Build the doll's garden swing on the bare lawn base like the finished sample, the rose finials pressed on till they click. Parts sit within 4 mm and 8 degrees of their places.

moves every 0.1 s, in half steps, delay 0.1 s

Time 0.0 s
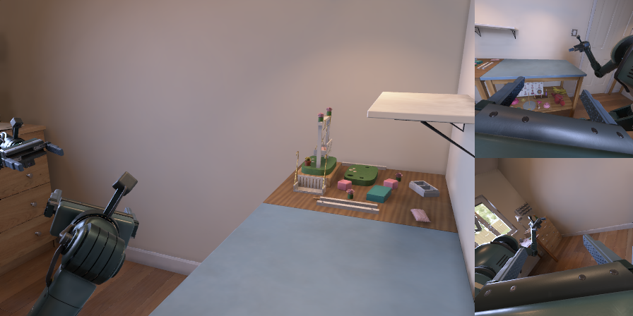C515 R436566414465507593587540529110e409618343 L362575521579507440439517422110e284626516

hold
R500496500 L500496500
R500488500e500488500 L500488500e500488500
R500476500e498476499 L500476500e501476498
R500466500e498466499 L500466500e499464497
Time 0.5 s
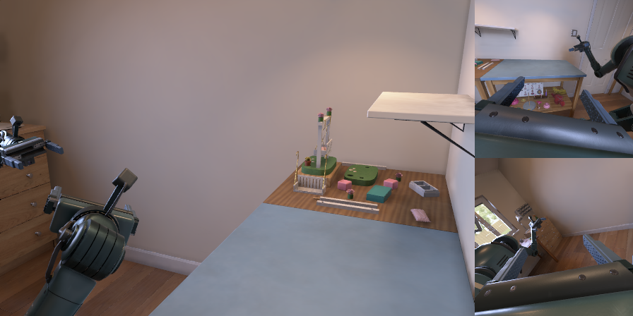C515 R436564414465507593587540529110e409617343 L362572521579507440439517422110e285625516

R500458500e500458500 L500456500e499458502
R500450500e505452499 L500448500e500454507
R500450500e505454499 L500450500e501456505
R500456500e502458501 L500458500e500458500
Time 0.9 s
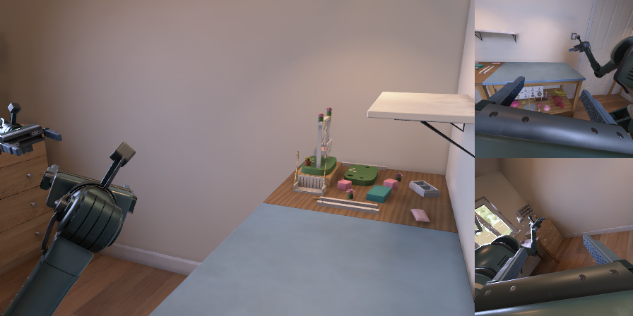C515 R436554414465507593587540529110e409607342 L362562521579507440439517422110e285616517

R500460500e499460502 L500460500e499460497
R500460500e499460502 L500460500e499460497
R500460500e500460500 L500460500e500460500
R500458500e501460498 L500460500e500460500
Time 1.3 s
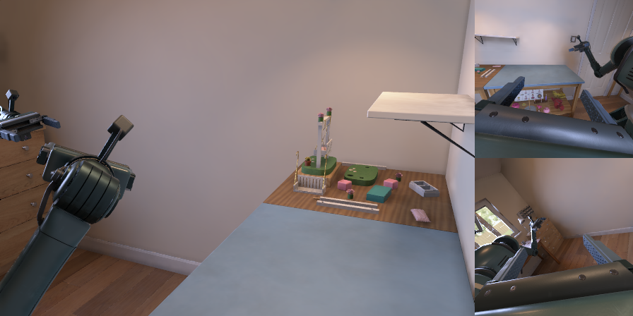C515 R436544414465507593587540529110e410598343 L362553521579507440439517422110e285606517

R500458500e501460498 L500460500e500460500
R500464500e497462501 L500462500e499462497
R500462500e499460502 L500460500e500460500
R500460500e500460500 L500462500e498460499
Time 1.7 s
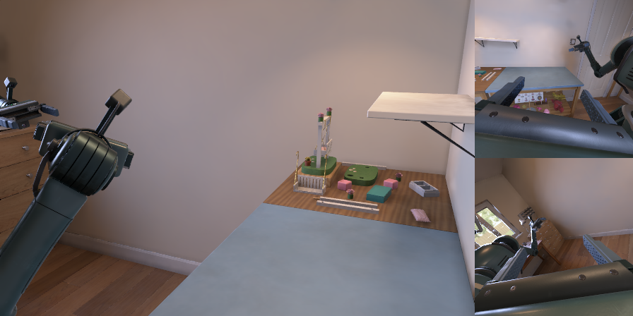C515 R436536414465507593587540529110e410589343 L362544521579507440439517422110e285597517

R500462500e500462500 L500462500e498462499
R500462500e500462500 L500460500e500462500
R500462500e500462500 L500460500e500462500
R500464500e497462501 L500464500e499462497
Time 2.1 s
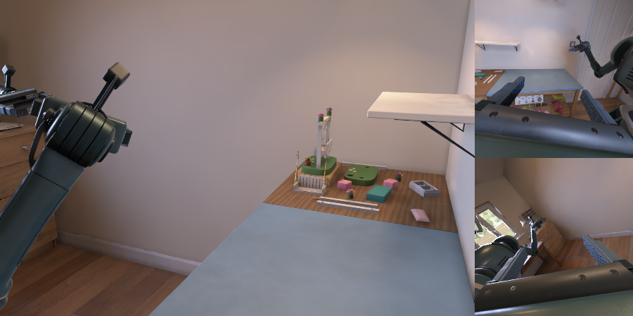C515 R436527414465507593587540529110e410580343 L362535521579507440439517422110e285588517

R500472500e492466502 L500472500e499466490
R500482500e493478500 L500484500e499476490
hold
hold
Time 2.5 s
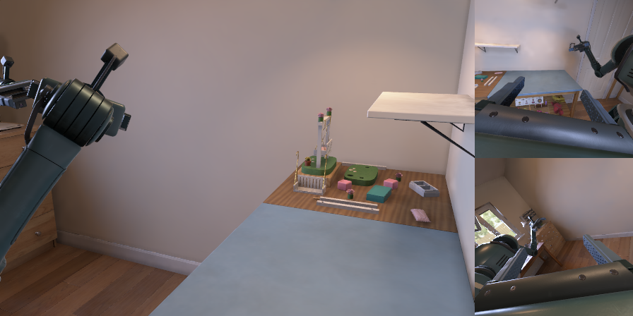C515 R436522414465507593587540529110e409573343 L362530521579507440439517422110e284581515

hold
hold
hold
hold
B503501500
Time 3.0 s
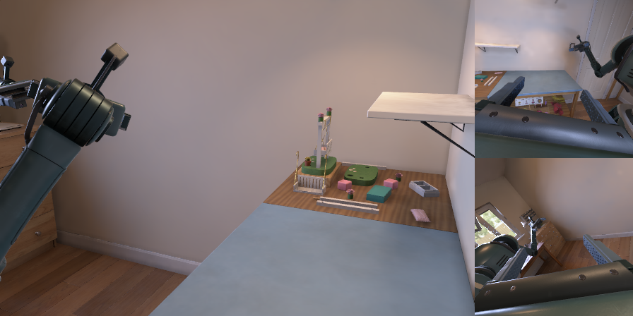C515 R436522414465507593587540529110e409573343 L362530521579507440439517422110e284581515

B508502501
B514504502
B520506502
B524507502
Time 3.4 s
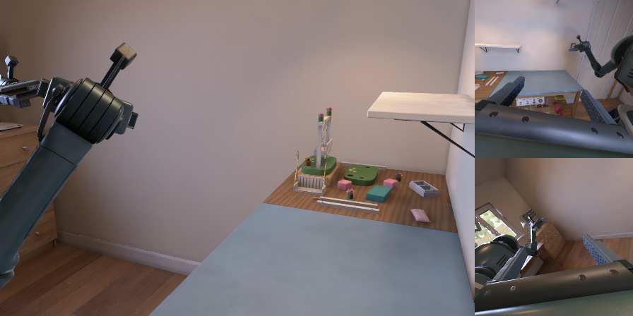C515 R439521418465507593587540530110e411573346 L364530525580507440440517422110e286581518

B529508503
B533509504
B537511504
B542512504
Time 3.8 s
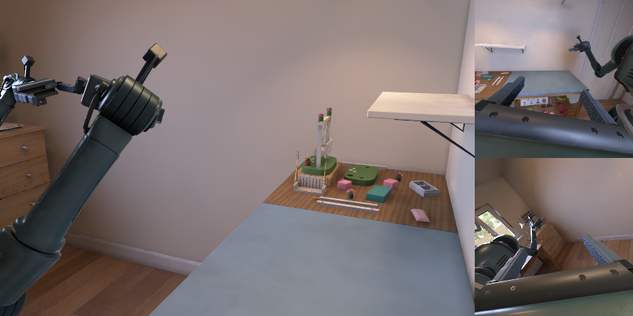C515 R448522430464507593586540531110e420573357 L372530536580507441441517421110e293581528

B546513505
B549514505
B553516506
B556517506
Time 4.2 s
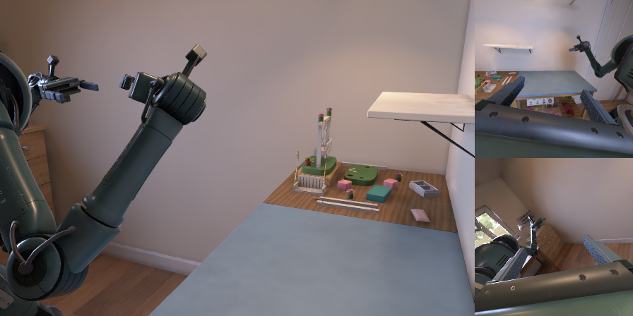C515 R461521450463507592586540532110e434573375 L384530554581507442442517420110e305581544

B559517506
B562518506
B564518507
B566519507
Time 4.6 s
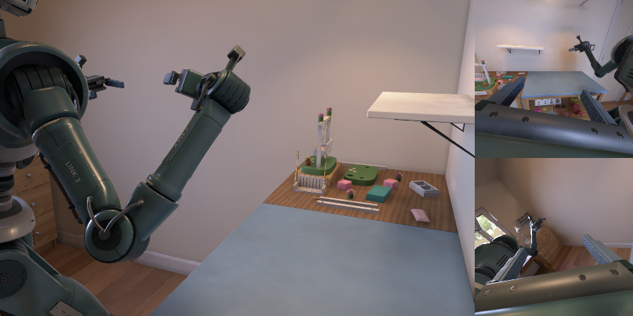C515 R478522475461507592585540534110e451573399 L398530578582507444443517419110e319581565

B567519507
B568520507
B568520507
B570520508
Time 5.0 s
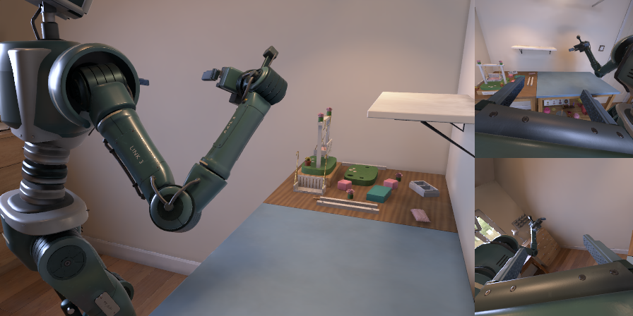C515 R496521503459507591585540535110e471573426 L414530604584507445445517418110e335581590

B569520508
B569520507
B568520507
B567520507
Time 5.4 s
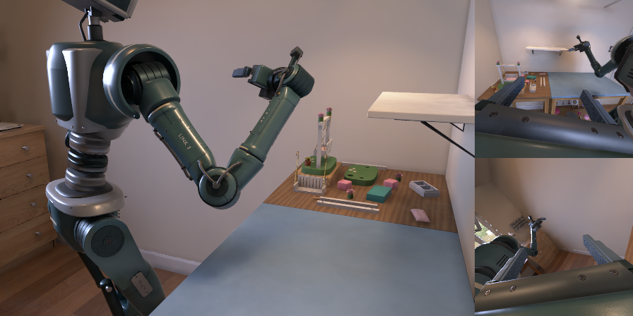C515 R513521532457507590584540537110e490573455 L429530632585507447447517417110e351581616

B566519507
B564518507
B561518507
B558517506
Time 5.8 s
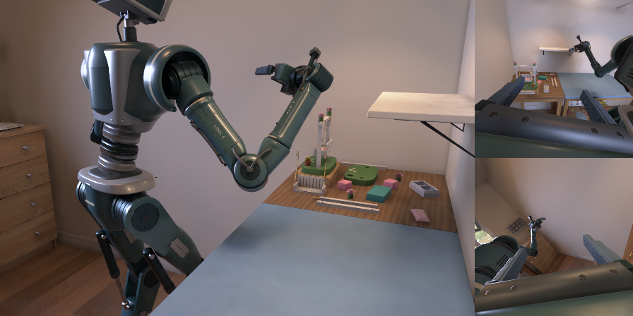C515 R530522561455507589583540539110e508573483 L443530658586507449449517416110e365581641

B555516505
B552515505
B549514505
B545513505
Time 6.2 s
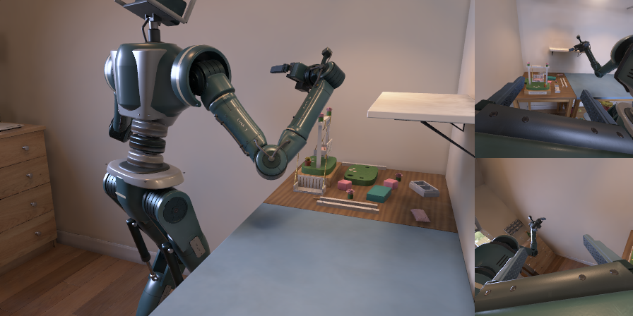C515 R542522584453507588582540541110e523573507 L455530680587507451450517415110e377581662

B541512505
B537511504
B531509503
B526507503
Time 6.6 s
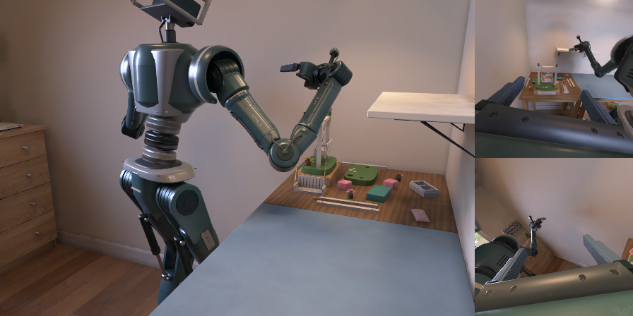C515 R552522602452507587582540542110e534573525 L462530697587507452451516414110e386581678

B522506503
B518505502
B513504501
B507502500
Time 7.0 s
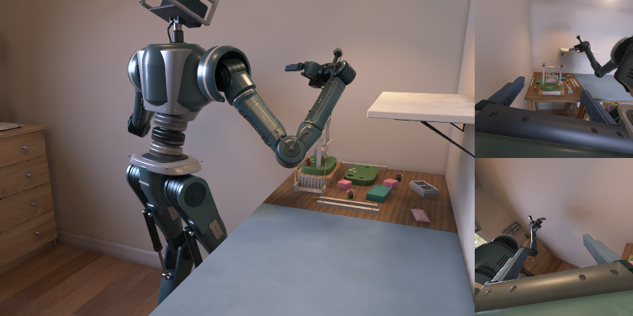C515 R556522611451507587581540542110e540573535 L466530705588507452452516414110e390581687

hold
hold
hold
hold
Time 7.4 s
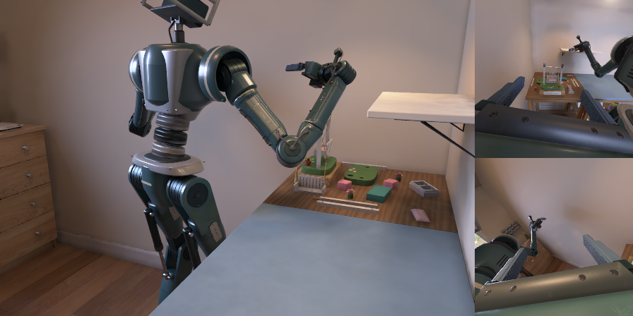C515 R557521611451507587581540542110e540573537 L467530705588507452452517414110e391581688

hold
E488503
E462511
E428520
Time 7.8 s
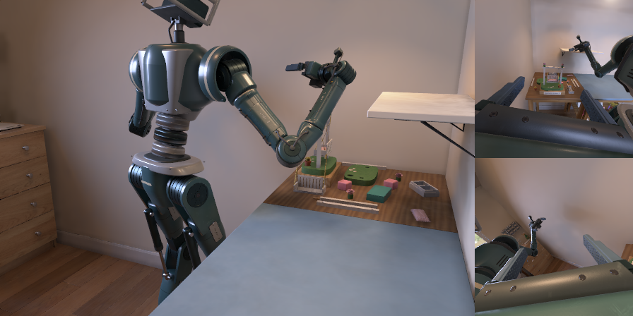C515 R557521611451507587581540542110e540573536 L467530706588507453452517414110e391581688

E399528
E385532
E388532
E410526
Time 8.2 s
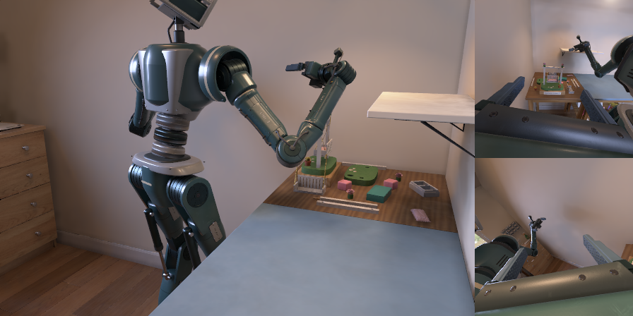C515 R557521611451507587581540542110e540573537 L467530706588507453452517414110e391581688

E444516
hold
hold
hold
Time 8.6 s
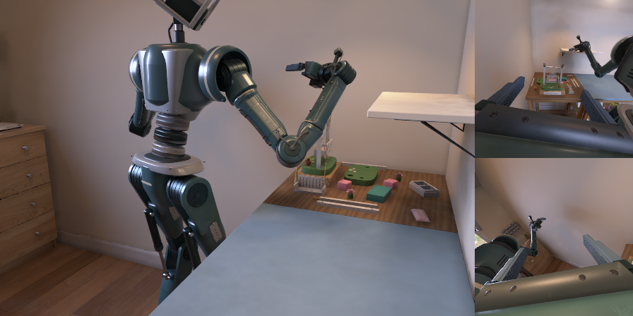C515 R557521611451507587581540542110e540573537 L467530706588507453452517414110e391581688

hold
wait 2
R507506526496508498460
R514514554492516498460
R518522576484524500460
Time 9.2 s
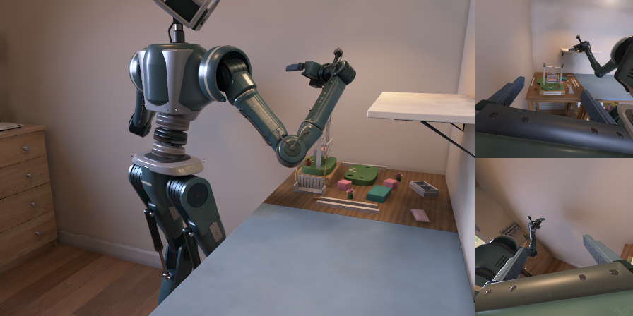C515 R557522614453508588583540540106e541573537 L467530706588507453452517414110e391581688

R519530588478530501460
R519536590472532503460
R518540586468532505467e538460501
R516542578468532505500e544456511
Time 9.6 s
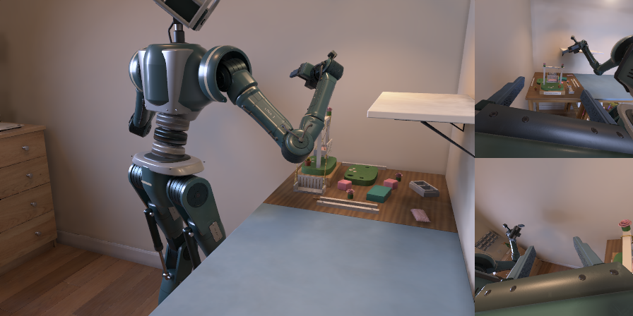C515 R561529632472524593588545515070e546567536 L467530706588507453452517414110e391581688

R514542570468532505500e547454521
R516542564466532503500e547458539
R518544562466530503500
R520548559466532503500
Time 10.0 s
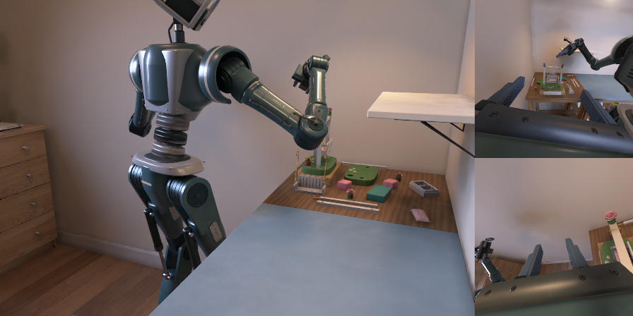C515 R565538648493547588586547482046e556558541 L467530706588507453452517414110e391581688

R520550559464534501500
R522552559462534497500
R524556557464536495500
R524558553468538493500
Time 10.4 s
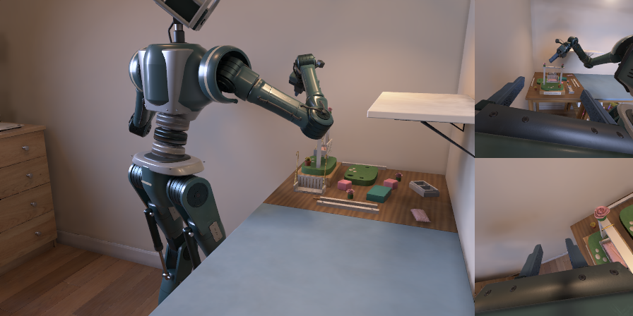C515 R569549661513569571578537449046e563554561 L467530706588507453452517414110e391581688

R525562551470540493500
R529566549472542491500
R533570547474542489500e486492582
R535572541480544489500e494476568
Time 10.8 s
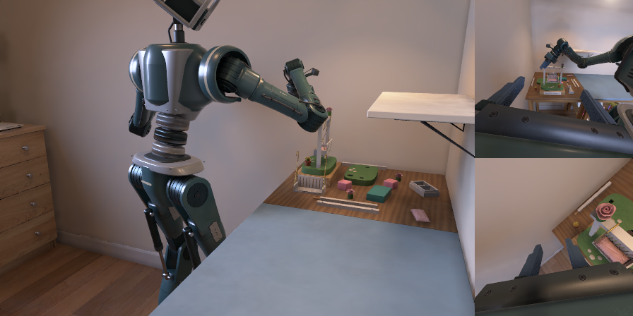C515 R575563673535582545559517421046e562553582 L467530706588507453452517414110e391581688

R537576535486546490500e498466558
R541578527490546490500e494468554
R545580519494544492500e490472552
R548584509498542494500e487476546
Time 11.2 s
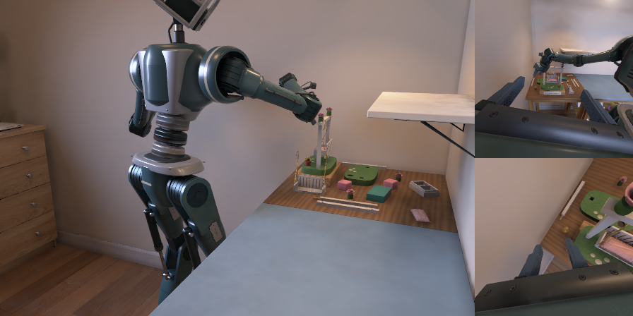C515 R583579680554582518529502404046e561547596 L467530706588507453452517414110e391581688

R550586501500542496500e483480543
R550580493502538500500e479494539
R548572485502532502500
R536556483500522504500
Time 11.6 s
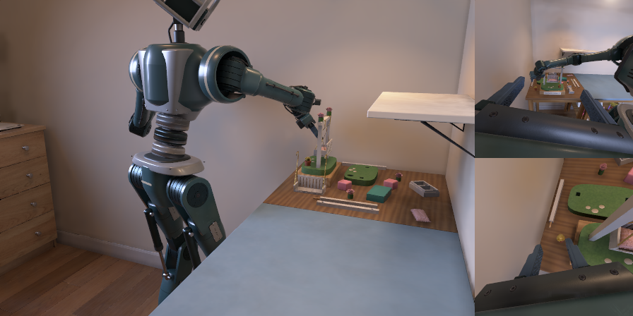C515 R595597681561579499498500400046e557543606 L467530706588507453452517414110e391581688

R522536485500512504500
R512520490500506504500
R506512496500504502500
R502506498
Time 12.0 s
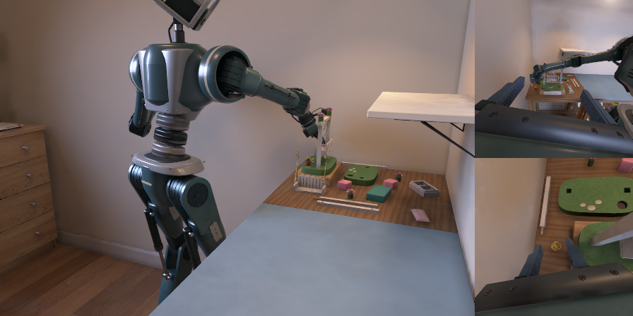C515 R601605677559581492486500401046e554546609 L467530706588507453452517414110e391581688

R502504498
hold
R500500500
hold
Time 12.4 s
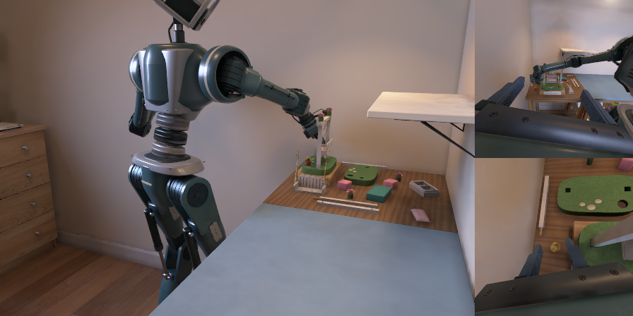C515 R601606677559581491485500401046e553546610 L467530706588507453452517414110e391581688

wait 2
R504518500
R510538498
R512552498500500502500e482510517
R512556500e477508523
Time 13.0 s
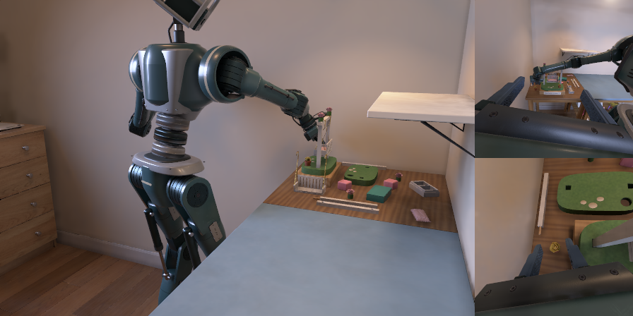C515 R602610677558581491485500401046e552547611 L467530706588507453452517414110e391581688

R510548500
R506536500
R504526500
R502518500
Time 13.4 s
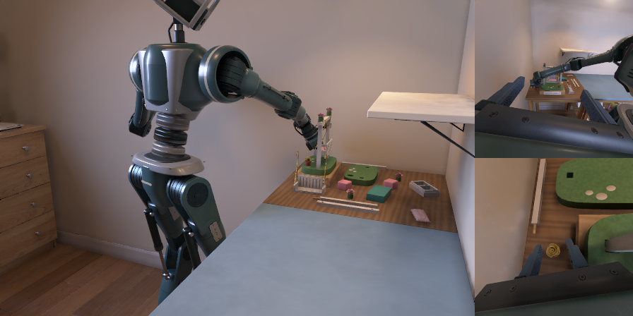C515 R604620677558581491485500401046e547550616 L467530706588507453452517414110e391581688

R502516500
R502516500502500500497
R502516500502500500500
R502514500502500500497
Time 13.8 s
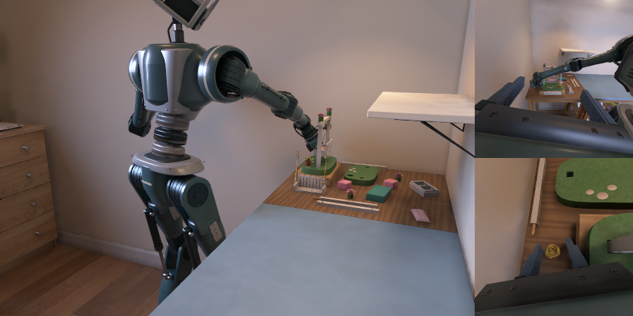C515 R604621676558581491485499401043e545550617 L466530705588507453452517414110e391581688

hold
R500496500502500500497
hold
R500500500500500500497
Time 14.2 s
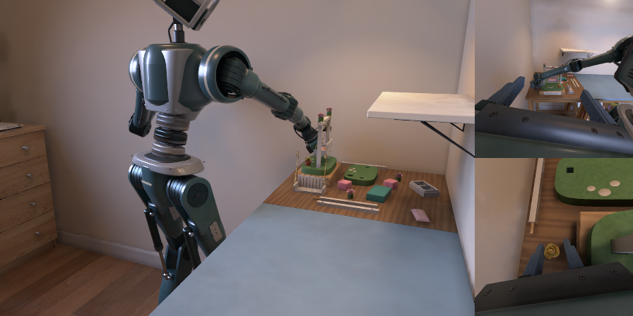C515 R605623676558581491485500401037e545551617 L467530706588507452452517414110e391581688

hold
R500500500500500500497
hold
R500500502500500500497
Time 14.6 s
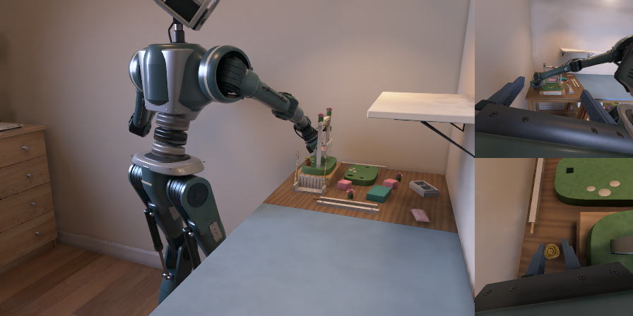C515 R605623676558581491485500401031e545551617 L467530706588507453452517414110e391581688

hold
R500500500500500500497
hold
R500500500500500500497
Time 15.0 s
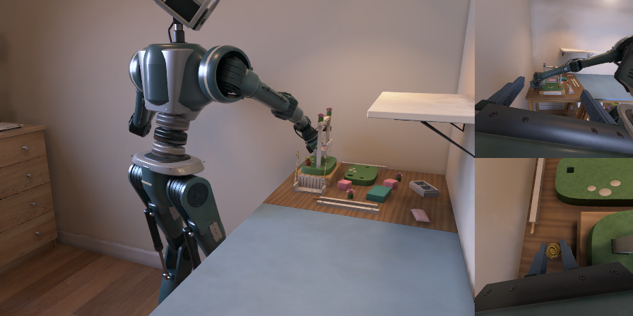C515 R605623677558581491485500401025e544551617 L467530706588507453452517414110e391581688

hold
hold
hold
R500488500
R500472500
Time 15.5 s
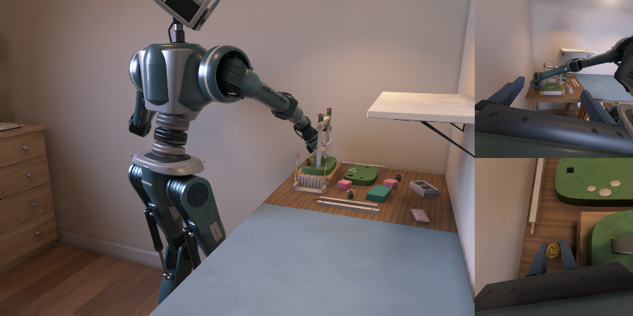C515 R605623677558581491485500401024e544551617 L467530706588507453452517414110e391581688

R502452500
R504434504
R508408514500496502500
R513388524500490504500
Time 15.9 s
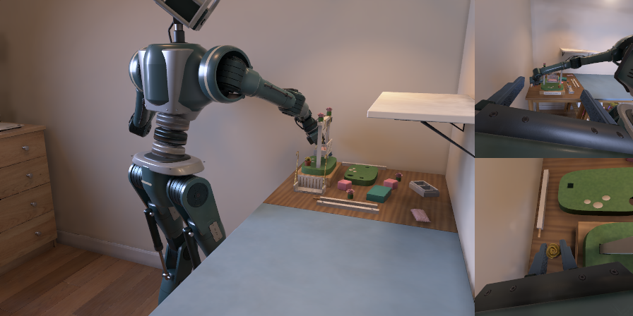C515 R605610678558581492486500401024e550547613 L467530706588507452452517414110e391581688

R515380524498482508500
R517384520498474510500
R518388515500468510500
R520394507500462510500
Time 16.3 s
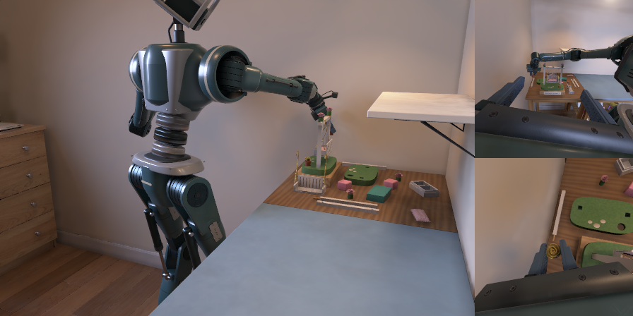C515 R609584682553585500502499400024e557534611 L467530706588507452452517414110e391581688

R520398497500460512500
R522406485502458510500
R523418465504458508500
R524432445504458508500
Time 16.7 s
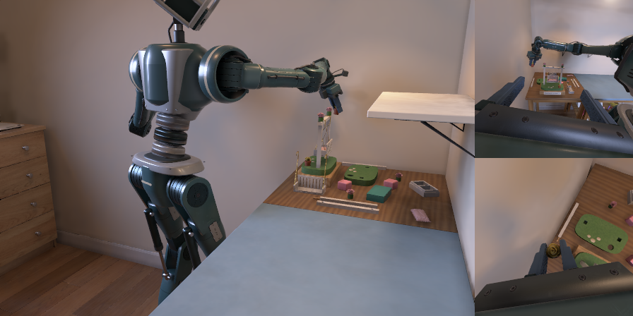C515 R613563681543589517533502406024e563524603 L467530706588507452452517414110e391581688

R522464423504458506500
R519496407506458504500
R515530402506460500500
R509554406506466498500
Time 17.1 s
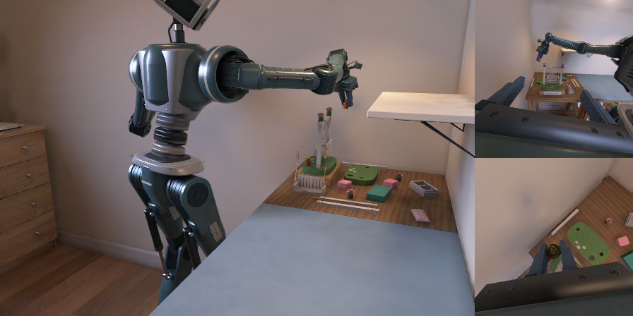C515 R618557663531589532561508421024e571523581 L467530706588507452452517414110e391581688

R503574412508470494500
R502584420508472492500
R500592426506476490500
R498596434506480488500
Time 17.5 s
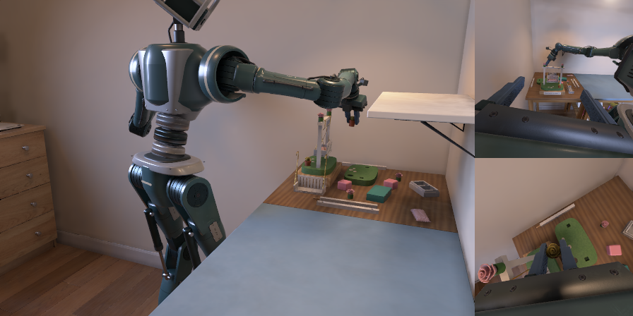C515 R618574644527586544578508438024e570531555 L467530706588507452452517414110e391581688

R494602442504482490500
R493606450504482490500
R491606460502484490500
R491596470502488494500
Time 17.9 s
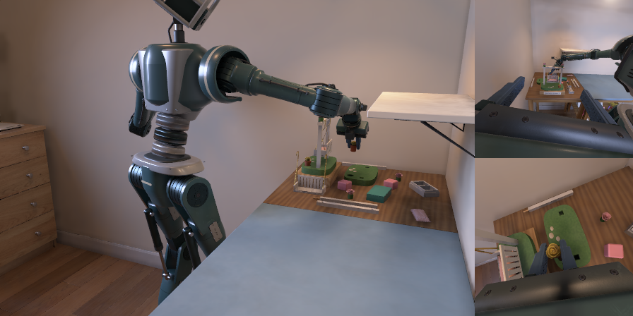C515 R617597631527582550586502450024e565536541 L467530706588507452452517414110e391581688

R492572484502490496500
R494548494500492498500
R496528498
R498516498500498500500
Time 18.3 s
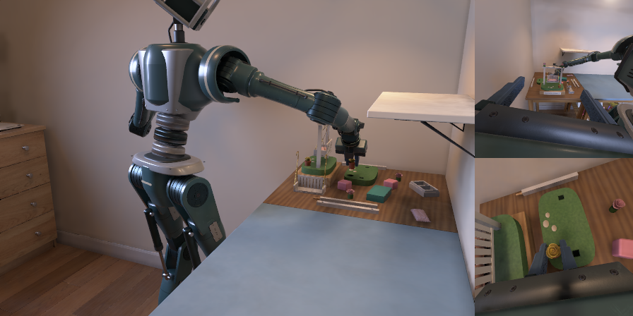C515 R615612628526581553590500456024e563541539 L467530706588507453452517414110e391581688

hold
R500502500
hold
R500500500
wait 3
R500502502
R502508502
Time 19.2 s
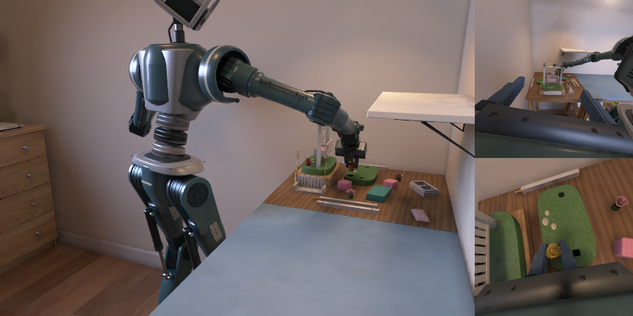C515 R615613628525581553590500456024e563542539 L467530706588507453452517414110e391581688

R502512502
R500512502
R498510502
R500510500
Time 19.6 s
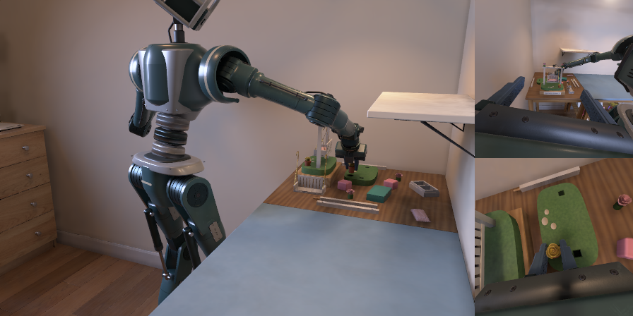C515 R615615628525581553590500457024e563543541 L467530706588507453452517414110e391581688

R500510500
R498512502
R498512502
R500512500
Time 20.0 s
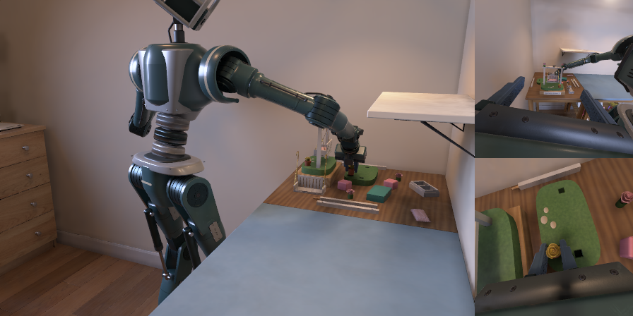C515 R615618629525581553590500457024e563544541 L467530706588507453452517414110e391581688

R500510500
R500508500500500498514
hold
R500502500
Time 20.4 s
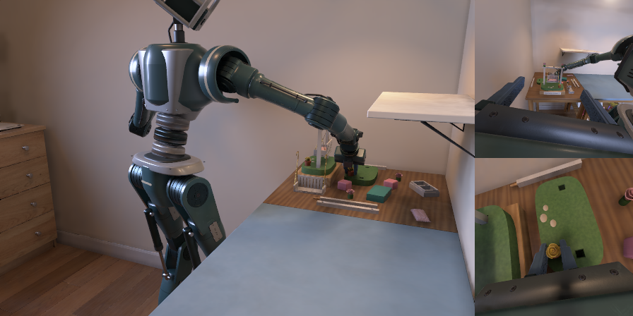C515 R615620629526581553590500457024e563545542 L467530706588507453452517414110e391581688

hold
hold
hold
R498488496 L484502488
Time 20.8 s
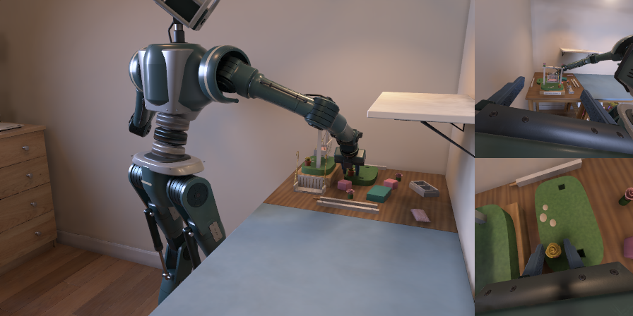C515 R615620629526581553590500457038e563545542 L467530706588507453452517414110e391581688

R496474492 L467502475
R496462488 L455504467
R494452486498498500500 L451504465
R491432478494490500500 L461504471
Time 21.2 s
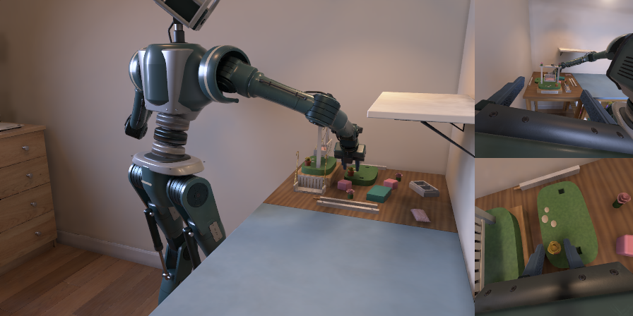C515 R614614627526581553590499457038e563542539 L459531700588507453452517414110e388583683

R491412470490482498500 L473502479
R493404464484474494500 L484500488
R493400460480468491500 L492502494
R495404458478462491500 L496502496
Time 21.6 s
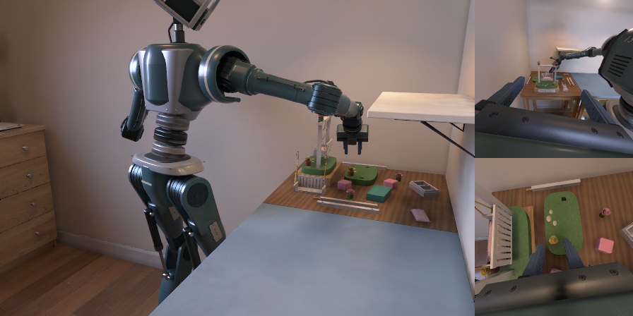C515 R613594620520585549596493472038e562533532 L454531696588507453452517414110e385584678

R499408458478460489500
R499410458480460487500
R501410458480460485500
R503410458481462483500
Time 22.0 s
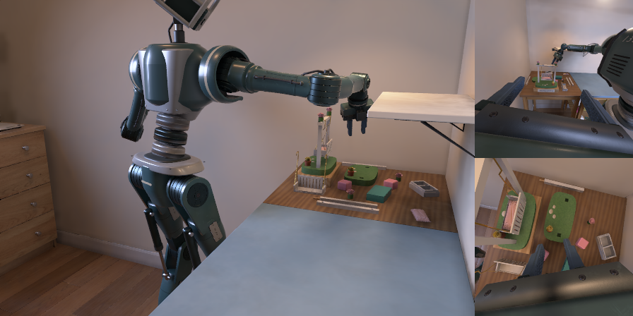C515 R612573610515590540598482503038e560526527 L453531696588507452452517414110e385584677

R503408458483464482500
R503410458486466484500
R503418462488470484500
R501438472492480488500
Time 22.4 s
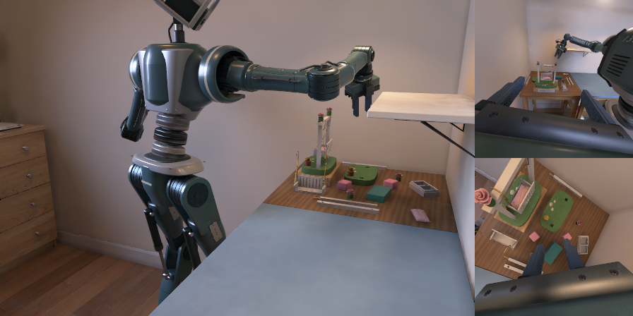C515 R612553601517593534590472532038e559521525 L453531696588507452452517414110e385584677

R501460482494488494500
R502478490496492496500
R502488496
R502494498
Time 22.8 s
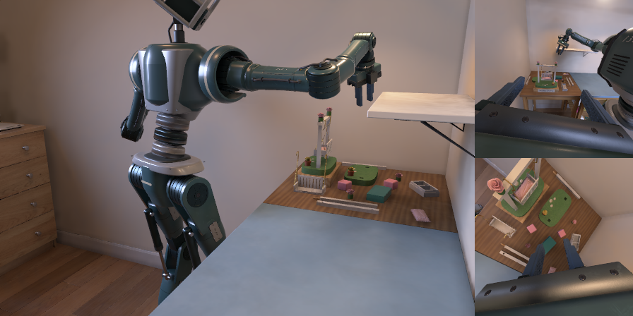C515 R613545597519593531585469542038e559520524 L453531696588507452452517414110e385584677

R500496500
hold
R500500500
R500502500500498500500
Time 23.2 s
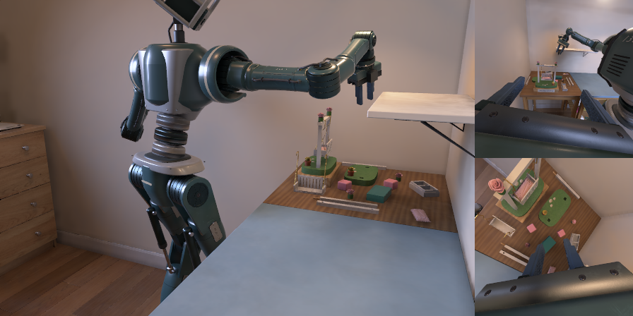C515 R613544597519593531585469542038e559520524 L453531696588507452452517414110e385584677

hold
hold
hold
B503500502
B514500507
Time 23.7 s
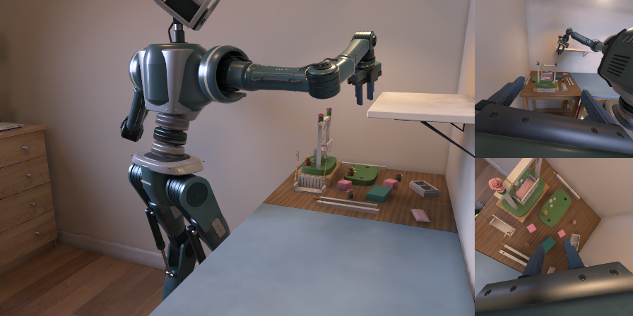C515 R613544597518593532585469542038e559520524 L453531696588507453452517414110e385584677

B529500514
B543501521
B552502526
B556502528
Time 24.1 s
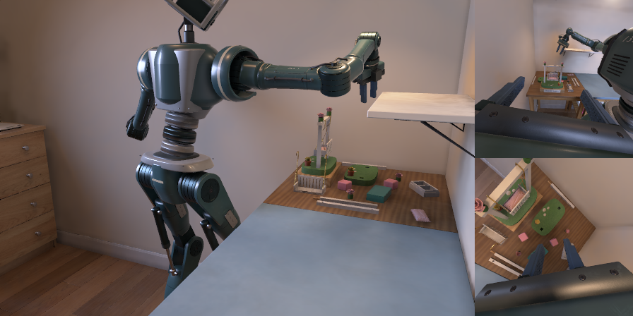C515 R623544616517593533583469546038e570520537 L459531706590507457457517411110e390584683

B555501527
B550501525
B540501520
B527501513
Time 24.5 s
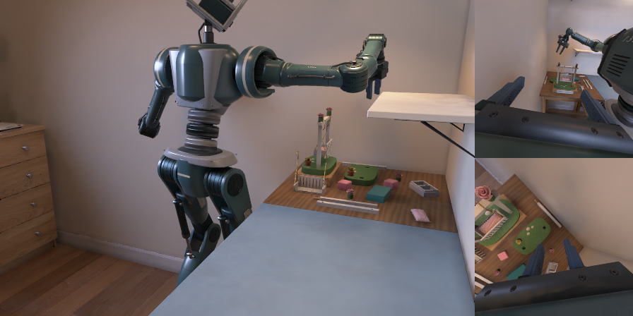C515 R637545648514593534579469553038e591520565 L466531725593507464464516408110e400584696

B512500506
hold
hold
hold
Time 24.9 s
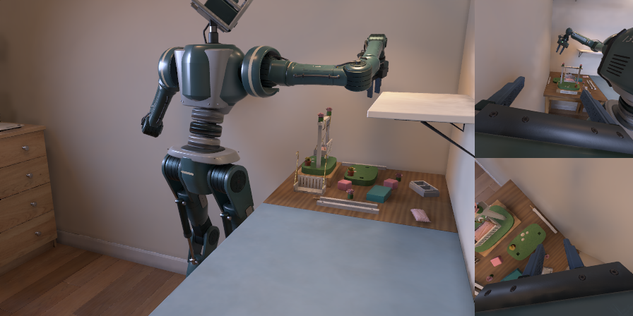C515 R639544654513593534578469554038e597520575 L467531728594507466465517408110e402584700

hold
hold
hold
R502530504498496498497
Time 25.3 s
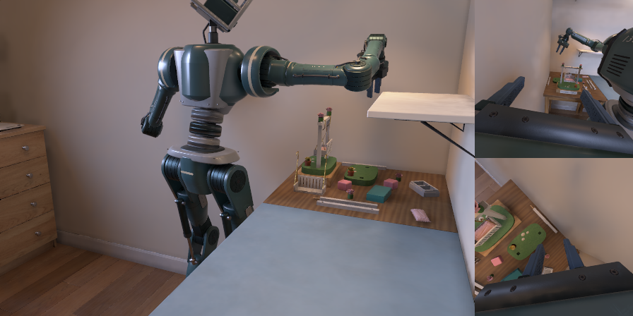C515 R639544654514593534578469554038e597520574 L467531728594507466465517408110e402584700

R505564511496490498496
R506592515493482495497
R508610517491478493500
R510622519491474493497
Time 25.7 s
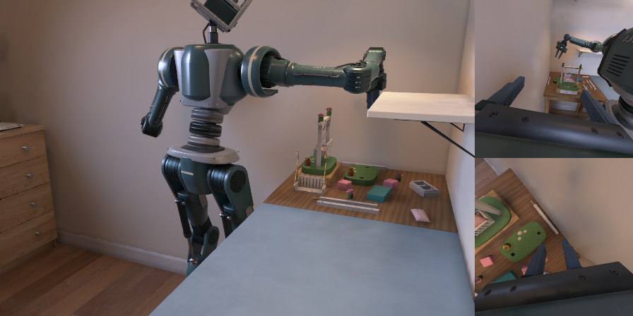C515 R640560657513594531571469563032e597522574 L467531728594507466465517408110e402584700

R510624519491472491500
R510624519491472489497
R510622519491472489500
R508614519493476491500
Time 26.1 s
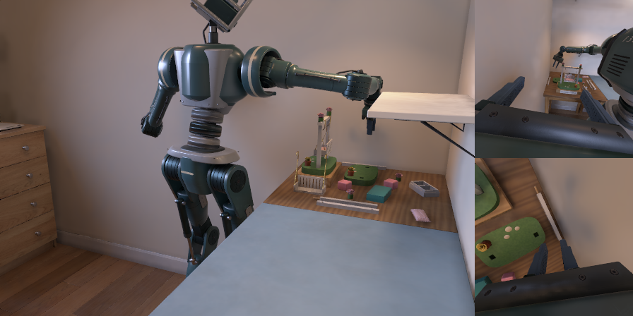C515 R642588661513595527554470579026e599528579 L467531728594507466465517408110e402584700

R506604517495480491500
R507578513497486494500
R505550509498492496500
R503528504498496498500
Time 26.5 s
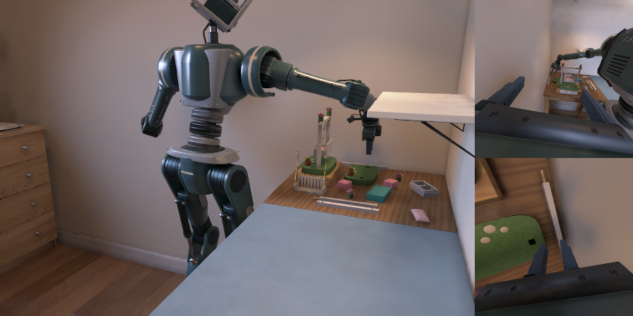C515 R644608664514596526540471587026e599537586 L467531728594507466465517408110e402584700

R502514502
R500506500500498498500
R500504500
R500502500500500500500
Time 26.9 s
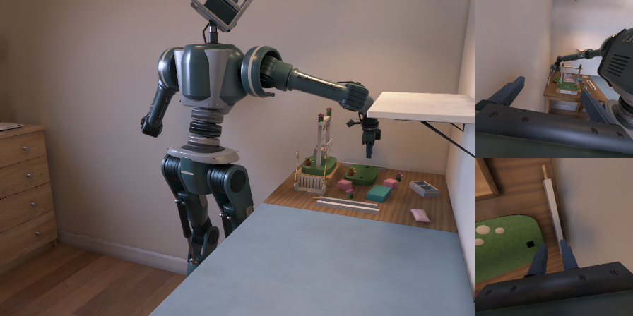C515 R644611664515595526538471588026e599538588 L467531728594507466465517408110e402584700

hold
hold
R509514507498502498500
R521530513497502494500
R528544517497502494500
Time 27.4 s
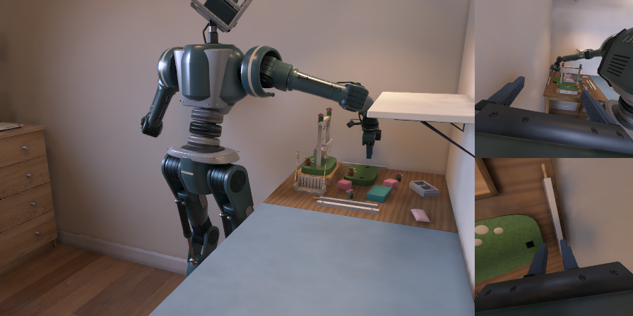C515 R645613665516596525539471587026e599539589 L467531728594507466465517408110e402584700

R530548518497502494500e501520544
R522542515499502494500
R515530510
R509524505
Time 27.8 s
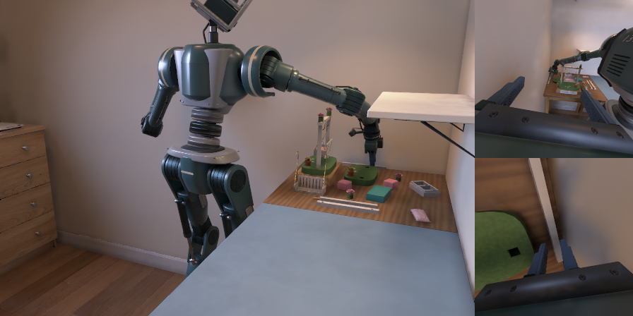C515 R651622669521595523538471588026e599544598 L467531728594507466465517408110e402584700

R507518505
hold
R502508502500500500497
R502508502500500500497
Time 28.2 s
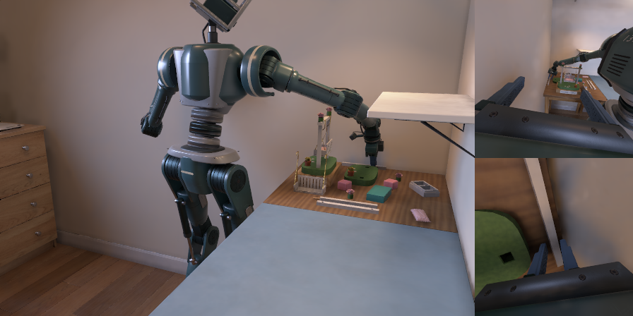C515 R652625669521595522538471588026e599546601 L467531728594507466465517408110e402584700

R502508502500500500497
R503506504500500498497
R503506504
R502506502502500498497
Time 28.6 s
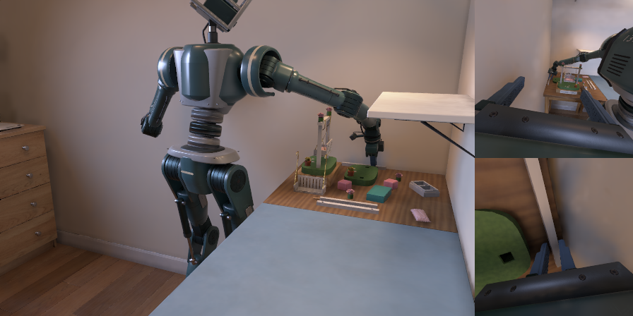C515 R652626669521595522539472588020e599546601 L467531728594507466465517408110e402584700

hold
R502504502500500500497
hold
R500504502500500500497
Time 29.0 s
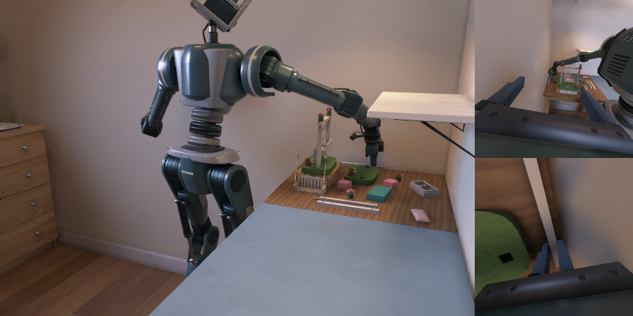C515 R652626670521595522538471588015e599546601 L467531728594507466465517408110e402584700

hold
R500504500502500500497
R498504500500500500497
R498504500500500500497
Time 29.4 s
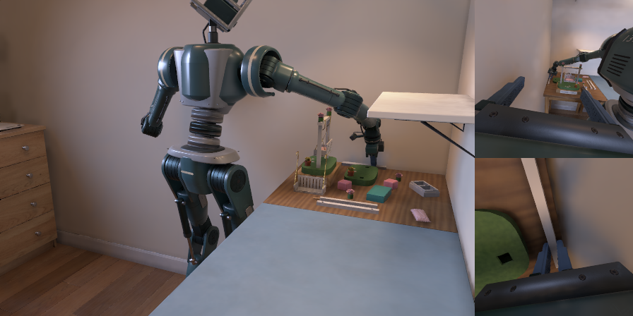C515 R652626670521595522538471588013e599546601 L467531728594507466465517408110e402584700

R498504500500500500497
R500504500500500500497
hold
hold
R496494498
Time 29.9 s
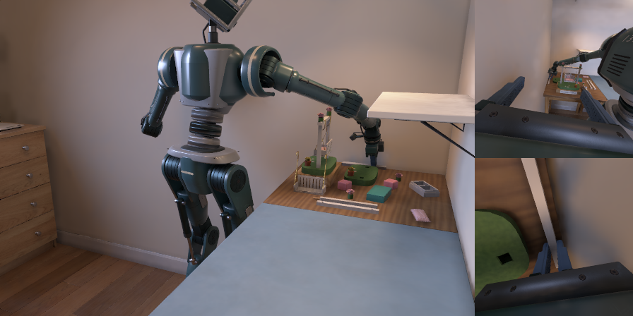C515 R652626670521595522538471588013e599546601 L467531728594507466465517408110e402584700

R495484495
R495470493
R493464489498500502500
R491466475491500505500
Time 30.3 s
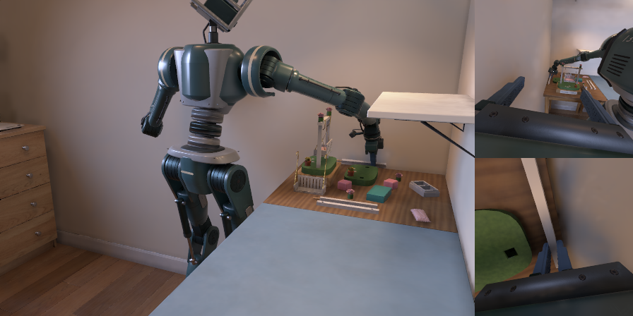C515 R651622668521595522538471588013e599544598 L467531728594507466465517408110e402584700

R491474461483500508500
R492488449475498511500
R493498443470498513500
R494508451475500511500
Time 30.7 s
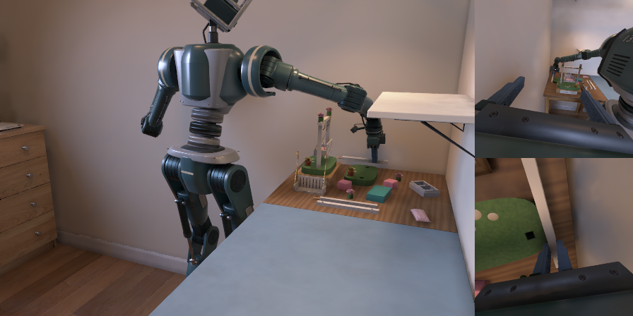C515 R649617659515599508539487591013e600540596 L467531728594507466465517408110e402584700

R496514467481500508500
R498516482489500505500
R501512494
R500508500
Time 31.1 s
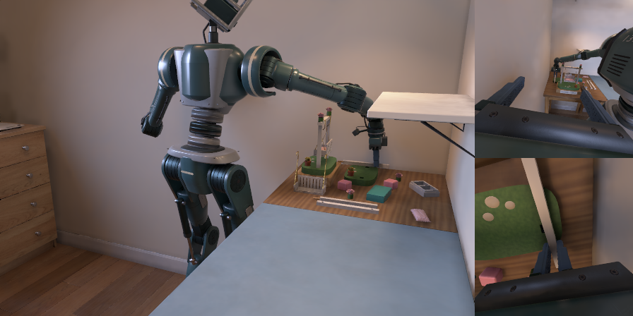C515 R649619653509599496539500592013e600541598 L467531728594507466465517408110e402584700

R500502502500500500517
R500500500
hold
hold
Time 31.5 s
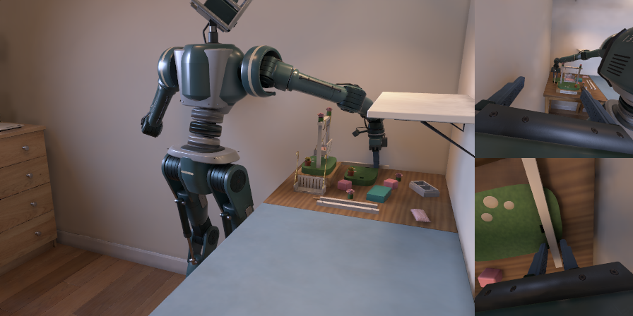C515 R649620653509599496539500592030e600541598 L467531728594507466465517408110e402584700

R500500500500500498500
R500502500497500492500
R500504500492500483500
R500504498489500476500
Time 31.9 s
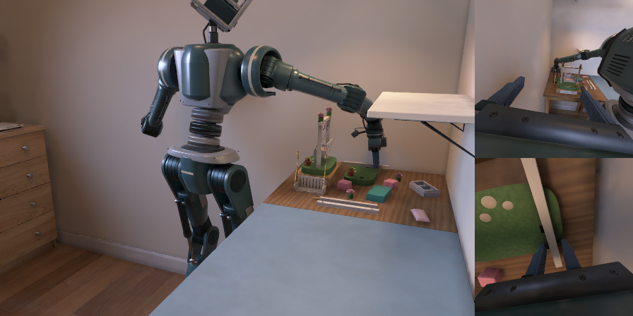C515 R649620653514599494539500592030e600541598 L467531728594507466465517408110e402584700

R500502498489500473500
R500504498491500477500
R500506500492500483500
hold
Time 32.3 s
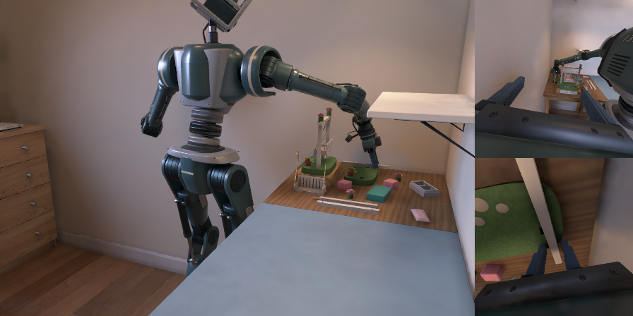C515 R649620653532594486539500592030e600541597 L467531728594507466465517408110e402584700

hold
hold
R502502500
R502498500
hold
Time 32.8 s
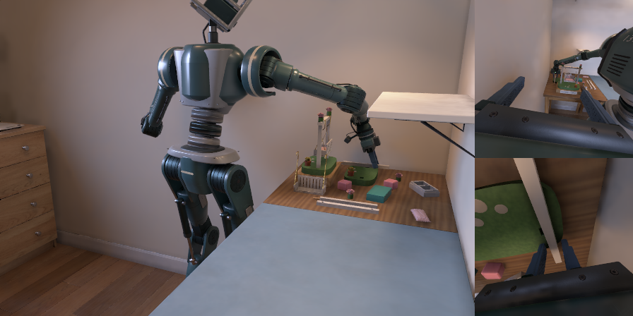C515 R649620653534593485539500592030e600541597 L467531728594507466465517408110e402584700

R500498500
R500498500500500498470
R500500500
hold
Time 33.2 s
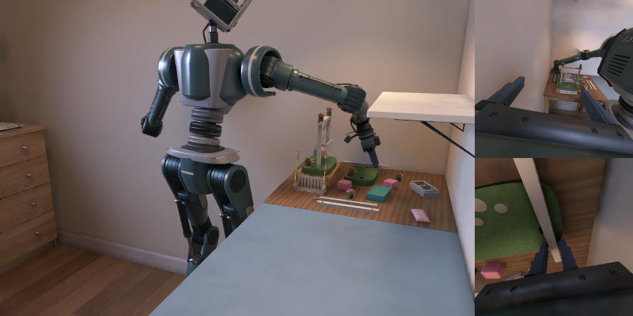C515 R649620653535593485539500592019e600541597 L467531728594507466465517408110e402584700

hold
hold
hold
R500488500
R498474498502502502500
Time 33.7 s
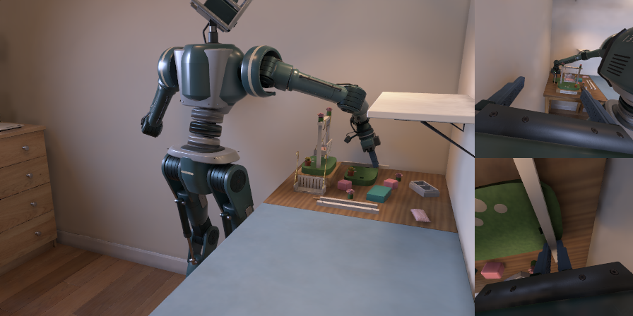C515 R649620653535593485539500592013e600541597 L467531728594507466465517408110e402584700

R494462497505510507500
R490458497509520511500
R485466494516534514500
R479478493524544515500
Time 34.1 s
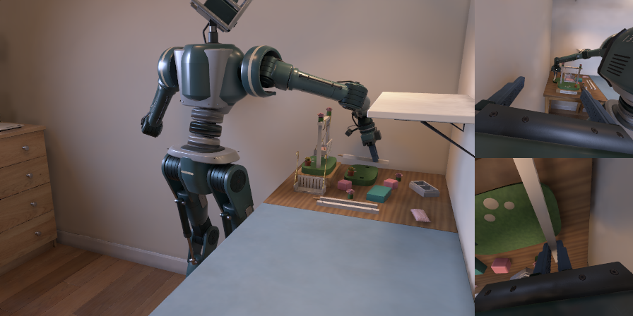C515 R648612652529595486546498589013e601538594 L467531728594507466465517408110e402584700

R476486495530546516500
R478486497535546512500
R480488500537544510500
R482488502539542509500
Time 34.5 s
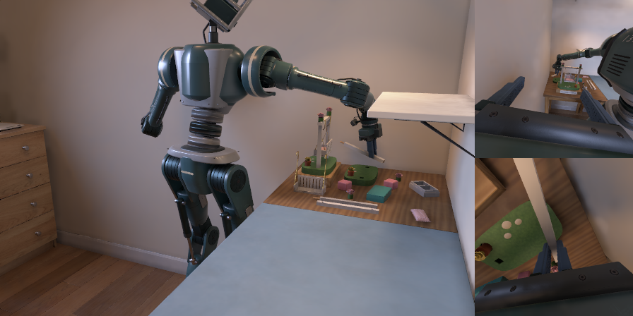C515 R643608651517599500574487565013e600535586 L467531728594507466465517408110e402584700

R483490504541538507500
R485490504543536507500
R487488505544534505500
R487488507544530505500
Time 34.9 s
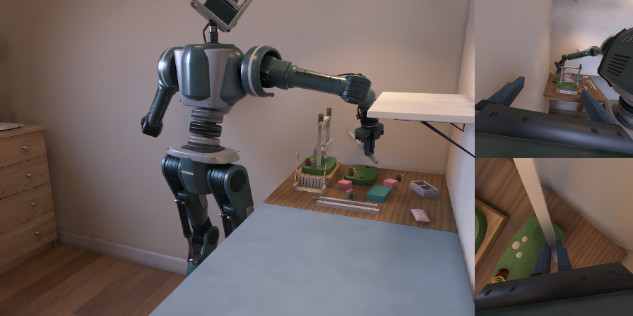C515 R639606652516595527591476533013e596530575 L467531728594507466465517408110e402584700

R489490507544528505500
R491492507546526503500
R491492509546524503500
R491494509542522503500
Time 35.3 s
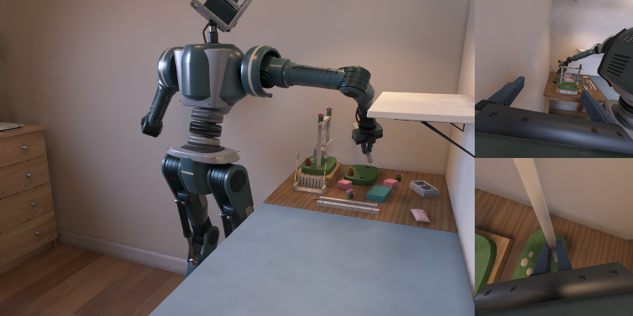C515 R637604653522582553596472503013e593523566 L467531728594507466465517408110e402584700

R495496507534516504500
R496498503524512503500
R498498502518510500500
R500500502518510500500
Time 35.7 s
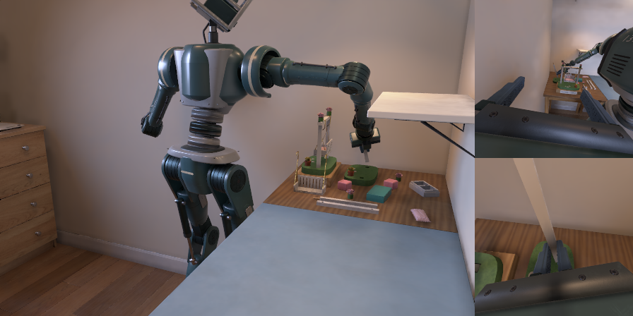C515 R636603654528567569596477483013e591521564 L467531728594507466465517408110e402584700

R496500503524510503500
R492502501532514506500
R488504497537518509500
R487508488539520511500
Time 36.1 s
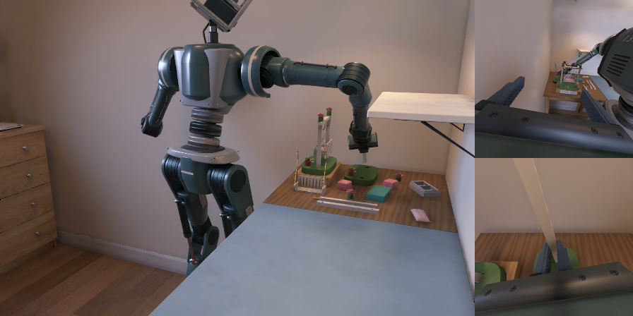C515 R635603655534554577594483471013e591522564 L467531728594507466465517408110e402584700

R486508484533516510500
R484508484519508506500
R485508488507502505500
R491506493502500504500
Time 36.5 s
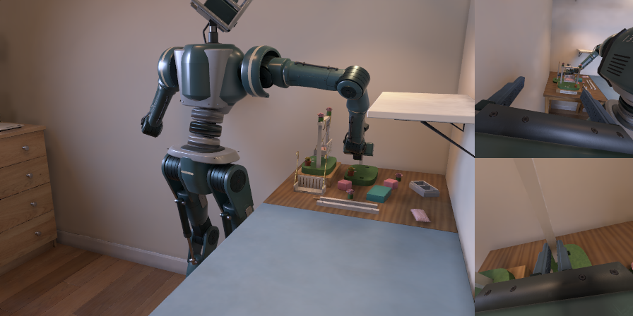C515 R631605652540537584591497458013e591525564 L467531728594507466465517408110e402584700

R496502498
R498502498
hold
hold
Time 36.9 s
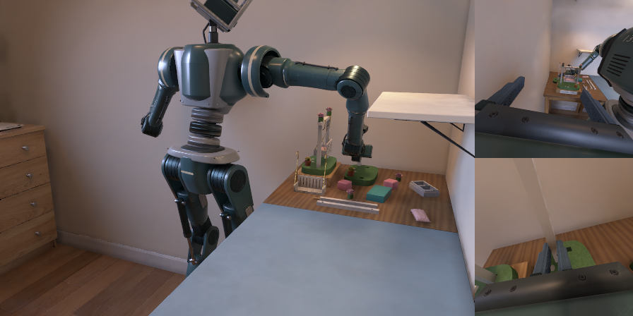C515 R630606651540538584591499458013e591524564 L467531728594507466465517408110e402584700

R500500500
R500500500502500500500
hold
hold
hold
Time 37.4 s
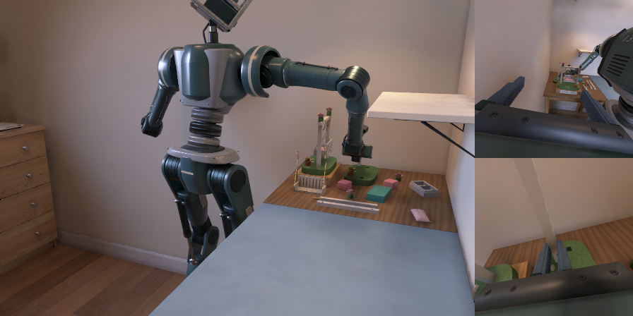C515 R630606651540537584591500457013e591525564 L467531728594507466465517408110e402584700

R504500502
R508500503
R509500505
R509500505
R512500503
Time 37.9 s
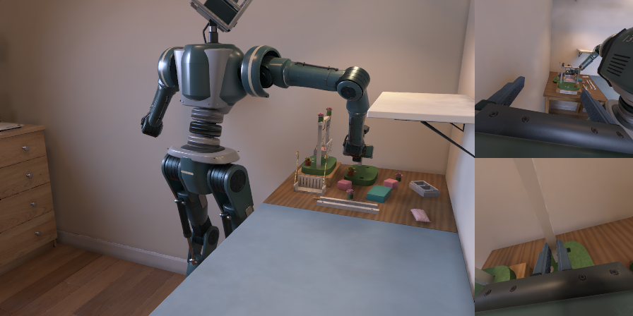C515 R631606651540537584591500458013e591525564 L467531728594507466465517408110e402584700

R512500503
R509500505
R509500505
R510500503
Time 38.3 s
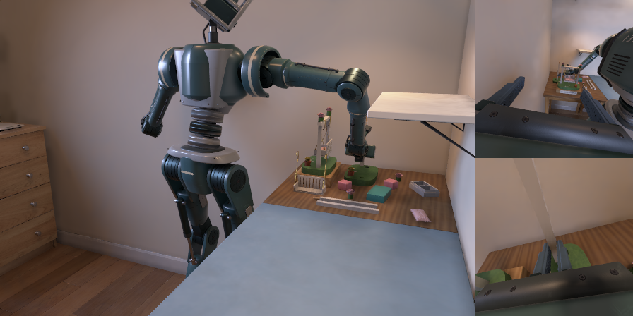C515 R634606652540537584591500458013e591526565 L467531728594507466465517408110e402584700

R510500503
R509500505
R509500505
R512500503
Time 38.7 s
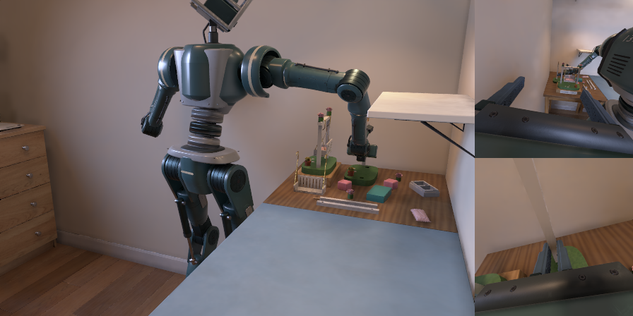C515 R636607653540537584591500457013e592527566 L467531728594507466465517408110e402584700

R512500503502500500500
R509500505
R509500505
R511500505
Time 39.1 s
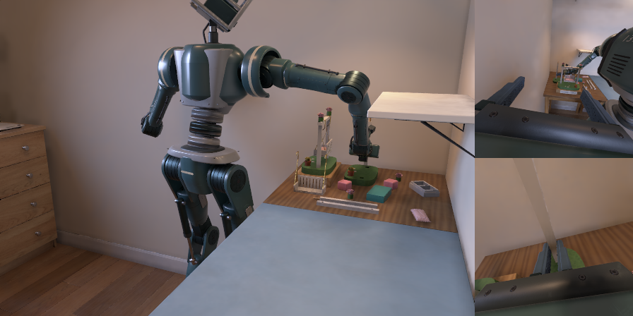C515 R638607654539536584591500457013e592528566 L467531728594507466465517408110e402584700

R510502503
R504506500
R500510500
R500512500
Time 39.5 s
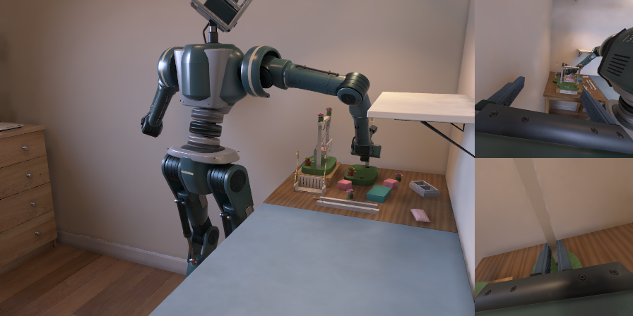C515 R640607655540536584591500458013e592530567 L467531728594507466465517408110e402584700

R500512500
R500512500
R500512500
R500512500
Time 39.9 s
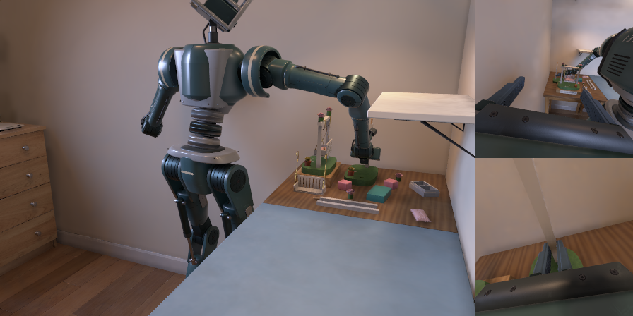C515 R640610655540536584591500457013e592532568 L467531728594507466465517408110e402584700

R498514500
R498512500500498500500
R498512500
R498512500
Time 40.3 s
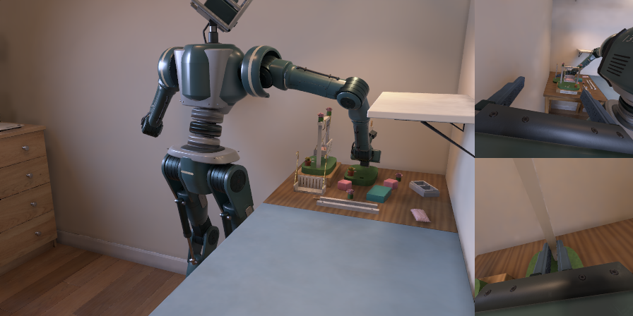C515 R640612655540536585591500458013e593534569 L467531728594507466465517408110e402584700

R498514500
R498518500498500502515
R498516500
hold
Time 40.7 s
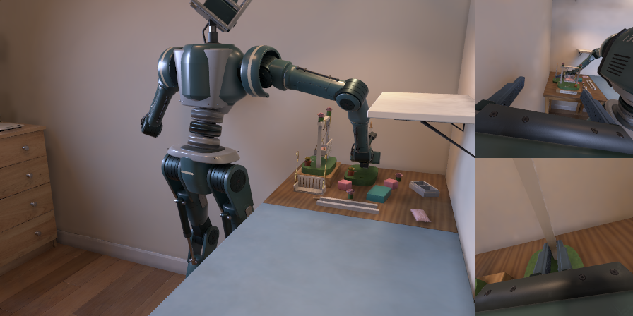C515 R640614655540536585590500457014e593535570 L467531728594507466465517408110e402584700

hold
hold
hold
hold
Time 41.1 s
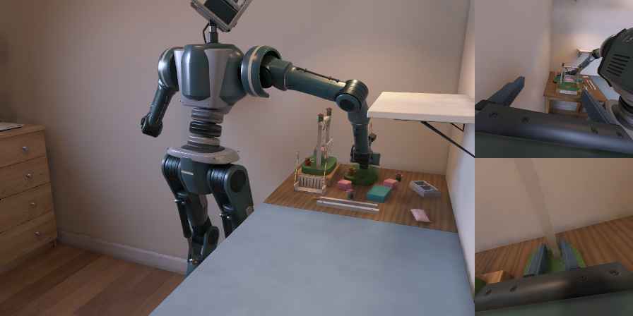C515 R640615655539536584591500458028e593535570 L467531728594507466465517408110e402584700

hold
hold
hold
hold
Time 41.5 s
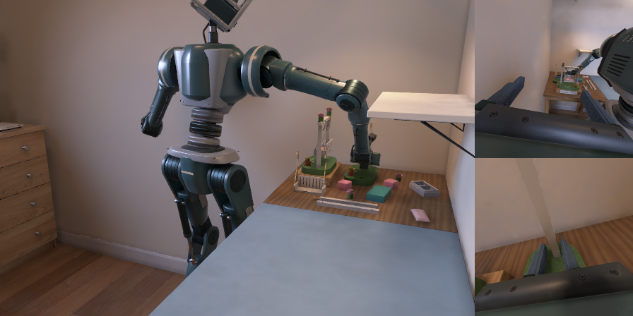C515 R640615655539536584591500458028e593535570 L467531728594507466465517408110e402584700

hold
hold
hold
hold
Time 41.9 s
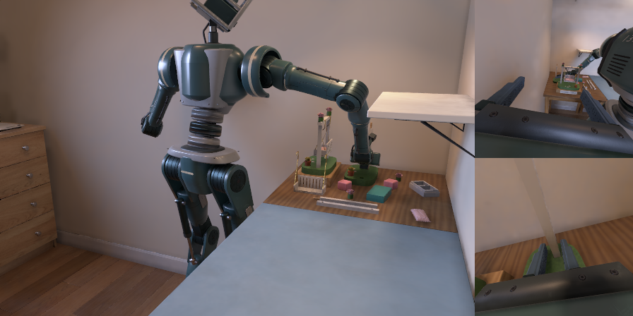C515 R640615655539536584591500458028e593535570 L467531728594507466465517408110e402584700

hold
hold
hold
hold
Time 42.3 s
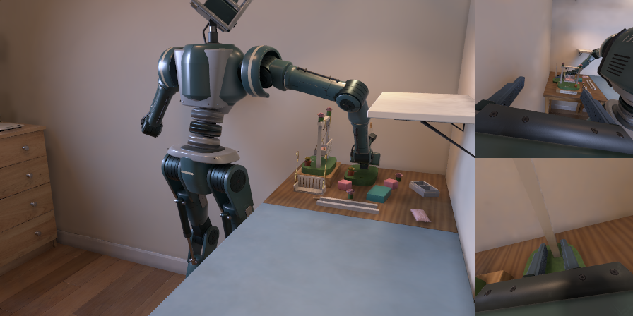C515 R640615655539536584591500458028e593535570 L467531728594507466465517408110e402584700

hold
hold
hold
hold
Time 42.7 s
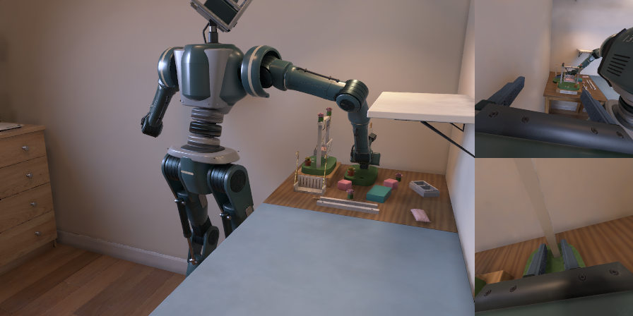C515 R640615655539536584591500458028e593535570 L467531728594507466465517408110e402584700

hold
R495496489
R490490479
R486486468
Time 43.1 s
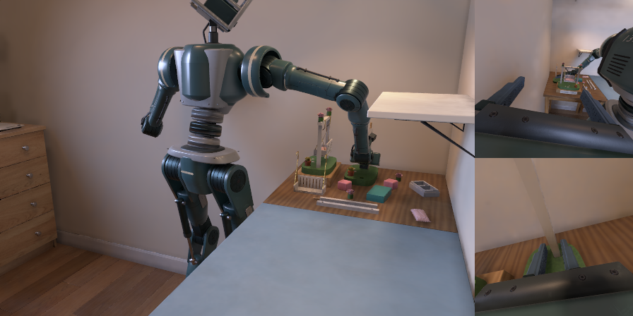C515 R639614654539536584591500458028e592535569 L467531728594507466465517408110e402584700

R481478459500498498500
R470460450491494491500
R461446443480488483500
R459454441468480478500
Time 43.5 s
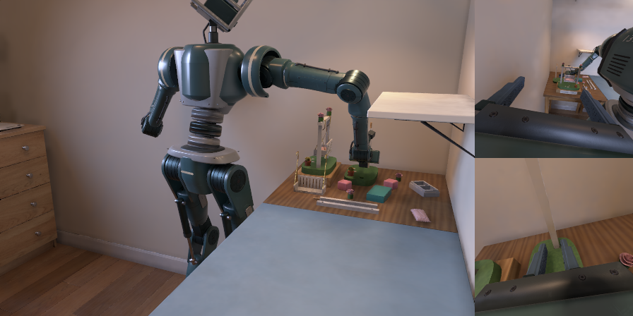C515 R635609645539537584591496459028e591525564 L467531728594507466465517408110e402584700

R463474441461476475500e475424473
R469492440459476475500e475438477
R471502436456476477500
R470512428454474480500
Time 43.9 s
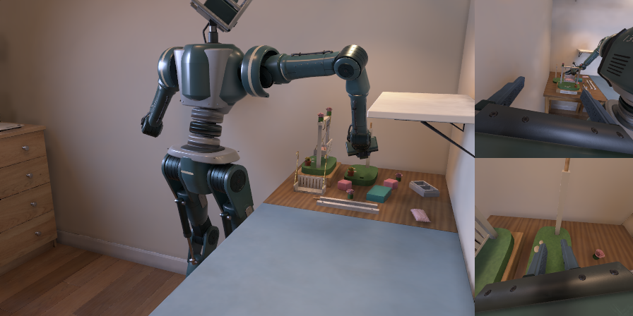C515 R627602631534554577593471479028e586507558 L467531728594507466465517408110e402584699

R469516422454474482500
R469518420456476483500
R470520418455476487500
R468518414455474489500
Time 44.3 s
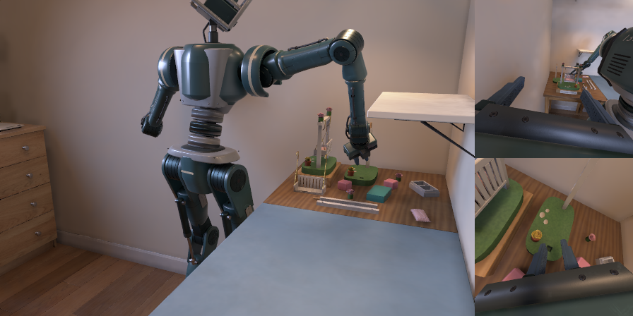C515 R620605614530574561589455510028e581497556 L467531728594507466465517408110e402584699

R466518411455474491500
R465516409457474493500
R464514411457474493500
R462512413456472495500
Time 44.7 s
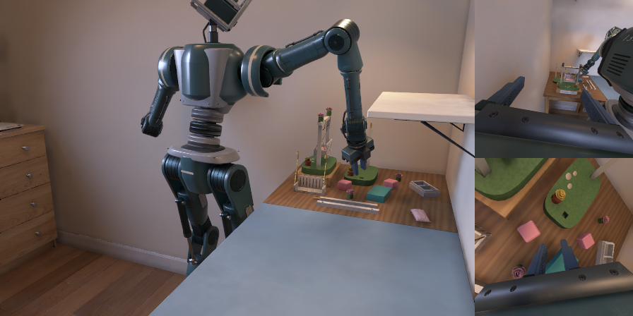C515 R612608594526589538580459543028e577489555 L467531728594507466465517408110e402584699

R460508415458470497500e477482493
R460506417458468499500e486480502
R460506427460464501500e488486499
R465506439466464502500
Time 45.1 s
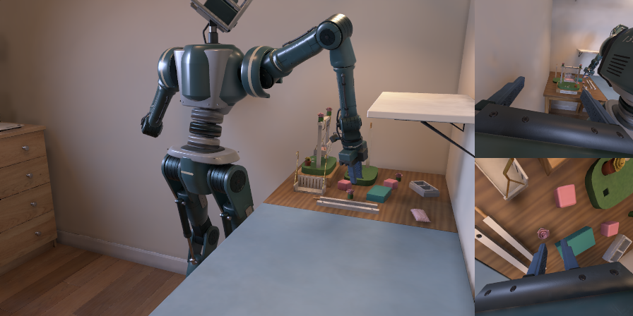C515 R604610575522597513565476572028e570486552 L467531728594507466465516408110e402584700

R471508454469466502500
R482508468477474503500
R490508481486482502500
R495506489492490501500
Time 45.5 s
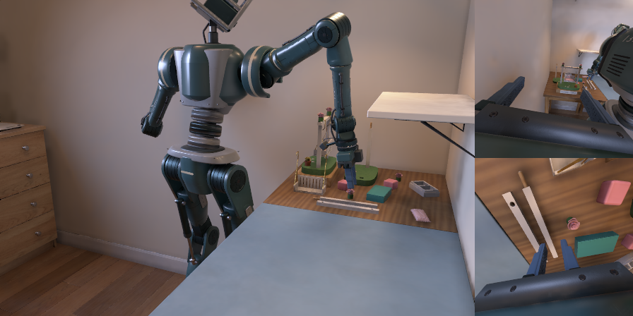C515 R597611564519598495545495589028e570486551 L467531728594507466465517408110e402584700

R498502496496496502500
R498500498498498502500
hold
R500502500
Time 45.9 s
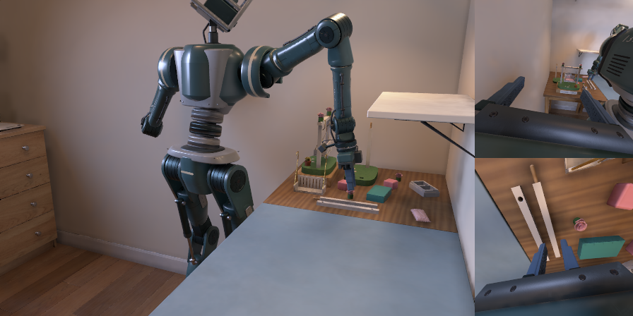C515 R597612562519598492541500591028e571486552 L467531728594507466465517408110e402584700

hold
hold
hold
R507514495
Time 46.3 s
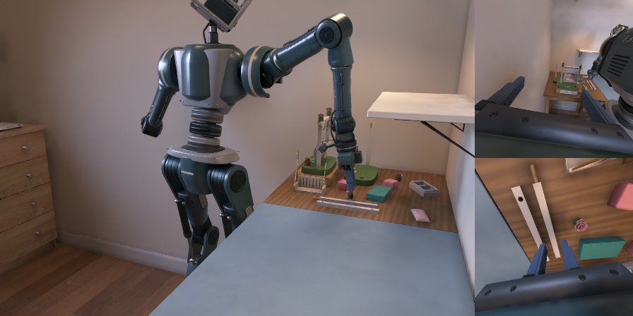C515 R597612562519598492540500591028e571486552 L467531728594507466465517408110e402584700

R513530490
R518542488
R518546488
R511542491
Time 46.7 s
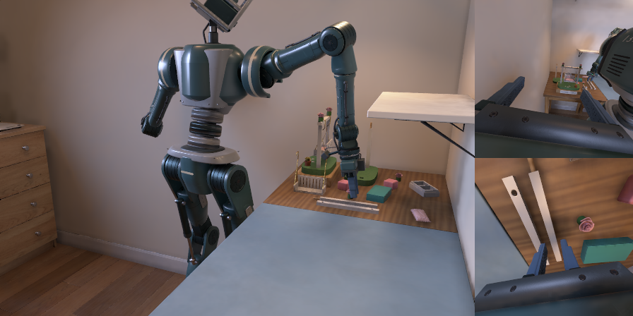C515 R600619560518598492540500591028e574492551 L467531728594507466465517408110e402584700

R507532495
R504522498
R504516498
R502508498
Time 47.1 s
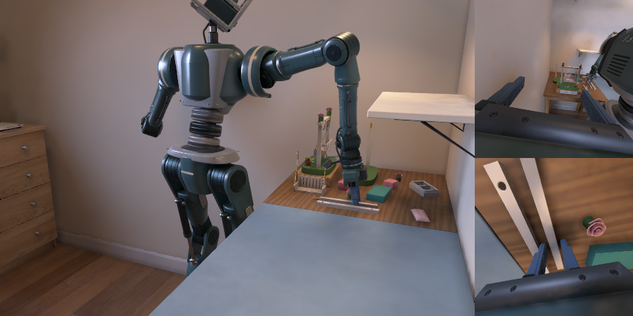C515 R601626559519598492540500592028e576499551 L467531728594507466465517408110e402584700

hold
R500502500500500500472
hold
R502502502500500500500
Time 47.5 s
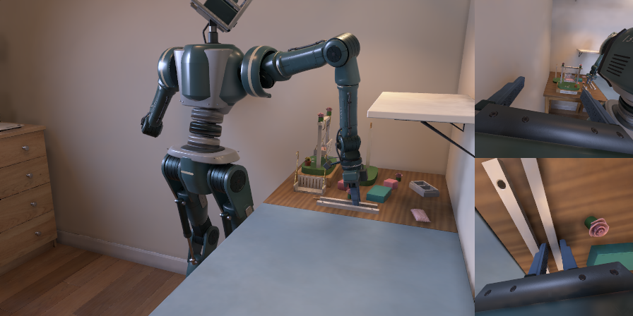C515 R601626558519598491540500591020e577500551 L467531728594507466465517408110e402584700

hold
hold
hold
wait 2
R500490502
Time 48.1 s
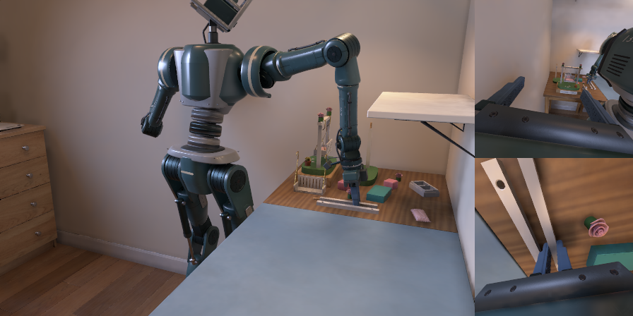C515 R601626559518598491540501591013e577500551 L467531728594507466465517408110e402584700

R500474500
R492454497502504502500
R485440494505510505500
R475440493513518508500
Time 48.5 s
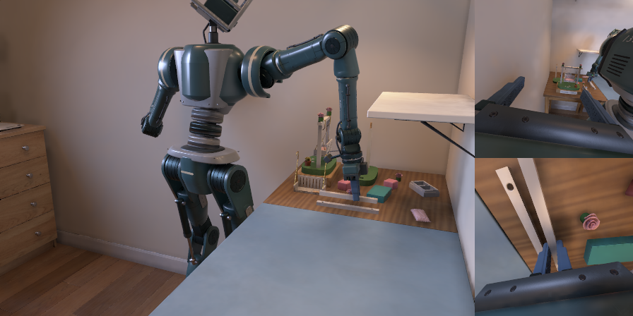C515 R600619558517598492543500590013e575494552 L467531728594507466465517408110e402584700

R468446494521526511500
R468452498525530511500
R471456503527530511500
R477458509531530510500
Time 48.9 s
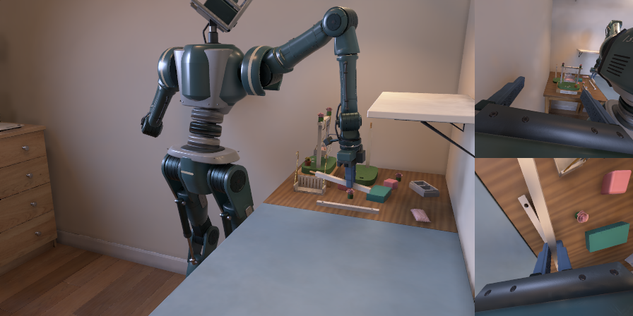C515 R594607558510599505560490579013e578479563 L467531728594507466465517408110e402584700

R482460514535530508500
R489462523539530509500
R498466534541530509500
R511472544543528509500
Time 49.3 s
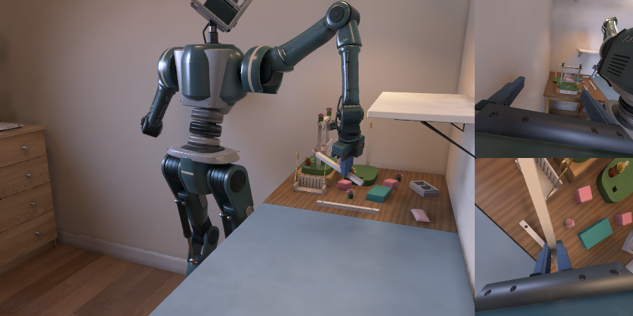C515 R591598562508595530577475558013e582476572 L467531728594507466465517408110e402584700

R520478549547528510500
R526486549549526510500
R530490550549526510500
R534492550549524510500
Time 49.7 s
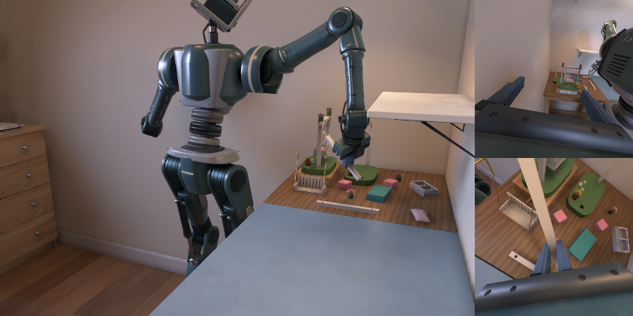C515 R595594572511579560589465530013e583480570 L467531728594507466465517408110e402584700

R536492551549524510500
R538496551549524512500
R542498553549524514500
R546502556546524516500
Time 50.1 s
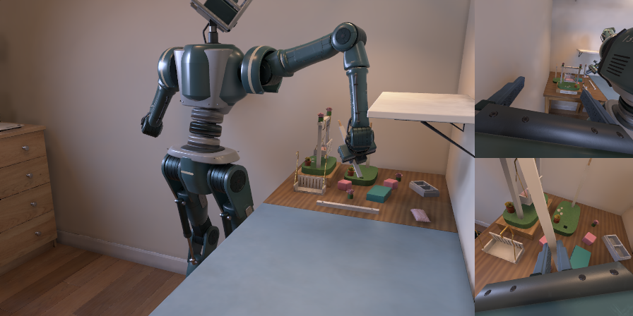C515 R604593584518553583595468499013e585492563 L467531728594507466465517408110e402584700

R549506558544526517500
R553510561540530517500
R559516565536530518500
R558522569528526517500
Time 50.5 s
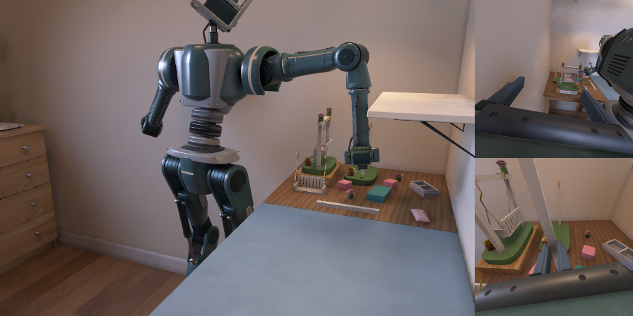C515 R615595598532527591595486471013e587505560 L467531728594507466465517408110e402584700

R554528567518522514500
R538526555509514509500
R522520537499504506500
R510512519
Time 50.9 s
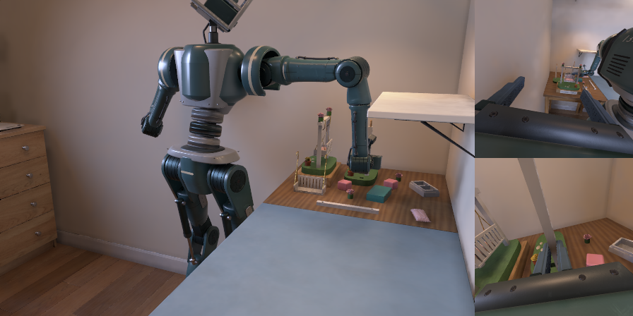C515 R625601611542519589590499457013e589516560 L467531728594507466465517408110e402584700

R503506510
R501504506
hold
hold
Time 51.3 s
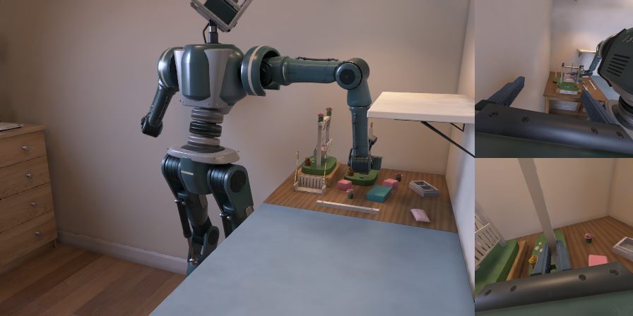C515 R626602614542520589591500458013e589517561 L467531728594507466465517408110e402584700

R500500500
R500500500500500502500
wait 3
R498500504
R497500508
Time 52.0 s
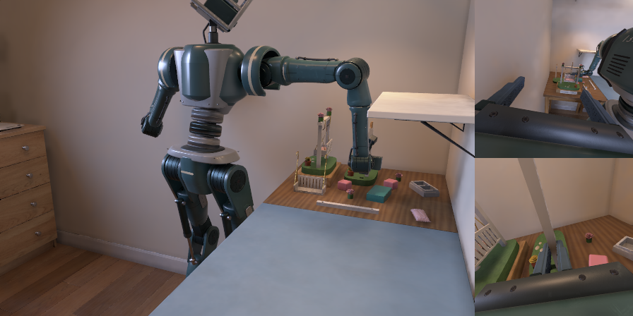C515 R626602614541521589591500458013e589517561 L467531728594507466465517408110e402584700

R497502512498500500500
R495502511
R495502509
R495502509
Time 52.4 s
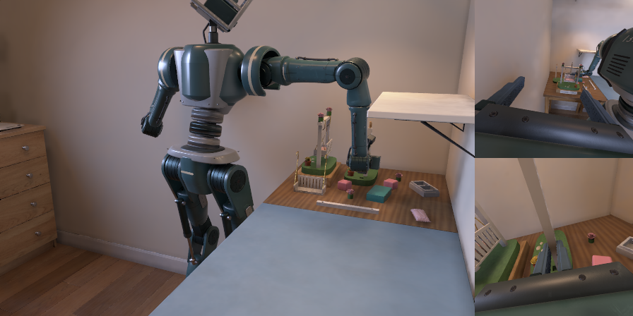C515 R625603616541521588591500458013e589517561 L467531728594507466465517408110e402584700

R495502509
R495502509
R495502509
R497502510
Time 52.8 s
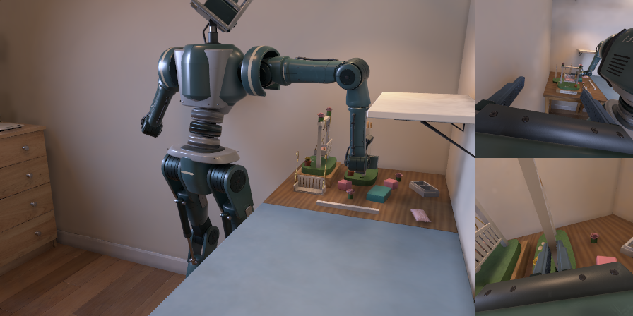C515 R624603618541522588591500458013e589517561 L467531728594507466465517408110e402584700

R497504508
R498508504
R500510500500502500500
R500512498
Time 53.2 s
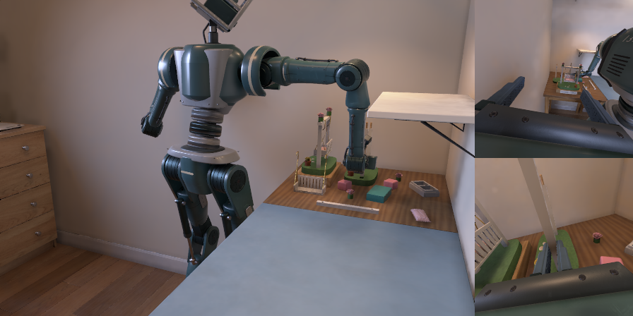C515 R624604619541521588591500458013e589518561 L467531728594507466465517408110e402584700

R500512500
R500512500
R500510500
R500514498498500502500
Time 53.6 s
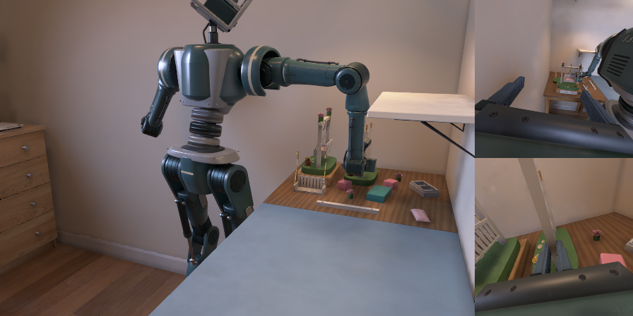C515 R624606620542521588590500457013e589521561 L467531728594507466465517408110e402584700

R500512498
R500512498
R500512498
R500512498
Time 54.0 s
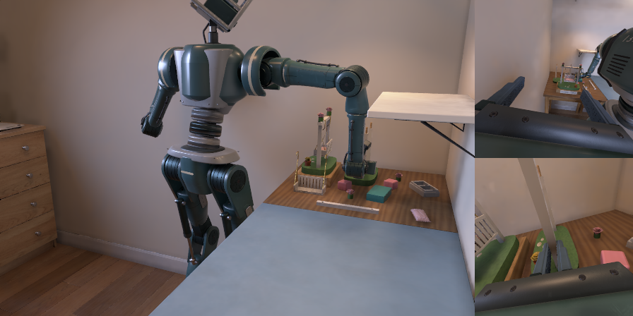C515 R624609620542522588590500457013e589523562 L467531728594507466465517408110e402584700

R498512498498500500515
R498510498
R500506498
hold
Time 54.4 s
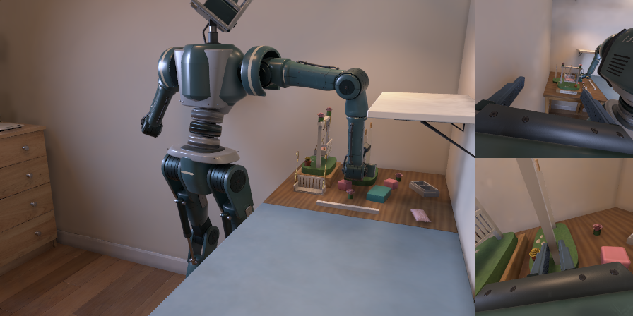C515 R623611619542522588590500457023e589525562 L467531728594507466465517408110e402584700

hold
hold
hold
hold
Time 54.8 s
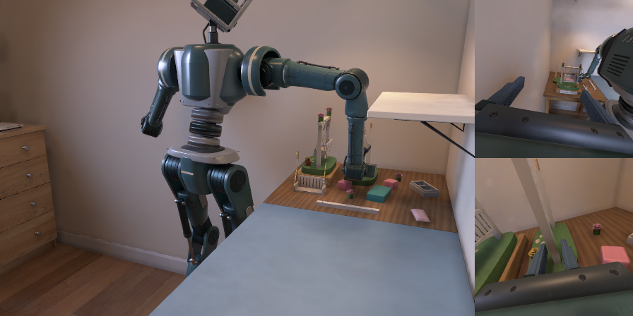C515 R624611619542522588590500457028e589525562 L467531728594507466465517408110e402584700

hold
hold
hold
hold
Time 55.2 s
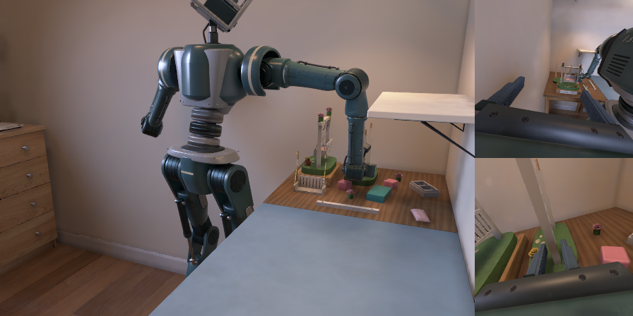C515 R624611619542522588590500457028e589525562 L467531728594507466465517408110e402584700

hold
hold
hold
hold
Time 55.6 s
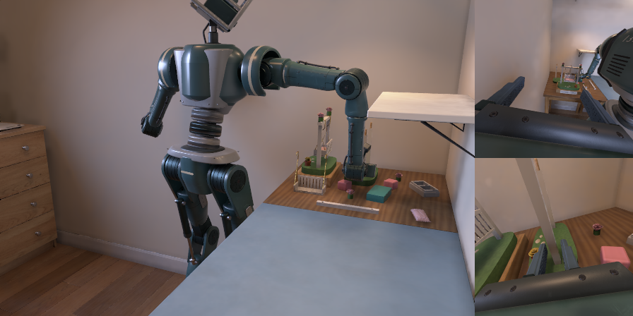C515 R624611619542522588590500457028e589525562 L467531728594507466465517408110e402584700

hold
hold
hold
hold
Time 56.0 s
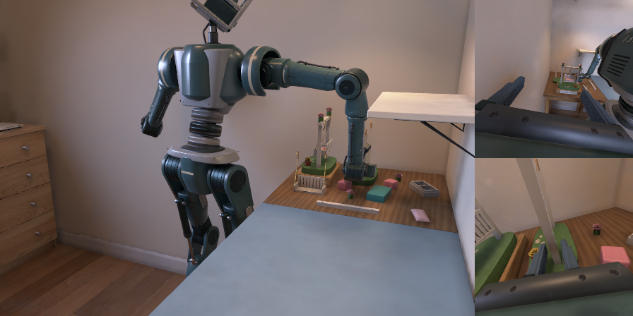C515 R624611619542522588590500457028e589525562 L467531728594507466465517408110e402584700

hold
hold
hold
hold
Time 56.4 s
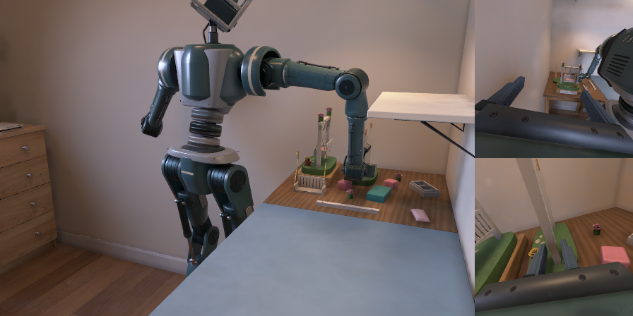C515 R624611619542522588590500457028e589525562 L467531728594507466465517408110e402584700

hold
R495494489
R489490476
R484486466
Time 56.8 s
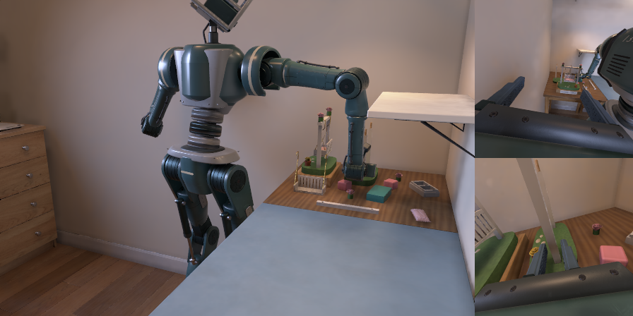C515 R623611618542522588590500457028e589524562 L467531728594507466465517408110e402584700

R483484456500504500500
R488486436496520500500
R492492416490538501500
R492502412490548503500
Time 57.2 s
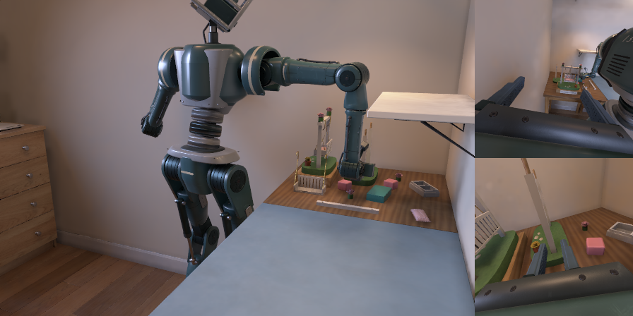C515 R620608605551525582585499448028e589520561 L467531728594507466465517408110e402584700

R490510416493550507500
R485512424494550513500
R480508431496550520500
R477506437497550526500
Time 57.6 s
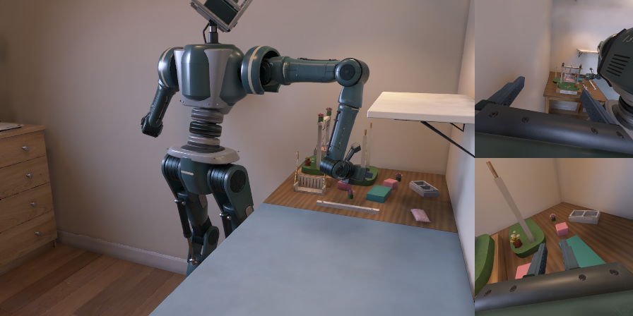C515 R617609587576534556559500420028e589517560 L467531728594507466465517408110e402584700

R477506443496548532512
R476506447496546534500
R474506449496544534500e490454497
R472506450494544536500
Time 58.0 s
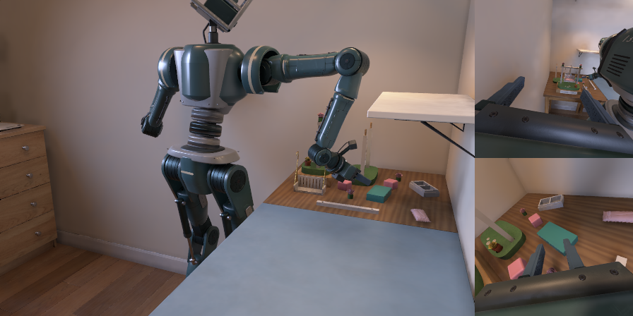C515 R611610574580554525525508404040e588509561 L467531728594507466465517408110e402584700

R470504452494544536500
R469504452496542536500
R468504450496544536500
R466500450496542532500
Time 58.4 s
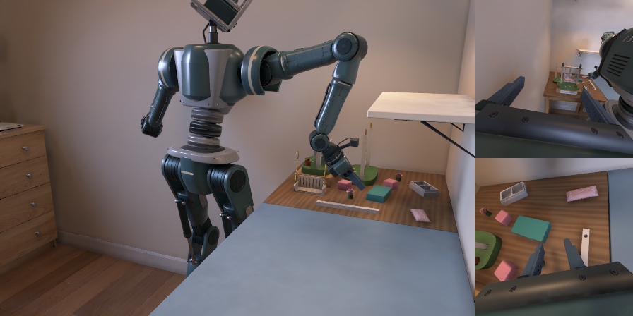C515 R604611563567575497489506401040e586498561 L467531728594507466465517408110e402584700

R465500454499538528500
R472500462500528520500
R481500474500518514500
R488500482499510508500
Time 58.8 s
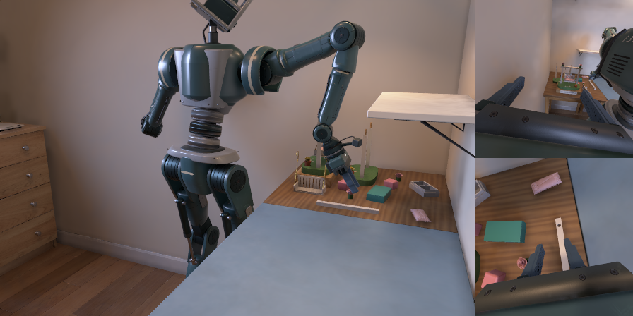C515 R597611554549585482464501407040e584490563 L467531728594507466465517408110e402584700

R493500491500506504500
R497500496
R500498498500502500500
hold
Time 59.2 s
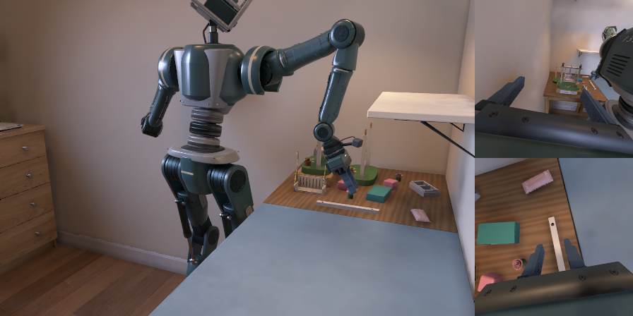C515 R596611552546587480460500408040e584489563 L467531728594507466465517408110e402584700

R500500500
hold
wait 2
R500518498
R502538496
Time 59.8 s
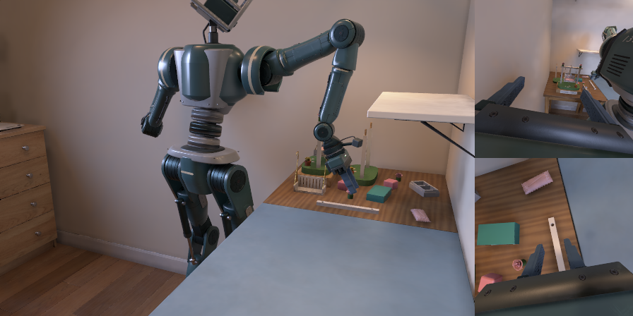C515 R596611552546586479459500409040e583489563 L467531728594507466465517408110e402584700

R503552494
R503556494
R502548496
R502534498
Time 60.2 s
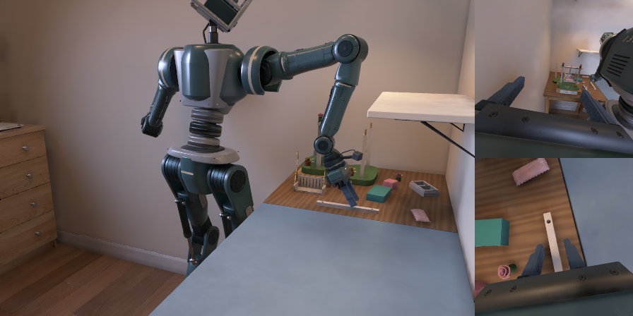C515 R597622551546587480460500409040e586500561 L467531728594507466465517408110e402584700

R502524498
R500518500
R500514500
R500514500502500502461
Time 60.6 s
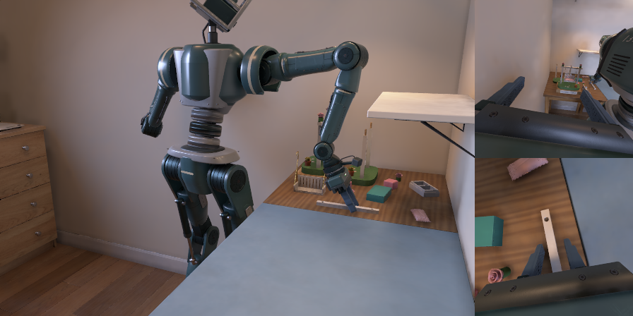C515 R597626551547586479460499409039e587505561 L467531729594507466465517408110e402584700

hold
hold
hold
hold
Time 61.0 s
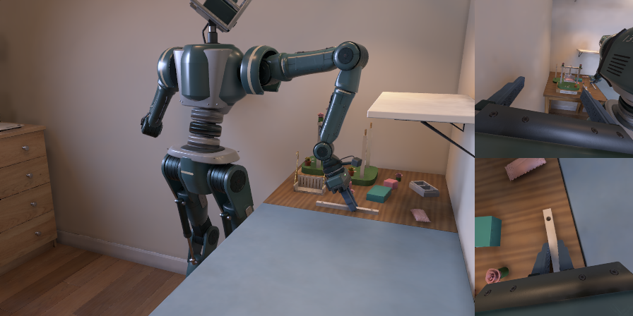C515 R596626550546586478459499409015e587505560 L467531728594507466465517408110e402584700

hold
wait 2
R505502505
R505486507
R503462504502498500500
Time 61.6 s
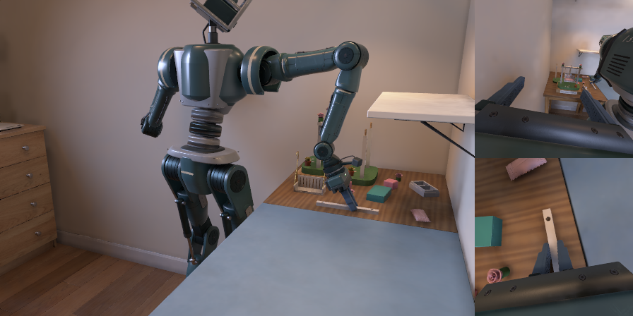C515 R597626551546586479459500409015e587505561 L467531728594507466465517408110e402584700

R501440506500492500500
R509420523500482500500
R519406543502470498500
R523406557504462498500
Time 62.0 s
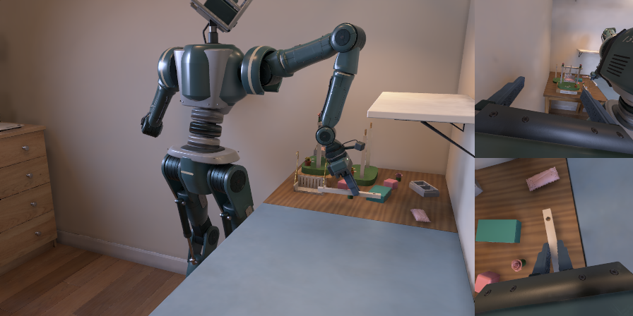C515 R599611554548587484469500405014e585492563 L467531728594507466465517408110e402584700

R524414565506458499500
R526424570506454499500
R525430574506454497500
R525436576506454497500
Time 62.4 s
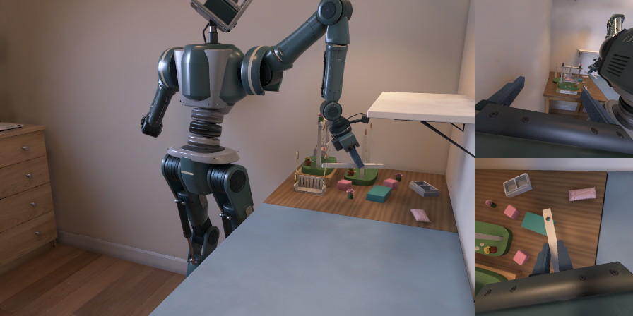C515 R604592569550586504501504400014e574471568 L467531728594507466465517408110e402584700

R525440578506452497500
R525444580504452497500
R525448578502454496500
R523456575500458496500
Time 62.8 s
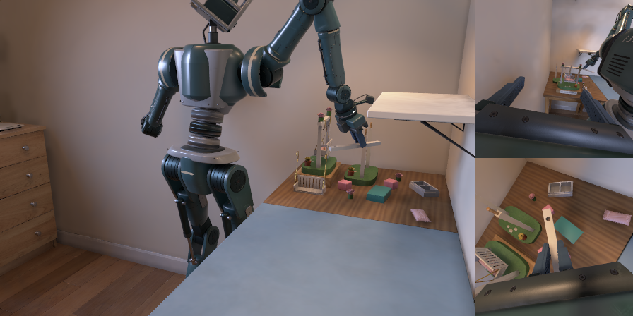C515 R610579586547585525537507407015e560462565 L467531728594507466465517408110e402584700

R523460573500462496500
R525462578498460498500
R528464586496458498500
R529470594496460498500
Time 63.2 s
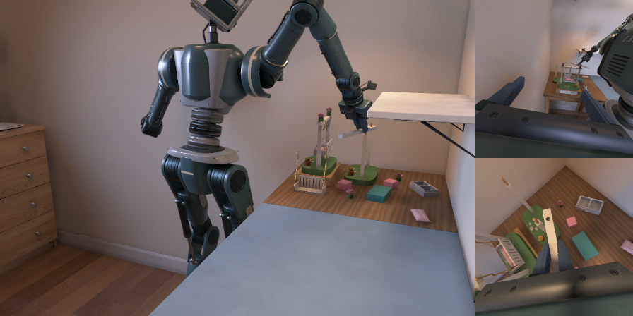C515 R615570603539584537564505423015e550470551 L467531728594507466465517408110e402584700

R530478600494460499500
R532486605494462499500
R532496605496466500500
R530508598496472500500
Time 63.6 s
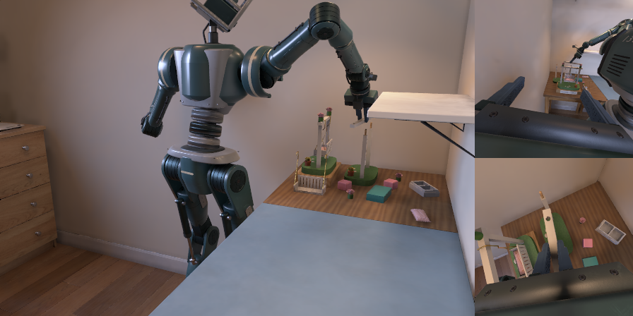C515 R623565626527586544583501445015e564480551 L467531728594507466465517408110e402584700

R530518586496478500500
R523522563498486500500
R516518538
R508510519
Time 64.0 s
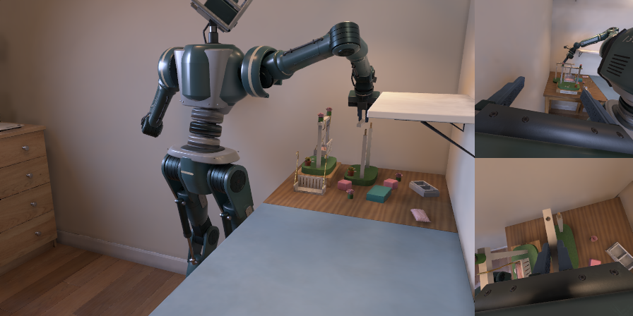C515 R628569643520587545591501458015e580492558 L467531728594507466465516408110e402584700

R503506510500500500500
R501504506
hold
hold
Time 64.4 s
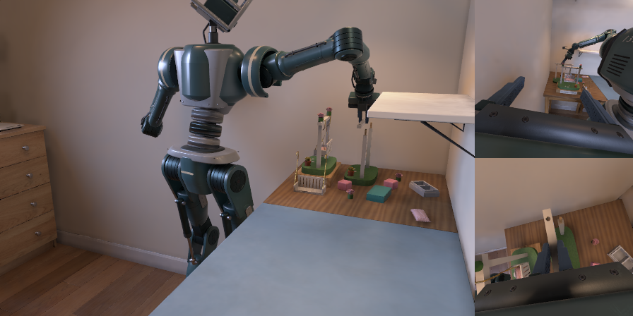C515 R629571645520587545591501458015e583495559 L467531728594507466465517408110e402584700

R500500500
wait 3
R502500500
R506498499
R509496495
R511494495
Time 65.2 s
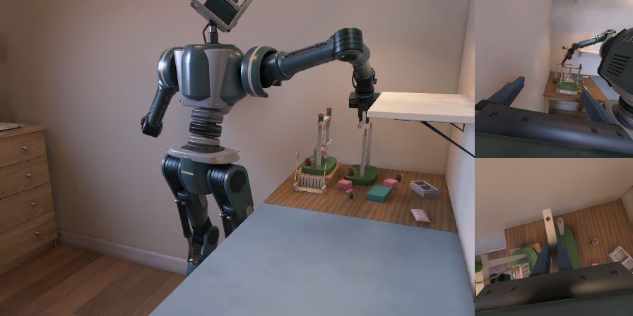C515 R630571645520587545591501458015e584496559 L467531728594507466465517408110e402584700

R511494495
R510496497
R510496497498500498500
R510496497
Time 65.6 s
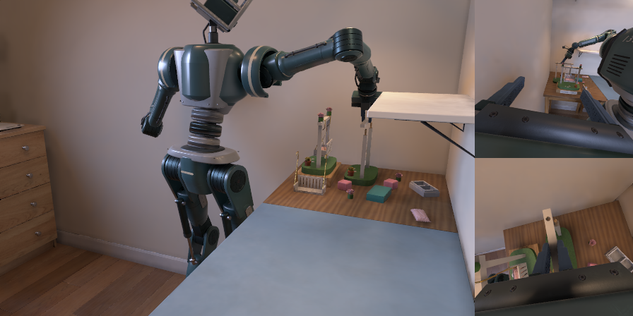C515 R632569644520587545591501458015e584496559 L467531728594507466465517408110e402584700

R511496495
R511496495
R506500497
R502506500
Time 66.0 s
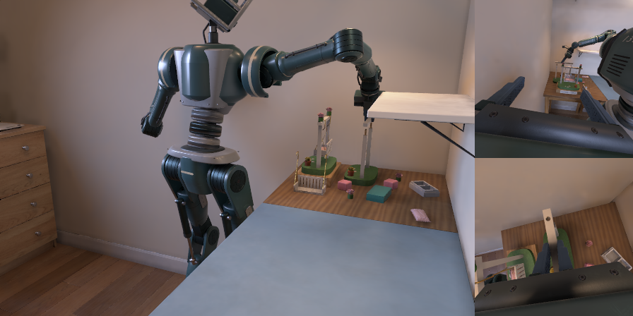C515 R634569643521587544591500458015e584496559 L467531728594507466465517408110e402584700

R500510500
R500512500
R500512500
R500512500
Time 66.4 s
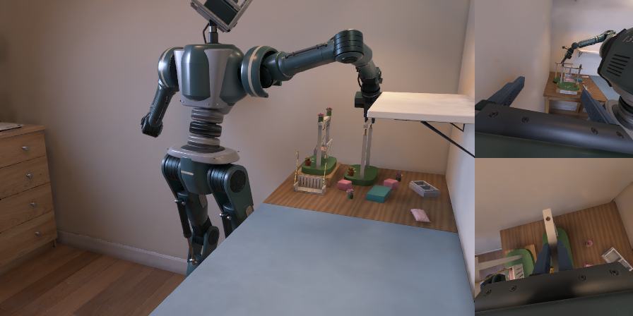C515 R635570643521587544591500458015e584497559 L467531728594507466465517408110e402584700

R500512500
R500510500
R500510500
R500510500
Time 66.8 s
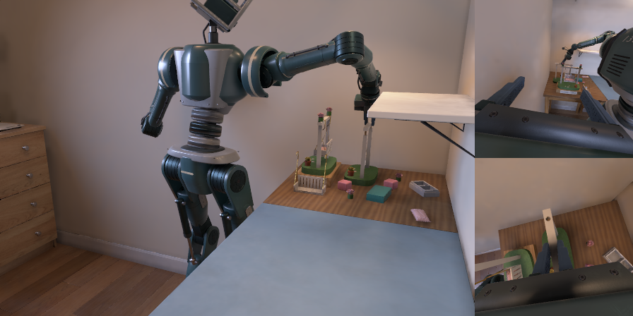C515 R635573643521587544591500458015e585498560 L467531728594507466465517408110e402584700

R500510500
R500512500
R500512500
R500512500
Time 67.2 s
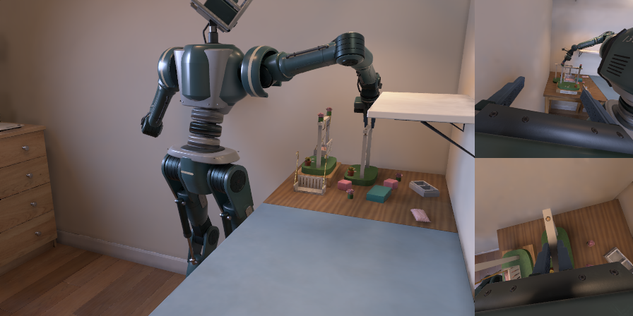C515 R635575643521587544591499458015e585499560 L467531728594507466465517408110e402584700

R500510500500500500515
R500506500
hold
hold
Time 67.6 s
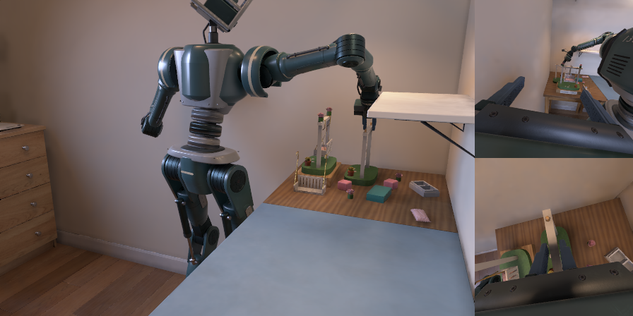C515 R635578643521587544591499458027e586500560 L467531728594507466465517408110e402584700

hold
hold
R498488498
R497476494
R495464491
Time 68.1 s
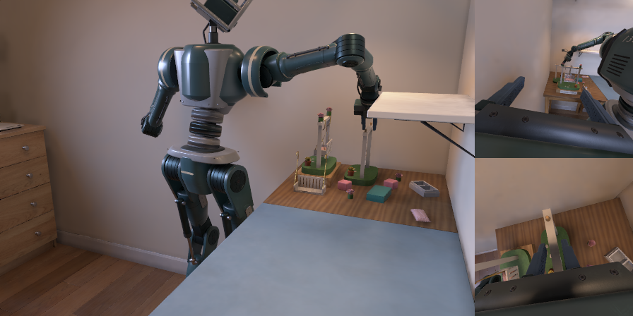C515 R635577643521587544591500458030e585499560 L467531728594507466465517408110e402584700

R495456493
R496446514498496498500
R499444538497490496500e512522503
R507460561499486494500e532558516
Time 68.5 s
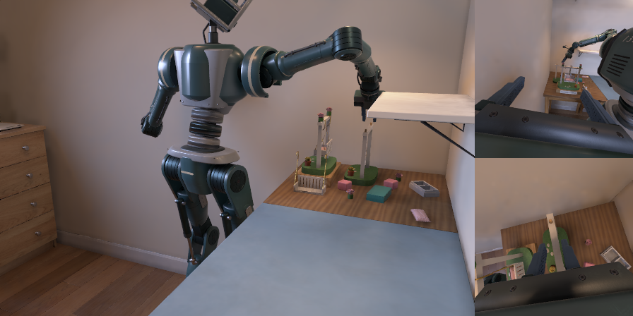C515 R634567643521587544591499459030e583495559 L467531728594507466465517408110e402584700

R517476573501486490500
R526488566505492489500
R536492555512498487500
R554492555518506484500
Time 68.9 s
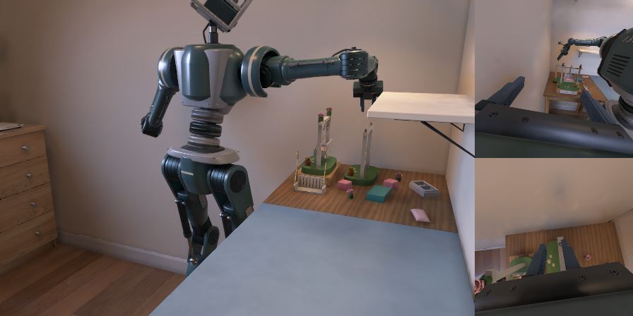C515 R637561657523585547594493467030e591514564 L467531728594507466465516408110e402584700

R570494555526514483500
R580506536532522486500
R586518508534528488516
R578534475529530491500
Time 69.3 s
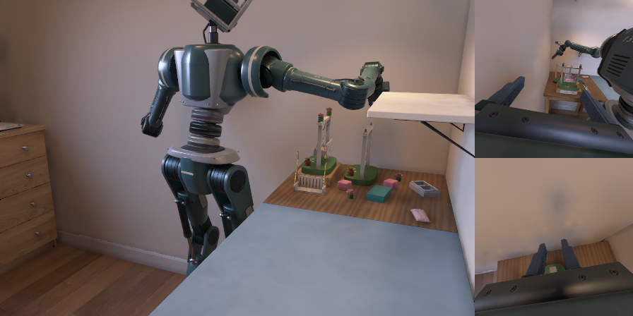C515 R651561667537573558589490456030e594535572 L467531728594507466465516408110e402584700

R565550449525530497500
R546564433516526500500
R529572427508524503500
R515580421501520506500
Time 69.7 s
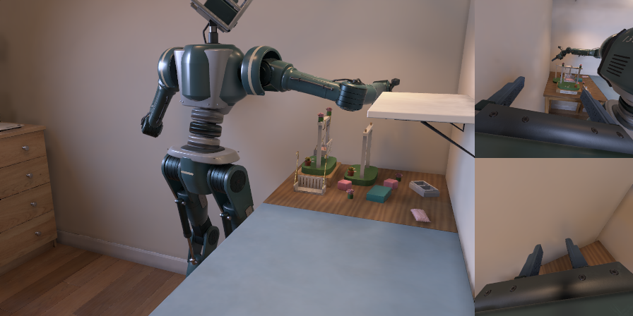C515 R665571657552561560577496437046e590534565 L467531728594507466465517408110e402584700

R500502500500500500500
hold
hold
hold
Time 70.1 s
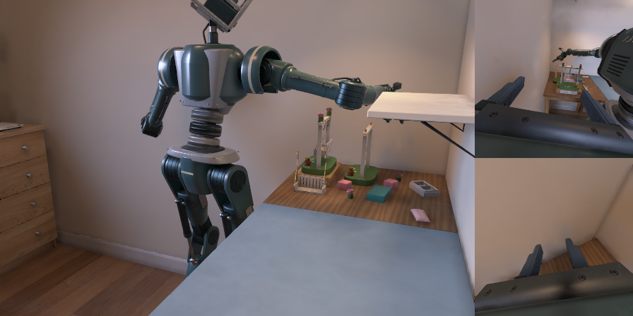C515 R666573656553561559576496436046e590534565 L467531728594507466465517408110e402584700

hold
R486504500
R473506503
R461508503
R457508505
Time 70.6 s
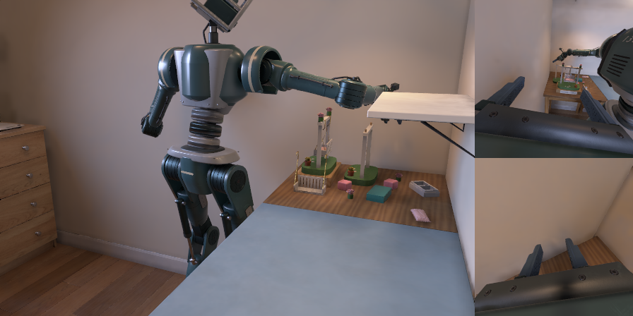C515 R663573656553561559576496436046e589533564 L467531728594507466465517408110e402584700

R463506504504502500500
R482500498512508501500e479534487
R525504477524516503500
R562514457534520504500
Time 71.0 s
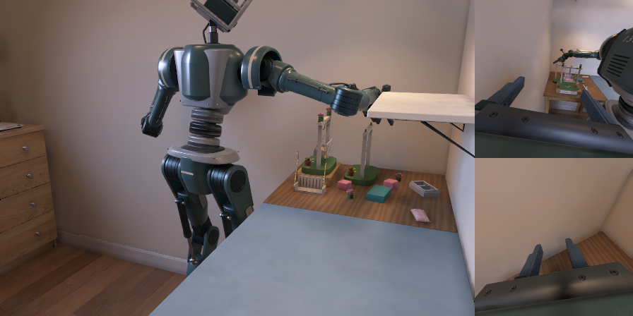C515 R656575657555558560574499433046e585539560 L467531728594507466465517408110e402584700

R561534445534518506500
R539548440525510507500
R521548446
R509542457498496502500
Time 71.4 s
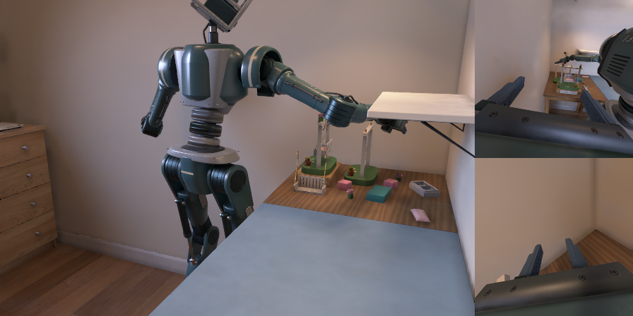C515 R667582646560547565565519427046e580546558 L467531728594507466465517408110e402584700

R500540464490490503500
R496542465484486502500
R491550461476480501500
R487554458469474502500
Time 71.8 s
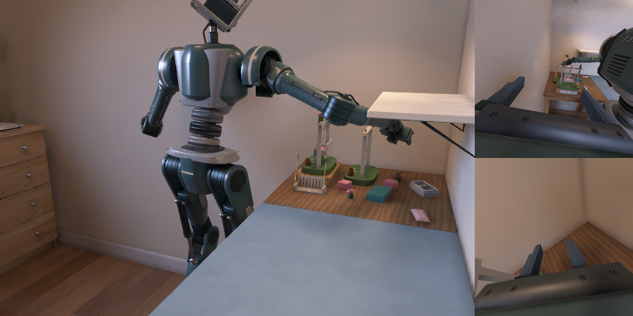C515 R667591637554552566570516430046e579545556 L467531728594507466465517408110e402584700

R481560455465472504500
R481558455468474502500
R484546464476482501500
R487534474486488502500
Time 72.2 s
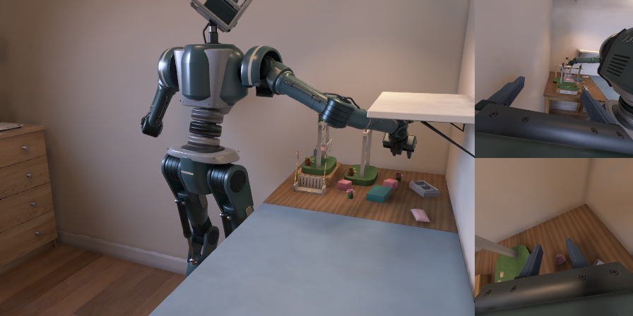C515 R663603627540568562583502444046e578546557 L467531728594507466465517408110e402584700

R492522485492494501500
R495510491496498500500
R497504496498498500500
hold
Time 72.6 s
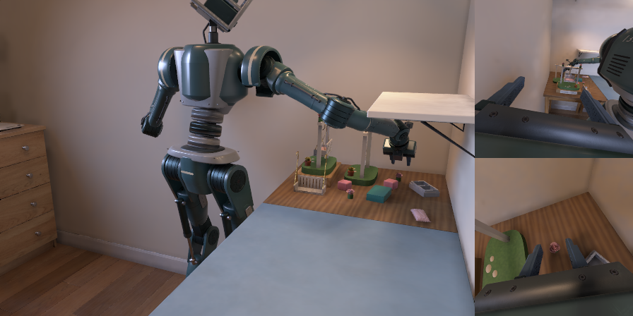C515 R661609623536573559586499449046e578547556 L467531728594507466465517408110e402584700

R500502500
hold
hold
hold
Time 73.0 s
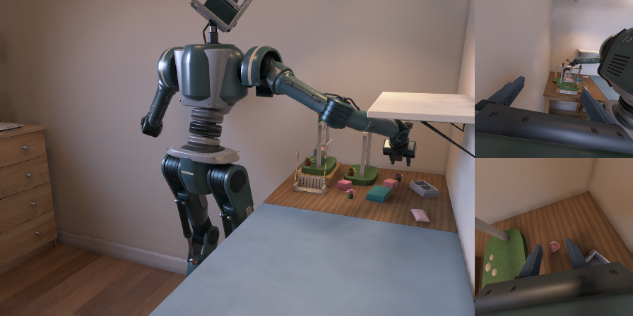C515 R661609623536573559586499449046e578547556 L467531728594507466465517408110e402584700

R501518506
R505536513
R506550515
R506556515
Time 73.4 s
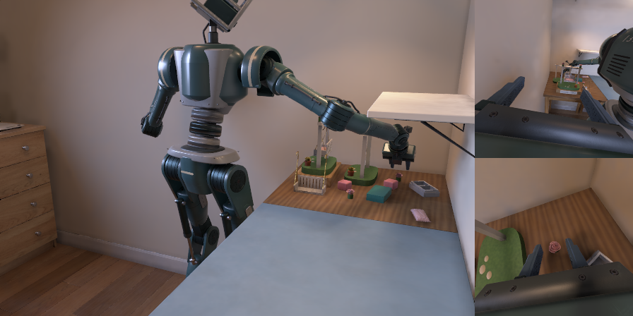C515 R661614625535573559586499449046e579549558 L467531728594507466465517408110e402584700

R505550513
R503536508498500500500
R502524504
R502516502
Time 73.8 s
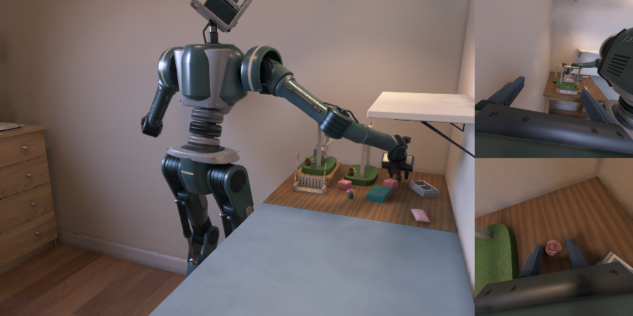C515 R662624627535573558586499450046e579556565 L467531728594507466465517408110e402584700

R502510502
hold
hold
R500500498500500500460
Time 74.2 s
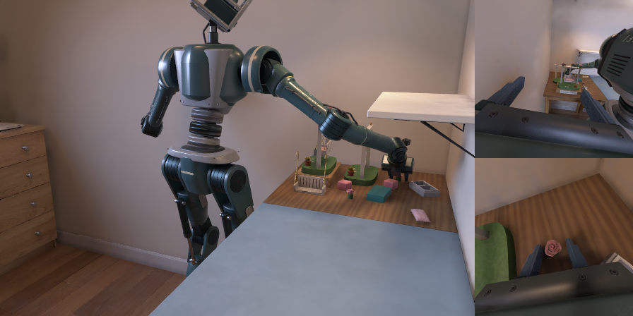C515 R662626628535573558586499450046e579558566 L467531728594507466465517408110e402584700

R500500498500500500460
R500500500500500500460
R500500500500500500465
hold
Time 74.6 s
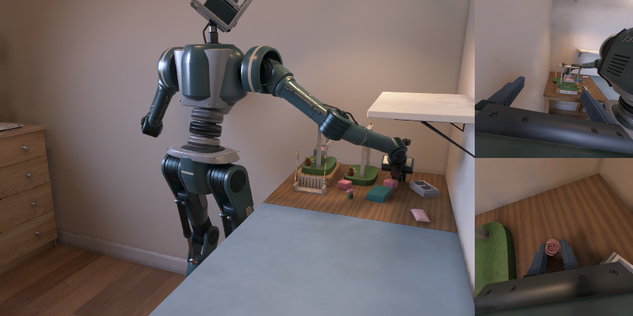C515 R662626627535573558586499450026e579558566 L467531728594507466465517408110e402584700

hold
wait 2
R500488500
R500472502
R500452504502500500500
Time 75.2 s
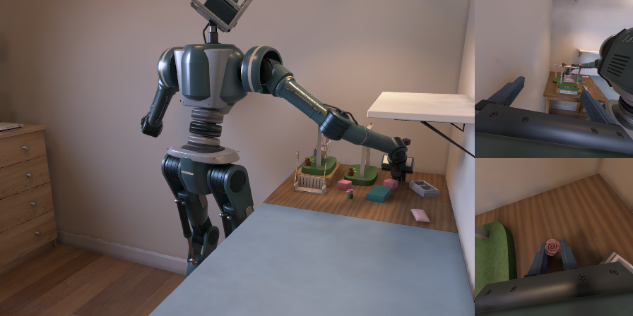C515 R662625627535573558586499449025e579557566 L467531728594507466465517408110e402584700

R501434506504500497500
R508410519512504485500
R512394534521506474500
R511392540526508465500e475498473
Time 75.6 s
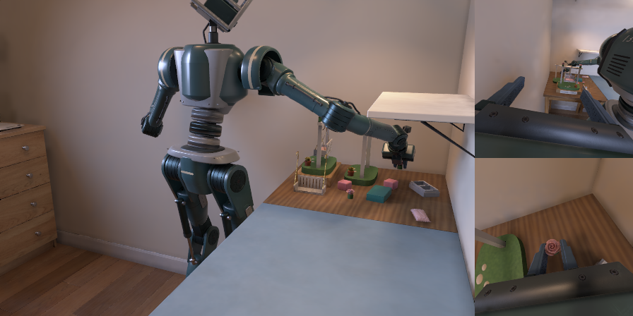C515 R664610629540569561585496448025e580549560 L467531728594507466465517408110e402584700

R510396537531512463500
R504408535528512469500
R498422534523510475500e487510492
R494438530518508484500e484530502
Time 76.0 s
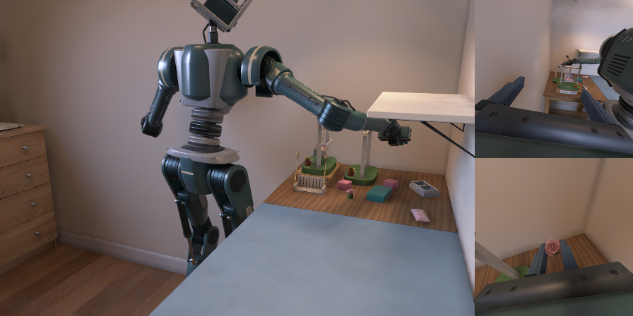C515 R666588638560543568579487439025e576548555 L467531728594507466465517408110e402584700

R493448523513508492500e478548512
R485448526506508501500e477562523
R476444531501510508500e482560532
R466448530494512515500e498538532
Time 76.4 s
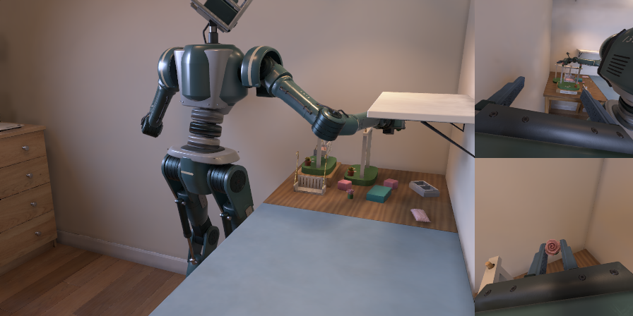C515 R664575644566532568574488433025e571558557 L467531728594507466465517408110e402584700

R456458527489512525500e515510524
R445474522482510530500e527484513
R434490516478508534500
R427504507478506536500
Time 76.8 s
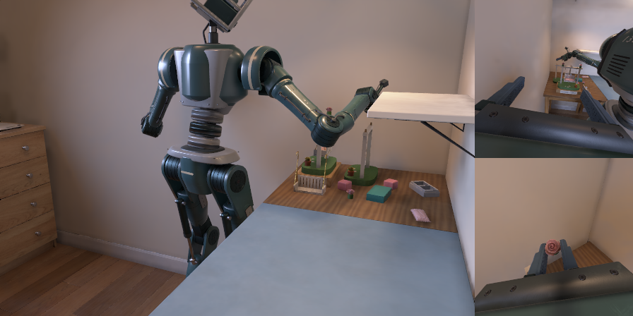C515 R654565650565548558569494428025e573561562 L467531728594507466465517408110e402584700

R425512501478504534500
R436516496483502524500
R454516495490500513500
R472512497495500507500
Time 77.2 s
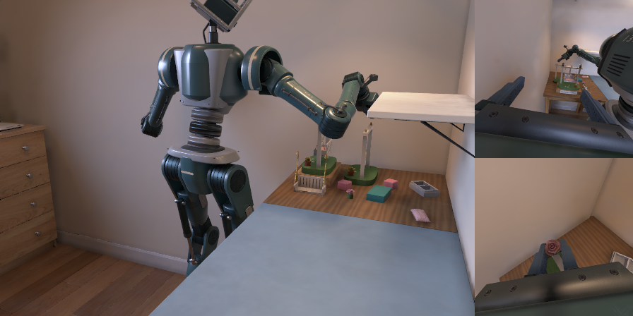C515 R639567651554570547567498426025e578556562 L467531728594507466465517408110e402584700

R484506498
R492502499498498502500
hold
R500502500
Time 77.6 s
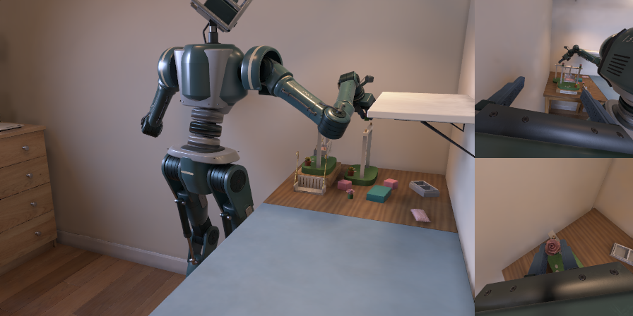C515 R634568650552573545567498426025e577556562 L467531728594507466465517408110e402584700

R500502500
hold
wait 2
R502500502
R505500505
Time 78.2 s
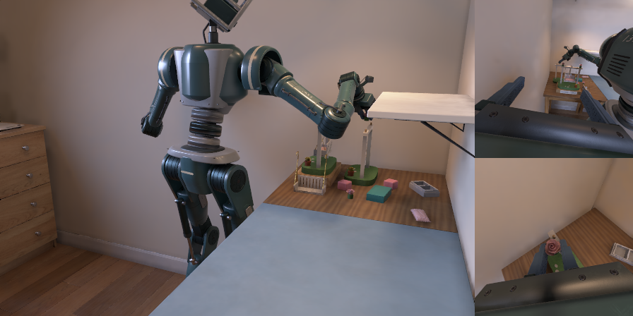C515 R634568650551573545567498426025e577556562 L467531728594507466465517408110e402584700

R509500505
R509500507
R509500507
R509500507
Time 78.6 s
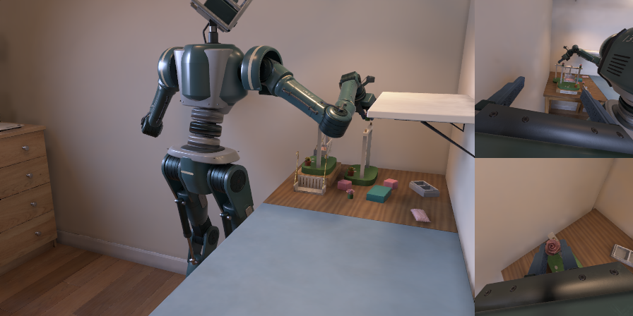C515 R636568651551573545567498426025e579555562 L467531728594507466465517408110e402584700

R509500507502500500500
R509500507
R509500505
R509500505
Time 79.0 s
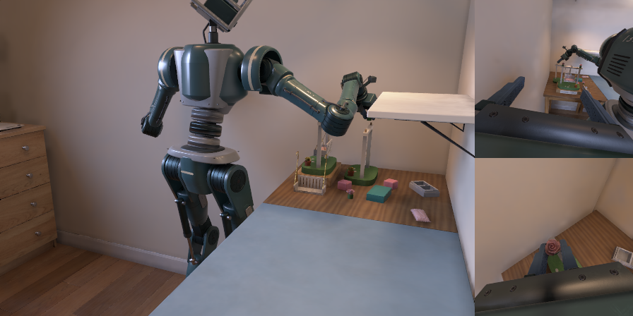C515 R638569653551573546567499426025e580554563 L467531728594507466465517408110e402584700

R507500507
R507500507
R509500505500500502500
R507504505
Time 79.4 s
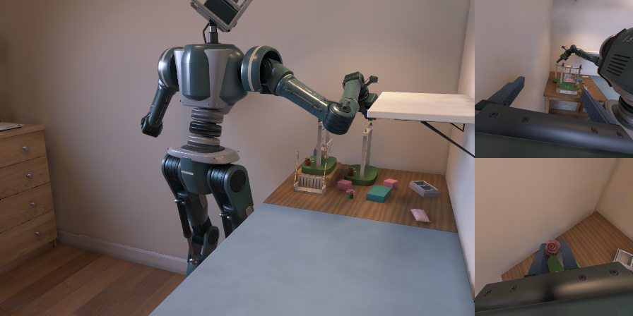C515 R640569654551573546567499426025e582553564 L467531728594507466465517408110e402584700

R503508504
R500510504
R500510502
R502512502
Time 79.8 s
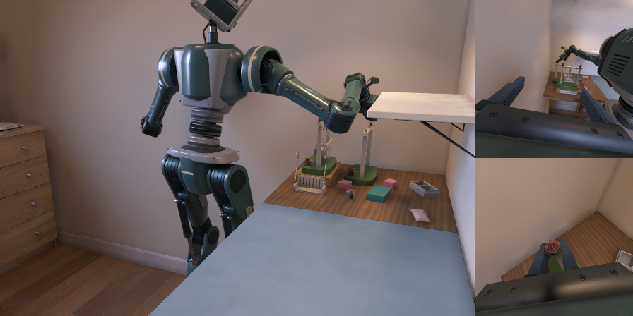C515 R641570655551573546567500426025e583552565 L467531728594507466465517408110e402584700

R502512502
R500510500
R498510500
R500508500
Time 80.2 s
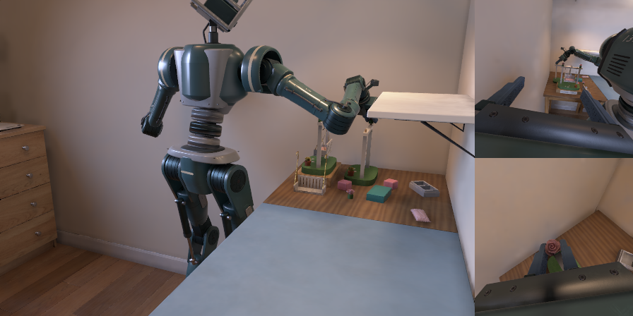C515 R641573656551573546567500426025e582553565 L467531728594507466465517408110e402584700

R500504500
hold
hold
hold
R500504500
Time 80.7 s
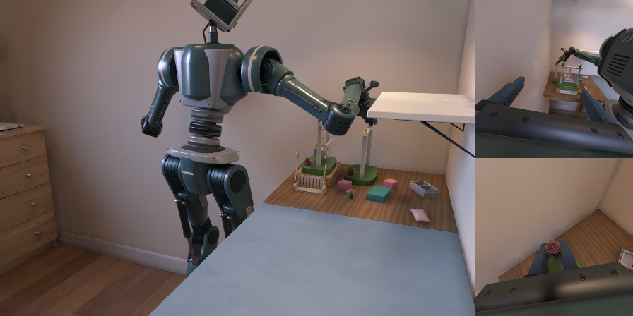C515 R641574656551573546567500426025e582554565 L467531728594507466465517408110e402584700

R500508500
R500512500
R500516500
R500520500
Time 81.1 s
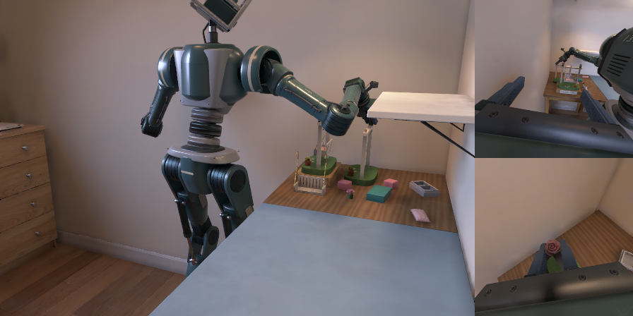C515 R641574656552572546567499426025e581554565 L467531728594507466465517408110e402584700

R498526498
R498530498
R500534498
R500540498
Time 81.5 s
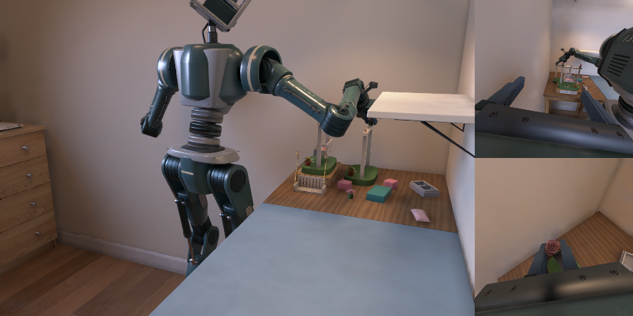C515 R641574656553571547567499426025e580555565 L467531728594507466465517408110e402584700

R500544498
R498548498
R504504500500500502500
hold
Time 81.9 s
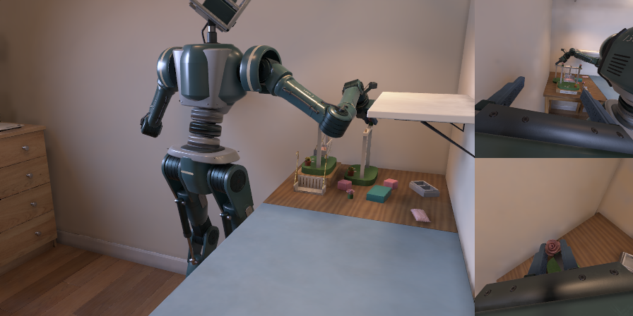C515 R641574656554570547567498426025e580556565 L466531728594506466465517408110e402584699

hold
hold
R500506500500500500500
hold
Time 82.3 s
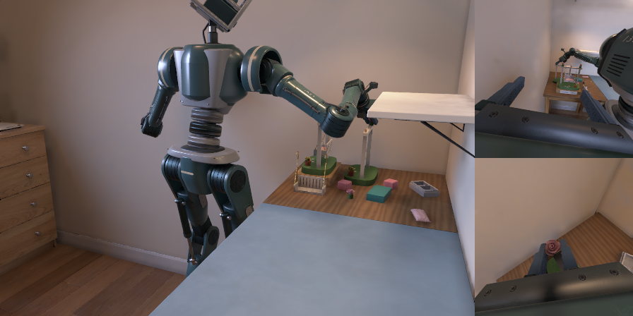C515 R641574656553570547567499426025e580555565 L467531728594507466465517408110e402584700

R500500500
hold
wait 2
R502502500500500500513
hold
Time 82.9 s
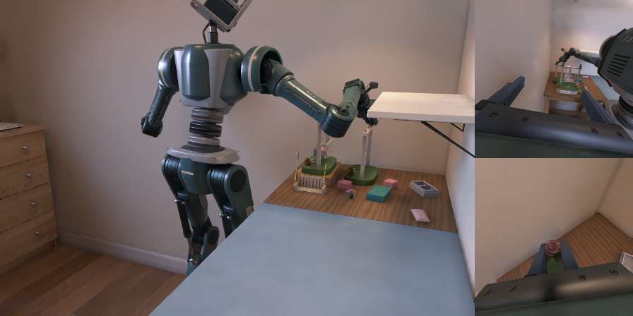C515 R641574656553571547567499426026e580555565 L467531728594507466465517408110e402584700

hold
hold
hold
R496494500
R494486497
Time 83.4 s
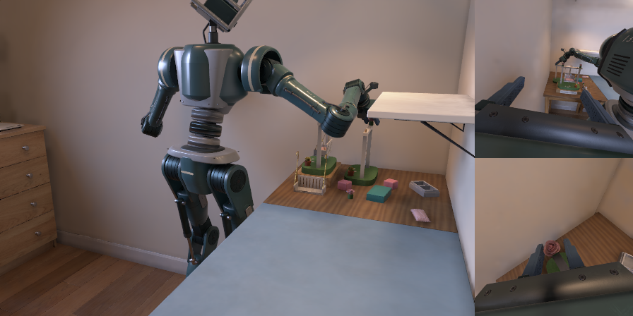C515 R642574656553571547567499426038e580555565 L467531728594507466465517408110e402584700

R491474493
R489462489
R481454478
R469450458
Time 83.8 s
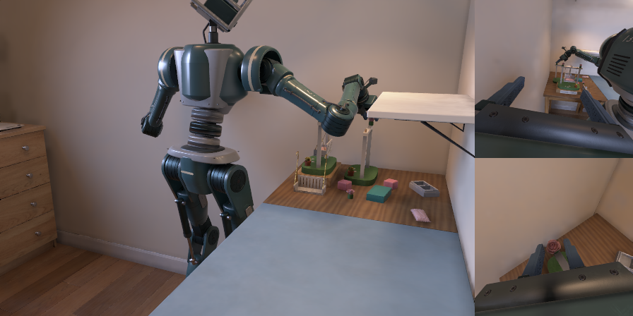C515 R640569654553570547567499426038e580554564 L467531728594507466465517408110e402584700

R457464436496502500500
R452488416494502499500
R449508403494502497500
R450524399492502497500
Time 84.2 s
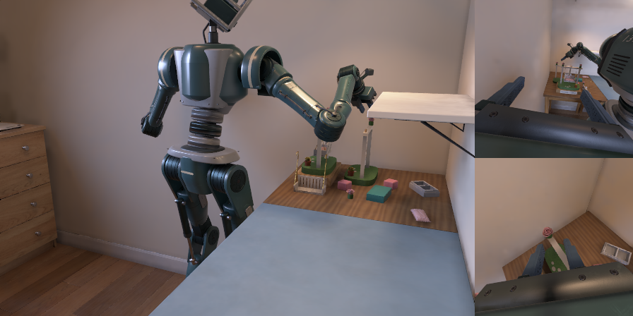C515 R631561641554571546567497426038e571559558 L467531728594507466465517408110e402584700

R452536398492502499500
R454544398494504501508
R454552400494504503500
R455560404493504505500e371508483
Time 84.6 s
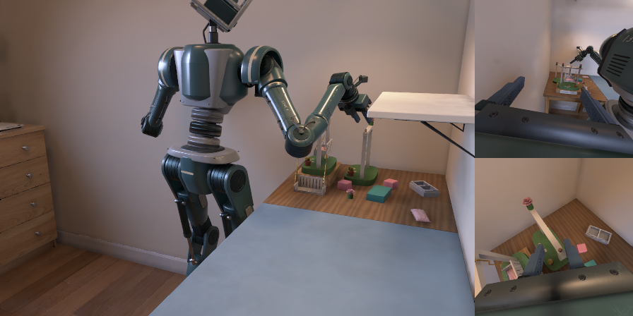C515 R620568619555572542566493425043e545569552 L467531728594507466465517408110e402584700

R459566408495506507500
R460572411495506509500
R462580415497506510500
R463584419499506510500
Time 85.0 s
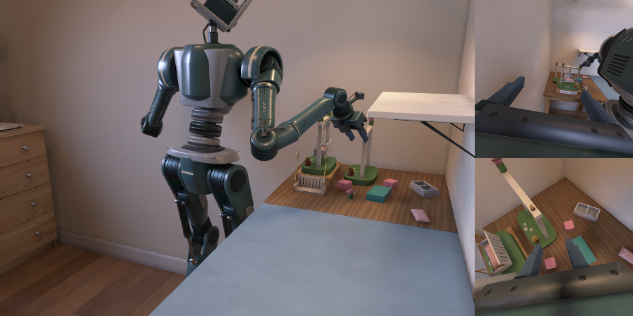C515 R610582598552577537563494423046e518570550 L467531728594507466465517408110e402584700

R466586427499506510500
R471584440497504510500
R479568455497502508500
R485548472500502504500
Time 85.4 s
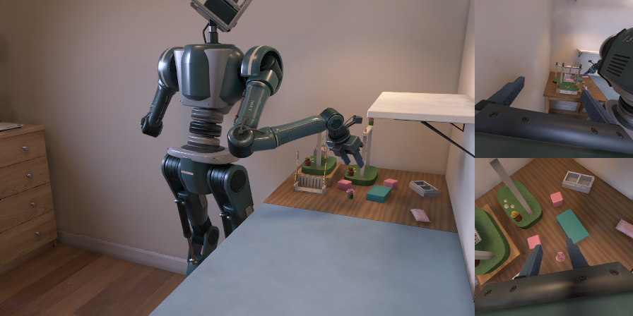C515 R602601582548581535561498421046e502569553 L467531728594507466465517408110e402584700

R492530485
R497516492
R498508496
R498504498
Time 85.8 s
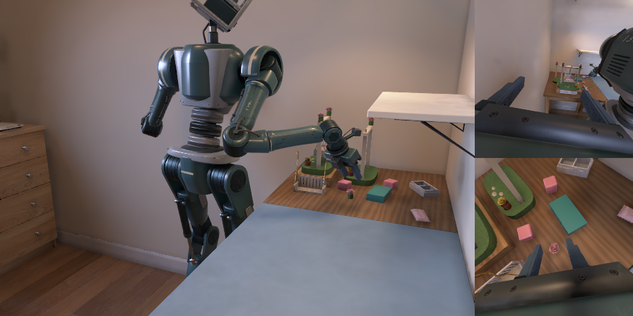C515 R600608578547581534560499420046e499569555 L467531728594507466465517408110e402584700

hold
hold
hold
R502518504
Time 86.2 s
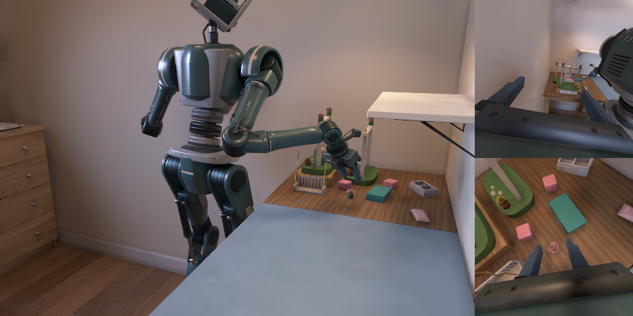C515 R600609578547582534560499420046e499569555 L467531728594507466465517408110e402584700

R501538506500502500500
R503552506
R503556506
R503548506
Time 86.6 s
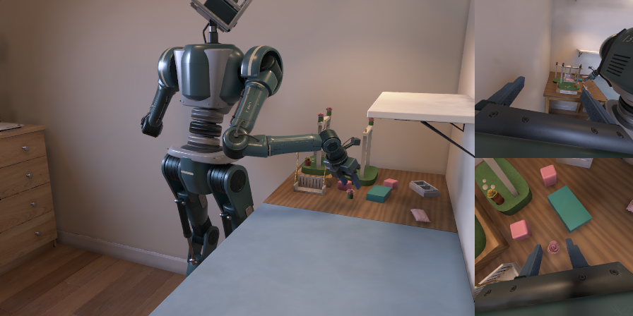C515 R600618579547581534560499420046e499571558 L467531728594507466465517408110e402584700

R503536504
R502526500
R502518498
R502510500
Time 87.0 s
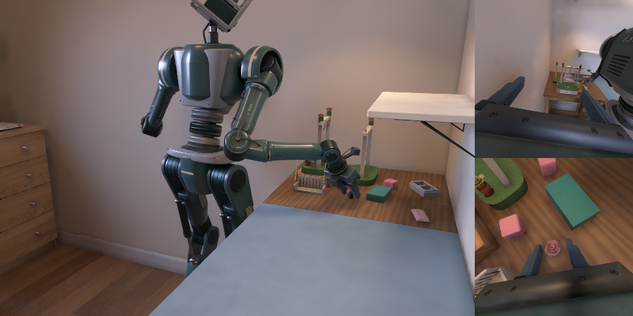C515 R601625580547582534560499420046e500574560 L467531728594507466465517408110e402584700

hold
hold
R500498500500502500460
R500498500500502500460
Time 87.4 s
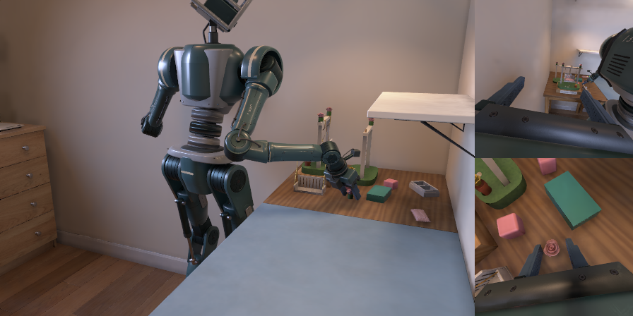C515 R601626580547582534560499420046e500574560 L467531728594507466465517408110e402584700

R500500500500500500460
R500500500500500500465
hold
hold
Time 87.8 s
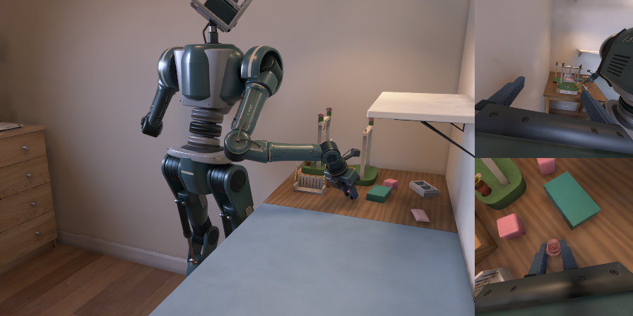C515 R601626580547582533559499419024e500574561 L467531728594507466465517408110e402584700

hold
hold
R500488502
R500472502
R500450500498498500500
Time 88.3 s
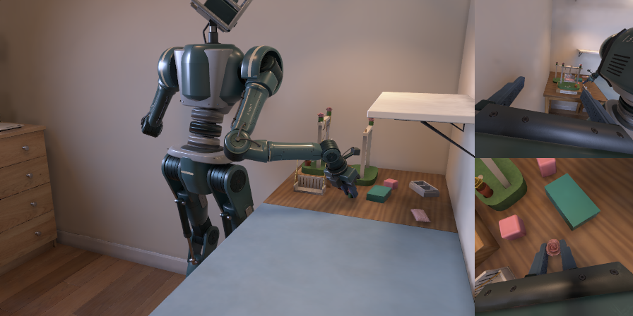C515 R601624580547582533559499419023e500574560 L467531728594507466465517408110e402584700

R504430502498496500500e506486481
R515406508498492500500
R524388519496486500500
R519386541494482499500
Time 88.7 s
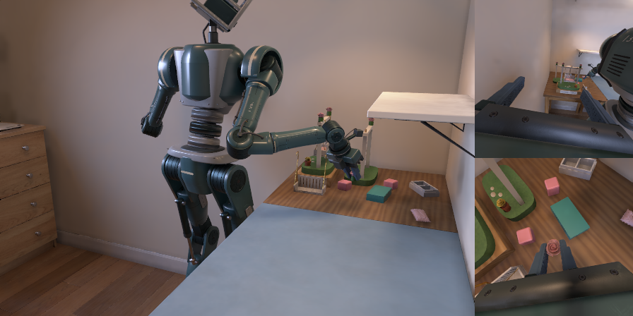C515 R603606581546582534563497422023e502571555 L467531728594507466465517408110e402584700

R513392560494484499500e571502480
R511404576496490500500e583516496
R512416588500496500500e593506493
R511430594504500500500
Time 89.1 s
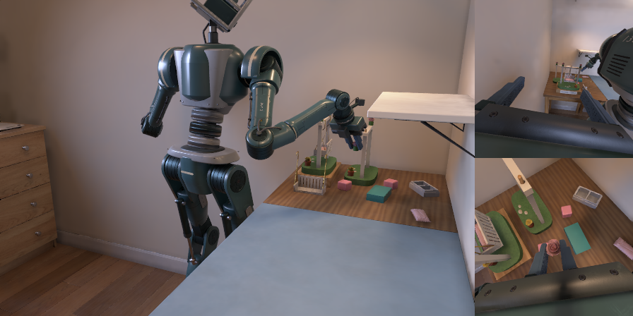C515 R607583595543583535570494429023e518569549 L467531728594507466465516408110e402584700

R514442598508504501500
R519454597508508501500e611482501
R521466591508506501500e606472505
R518482569506504501500 L500500500
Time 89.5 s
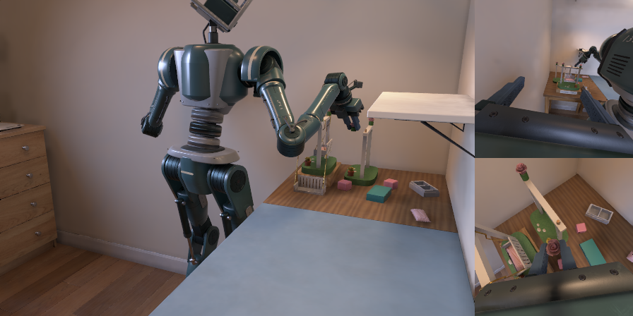C515 R610571616544582536567497426023e542567548 L467531728594507466465516408110e402584700

R515490546
R509496527
R506498515
R503500506
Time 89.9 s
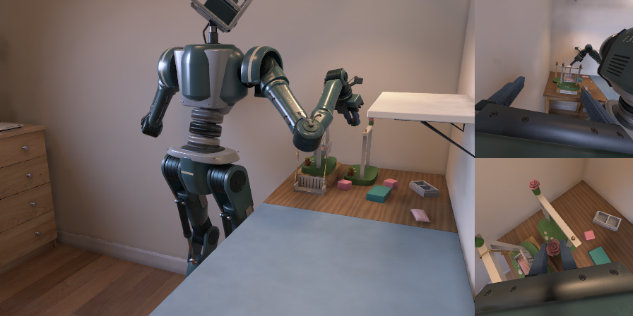C515 R613569626544582537566498425023e555563550 L467531728594507466465517408110e402584700

R502500502
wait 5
R502500500
R506500497
R509498495
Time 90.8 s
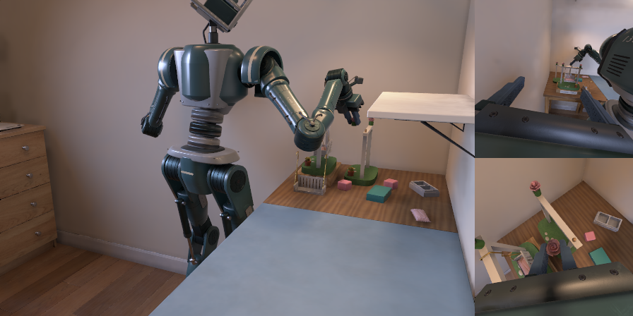C515 R614569626545582537566498425023e556563551 L467531728594507466465517408110e402584700

R509498493
R509498493
R509500493
R509500493500500502500
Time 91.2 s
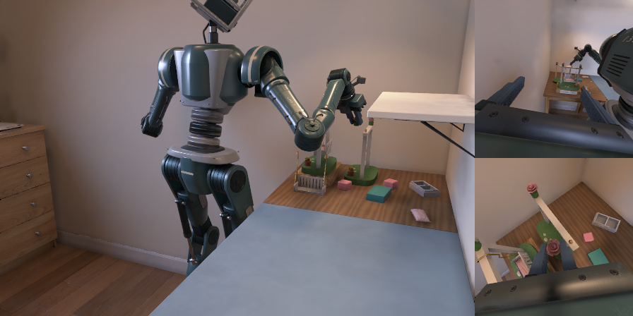C515 R616569625544582537566498425023e556563551 L467531728594507466465517408110e402584700

R509498493
R509498495
R509500495
R511500493
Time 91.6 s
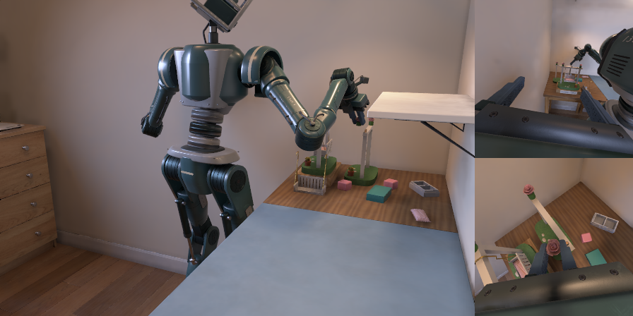C515 R618568623544582537566499425023e557563551 L467531728594507466465517408110e402584700

R511498493
R509498493
R509498493
R509500495
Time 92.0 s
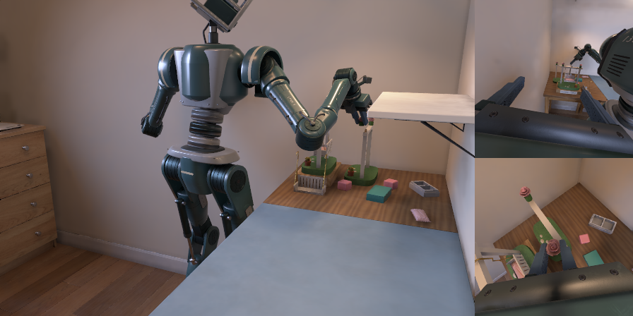C515 R620568622544582537566499425023e557562551 L467531728594507466465517408110e402584700

R509500495
R509500495
R509498493
R509498493
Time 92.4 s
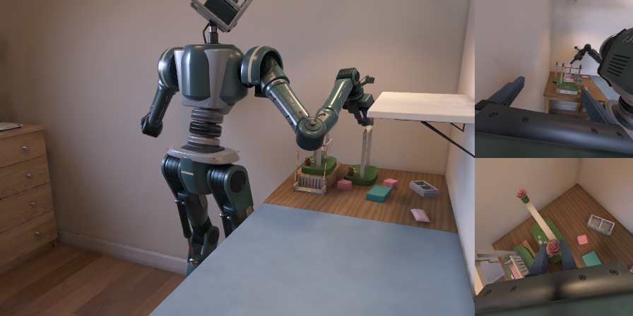C515 R622568621544582537566499425023e557562551 L467531728594507466465517408110e402584700

R506502497
R502508500
R500512500
R500512502
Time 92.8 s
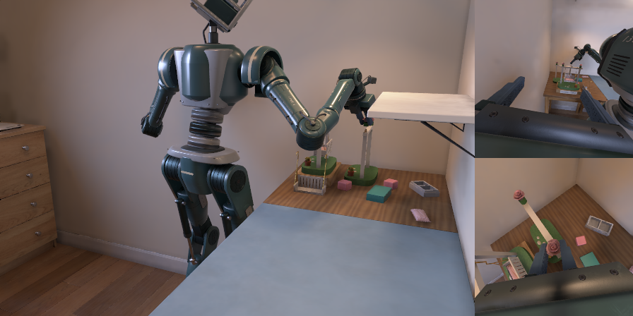C515 R623569620544582537566499425023e557562551 L467531728594507466465517408110e402584700

R500512502
R500510500
R500510500
R500512500
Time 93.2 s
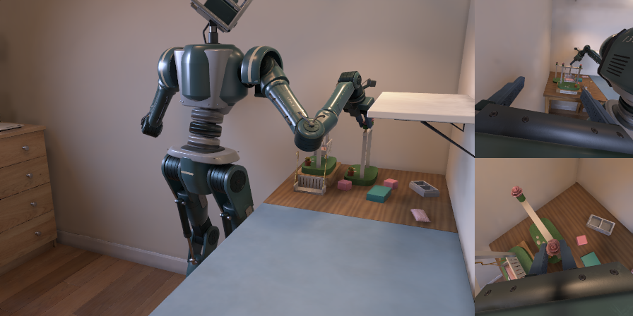C515 R623571620544582537566499425023e556563551 L467531728594507466465517408110e402584700

hold
R500504500
hold
R500500500
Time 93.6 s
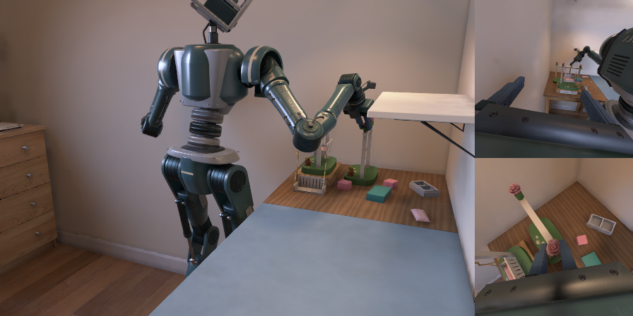C515 R623573620544582537566499425023e555564551 L467531728594507466465517408110e402584700

hold
R500502500
R500506500
R500510500
R500512500
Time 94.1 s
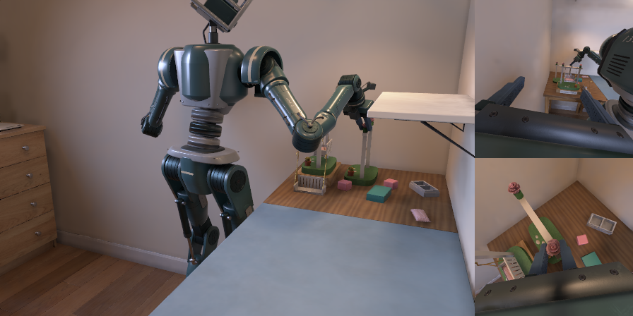C515 R623574620544582537566499425023e554564551 L467531728594507466465517408110e402584700

R500516498500500502500
R500520498
R500526498
R500530500
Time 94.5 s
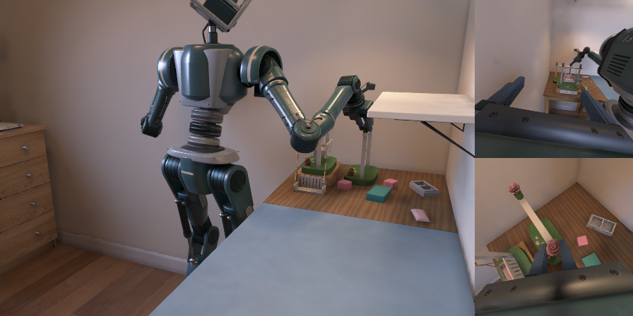C515 R623574620545581538566498425023e553564551 L467531728594507466465517408110e402584700

R500534500
R500540498
R500544496
R504502498500500502500
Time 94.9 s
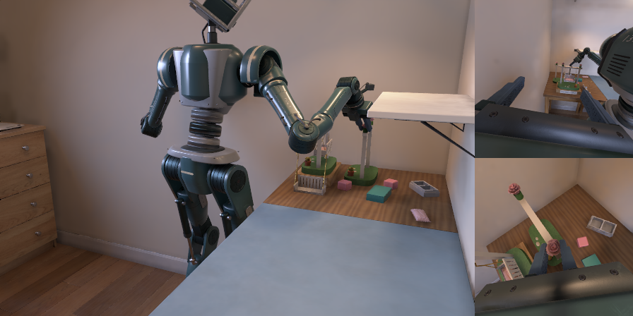C515 R623574620546580539566498425023e552565551 L466531728594506466465517408110e402584700

hold
hold
hold
hold
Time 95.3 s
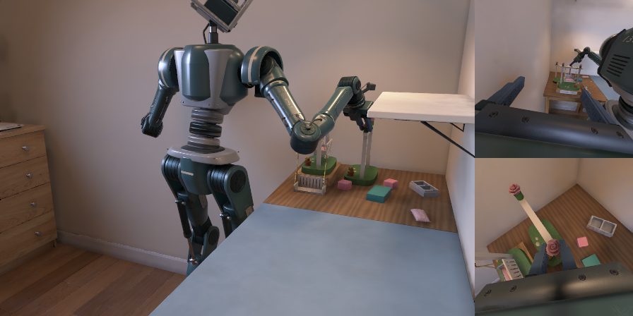C515 R624574620546580539566498425023e553565551 L467531728594507466465517408110e402585700

hold
R502502500500500500515
hold
R500502502
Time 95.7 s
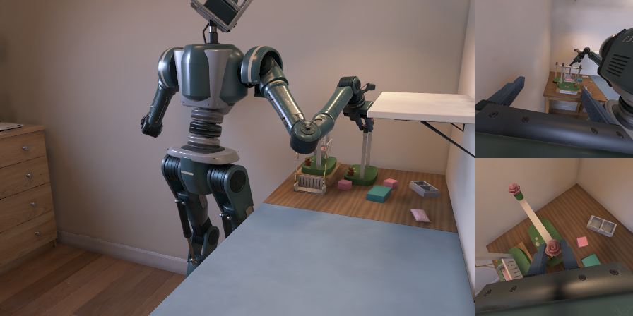C515 R624574620546580538566498425031e553565551 L467531728594507466465517408110e402584700

hold
R498494498
R497482496
R493470495
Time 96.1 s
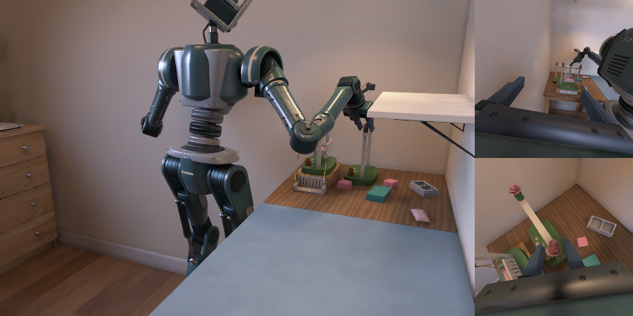C515 R624574620546580538566498425038e553565551 L467531728594507466465517408110e402584700

R491460493
R478464485498500500500
R453482474494500501500
R446520461488502503500
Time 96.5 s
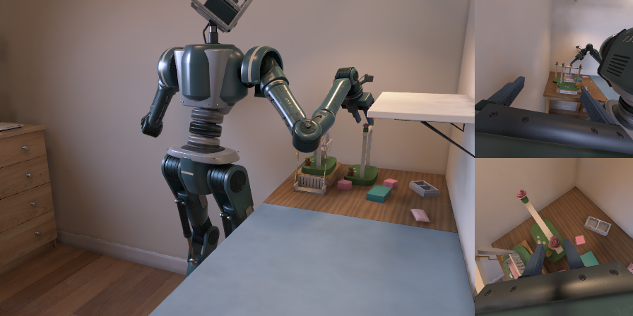C515 R619566617546580538566497425038e554564550 L467531728594507466465517408110e402584700

R462566447479504504500
R485586440475512503500
R501580440473528505500
R513568441473540505500
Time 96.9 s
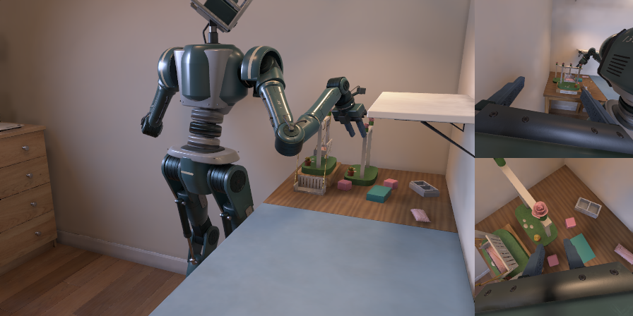C515 R612580606546586521560487421038e540566547 L467531728594507466465517408110e402584700

R521558446477544503500
R523550446480548502500
R523544446482552500500e526498505
R524542449486552498500e533482496
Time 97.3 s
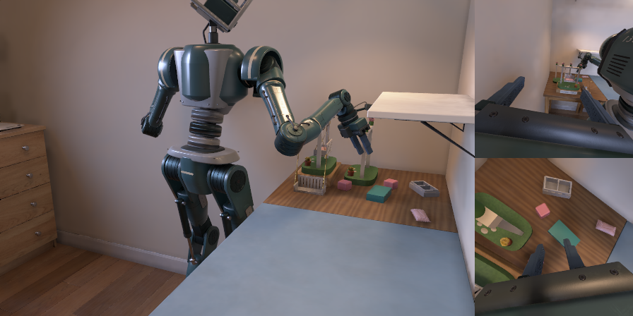C515 R617592593545588489531473409038e541566547 L467531728594507466465517408110e402584700

R524538449490552499500e539472491
R522534450494552497500e541470493
R522532452498554498500e539472495
R522530454502554496522e536474498
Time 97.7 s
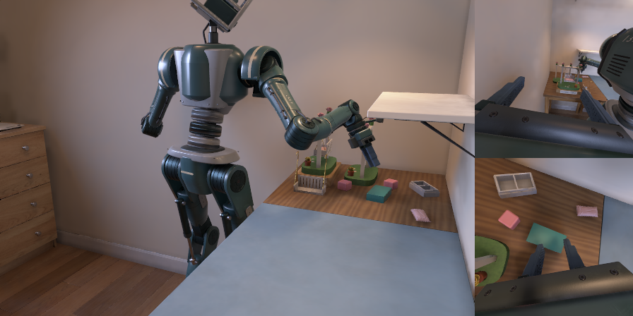C515 R622601582538586465492466406038e549561546 L467531728594507466465517408110e402584700

R521528456504552497500e532476498
R521526456508552497500e530478500
R521524458513552495500e524480499
R521524456515554494500e518488502 L500500500
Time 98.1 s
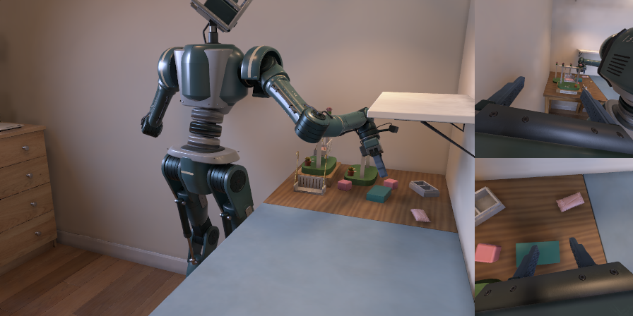C515 R626607572524587456454470416060e557555546 L467531728594507466465516408110e402584700

R521522456515552494500
R521520458517550496500
R519520458521550496500e507512511
R519520458523550497500e510498503
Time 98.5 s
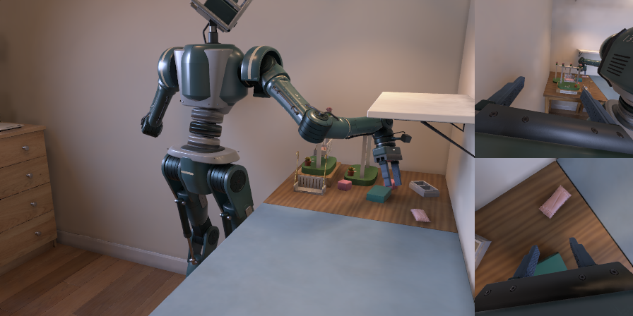C515 R631612562509591460423481439060e560556548 L467531728594507466465517408110e402584700

R521516458523550495500
R522514454523550495500
R522514452525548495500
R522512450525546495500
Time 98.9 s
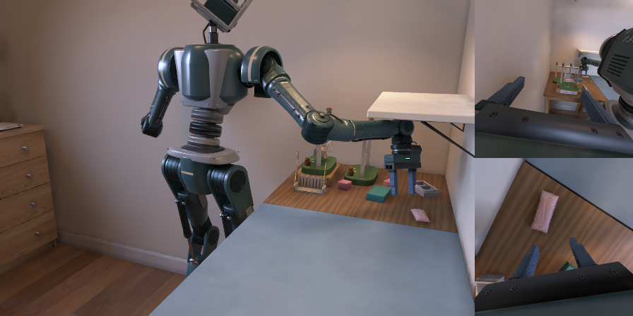C515 R635615552500597476405493471060e562557550 L467531728594507466465516408110e402584700

R520510448523546497500
R519506446521542496500
R517502446517538496500
R510502451512532497500
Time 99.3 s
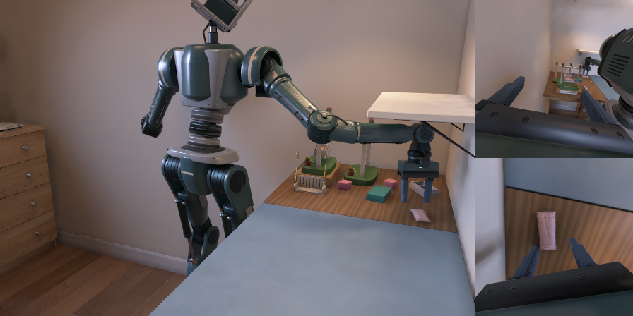C515 R640617541497600494400498504060e566558553 L467531728594507466465517408110e402584700

R507500463508522499500
R505498476504514498500
R504498486
R501500494500504500500
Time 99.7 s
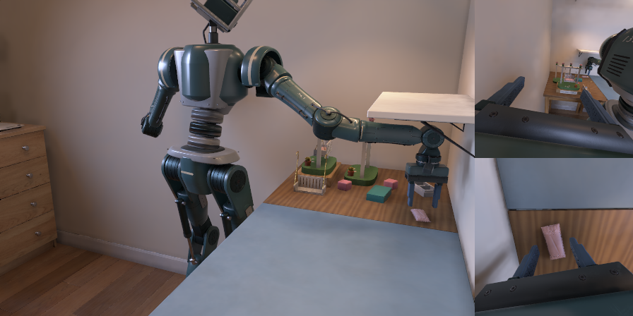C515 R641617534498600500402498520060e570555554 L467531728594507466465517408110e402584700

R500500496
hold
hold
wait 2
R501514512
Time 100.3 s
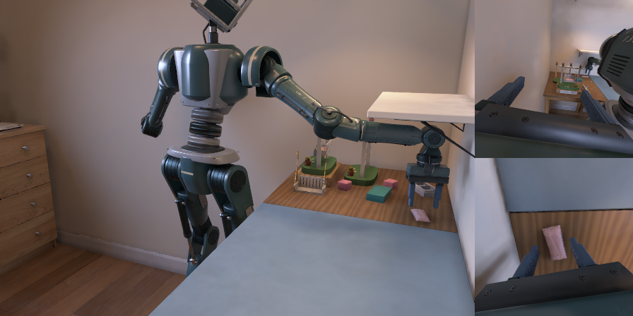C515 R641617533498600500402498521060e571554554 L467531728594507466465517408110e402584700

R499530522
R502536520
R501534512
R501528508
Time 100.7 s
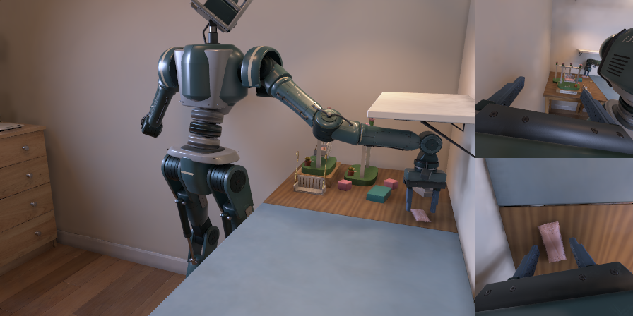C515 R641623537498600500402498521060e571556556 L467531728594507466465517408110e402584700

R502520504
R502510502
hold
hold
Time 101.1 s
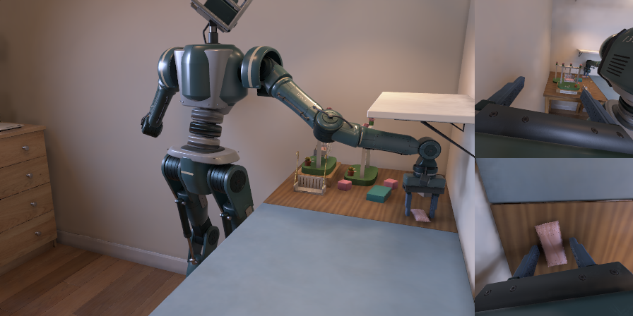C515 R641627538498600500402498521060e572558557 L467531728594507466465517408110e402584700

R500500500500502500497
R500500500500502500496
R500500500500500500497
hold
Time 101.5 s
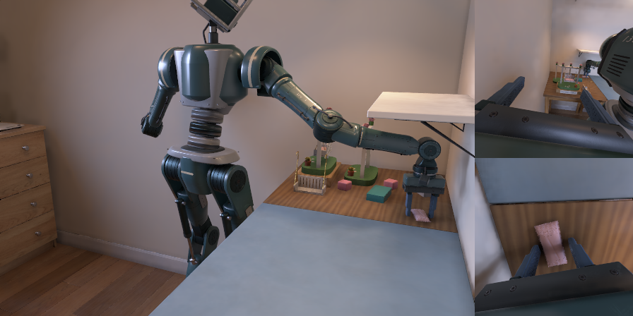C515 R642627538498600500402498522054e572558557 L467531728594507466465517408110e402584700

R500500500500500500497
hold
R500500500500500500497
hold
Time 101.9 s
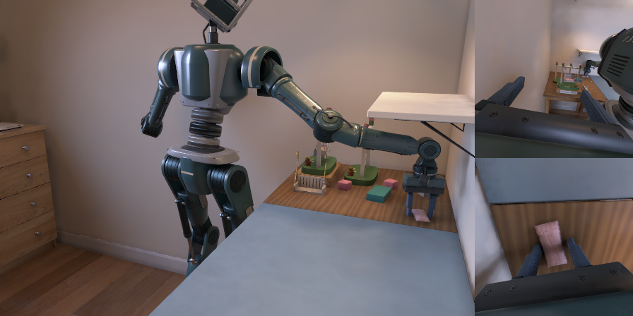C515 R641627538498600500402498522048e572558557 L467531728594507466465517408110e402584700

R500500500500500500497
hold
R500500500500500500497
hold
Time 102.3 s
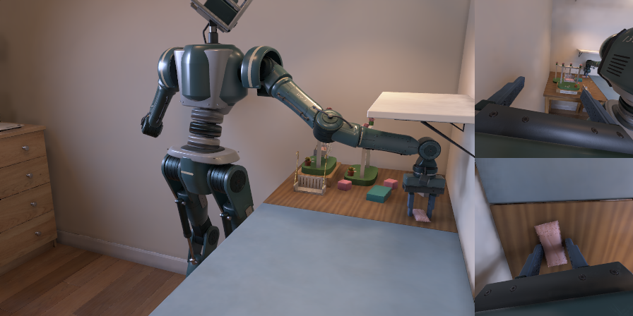C515 R641627538498600500402498522042e572558558 L467531728594507466465517408110e402584700

R500500500500500500497
hold
R500500500500500500497
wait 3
R500488500
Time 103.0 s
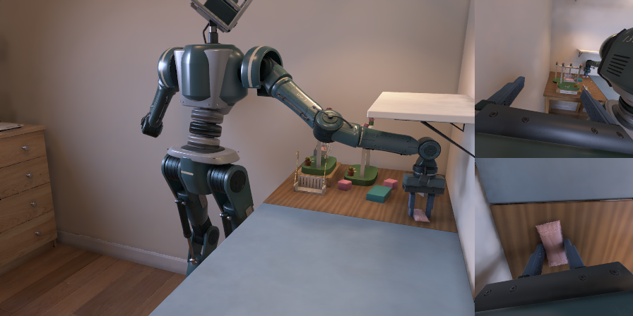C515 R641627538498600500402498522038e572558557 L467531728594507466465517408110e402584700

R500474500
R498458500500498500500
R492450501500496500500e482496484
R461458503502490500500e453512474
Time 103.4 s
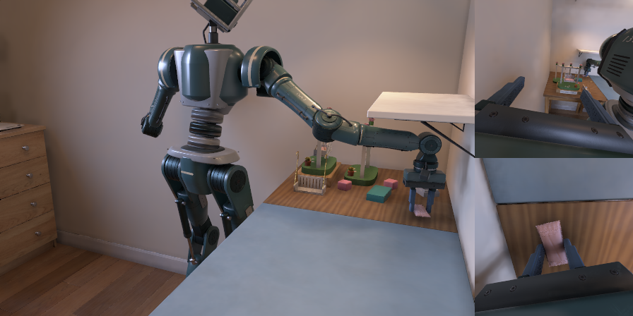C515 R641622538498600500402498521038e570556555 L467531728594507466465517408110e402584700

R429472504504482500500
R407488505504474500500
R398500510504470498500
R394506513506468499500
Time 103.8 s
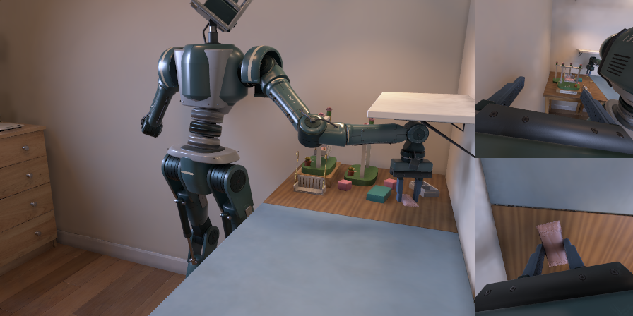C515 R628615538498600501400498508038e555560548 L467531728594507466465517408110e402584700

R391506515504464500500
R391502519502464500500
R391498519500464500500e392502497
R391494521498464500500
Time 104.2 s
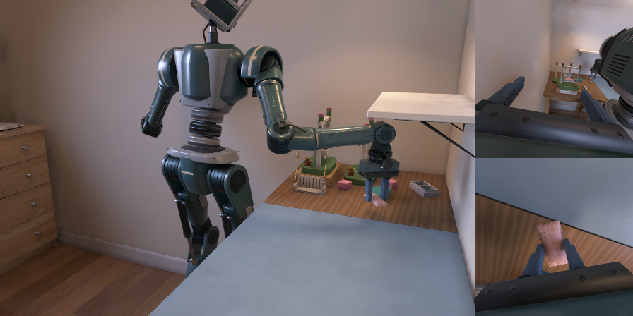C515 R605615542499600504402499482038e530563544 L467531728594507466465517408110e402584700

R390492523498466500500
R397490522498470502500e401494518
R407488519496476502500e412504532
R432492516498484502500e434500526
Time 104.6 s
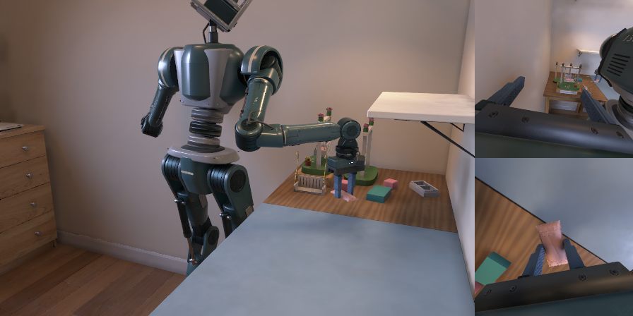C515 R581613546499600501409500458038e507562546 L467531728594507466465517408110e402584700

R454494511500490502500
R475498505500494502500
R488500503500496500500
R494500501
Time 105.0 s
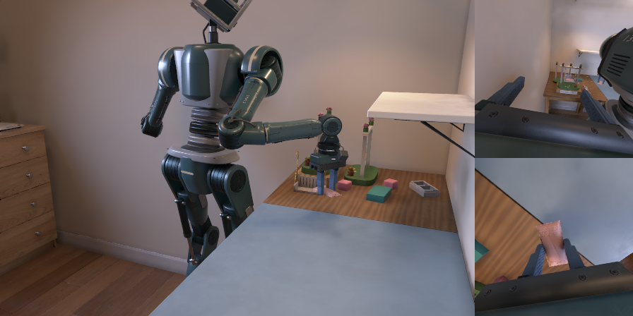C515 R570611549498600500414498450038e496561550 L467531728594507466465517408110e402584700

R496500502
hold
R500500500
hold
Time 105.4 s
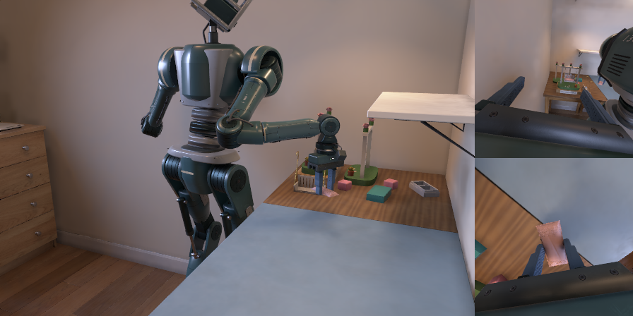C515 R569611549499600500414499449038e495560551 L467531728594507466465517408110e402584700

hold
B500502500
B499507500
B497513500
B495520499
B494526499
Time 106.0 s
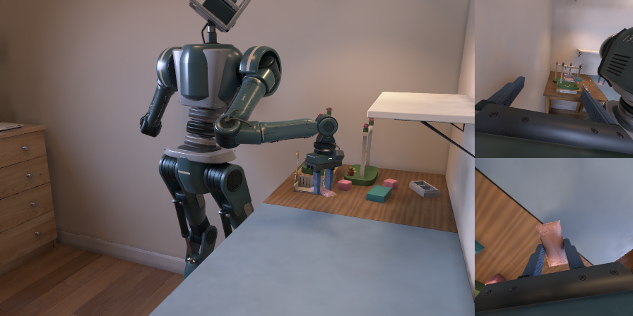C515 R566611550498600500414499449038e492560552 L465531730594507466465517408110e400584701

B494530499
B494532500
B494532499
B493531499
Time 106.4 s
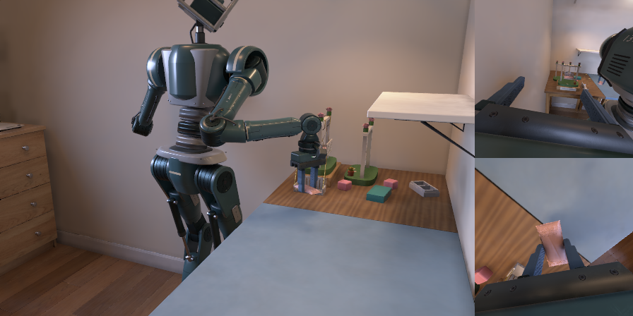C515 R554611556499600500414499449038e480560557 L453531735594507466465517408110e388584707

B494529499
B495525500
B496520500
B497514500
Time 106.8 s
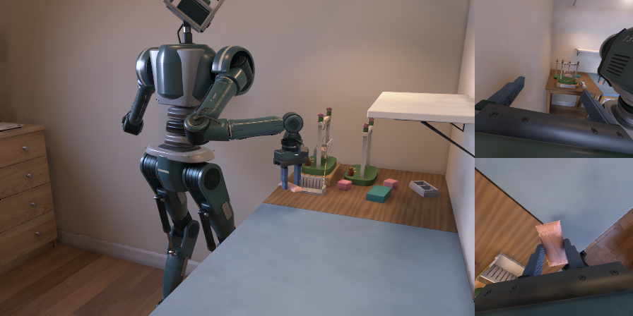C515 R542611561499600500414499450038e468560563 L441531741594507466465517408110e376584712

B498507499
hold
hold
hold
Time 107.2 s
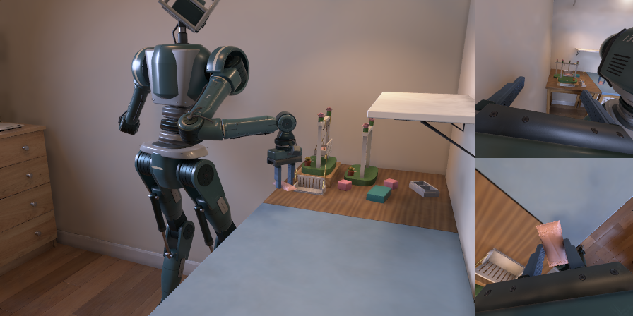C515 R538611563499600500414499450038e464560564 L437531743594507465465517408110e372584714

hold
R502500502500498498500
R511502509505492493500e500518514
R522504519510486487500e501534526
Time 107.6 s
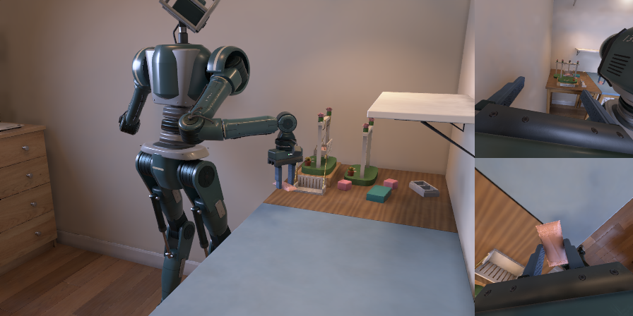C515 R539611563499600500414499449038e464561564 L438531742594507465465517408110e373584714

R531508530514478481500e501530524
R538510539519470476500e500520518
R542508541521468474500e502516514
R543506543525466475500
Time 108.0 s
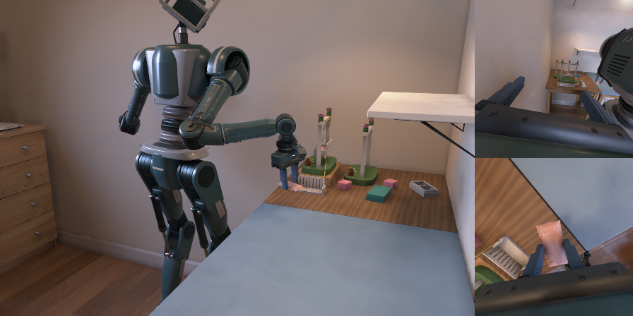C515 R545613569512599512424517437038e464567569 L438531742594507465465517408110e373584714

R539506543527466477500
R537506542529466477500
R536506540526468481500
R532506536524474485500
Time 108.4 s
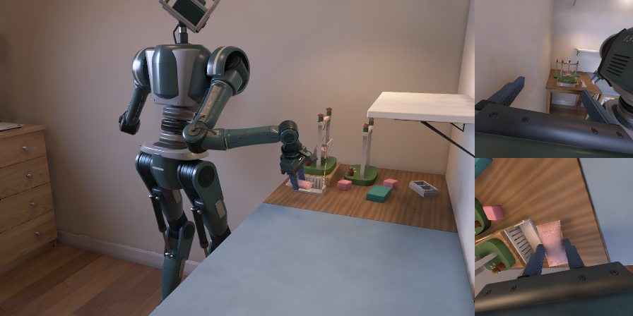C515 R554614579524590537448544426038e468570571 L438531742594507465465517408110e373584714

R525504527519480490500
R516502520513486493500
R507500511506492497500
R504500504
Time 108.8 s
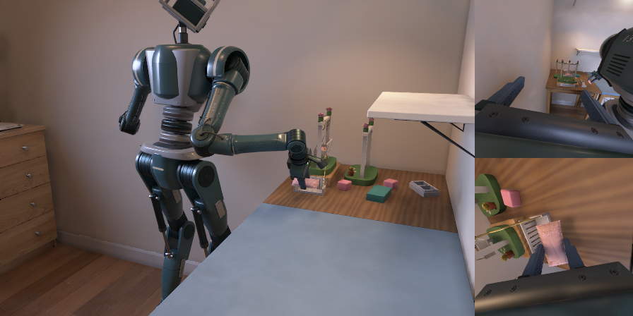C515 R560615585524581553465558427038e473573571 L438531742594507465465517408110e373584714

R502500502502498500500
hold
hold
hold
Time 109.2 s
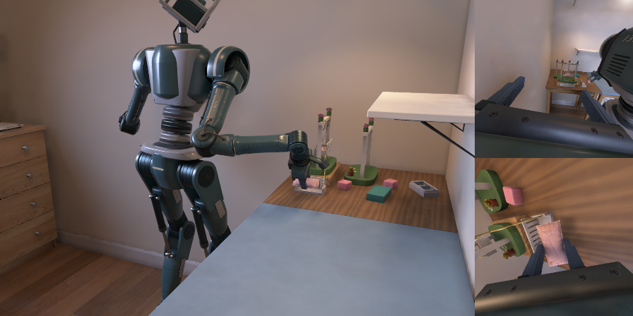C515 R560615586523580555467560427038e474573571 L438531742594507465465517408110e373584714

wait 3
R502502502
R503502506
R505504509
R505504511
R505502509
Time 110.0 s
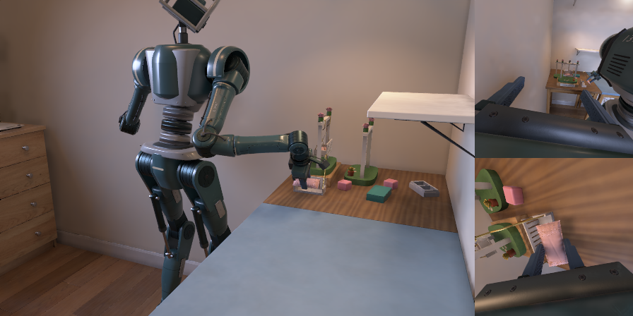C515 R561616587523580555467560427038e475573571 L438531742594507465465517408110e373584714

R505502509
R505504511e505508509
R505504511
R505504509500498500500
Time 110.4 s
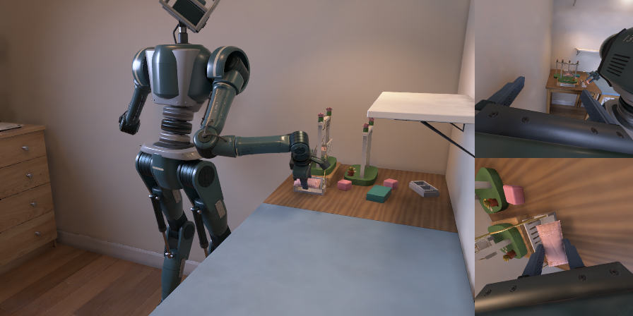C515 R562617589523580555466560427038e476574572 L438531742594507465465517408110e373584714

R505504509
R505504509
R505502509
R505502509
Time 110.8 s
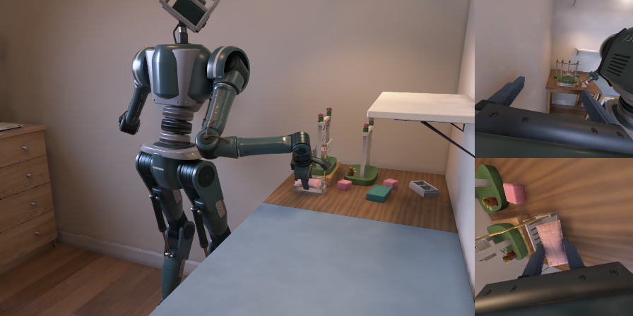C515 R563618591522580556467560427038e477575572 L438531742594507465465517408110e373584714

R505504511
R505504511
R507504509
R507504509
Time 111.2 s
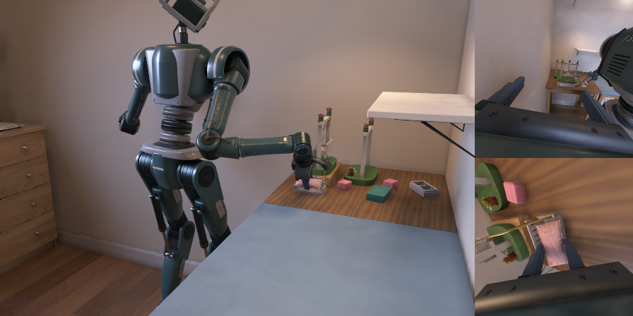C515 R564618593522580556467560427038e478576573 L438531742594507465465517408110e373584714

R505502509502498500500
R503504508
R503508506500500500500
R501510506
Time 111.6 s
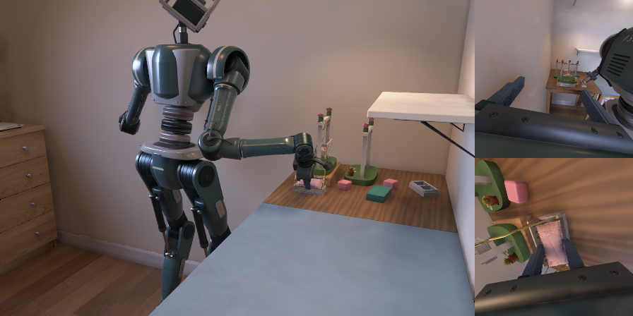C515 R566619595522580556468560427038e479577573 L438531742594507465465517408110e373584714

R501510506
R503510506
R504508504500500500504
hold
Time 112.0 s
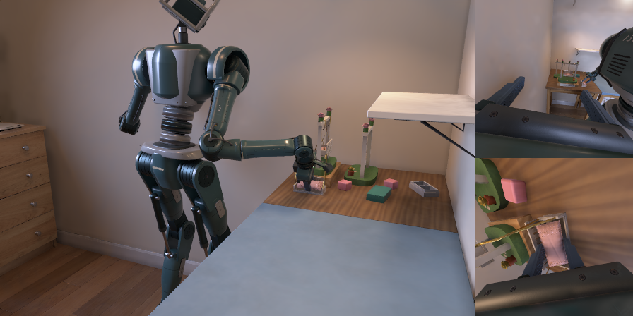C515 R566621597522580556468560427038e480578574 L438531742594507465465517408110e373584714

hold
hold
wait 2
R495494489
R489484475
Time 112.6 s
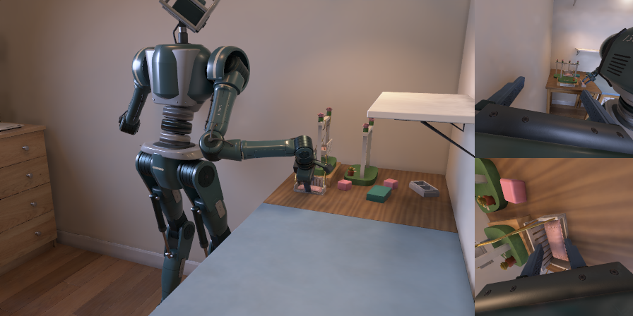C515 R566622597522580556468560427042e480578574 L438531742594507465465517408110e373584714

R482476462
R481470452500502498500
R499454437500508480500e474490499
R522438430500514462500e470500513
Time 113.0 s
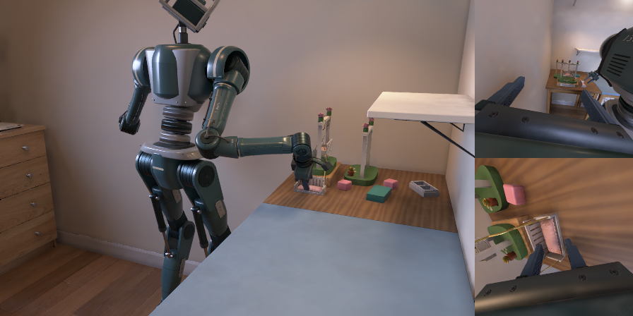C515 R563617589523580556467561427042e477574571 L438531742594507465465517408110e373584714

R547430437500522450500e479514524
R567428445499526441500e492526537
R570424448497530439500e501534546
R566420447497534439500
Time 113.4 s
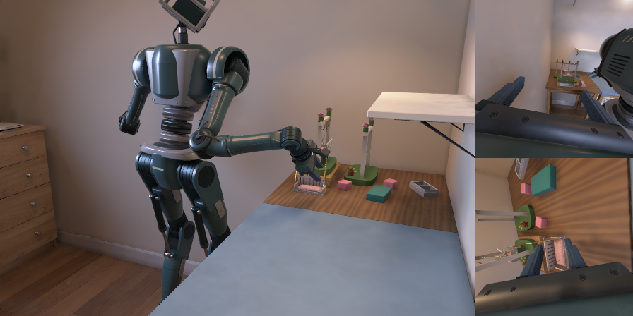C515 R573602575558565549481570431042e472577576 L438531742594507465465517408110e373584714

R557418444497538441500
R547418441496540443500
R535420438498542447500
R524422434498546449500
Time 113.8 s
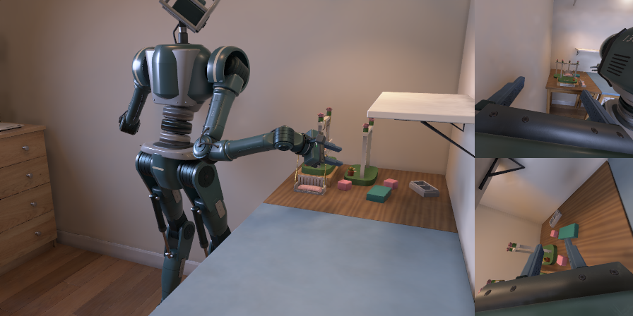C515 R586584562591531526494574432042e475585588 L438531742594507465465517408110e373584714

R510430431499552454500
R498438431501556456500e541534579
R487446436505560460500e547530586
R477458439508560467500e551522586
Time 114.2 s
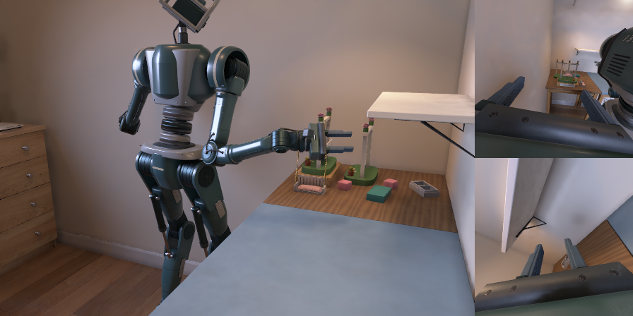C515 R589568547599496488495575434042e482592602 L438531742594507465465517408110e373584714

R470468446511560473500e566516594
R467482456515560478504e592508609
R463492468518560480500
R462502478522558484500
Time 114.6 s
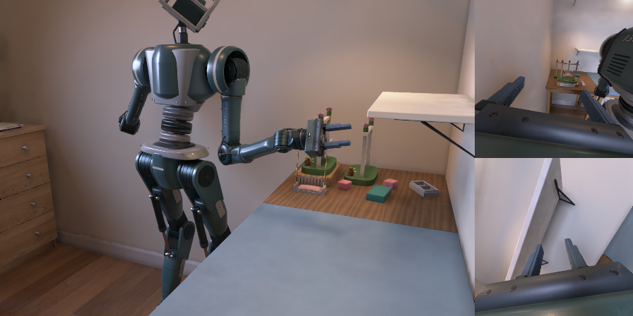C515 R584561535581480445483582445046e497596623 L438531742594507465465517408110e373584714

R463512488525554489500
R466516498529550491500
R469522509533548494500
R474526519537544496500
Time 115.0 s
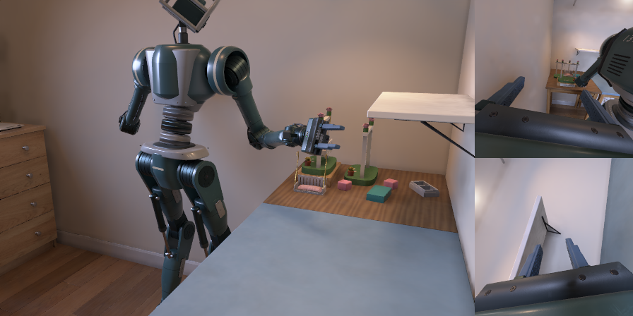C515 R576562532549487414473592471046e528583651 L438531742594507465465517408110e373584714

R479528530539542496500
R482528536541540497500e593330547
R487528547545538495500e575318529
R491528557549538495500e553318512
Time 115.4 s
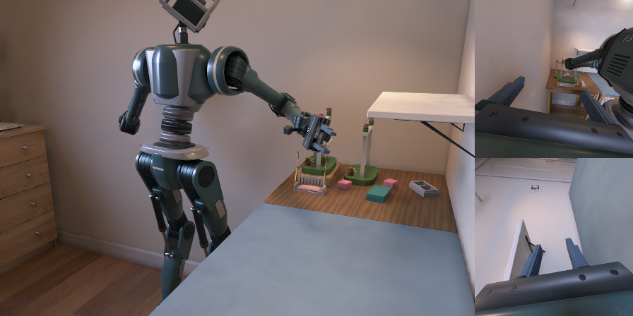C515 R571567538519513403472596507046e552550665 L438531742594507465465517408110e373584714

R498524568553538494500e528334501 Le500500500
R502518573555536492500e511360493
R509514578557534490500e499384490
R513508582557536490500e497396477
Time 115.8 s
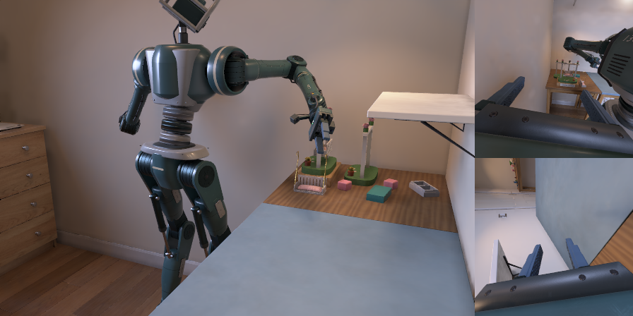C515 R570572552493549413484585550046e559514666 L438531742594507465465517408110e373584714

R515504582557536492500
R515500578557536492500
R515498576557538492500
R516498574557540494500
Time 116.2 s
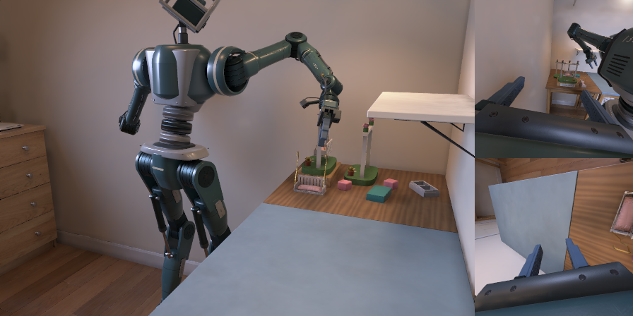C515 R573573570478582447507555583046e559492659 L438531742594507465465517408110e373584714

R514502570555538498500e510450429
R514508568552534502500e512464429
R513510560542526503500e511482441
R513512544530514503500
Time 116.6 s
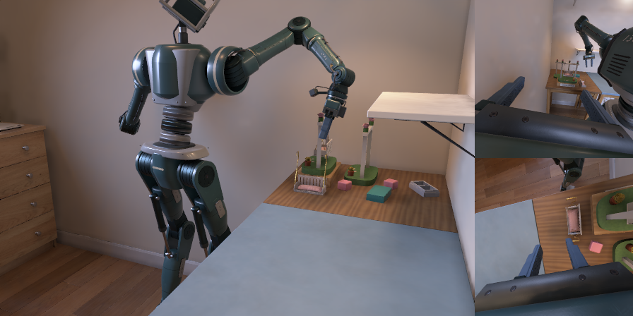C515 R576573586471596494533516593046e561481645 L438531742594507465465517408110e373584714

R511510531520506502500
R506506517510502501500
R501502508504502500500
R500502504502500498500
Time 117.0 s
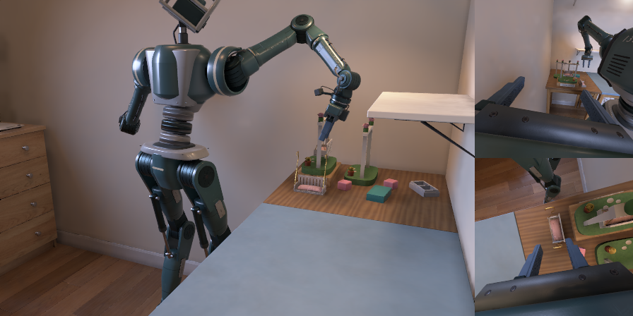C515 R578575593470595511539502592046e562480639 L438531742594507465465517408110e373584714

hold
R500500500500500500500
hold
hold
R502518498
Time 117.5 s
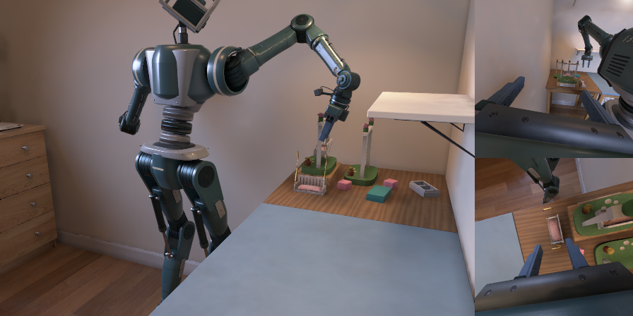C515 R578576593470595512540501592046e562480639 L438531742594507465465517408110e373584714

R504536496
R505550494
R504554496500502498500e519526476
R504546498
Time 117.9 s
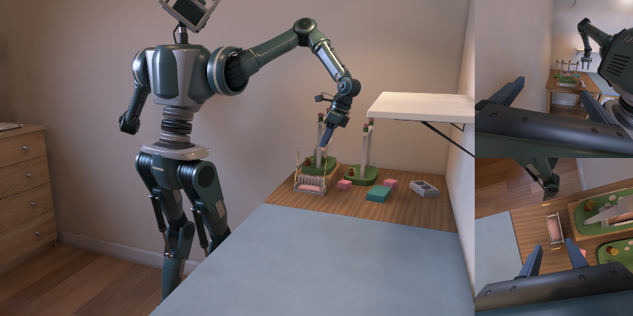C515 R579582593470595512540501592046e565484637 L438531742594507465465517408110e373584714

R504534498
R502524498500500500500
R500518500
R500510500
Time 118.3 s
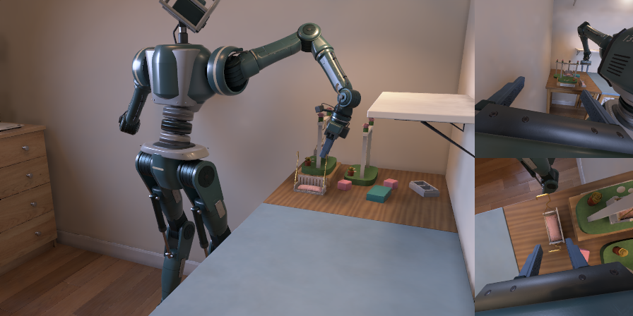C515 R579591592471595513540500591046e567489633 L438531742594507465465517408110e373584714

hold
hold
R500500500500500500497
hold
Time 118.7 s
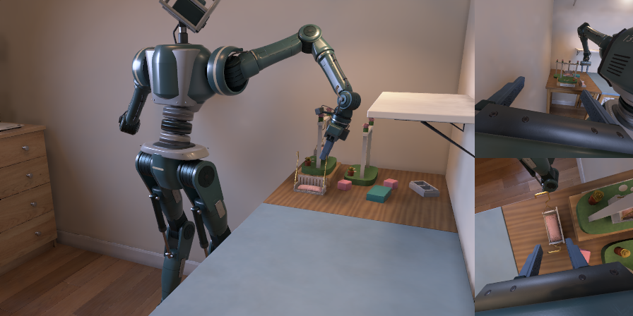C515 R579592592471595513540500591046e568489633 L438531742594507465465517408110e373584714

R500500500500500500497
hold
R500500500500500500497
hold
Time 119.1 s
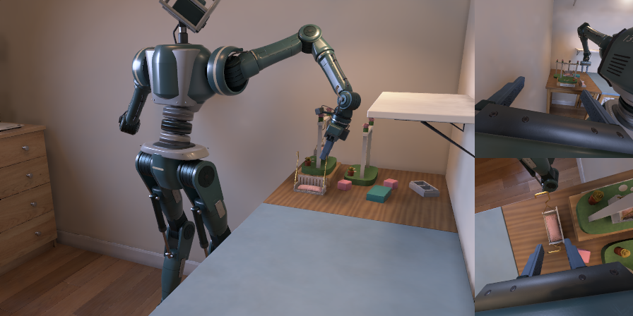C515 R579592592471595513540500591038e568489633 L438531742594507465465517408110e373584714

R500500500500500500497
hold
R500500500500500500497
hold
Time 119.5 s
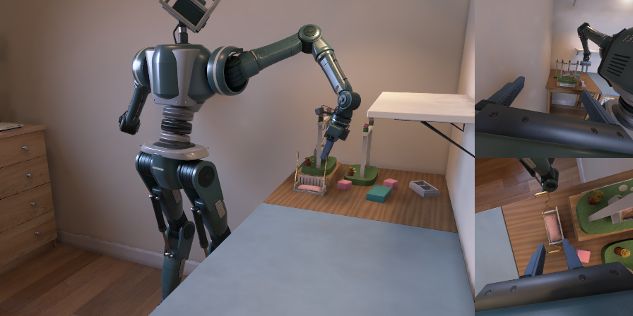C515 R579592592471595513540500591032e568489633 L438531742594507465465517408110e373584714

R500500500500500500497
hold
R500500500500500500497
hold
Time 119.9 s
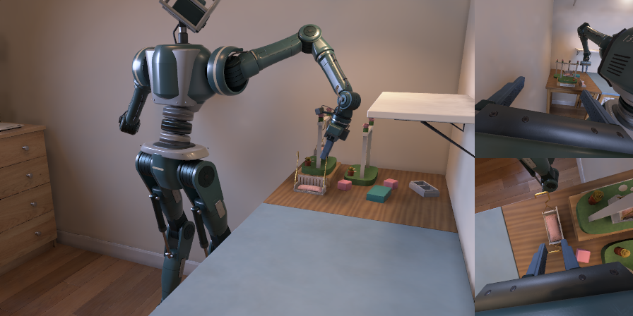C515 R579592592471595513540500591026e568489633 L438531742594507465465517408110e373584714

R500500500500500500497
hold
R500500500500500500497
R500500500500500500497
R500500500500500500497
hold
R500500500500500500497
R500498500
R500488500
R500474500
R500456498
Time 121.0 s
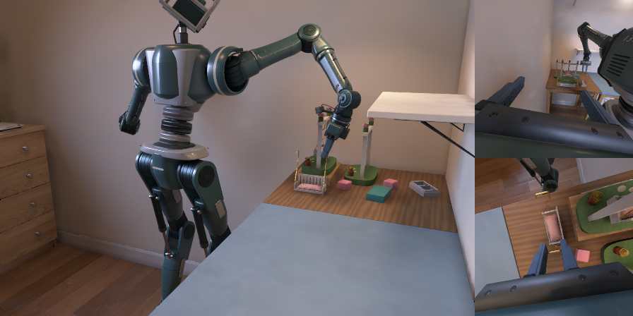C515 R580590592471595513540500591026e567489633 L438531742594507465465517408110e373584714

R503438494e483466508
R516416484500508500500e482462500
R531400473500518500500e485468492
R541396476500528500500e487474488
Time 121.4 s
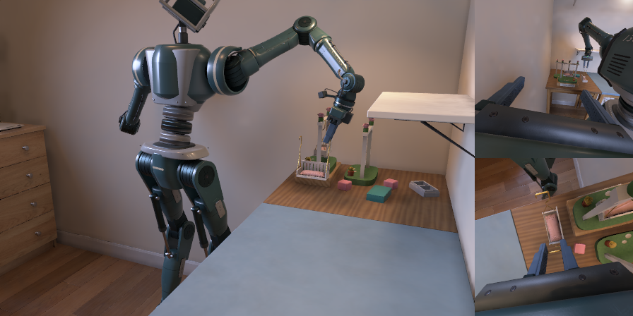C515 R582574590472595514545500590026e564482635 L438531742594507465465517408110e373584714

R544400485500534502500e489480487
R547406495500538502500e492484485
R546412501500540500500
R547418509500540500500
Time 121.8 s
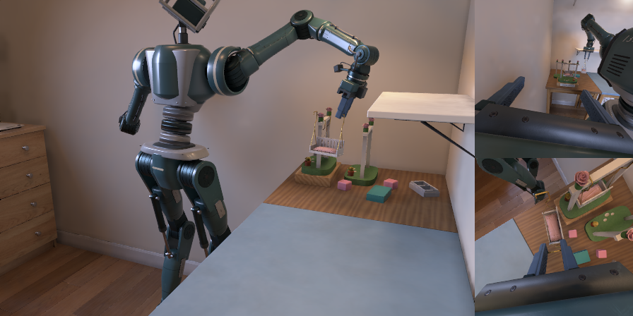C515 R591552587476595521567500575026e561477632 L438531742594507465465516408110e373584714

R549424516502540500500
R550428522502542500500e495488491
R547434526500542500500e495488493
R547438529500540500500e494492497
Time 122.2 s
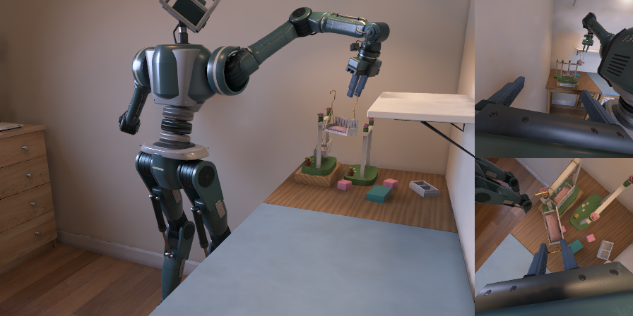C515 R602535591484595528587499550026e560475631 L438531742594507465465517408110e373584714

R549442534500540500500e496494500
R550448538500540500500e496494502
R550454540500538500500
R551458544500538498500
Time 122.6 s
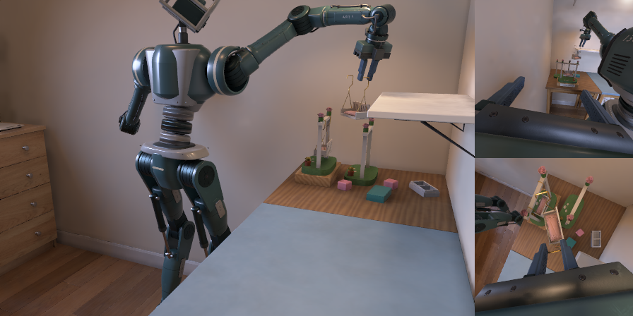C515 R613523599494595532598499522026e559473631 L438531742594507465465517408110e373584714

R553466550500540498500
R554476556500540500500
R558490559502538500500e505510513
R564516558502538500500e509520513
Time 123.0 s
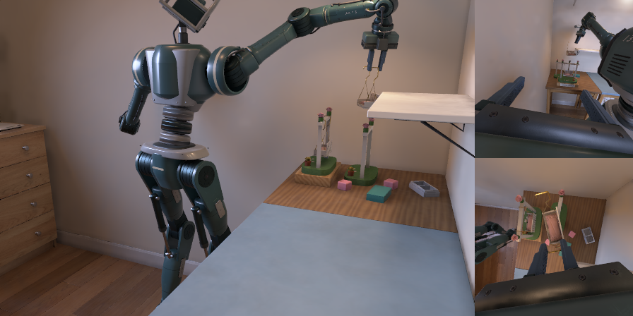C515 R625516611504595532600498492026e560475633 L438531742594507465465517408110e373584714

R565542552500538500500e516534520
R556574541500538500500e517540530
R541598527500534498500e514542536
R523610511500520498500e515544530
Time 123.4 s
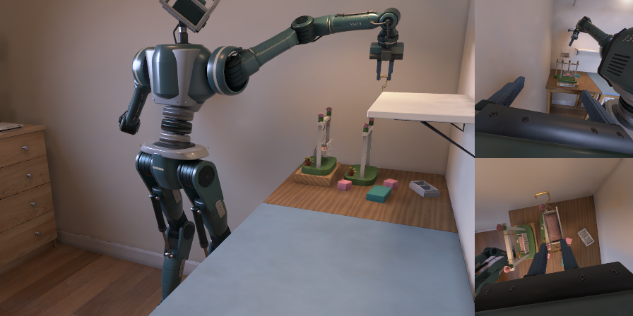C515 R637528622514594531593498464026e563481638 L438531742594507465465517408110e373584714

R510608499500508500500e514544520
R502588496e511534513
R498564500
R494550501
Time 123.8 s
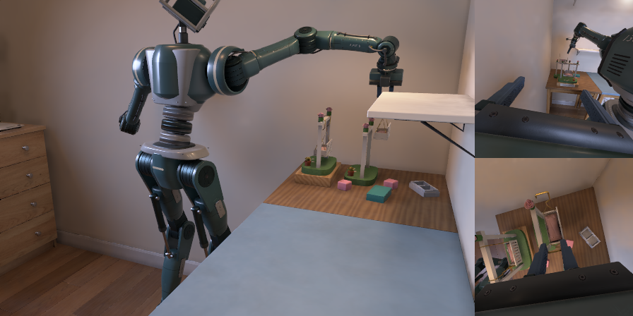C515 R640549622516594530591498458026e566490642 L438531742594507465465517408110e373584714

R492550503
R494550503
R494550503
R496546502
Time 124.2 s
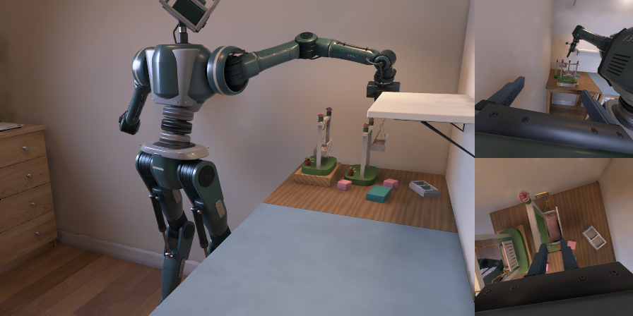C515 R639560623516594530591498458026e567495645 L438531742594507465465517408110e373584714

R496542502e504512498
R496532500e502506498
R498518500
R500510500
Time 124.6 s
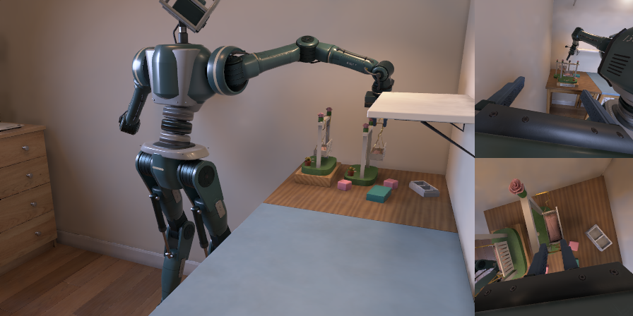C515 R638569623516594530591498459026e568498646 L438531742594507465465517408110e373584714

R500506500
R500504500
hold
hold
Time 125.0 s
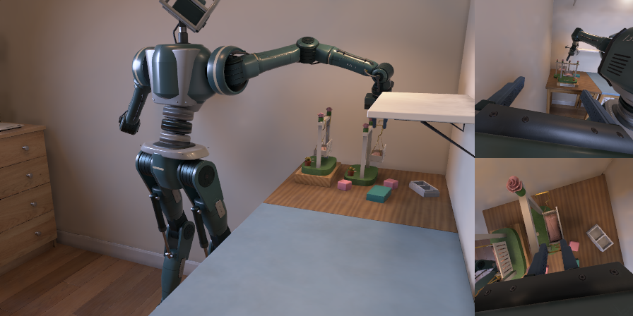C515 R638570623516594530591498459026e568499646 L438531742594507465465517408110e373584714

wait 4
R498500502500500498500
R494500503
R491500505498500496500
R491502505
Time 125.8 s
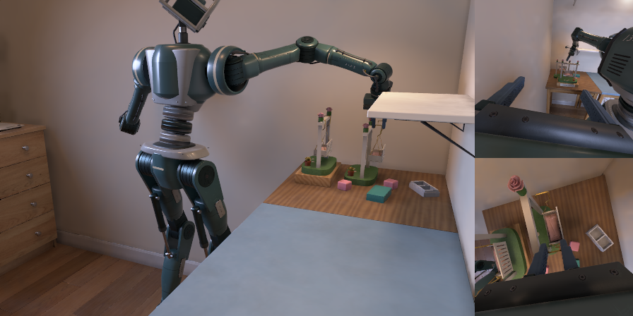C515 R637570624517594530591497459026e567499647 L438531742594507465465517408110e373584714

R491502505498500498500
R491502505498500498500
R489502505498500496500
R489500505
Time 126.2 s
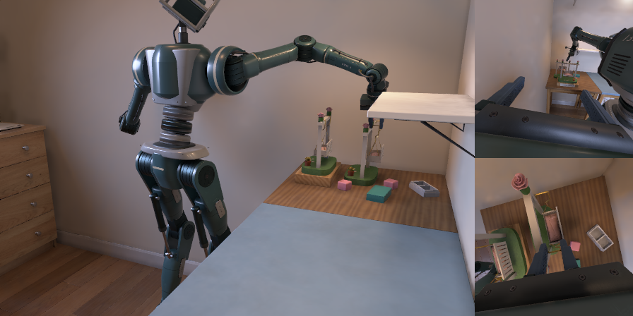C515 R635571625519594528591494459026e566498650 L438531742594507465465517408110e373584714

R491500505498500496500
R492502503
R489502505498498498500
R489500505498498496500
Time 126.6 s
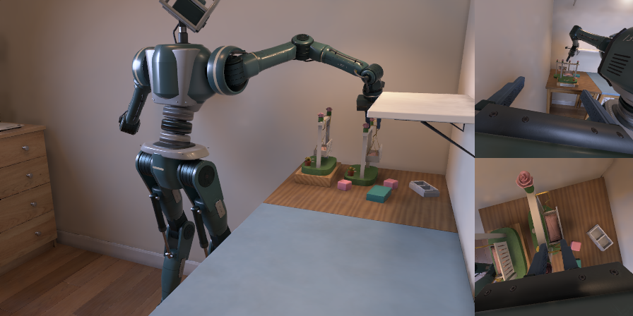C515 R633571626522594527591491459026e564497653 L438531742594507465465517408110e373584714

R491500505
R491500505498500498500
R492502503498500496500
R491500505498500496500
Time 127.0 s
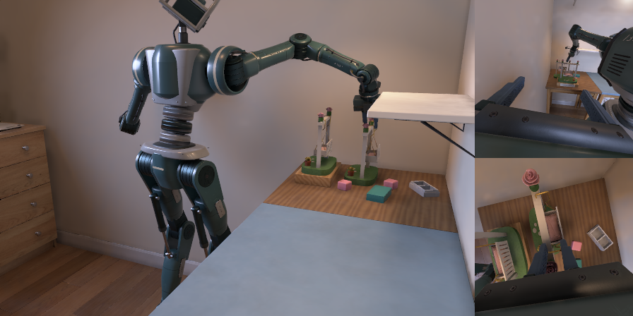C515 R631571627524593526591488459026e562496656 L438531742594507465465517408110e373584714

R489500505498500496500
R492500503
R491500505498500498500
R491502505
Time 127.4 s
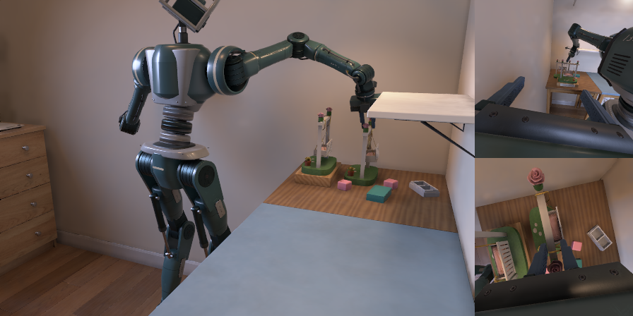C515 R629571628527593525590485459026e560495659 L438531742594507465465517408110e373584714

R496506502502500502500
R498510500503500506500
R500512500505500509500
R500512500505500509500
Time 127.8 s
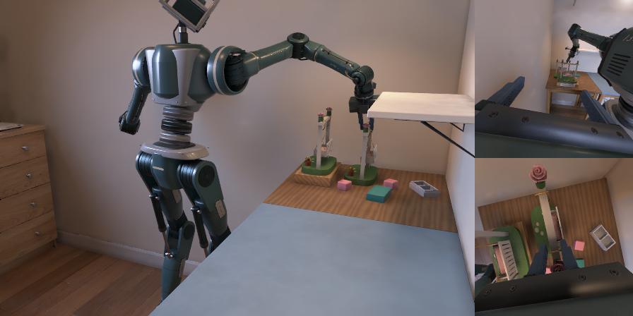C515 R628573628524593526591488459026e560495659 L438531742594507465465517408110e373584714

R500510500503500508500
R500510500503500508500
R500510498503500506500
R500508498503500506510e508502485
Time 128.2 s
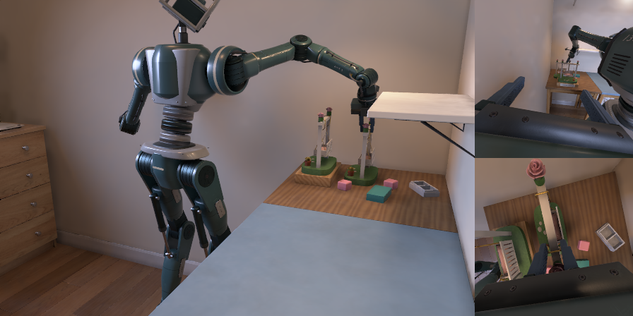C515 R628575628518594529591495459026e563497656 L438531742594507465465517408110e373584714

R500504500e503498490
hold
hold
hold
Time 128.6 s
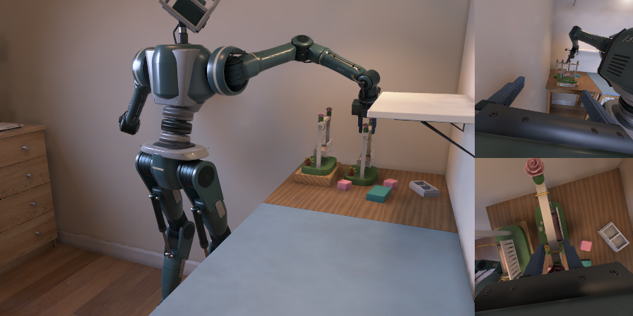C515 R628576628516594530591497459036e564498654 L438531742594507465465517408110e373584714

hold
R498488498
R498472496
R497460494
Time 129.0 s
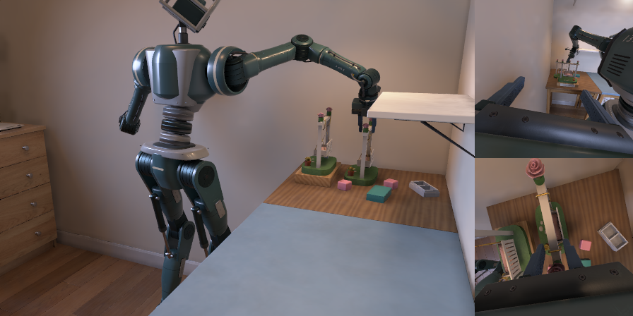C515 R628574628516594530591497459036e563497654 L438531742594507465465517408110e373584714

R493448493
R480422496
R464400500e464438516
R445402510e451434527
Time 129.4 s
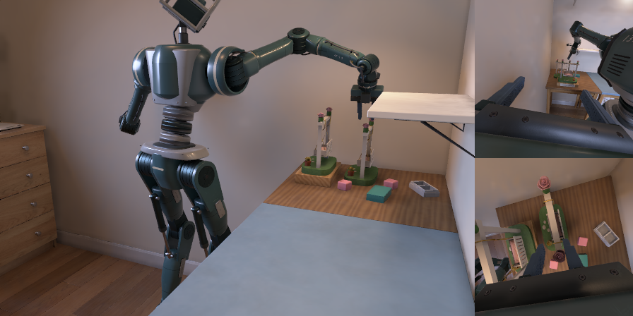C515 R625559626516594530591497459036e560491655 L438531742594507465465517408110e373584714

R436418517e444444534
R446442518
R462464514
R479482508
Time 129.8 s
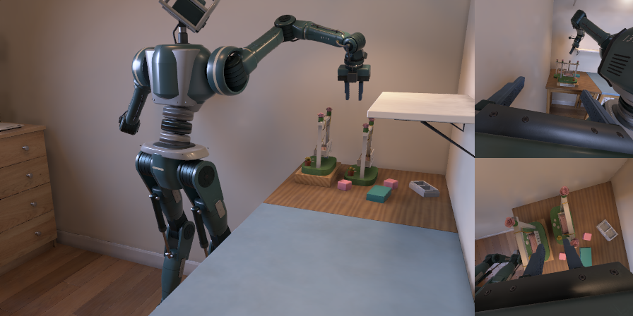C515 R612543630517594530591497459036e549478662 L438531742594507465465516408110e373584714

R490492503
R496496502
R498498502
hold
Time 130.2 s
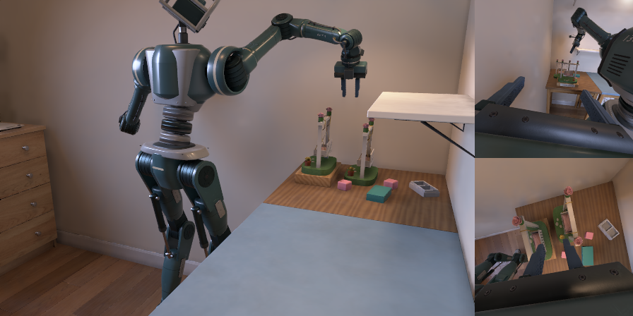C515 R610541630516594530591497459036e546477664 L438531742594507465465517408110e373584714

hold
hold
hold
hold
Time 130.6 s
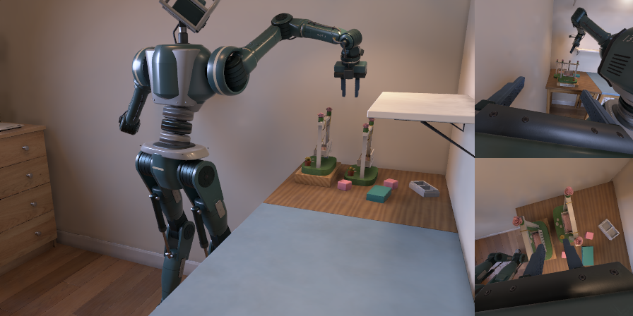C515 R610541630516594530591497459036e546477664 L438531742594507465465517408110e373584714

hold
hold
hold
hold
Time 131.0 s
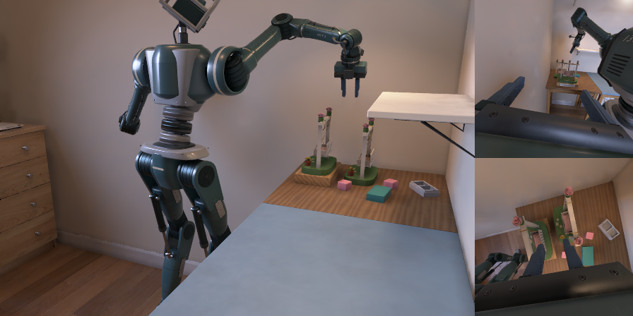C515 R610541630516594530591497459036e546477664 L438531742594507465465517408110e373584714

done
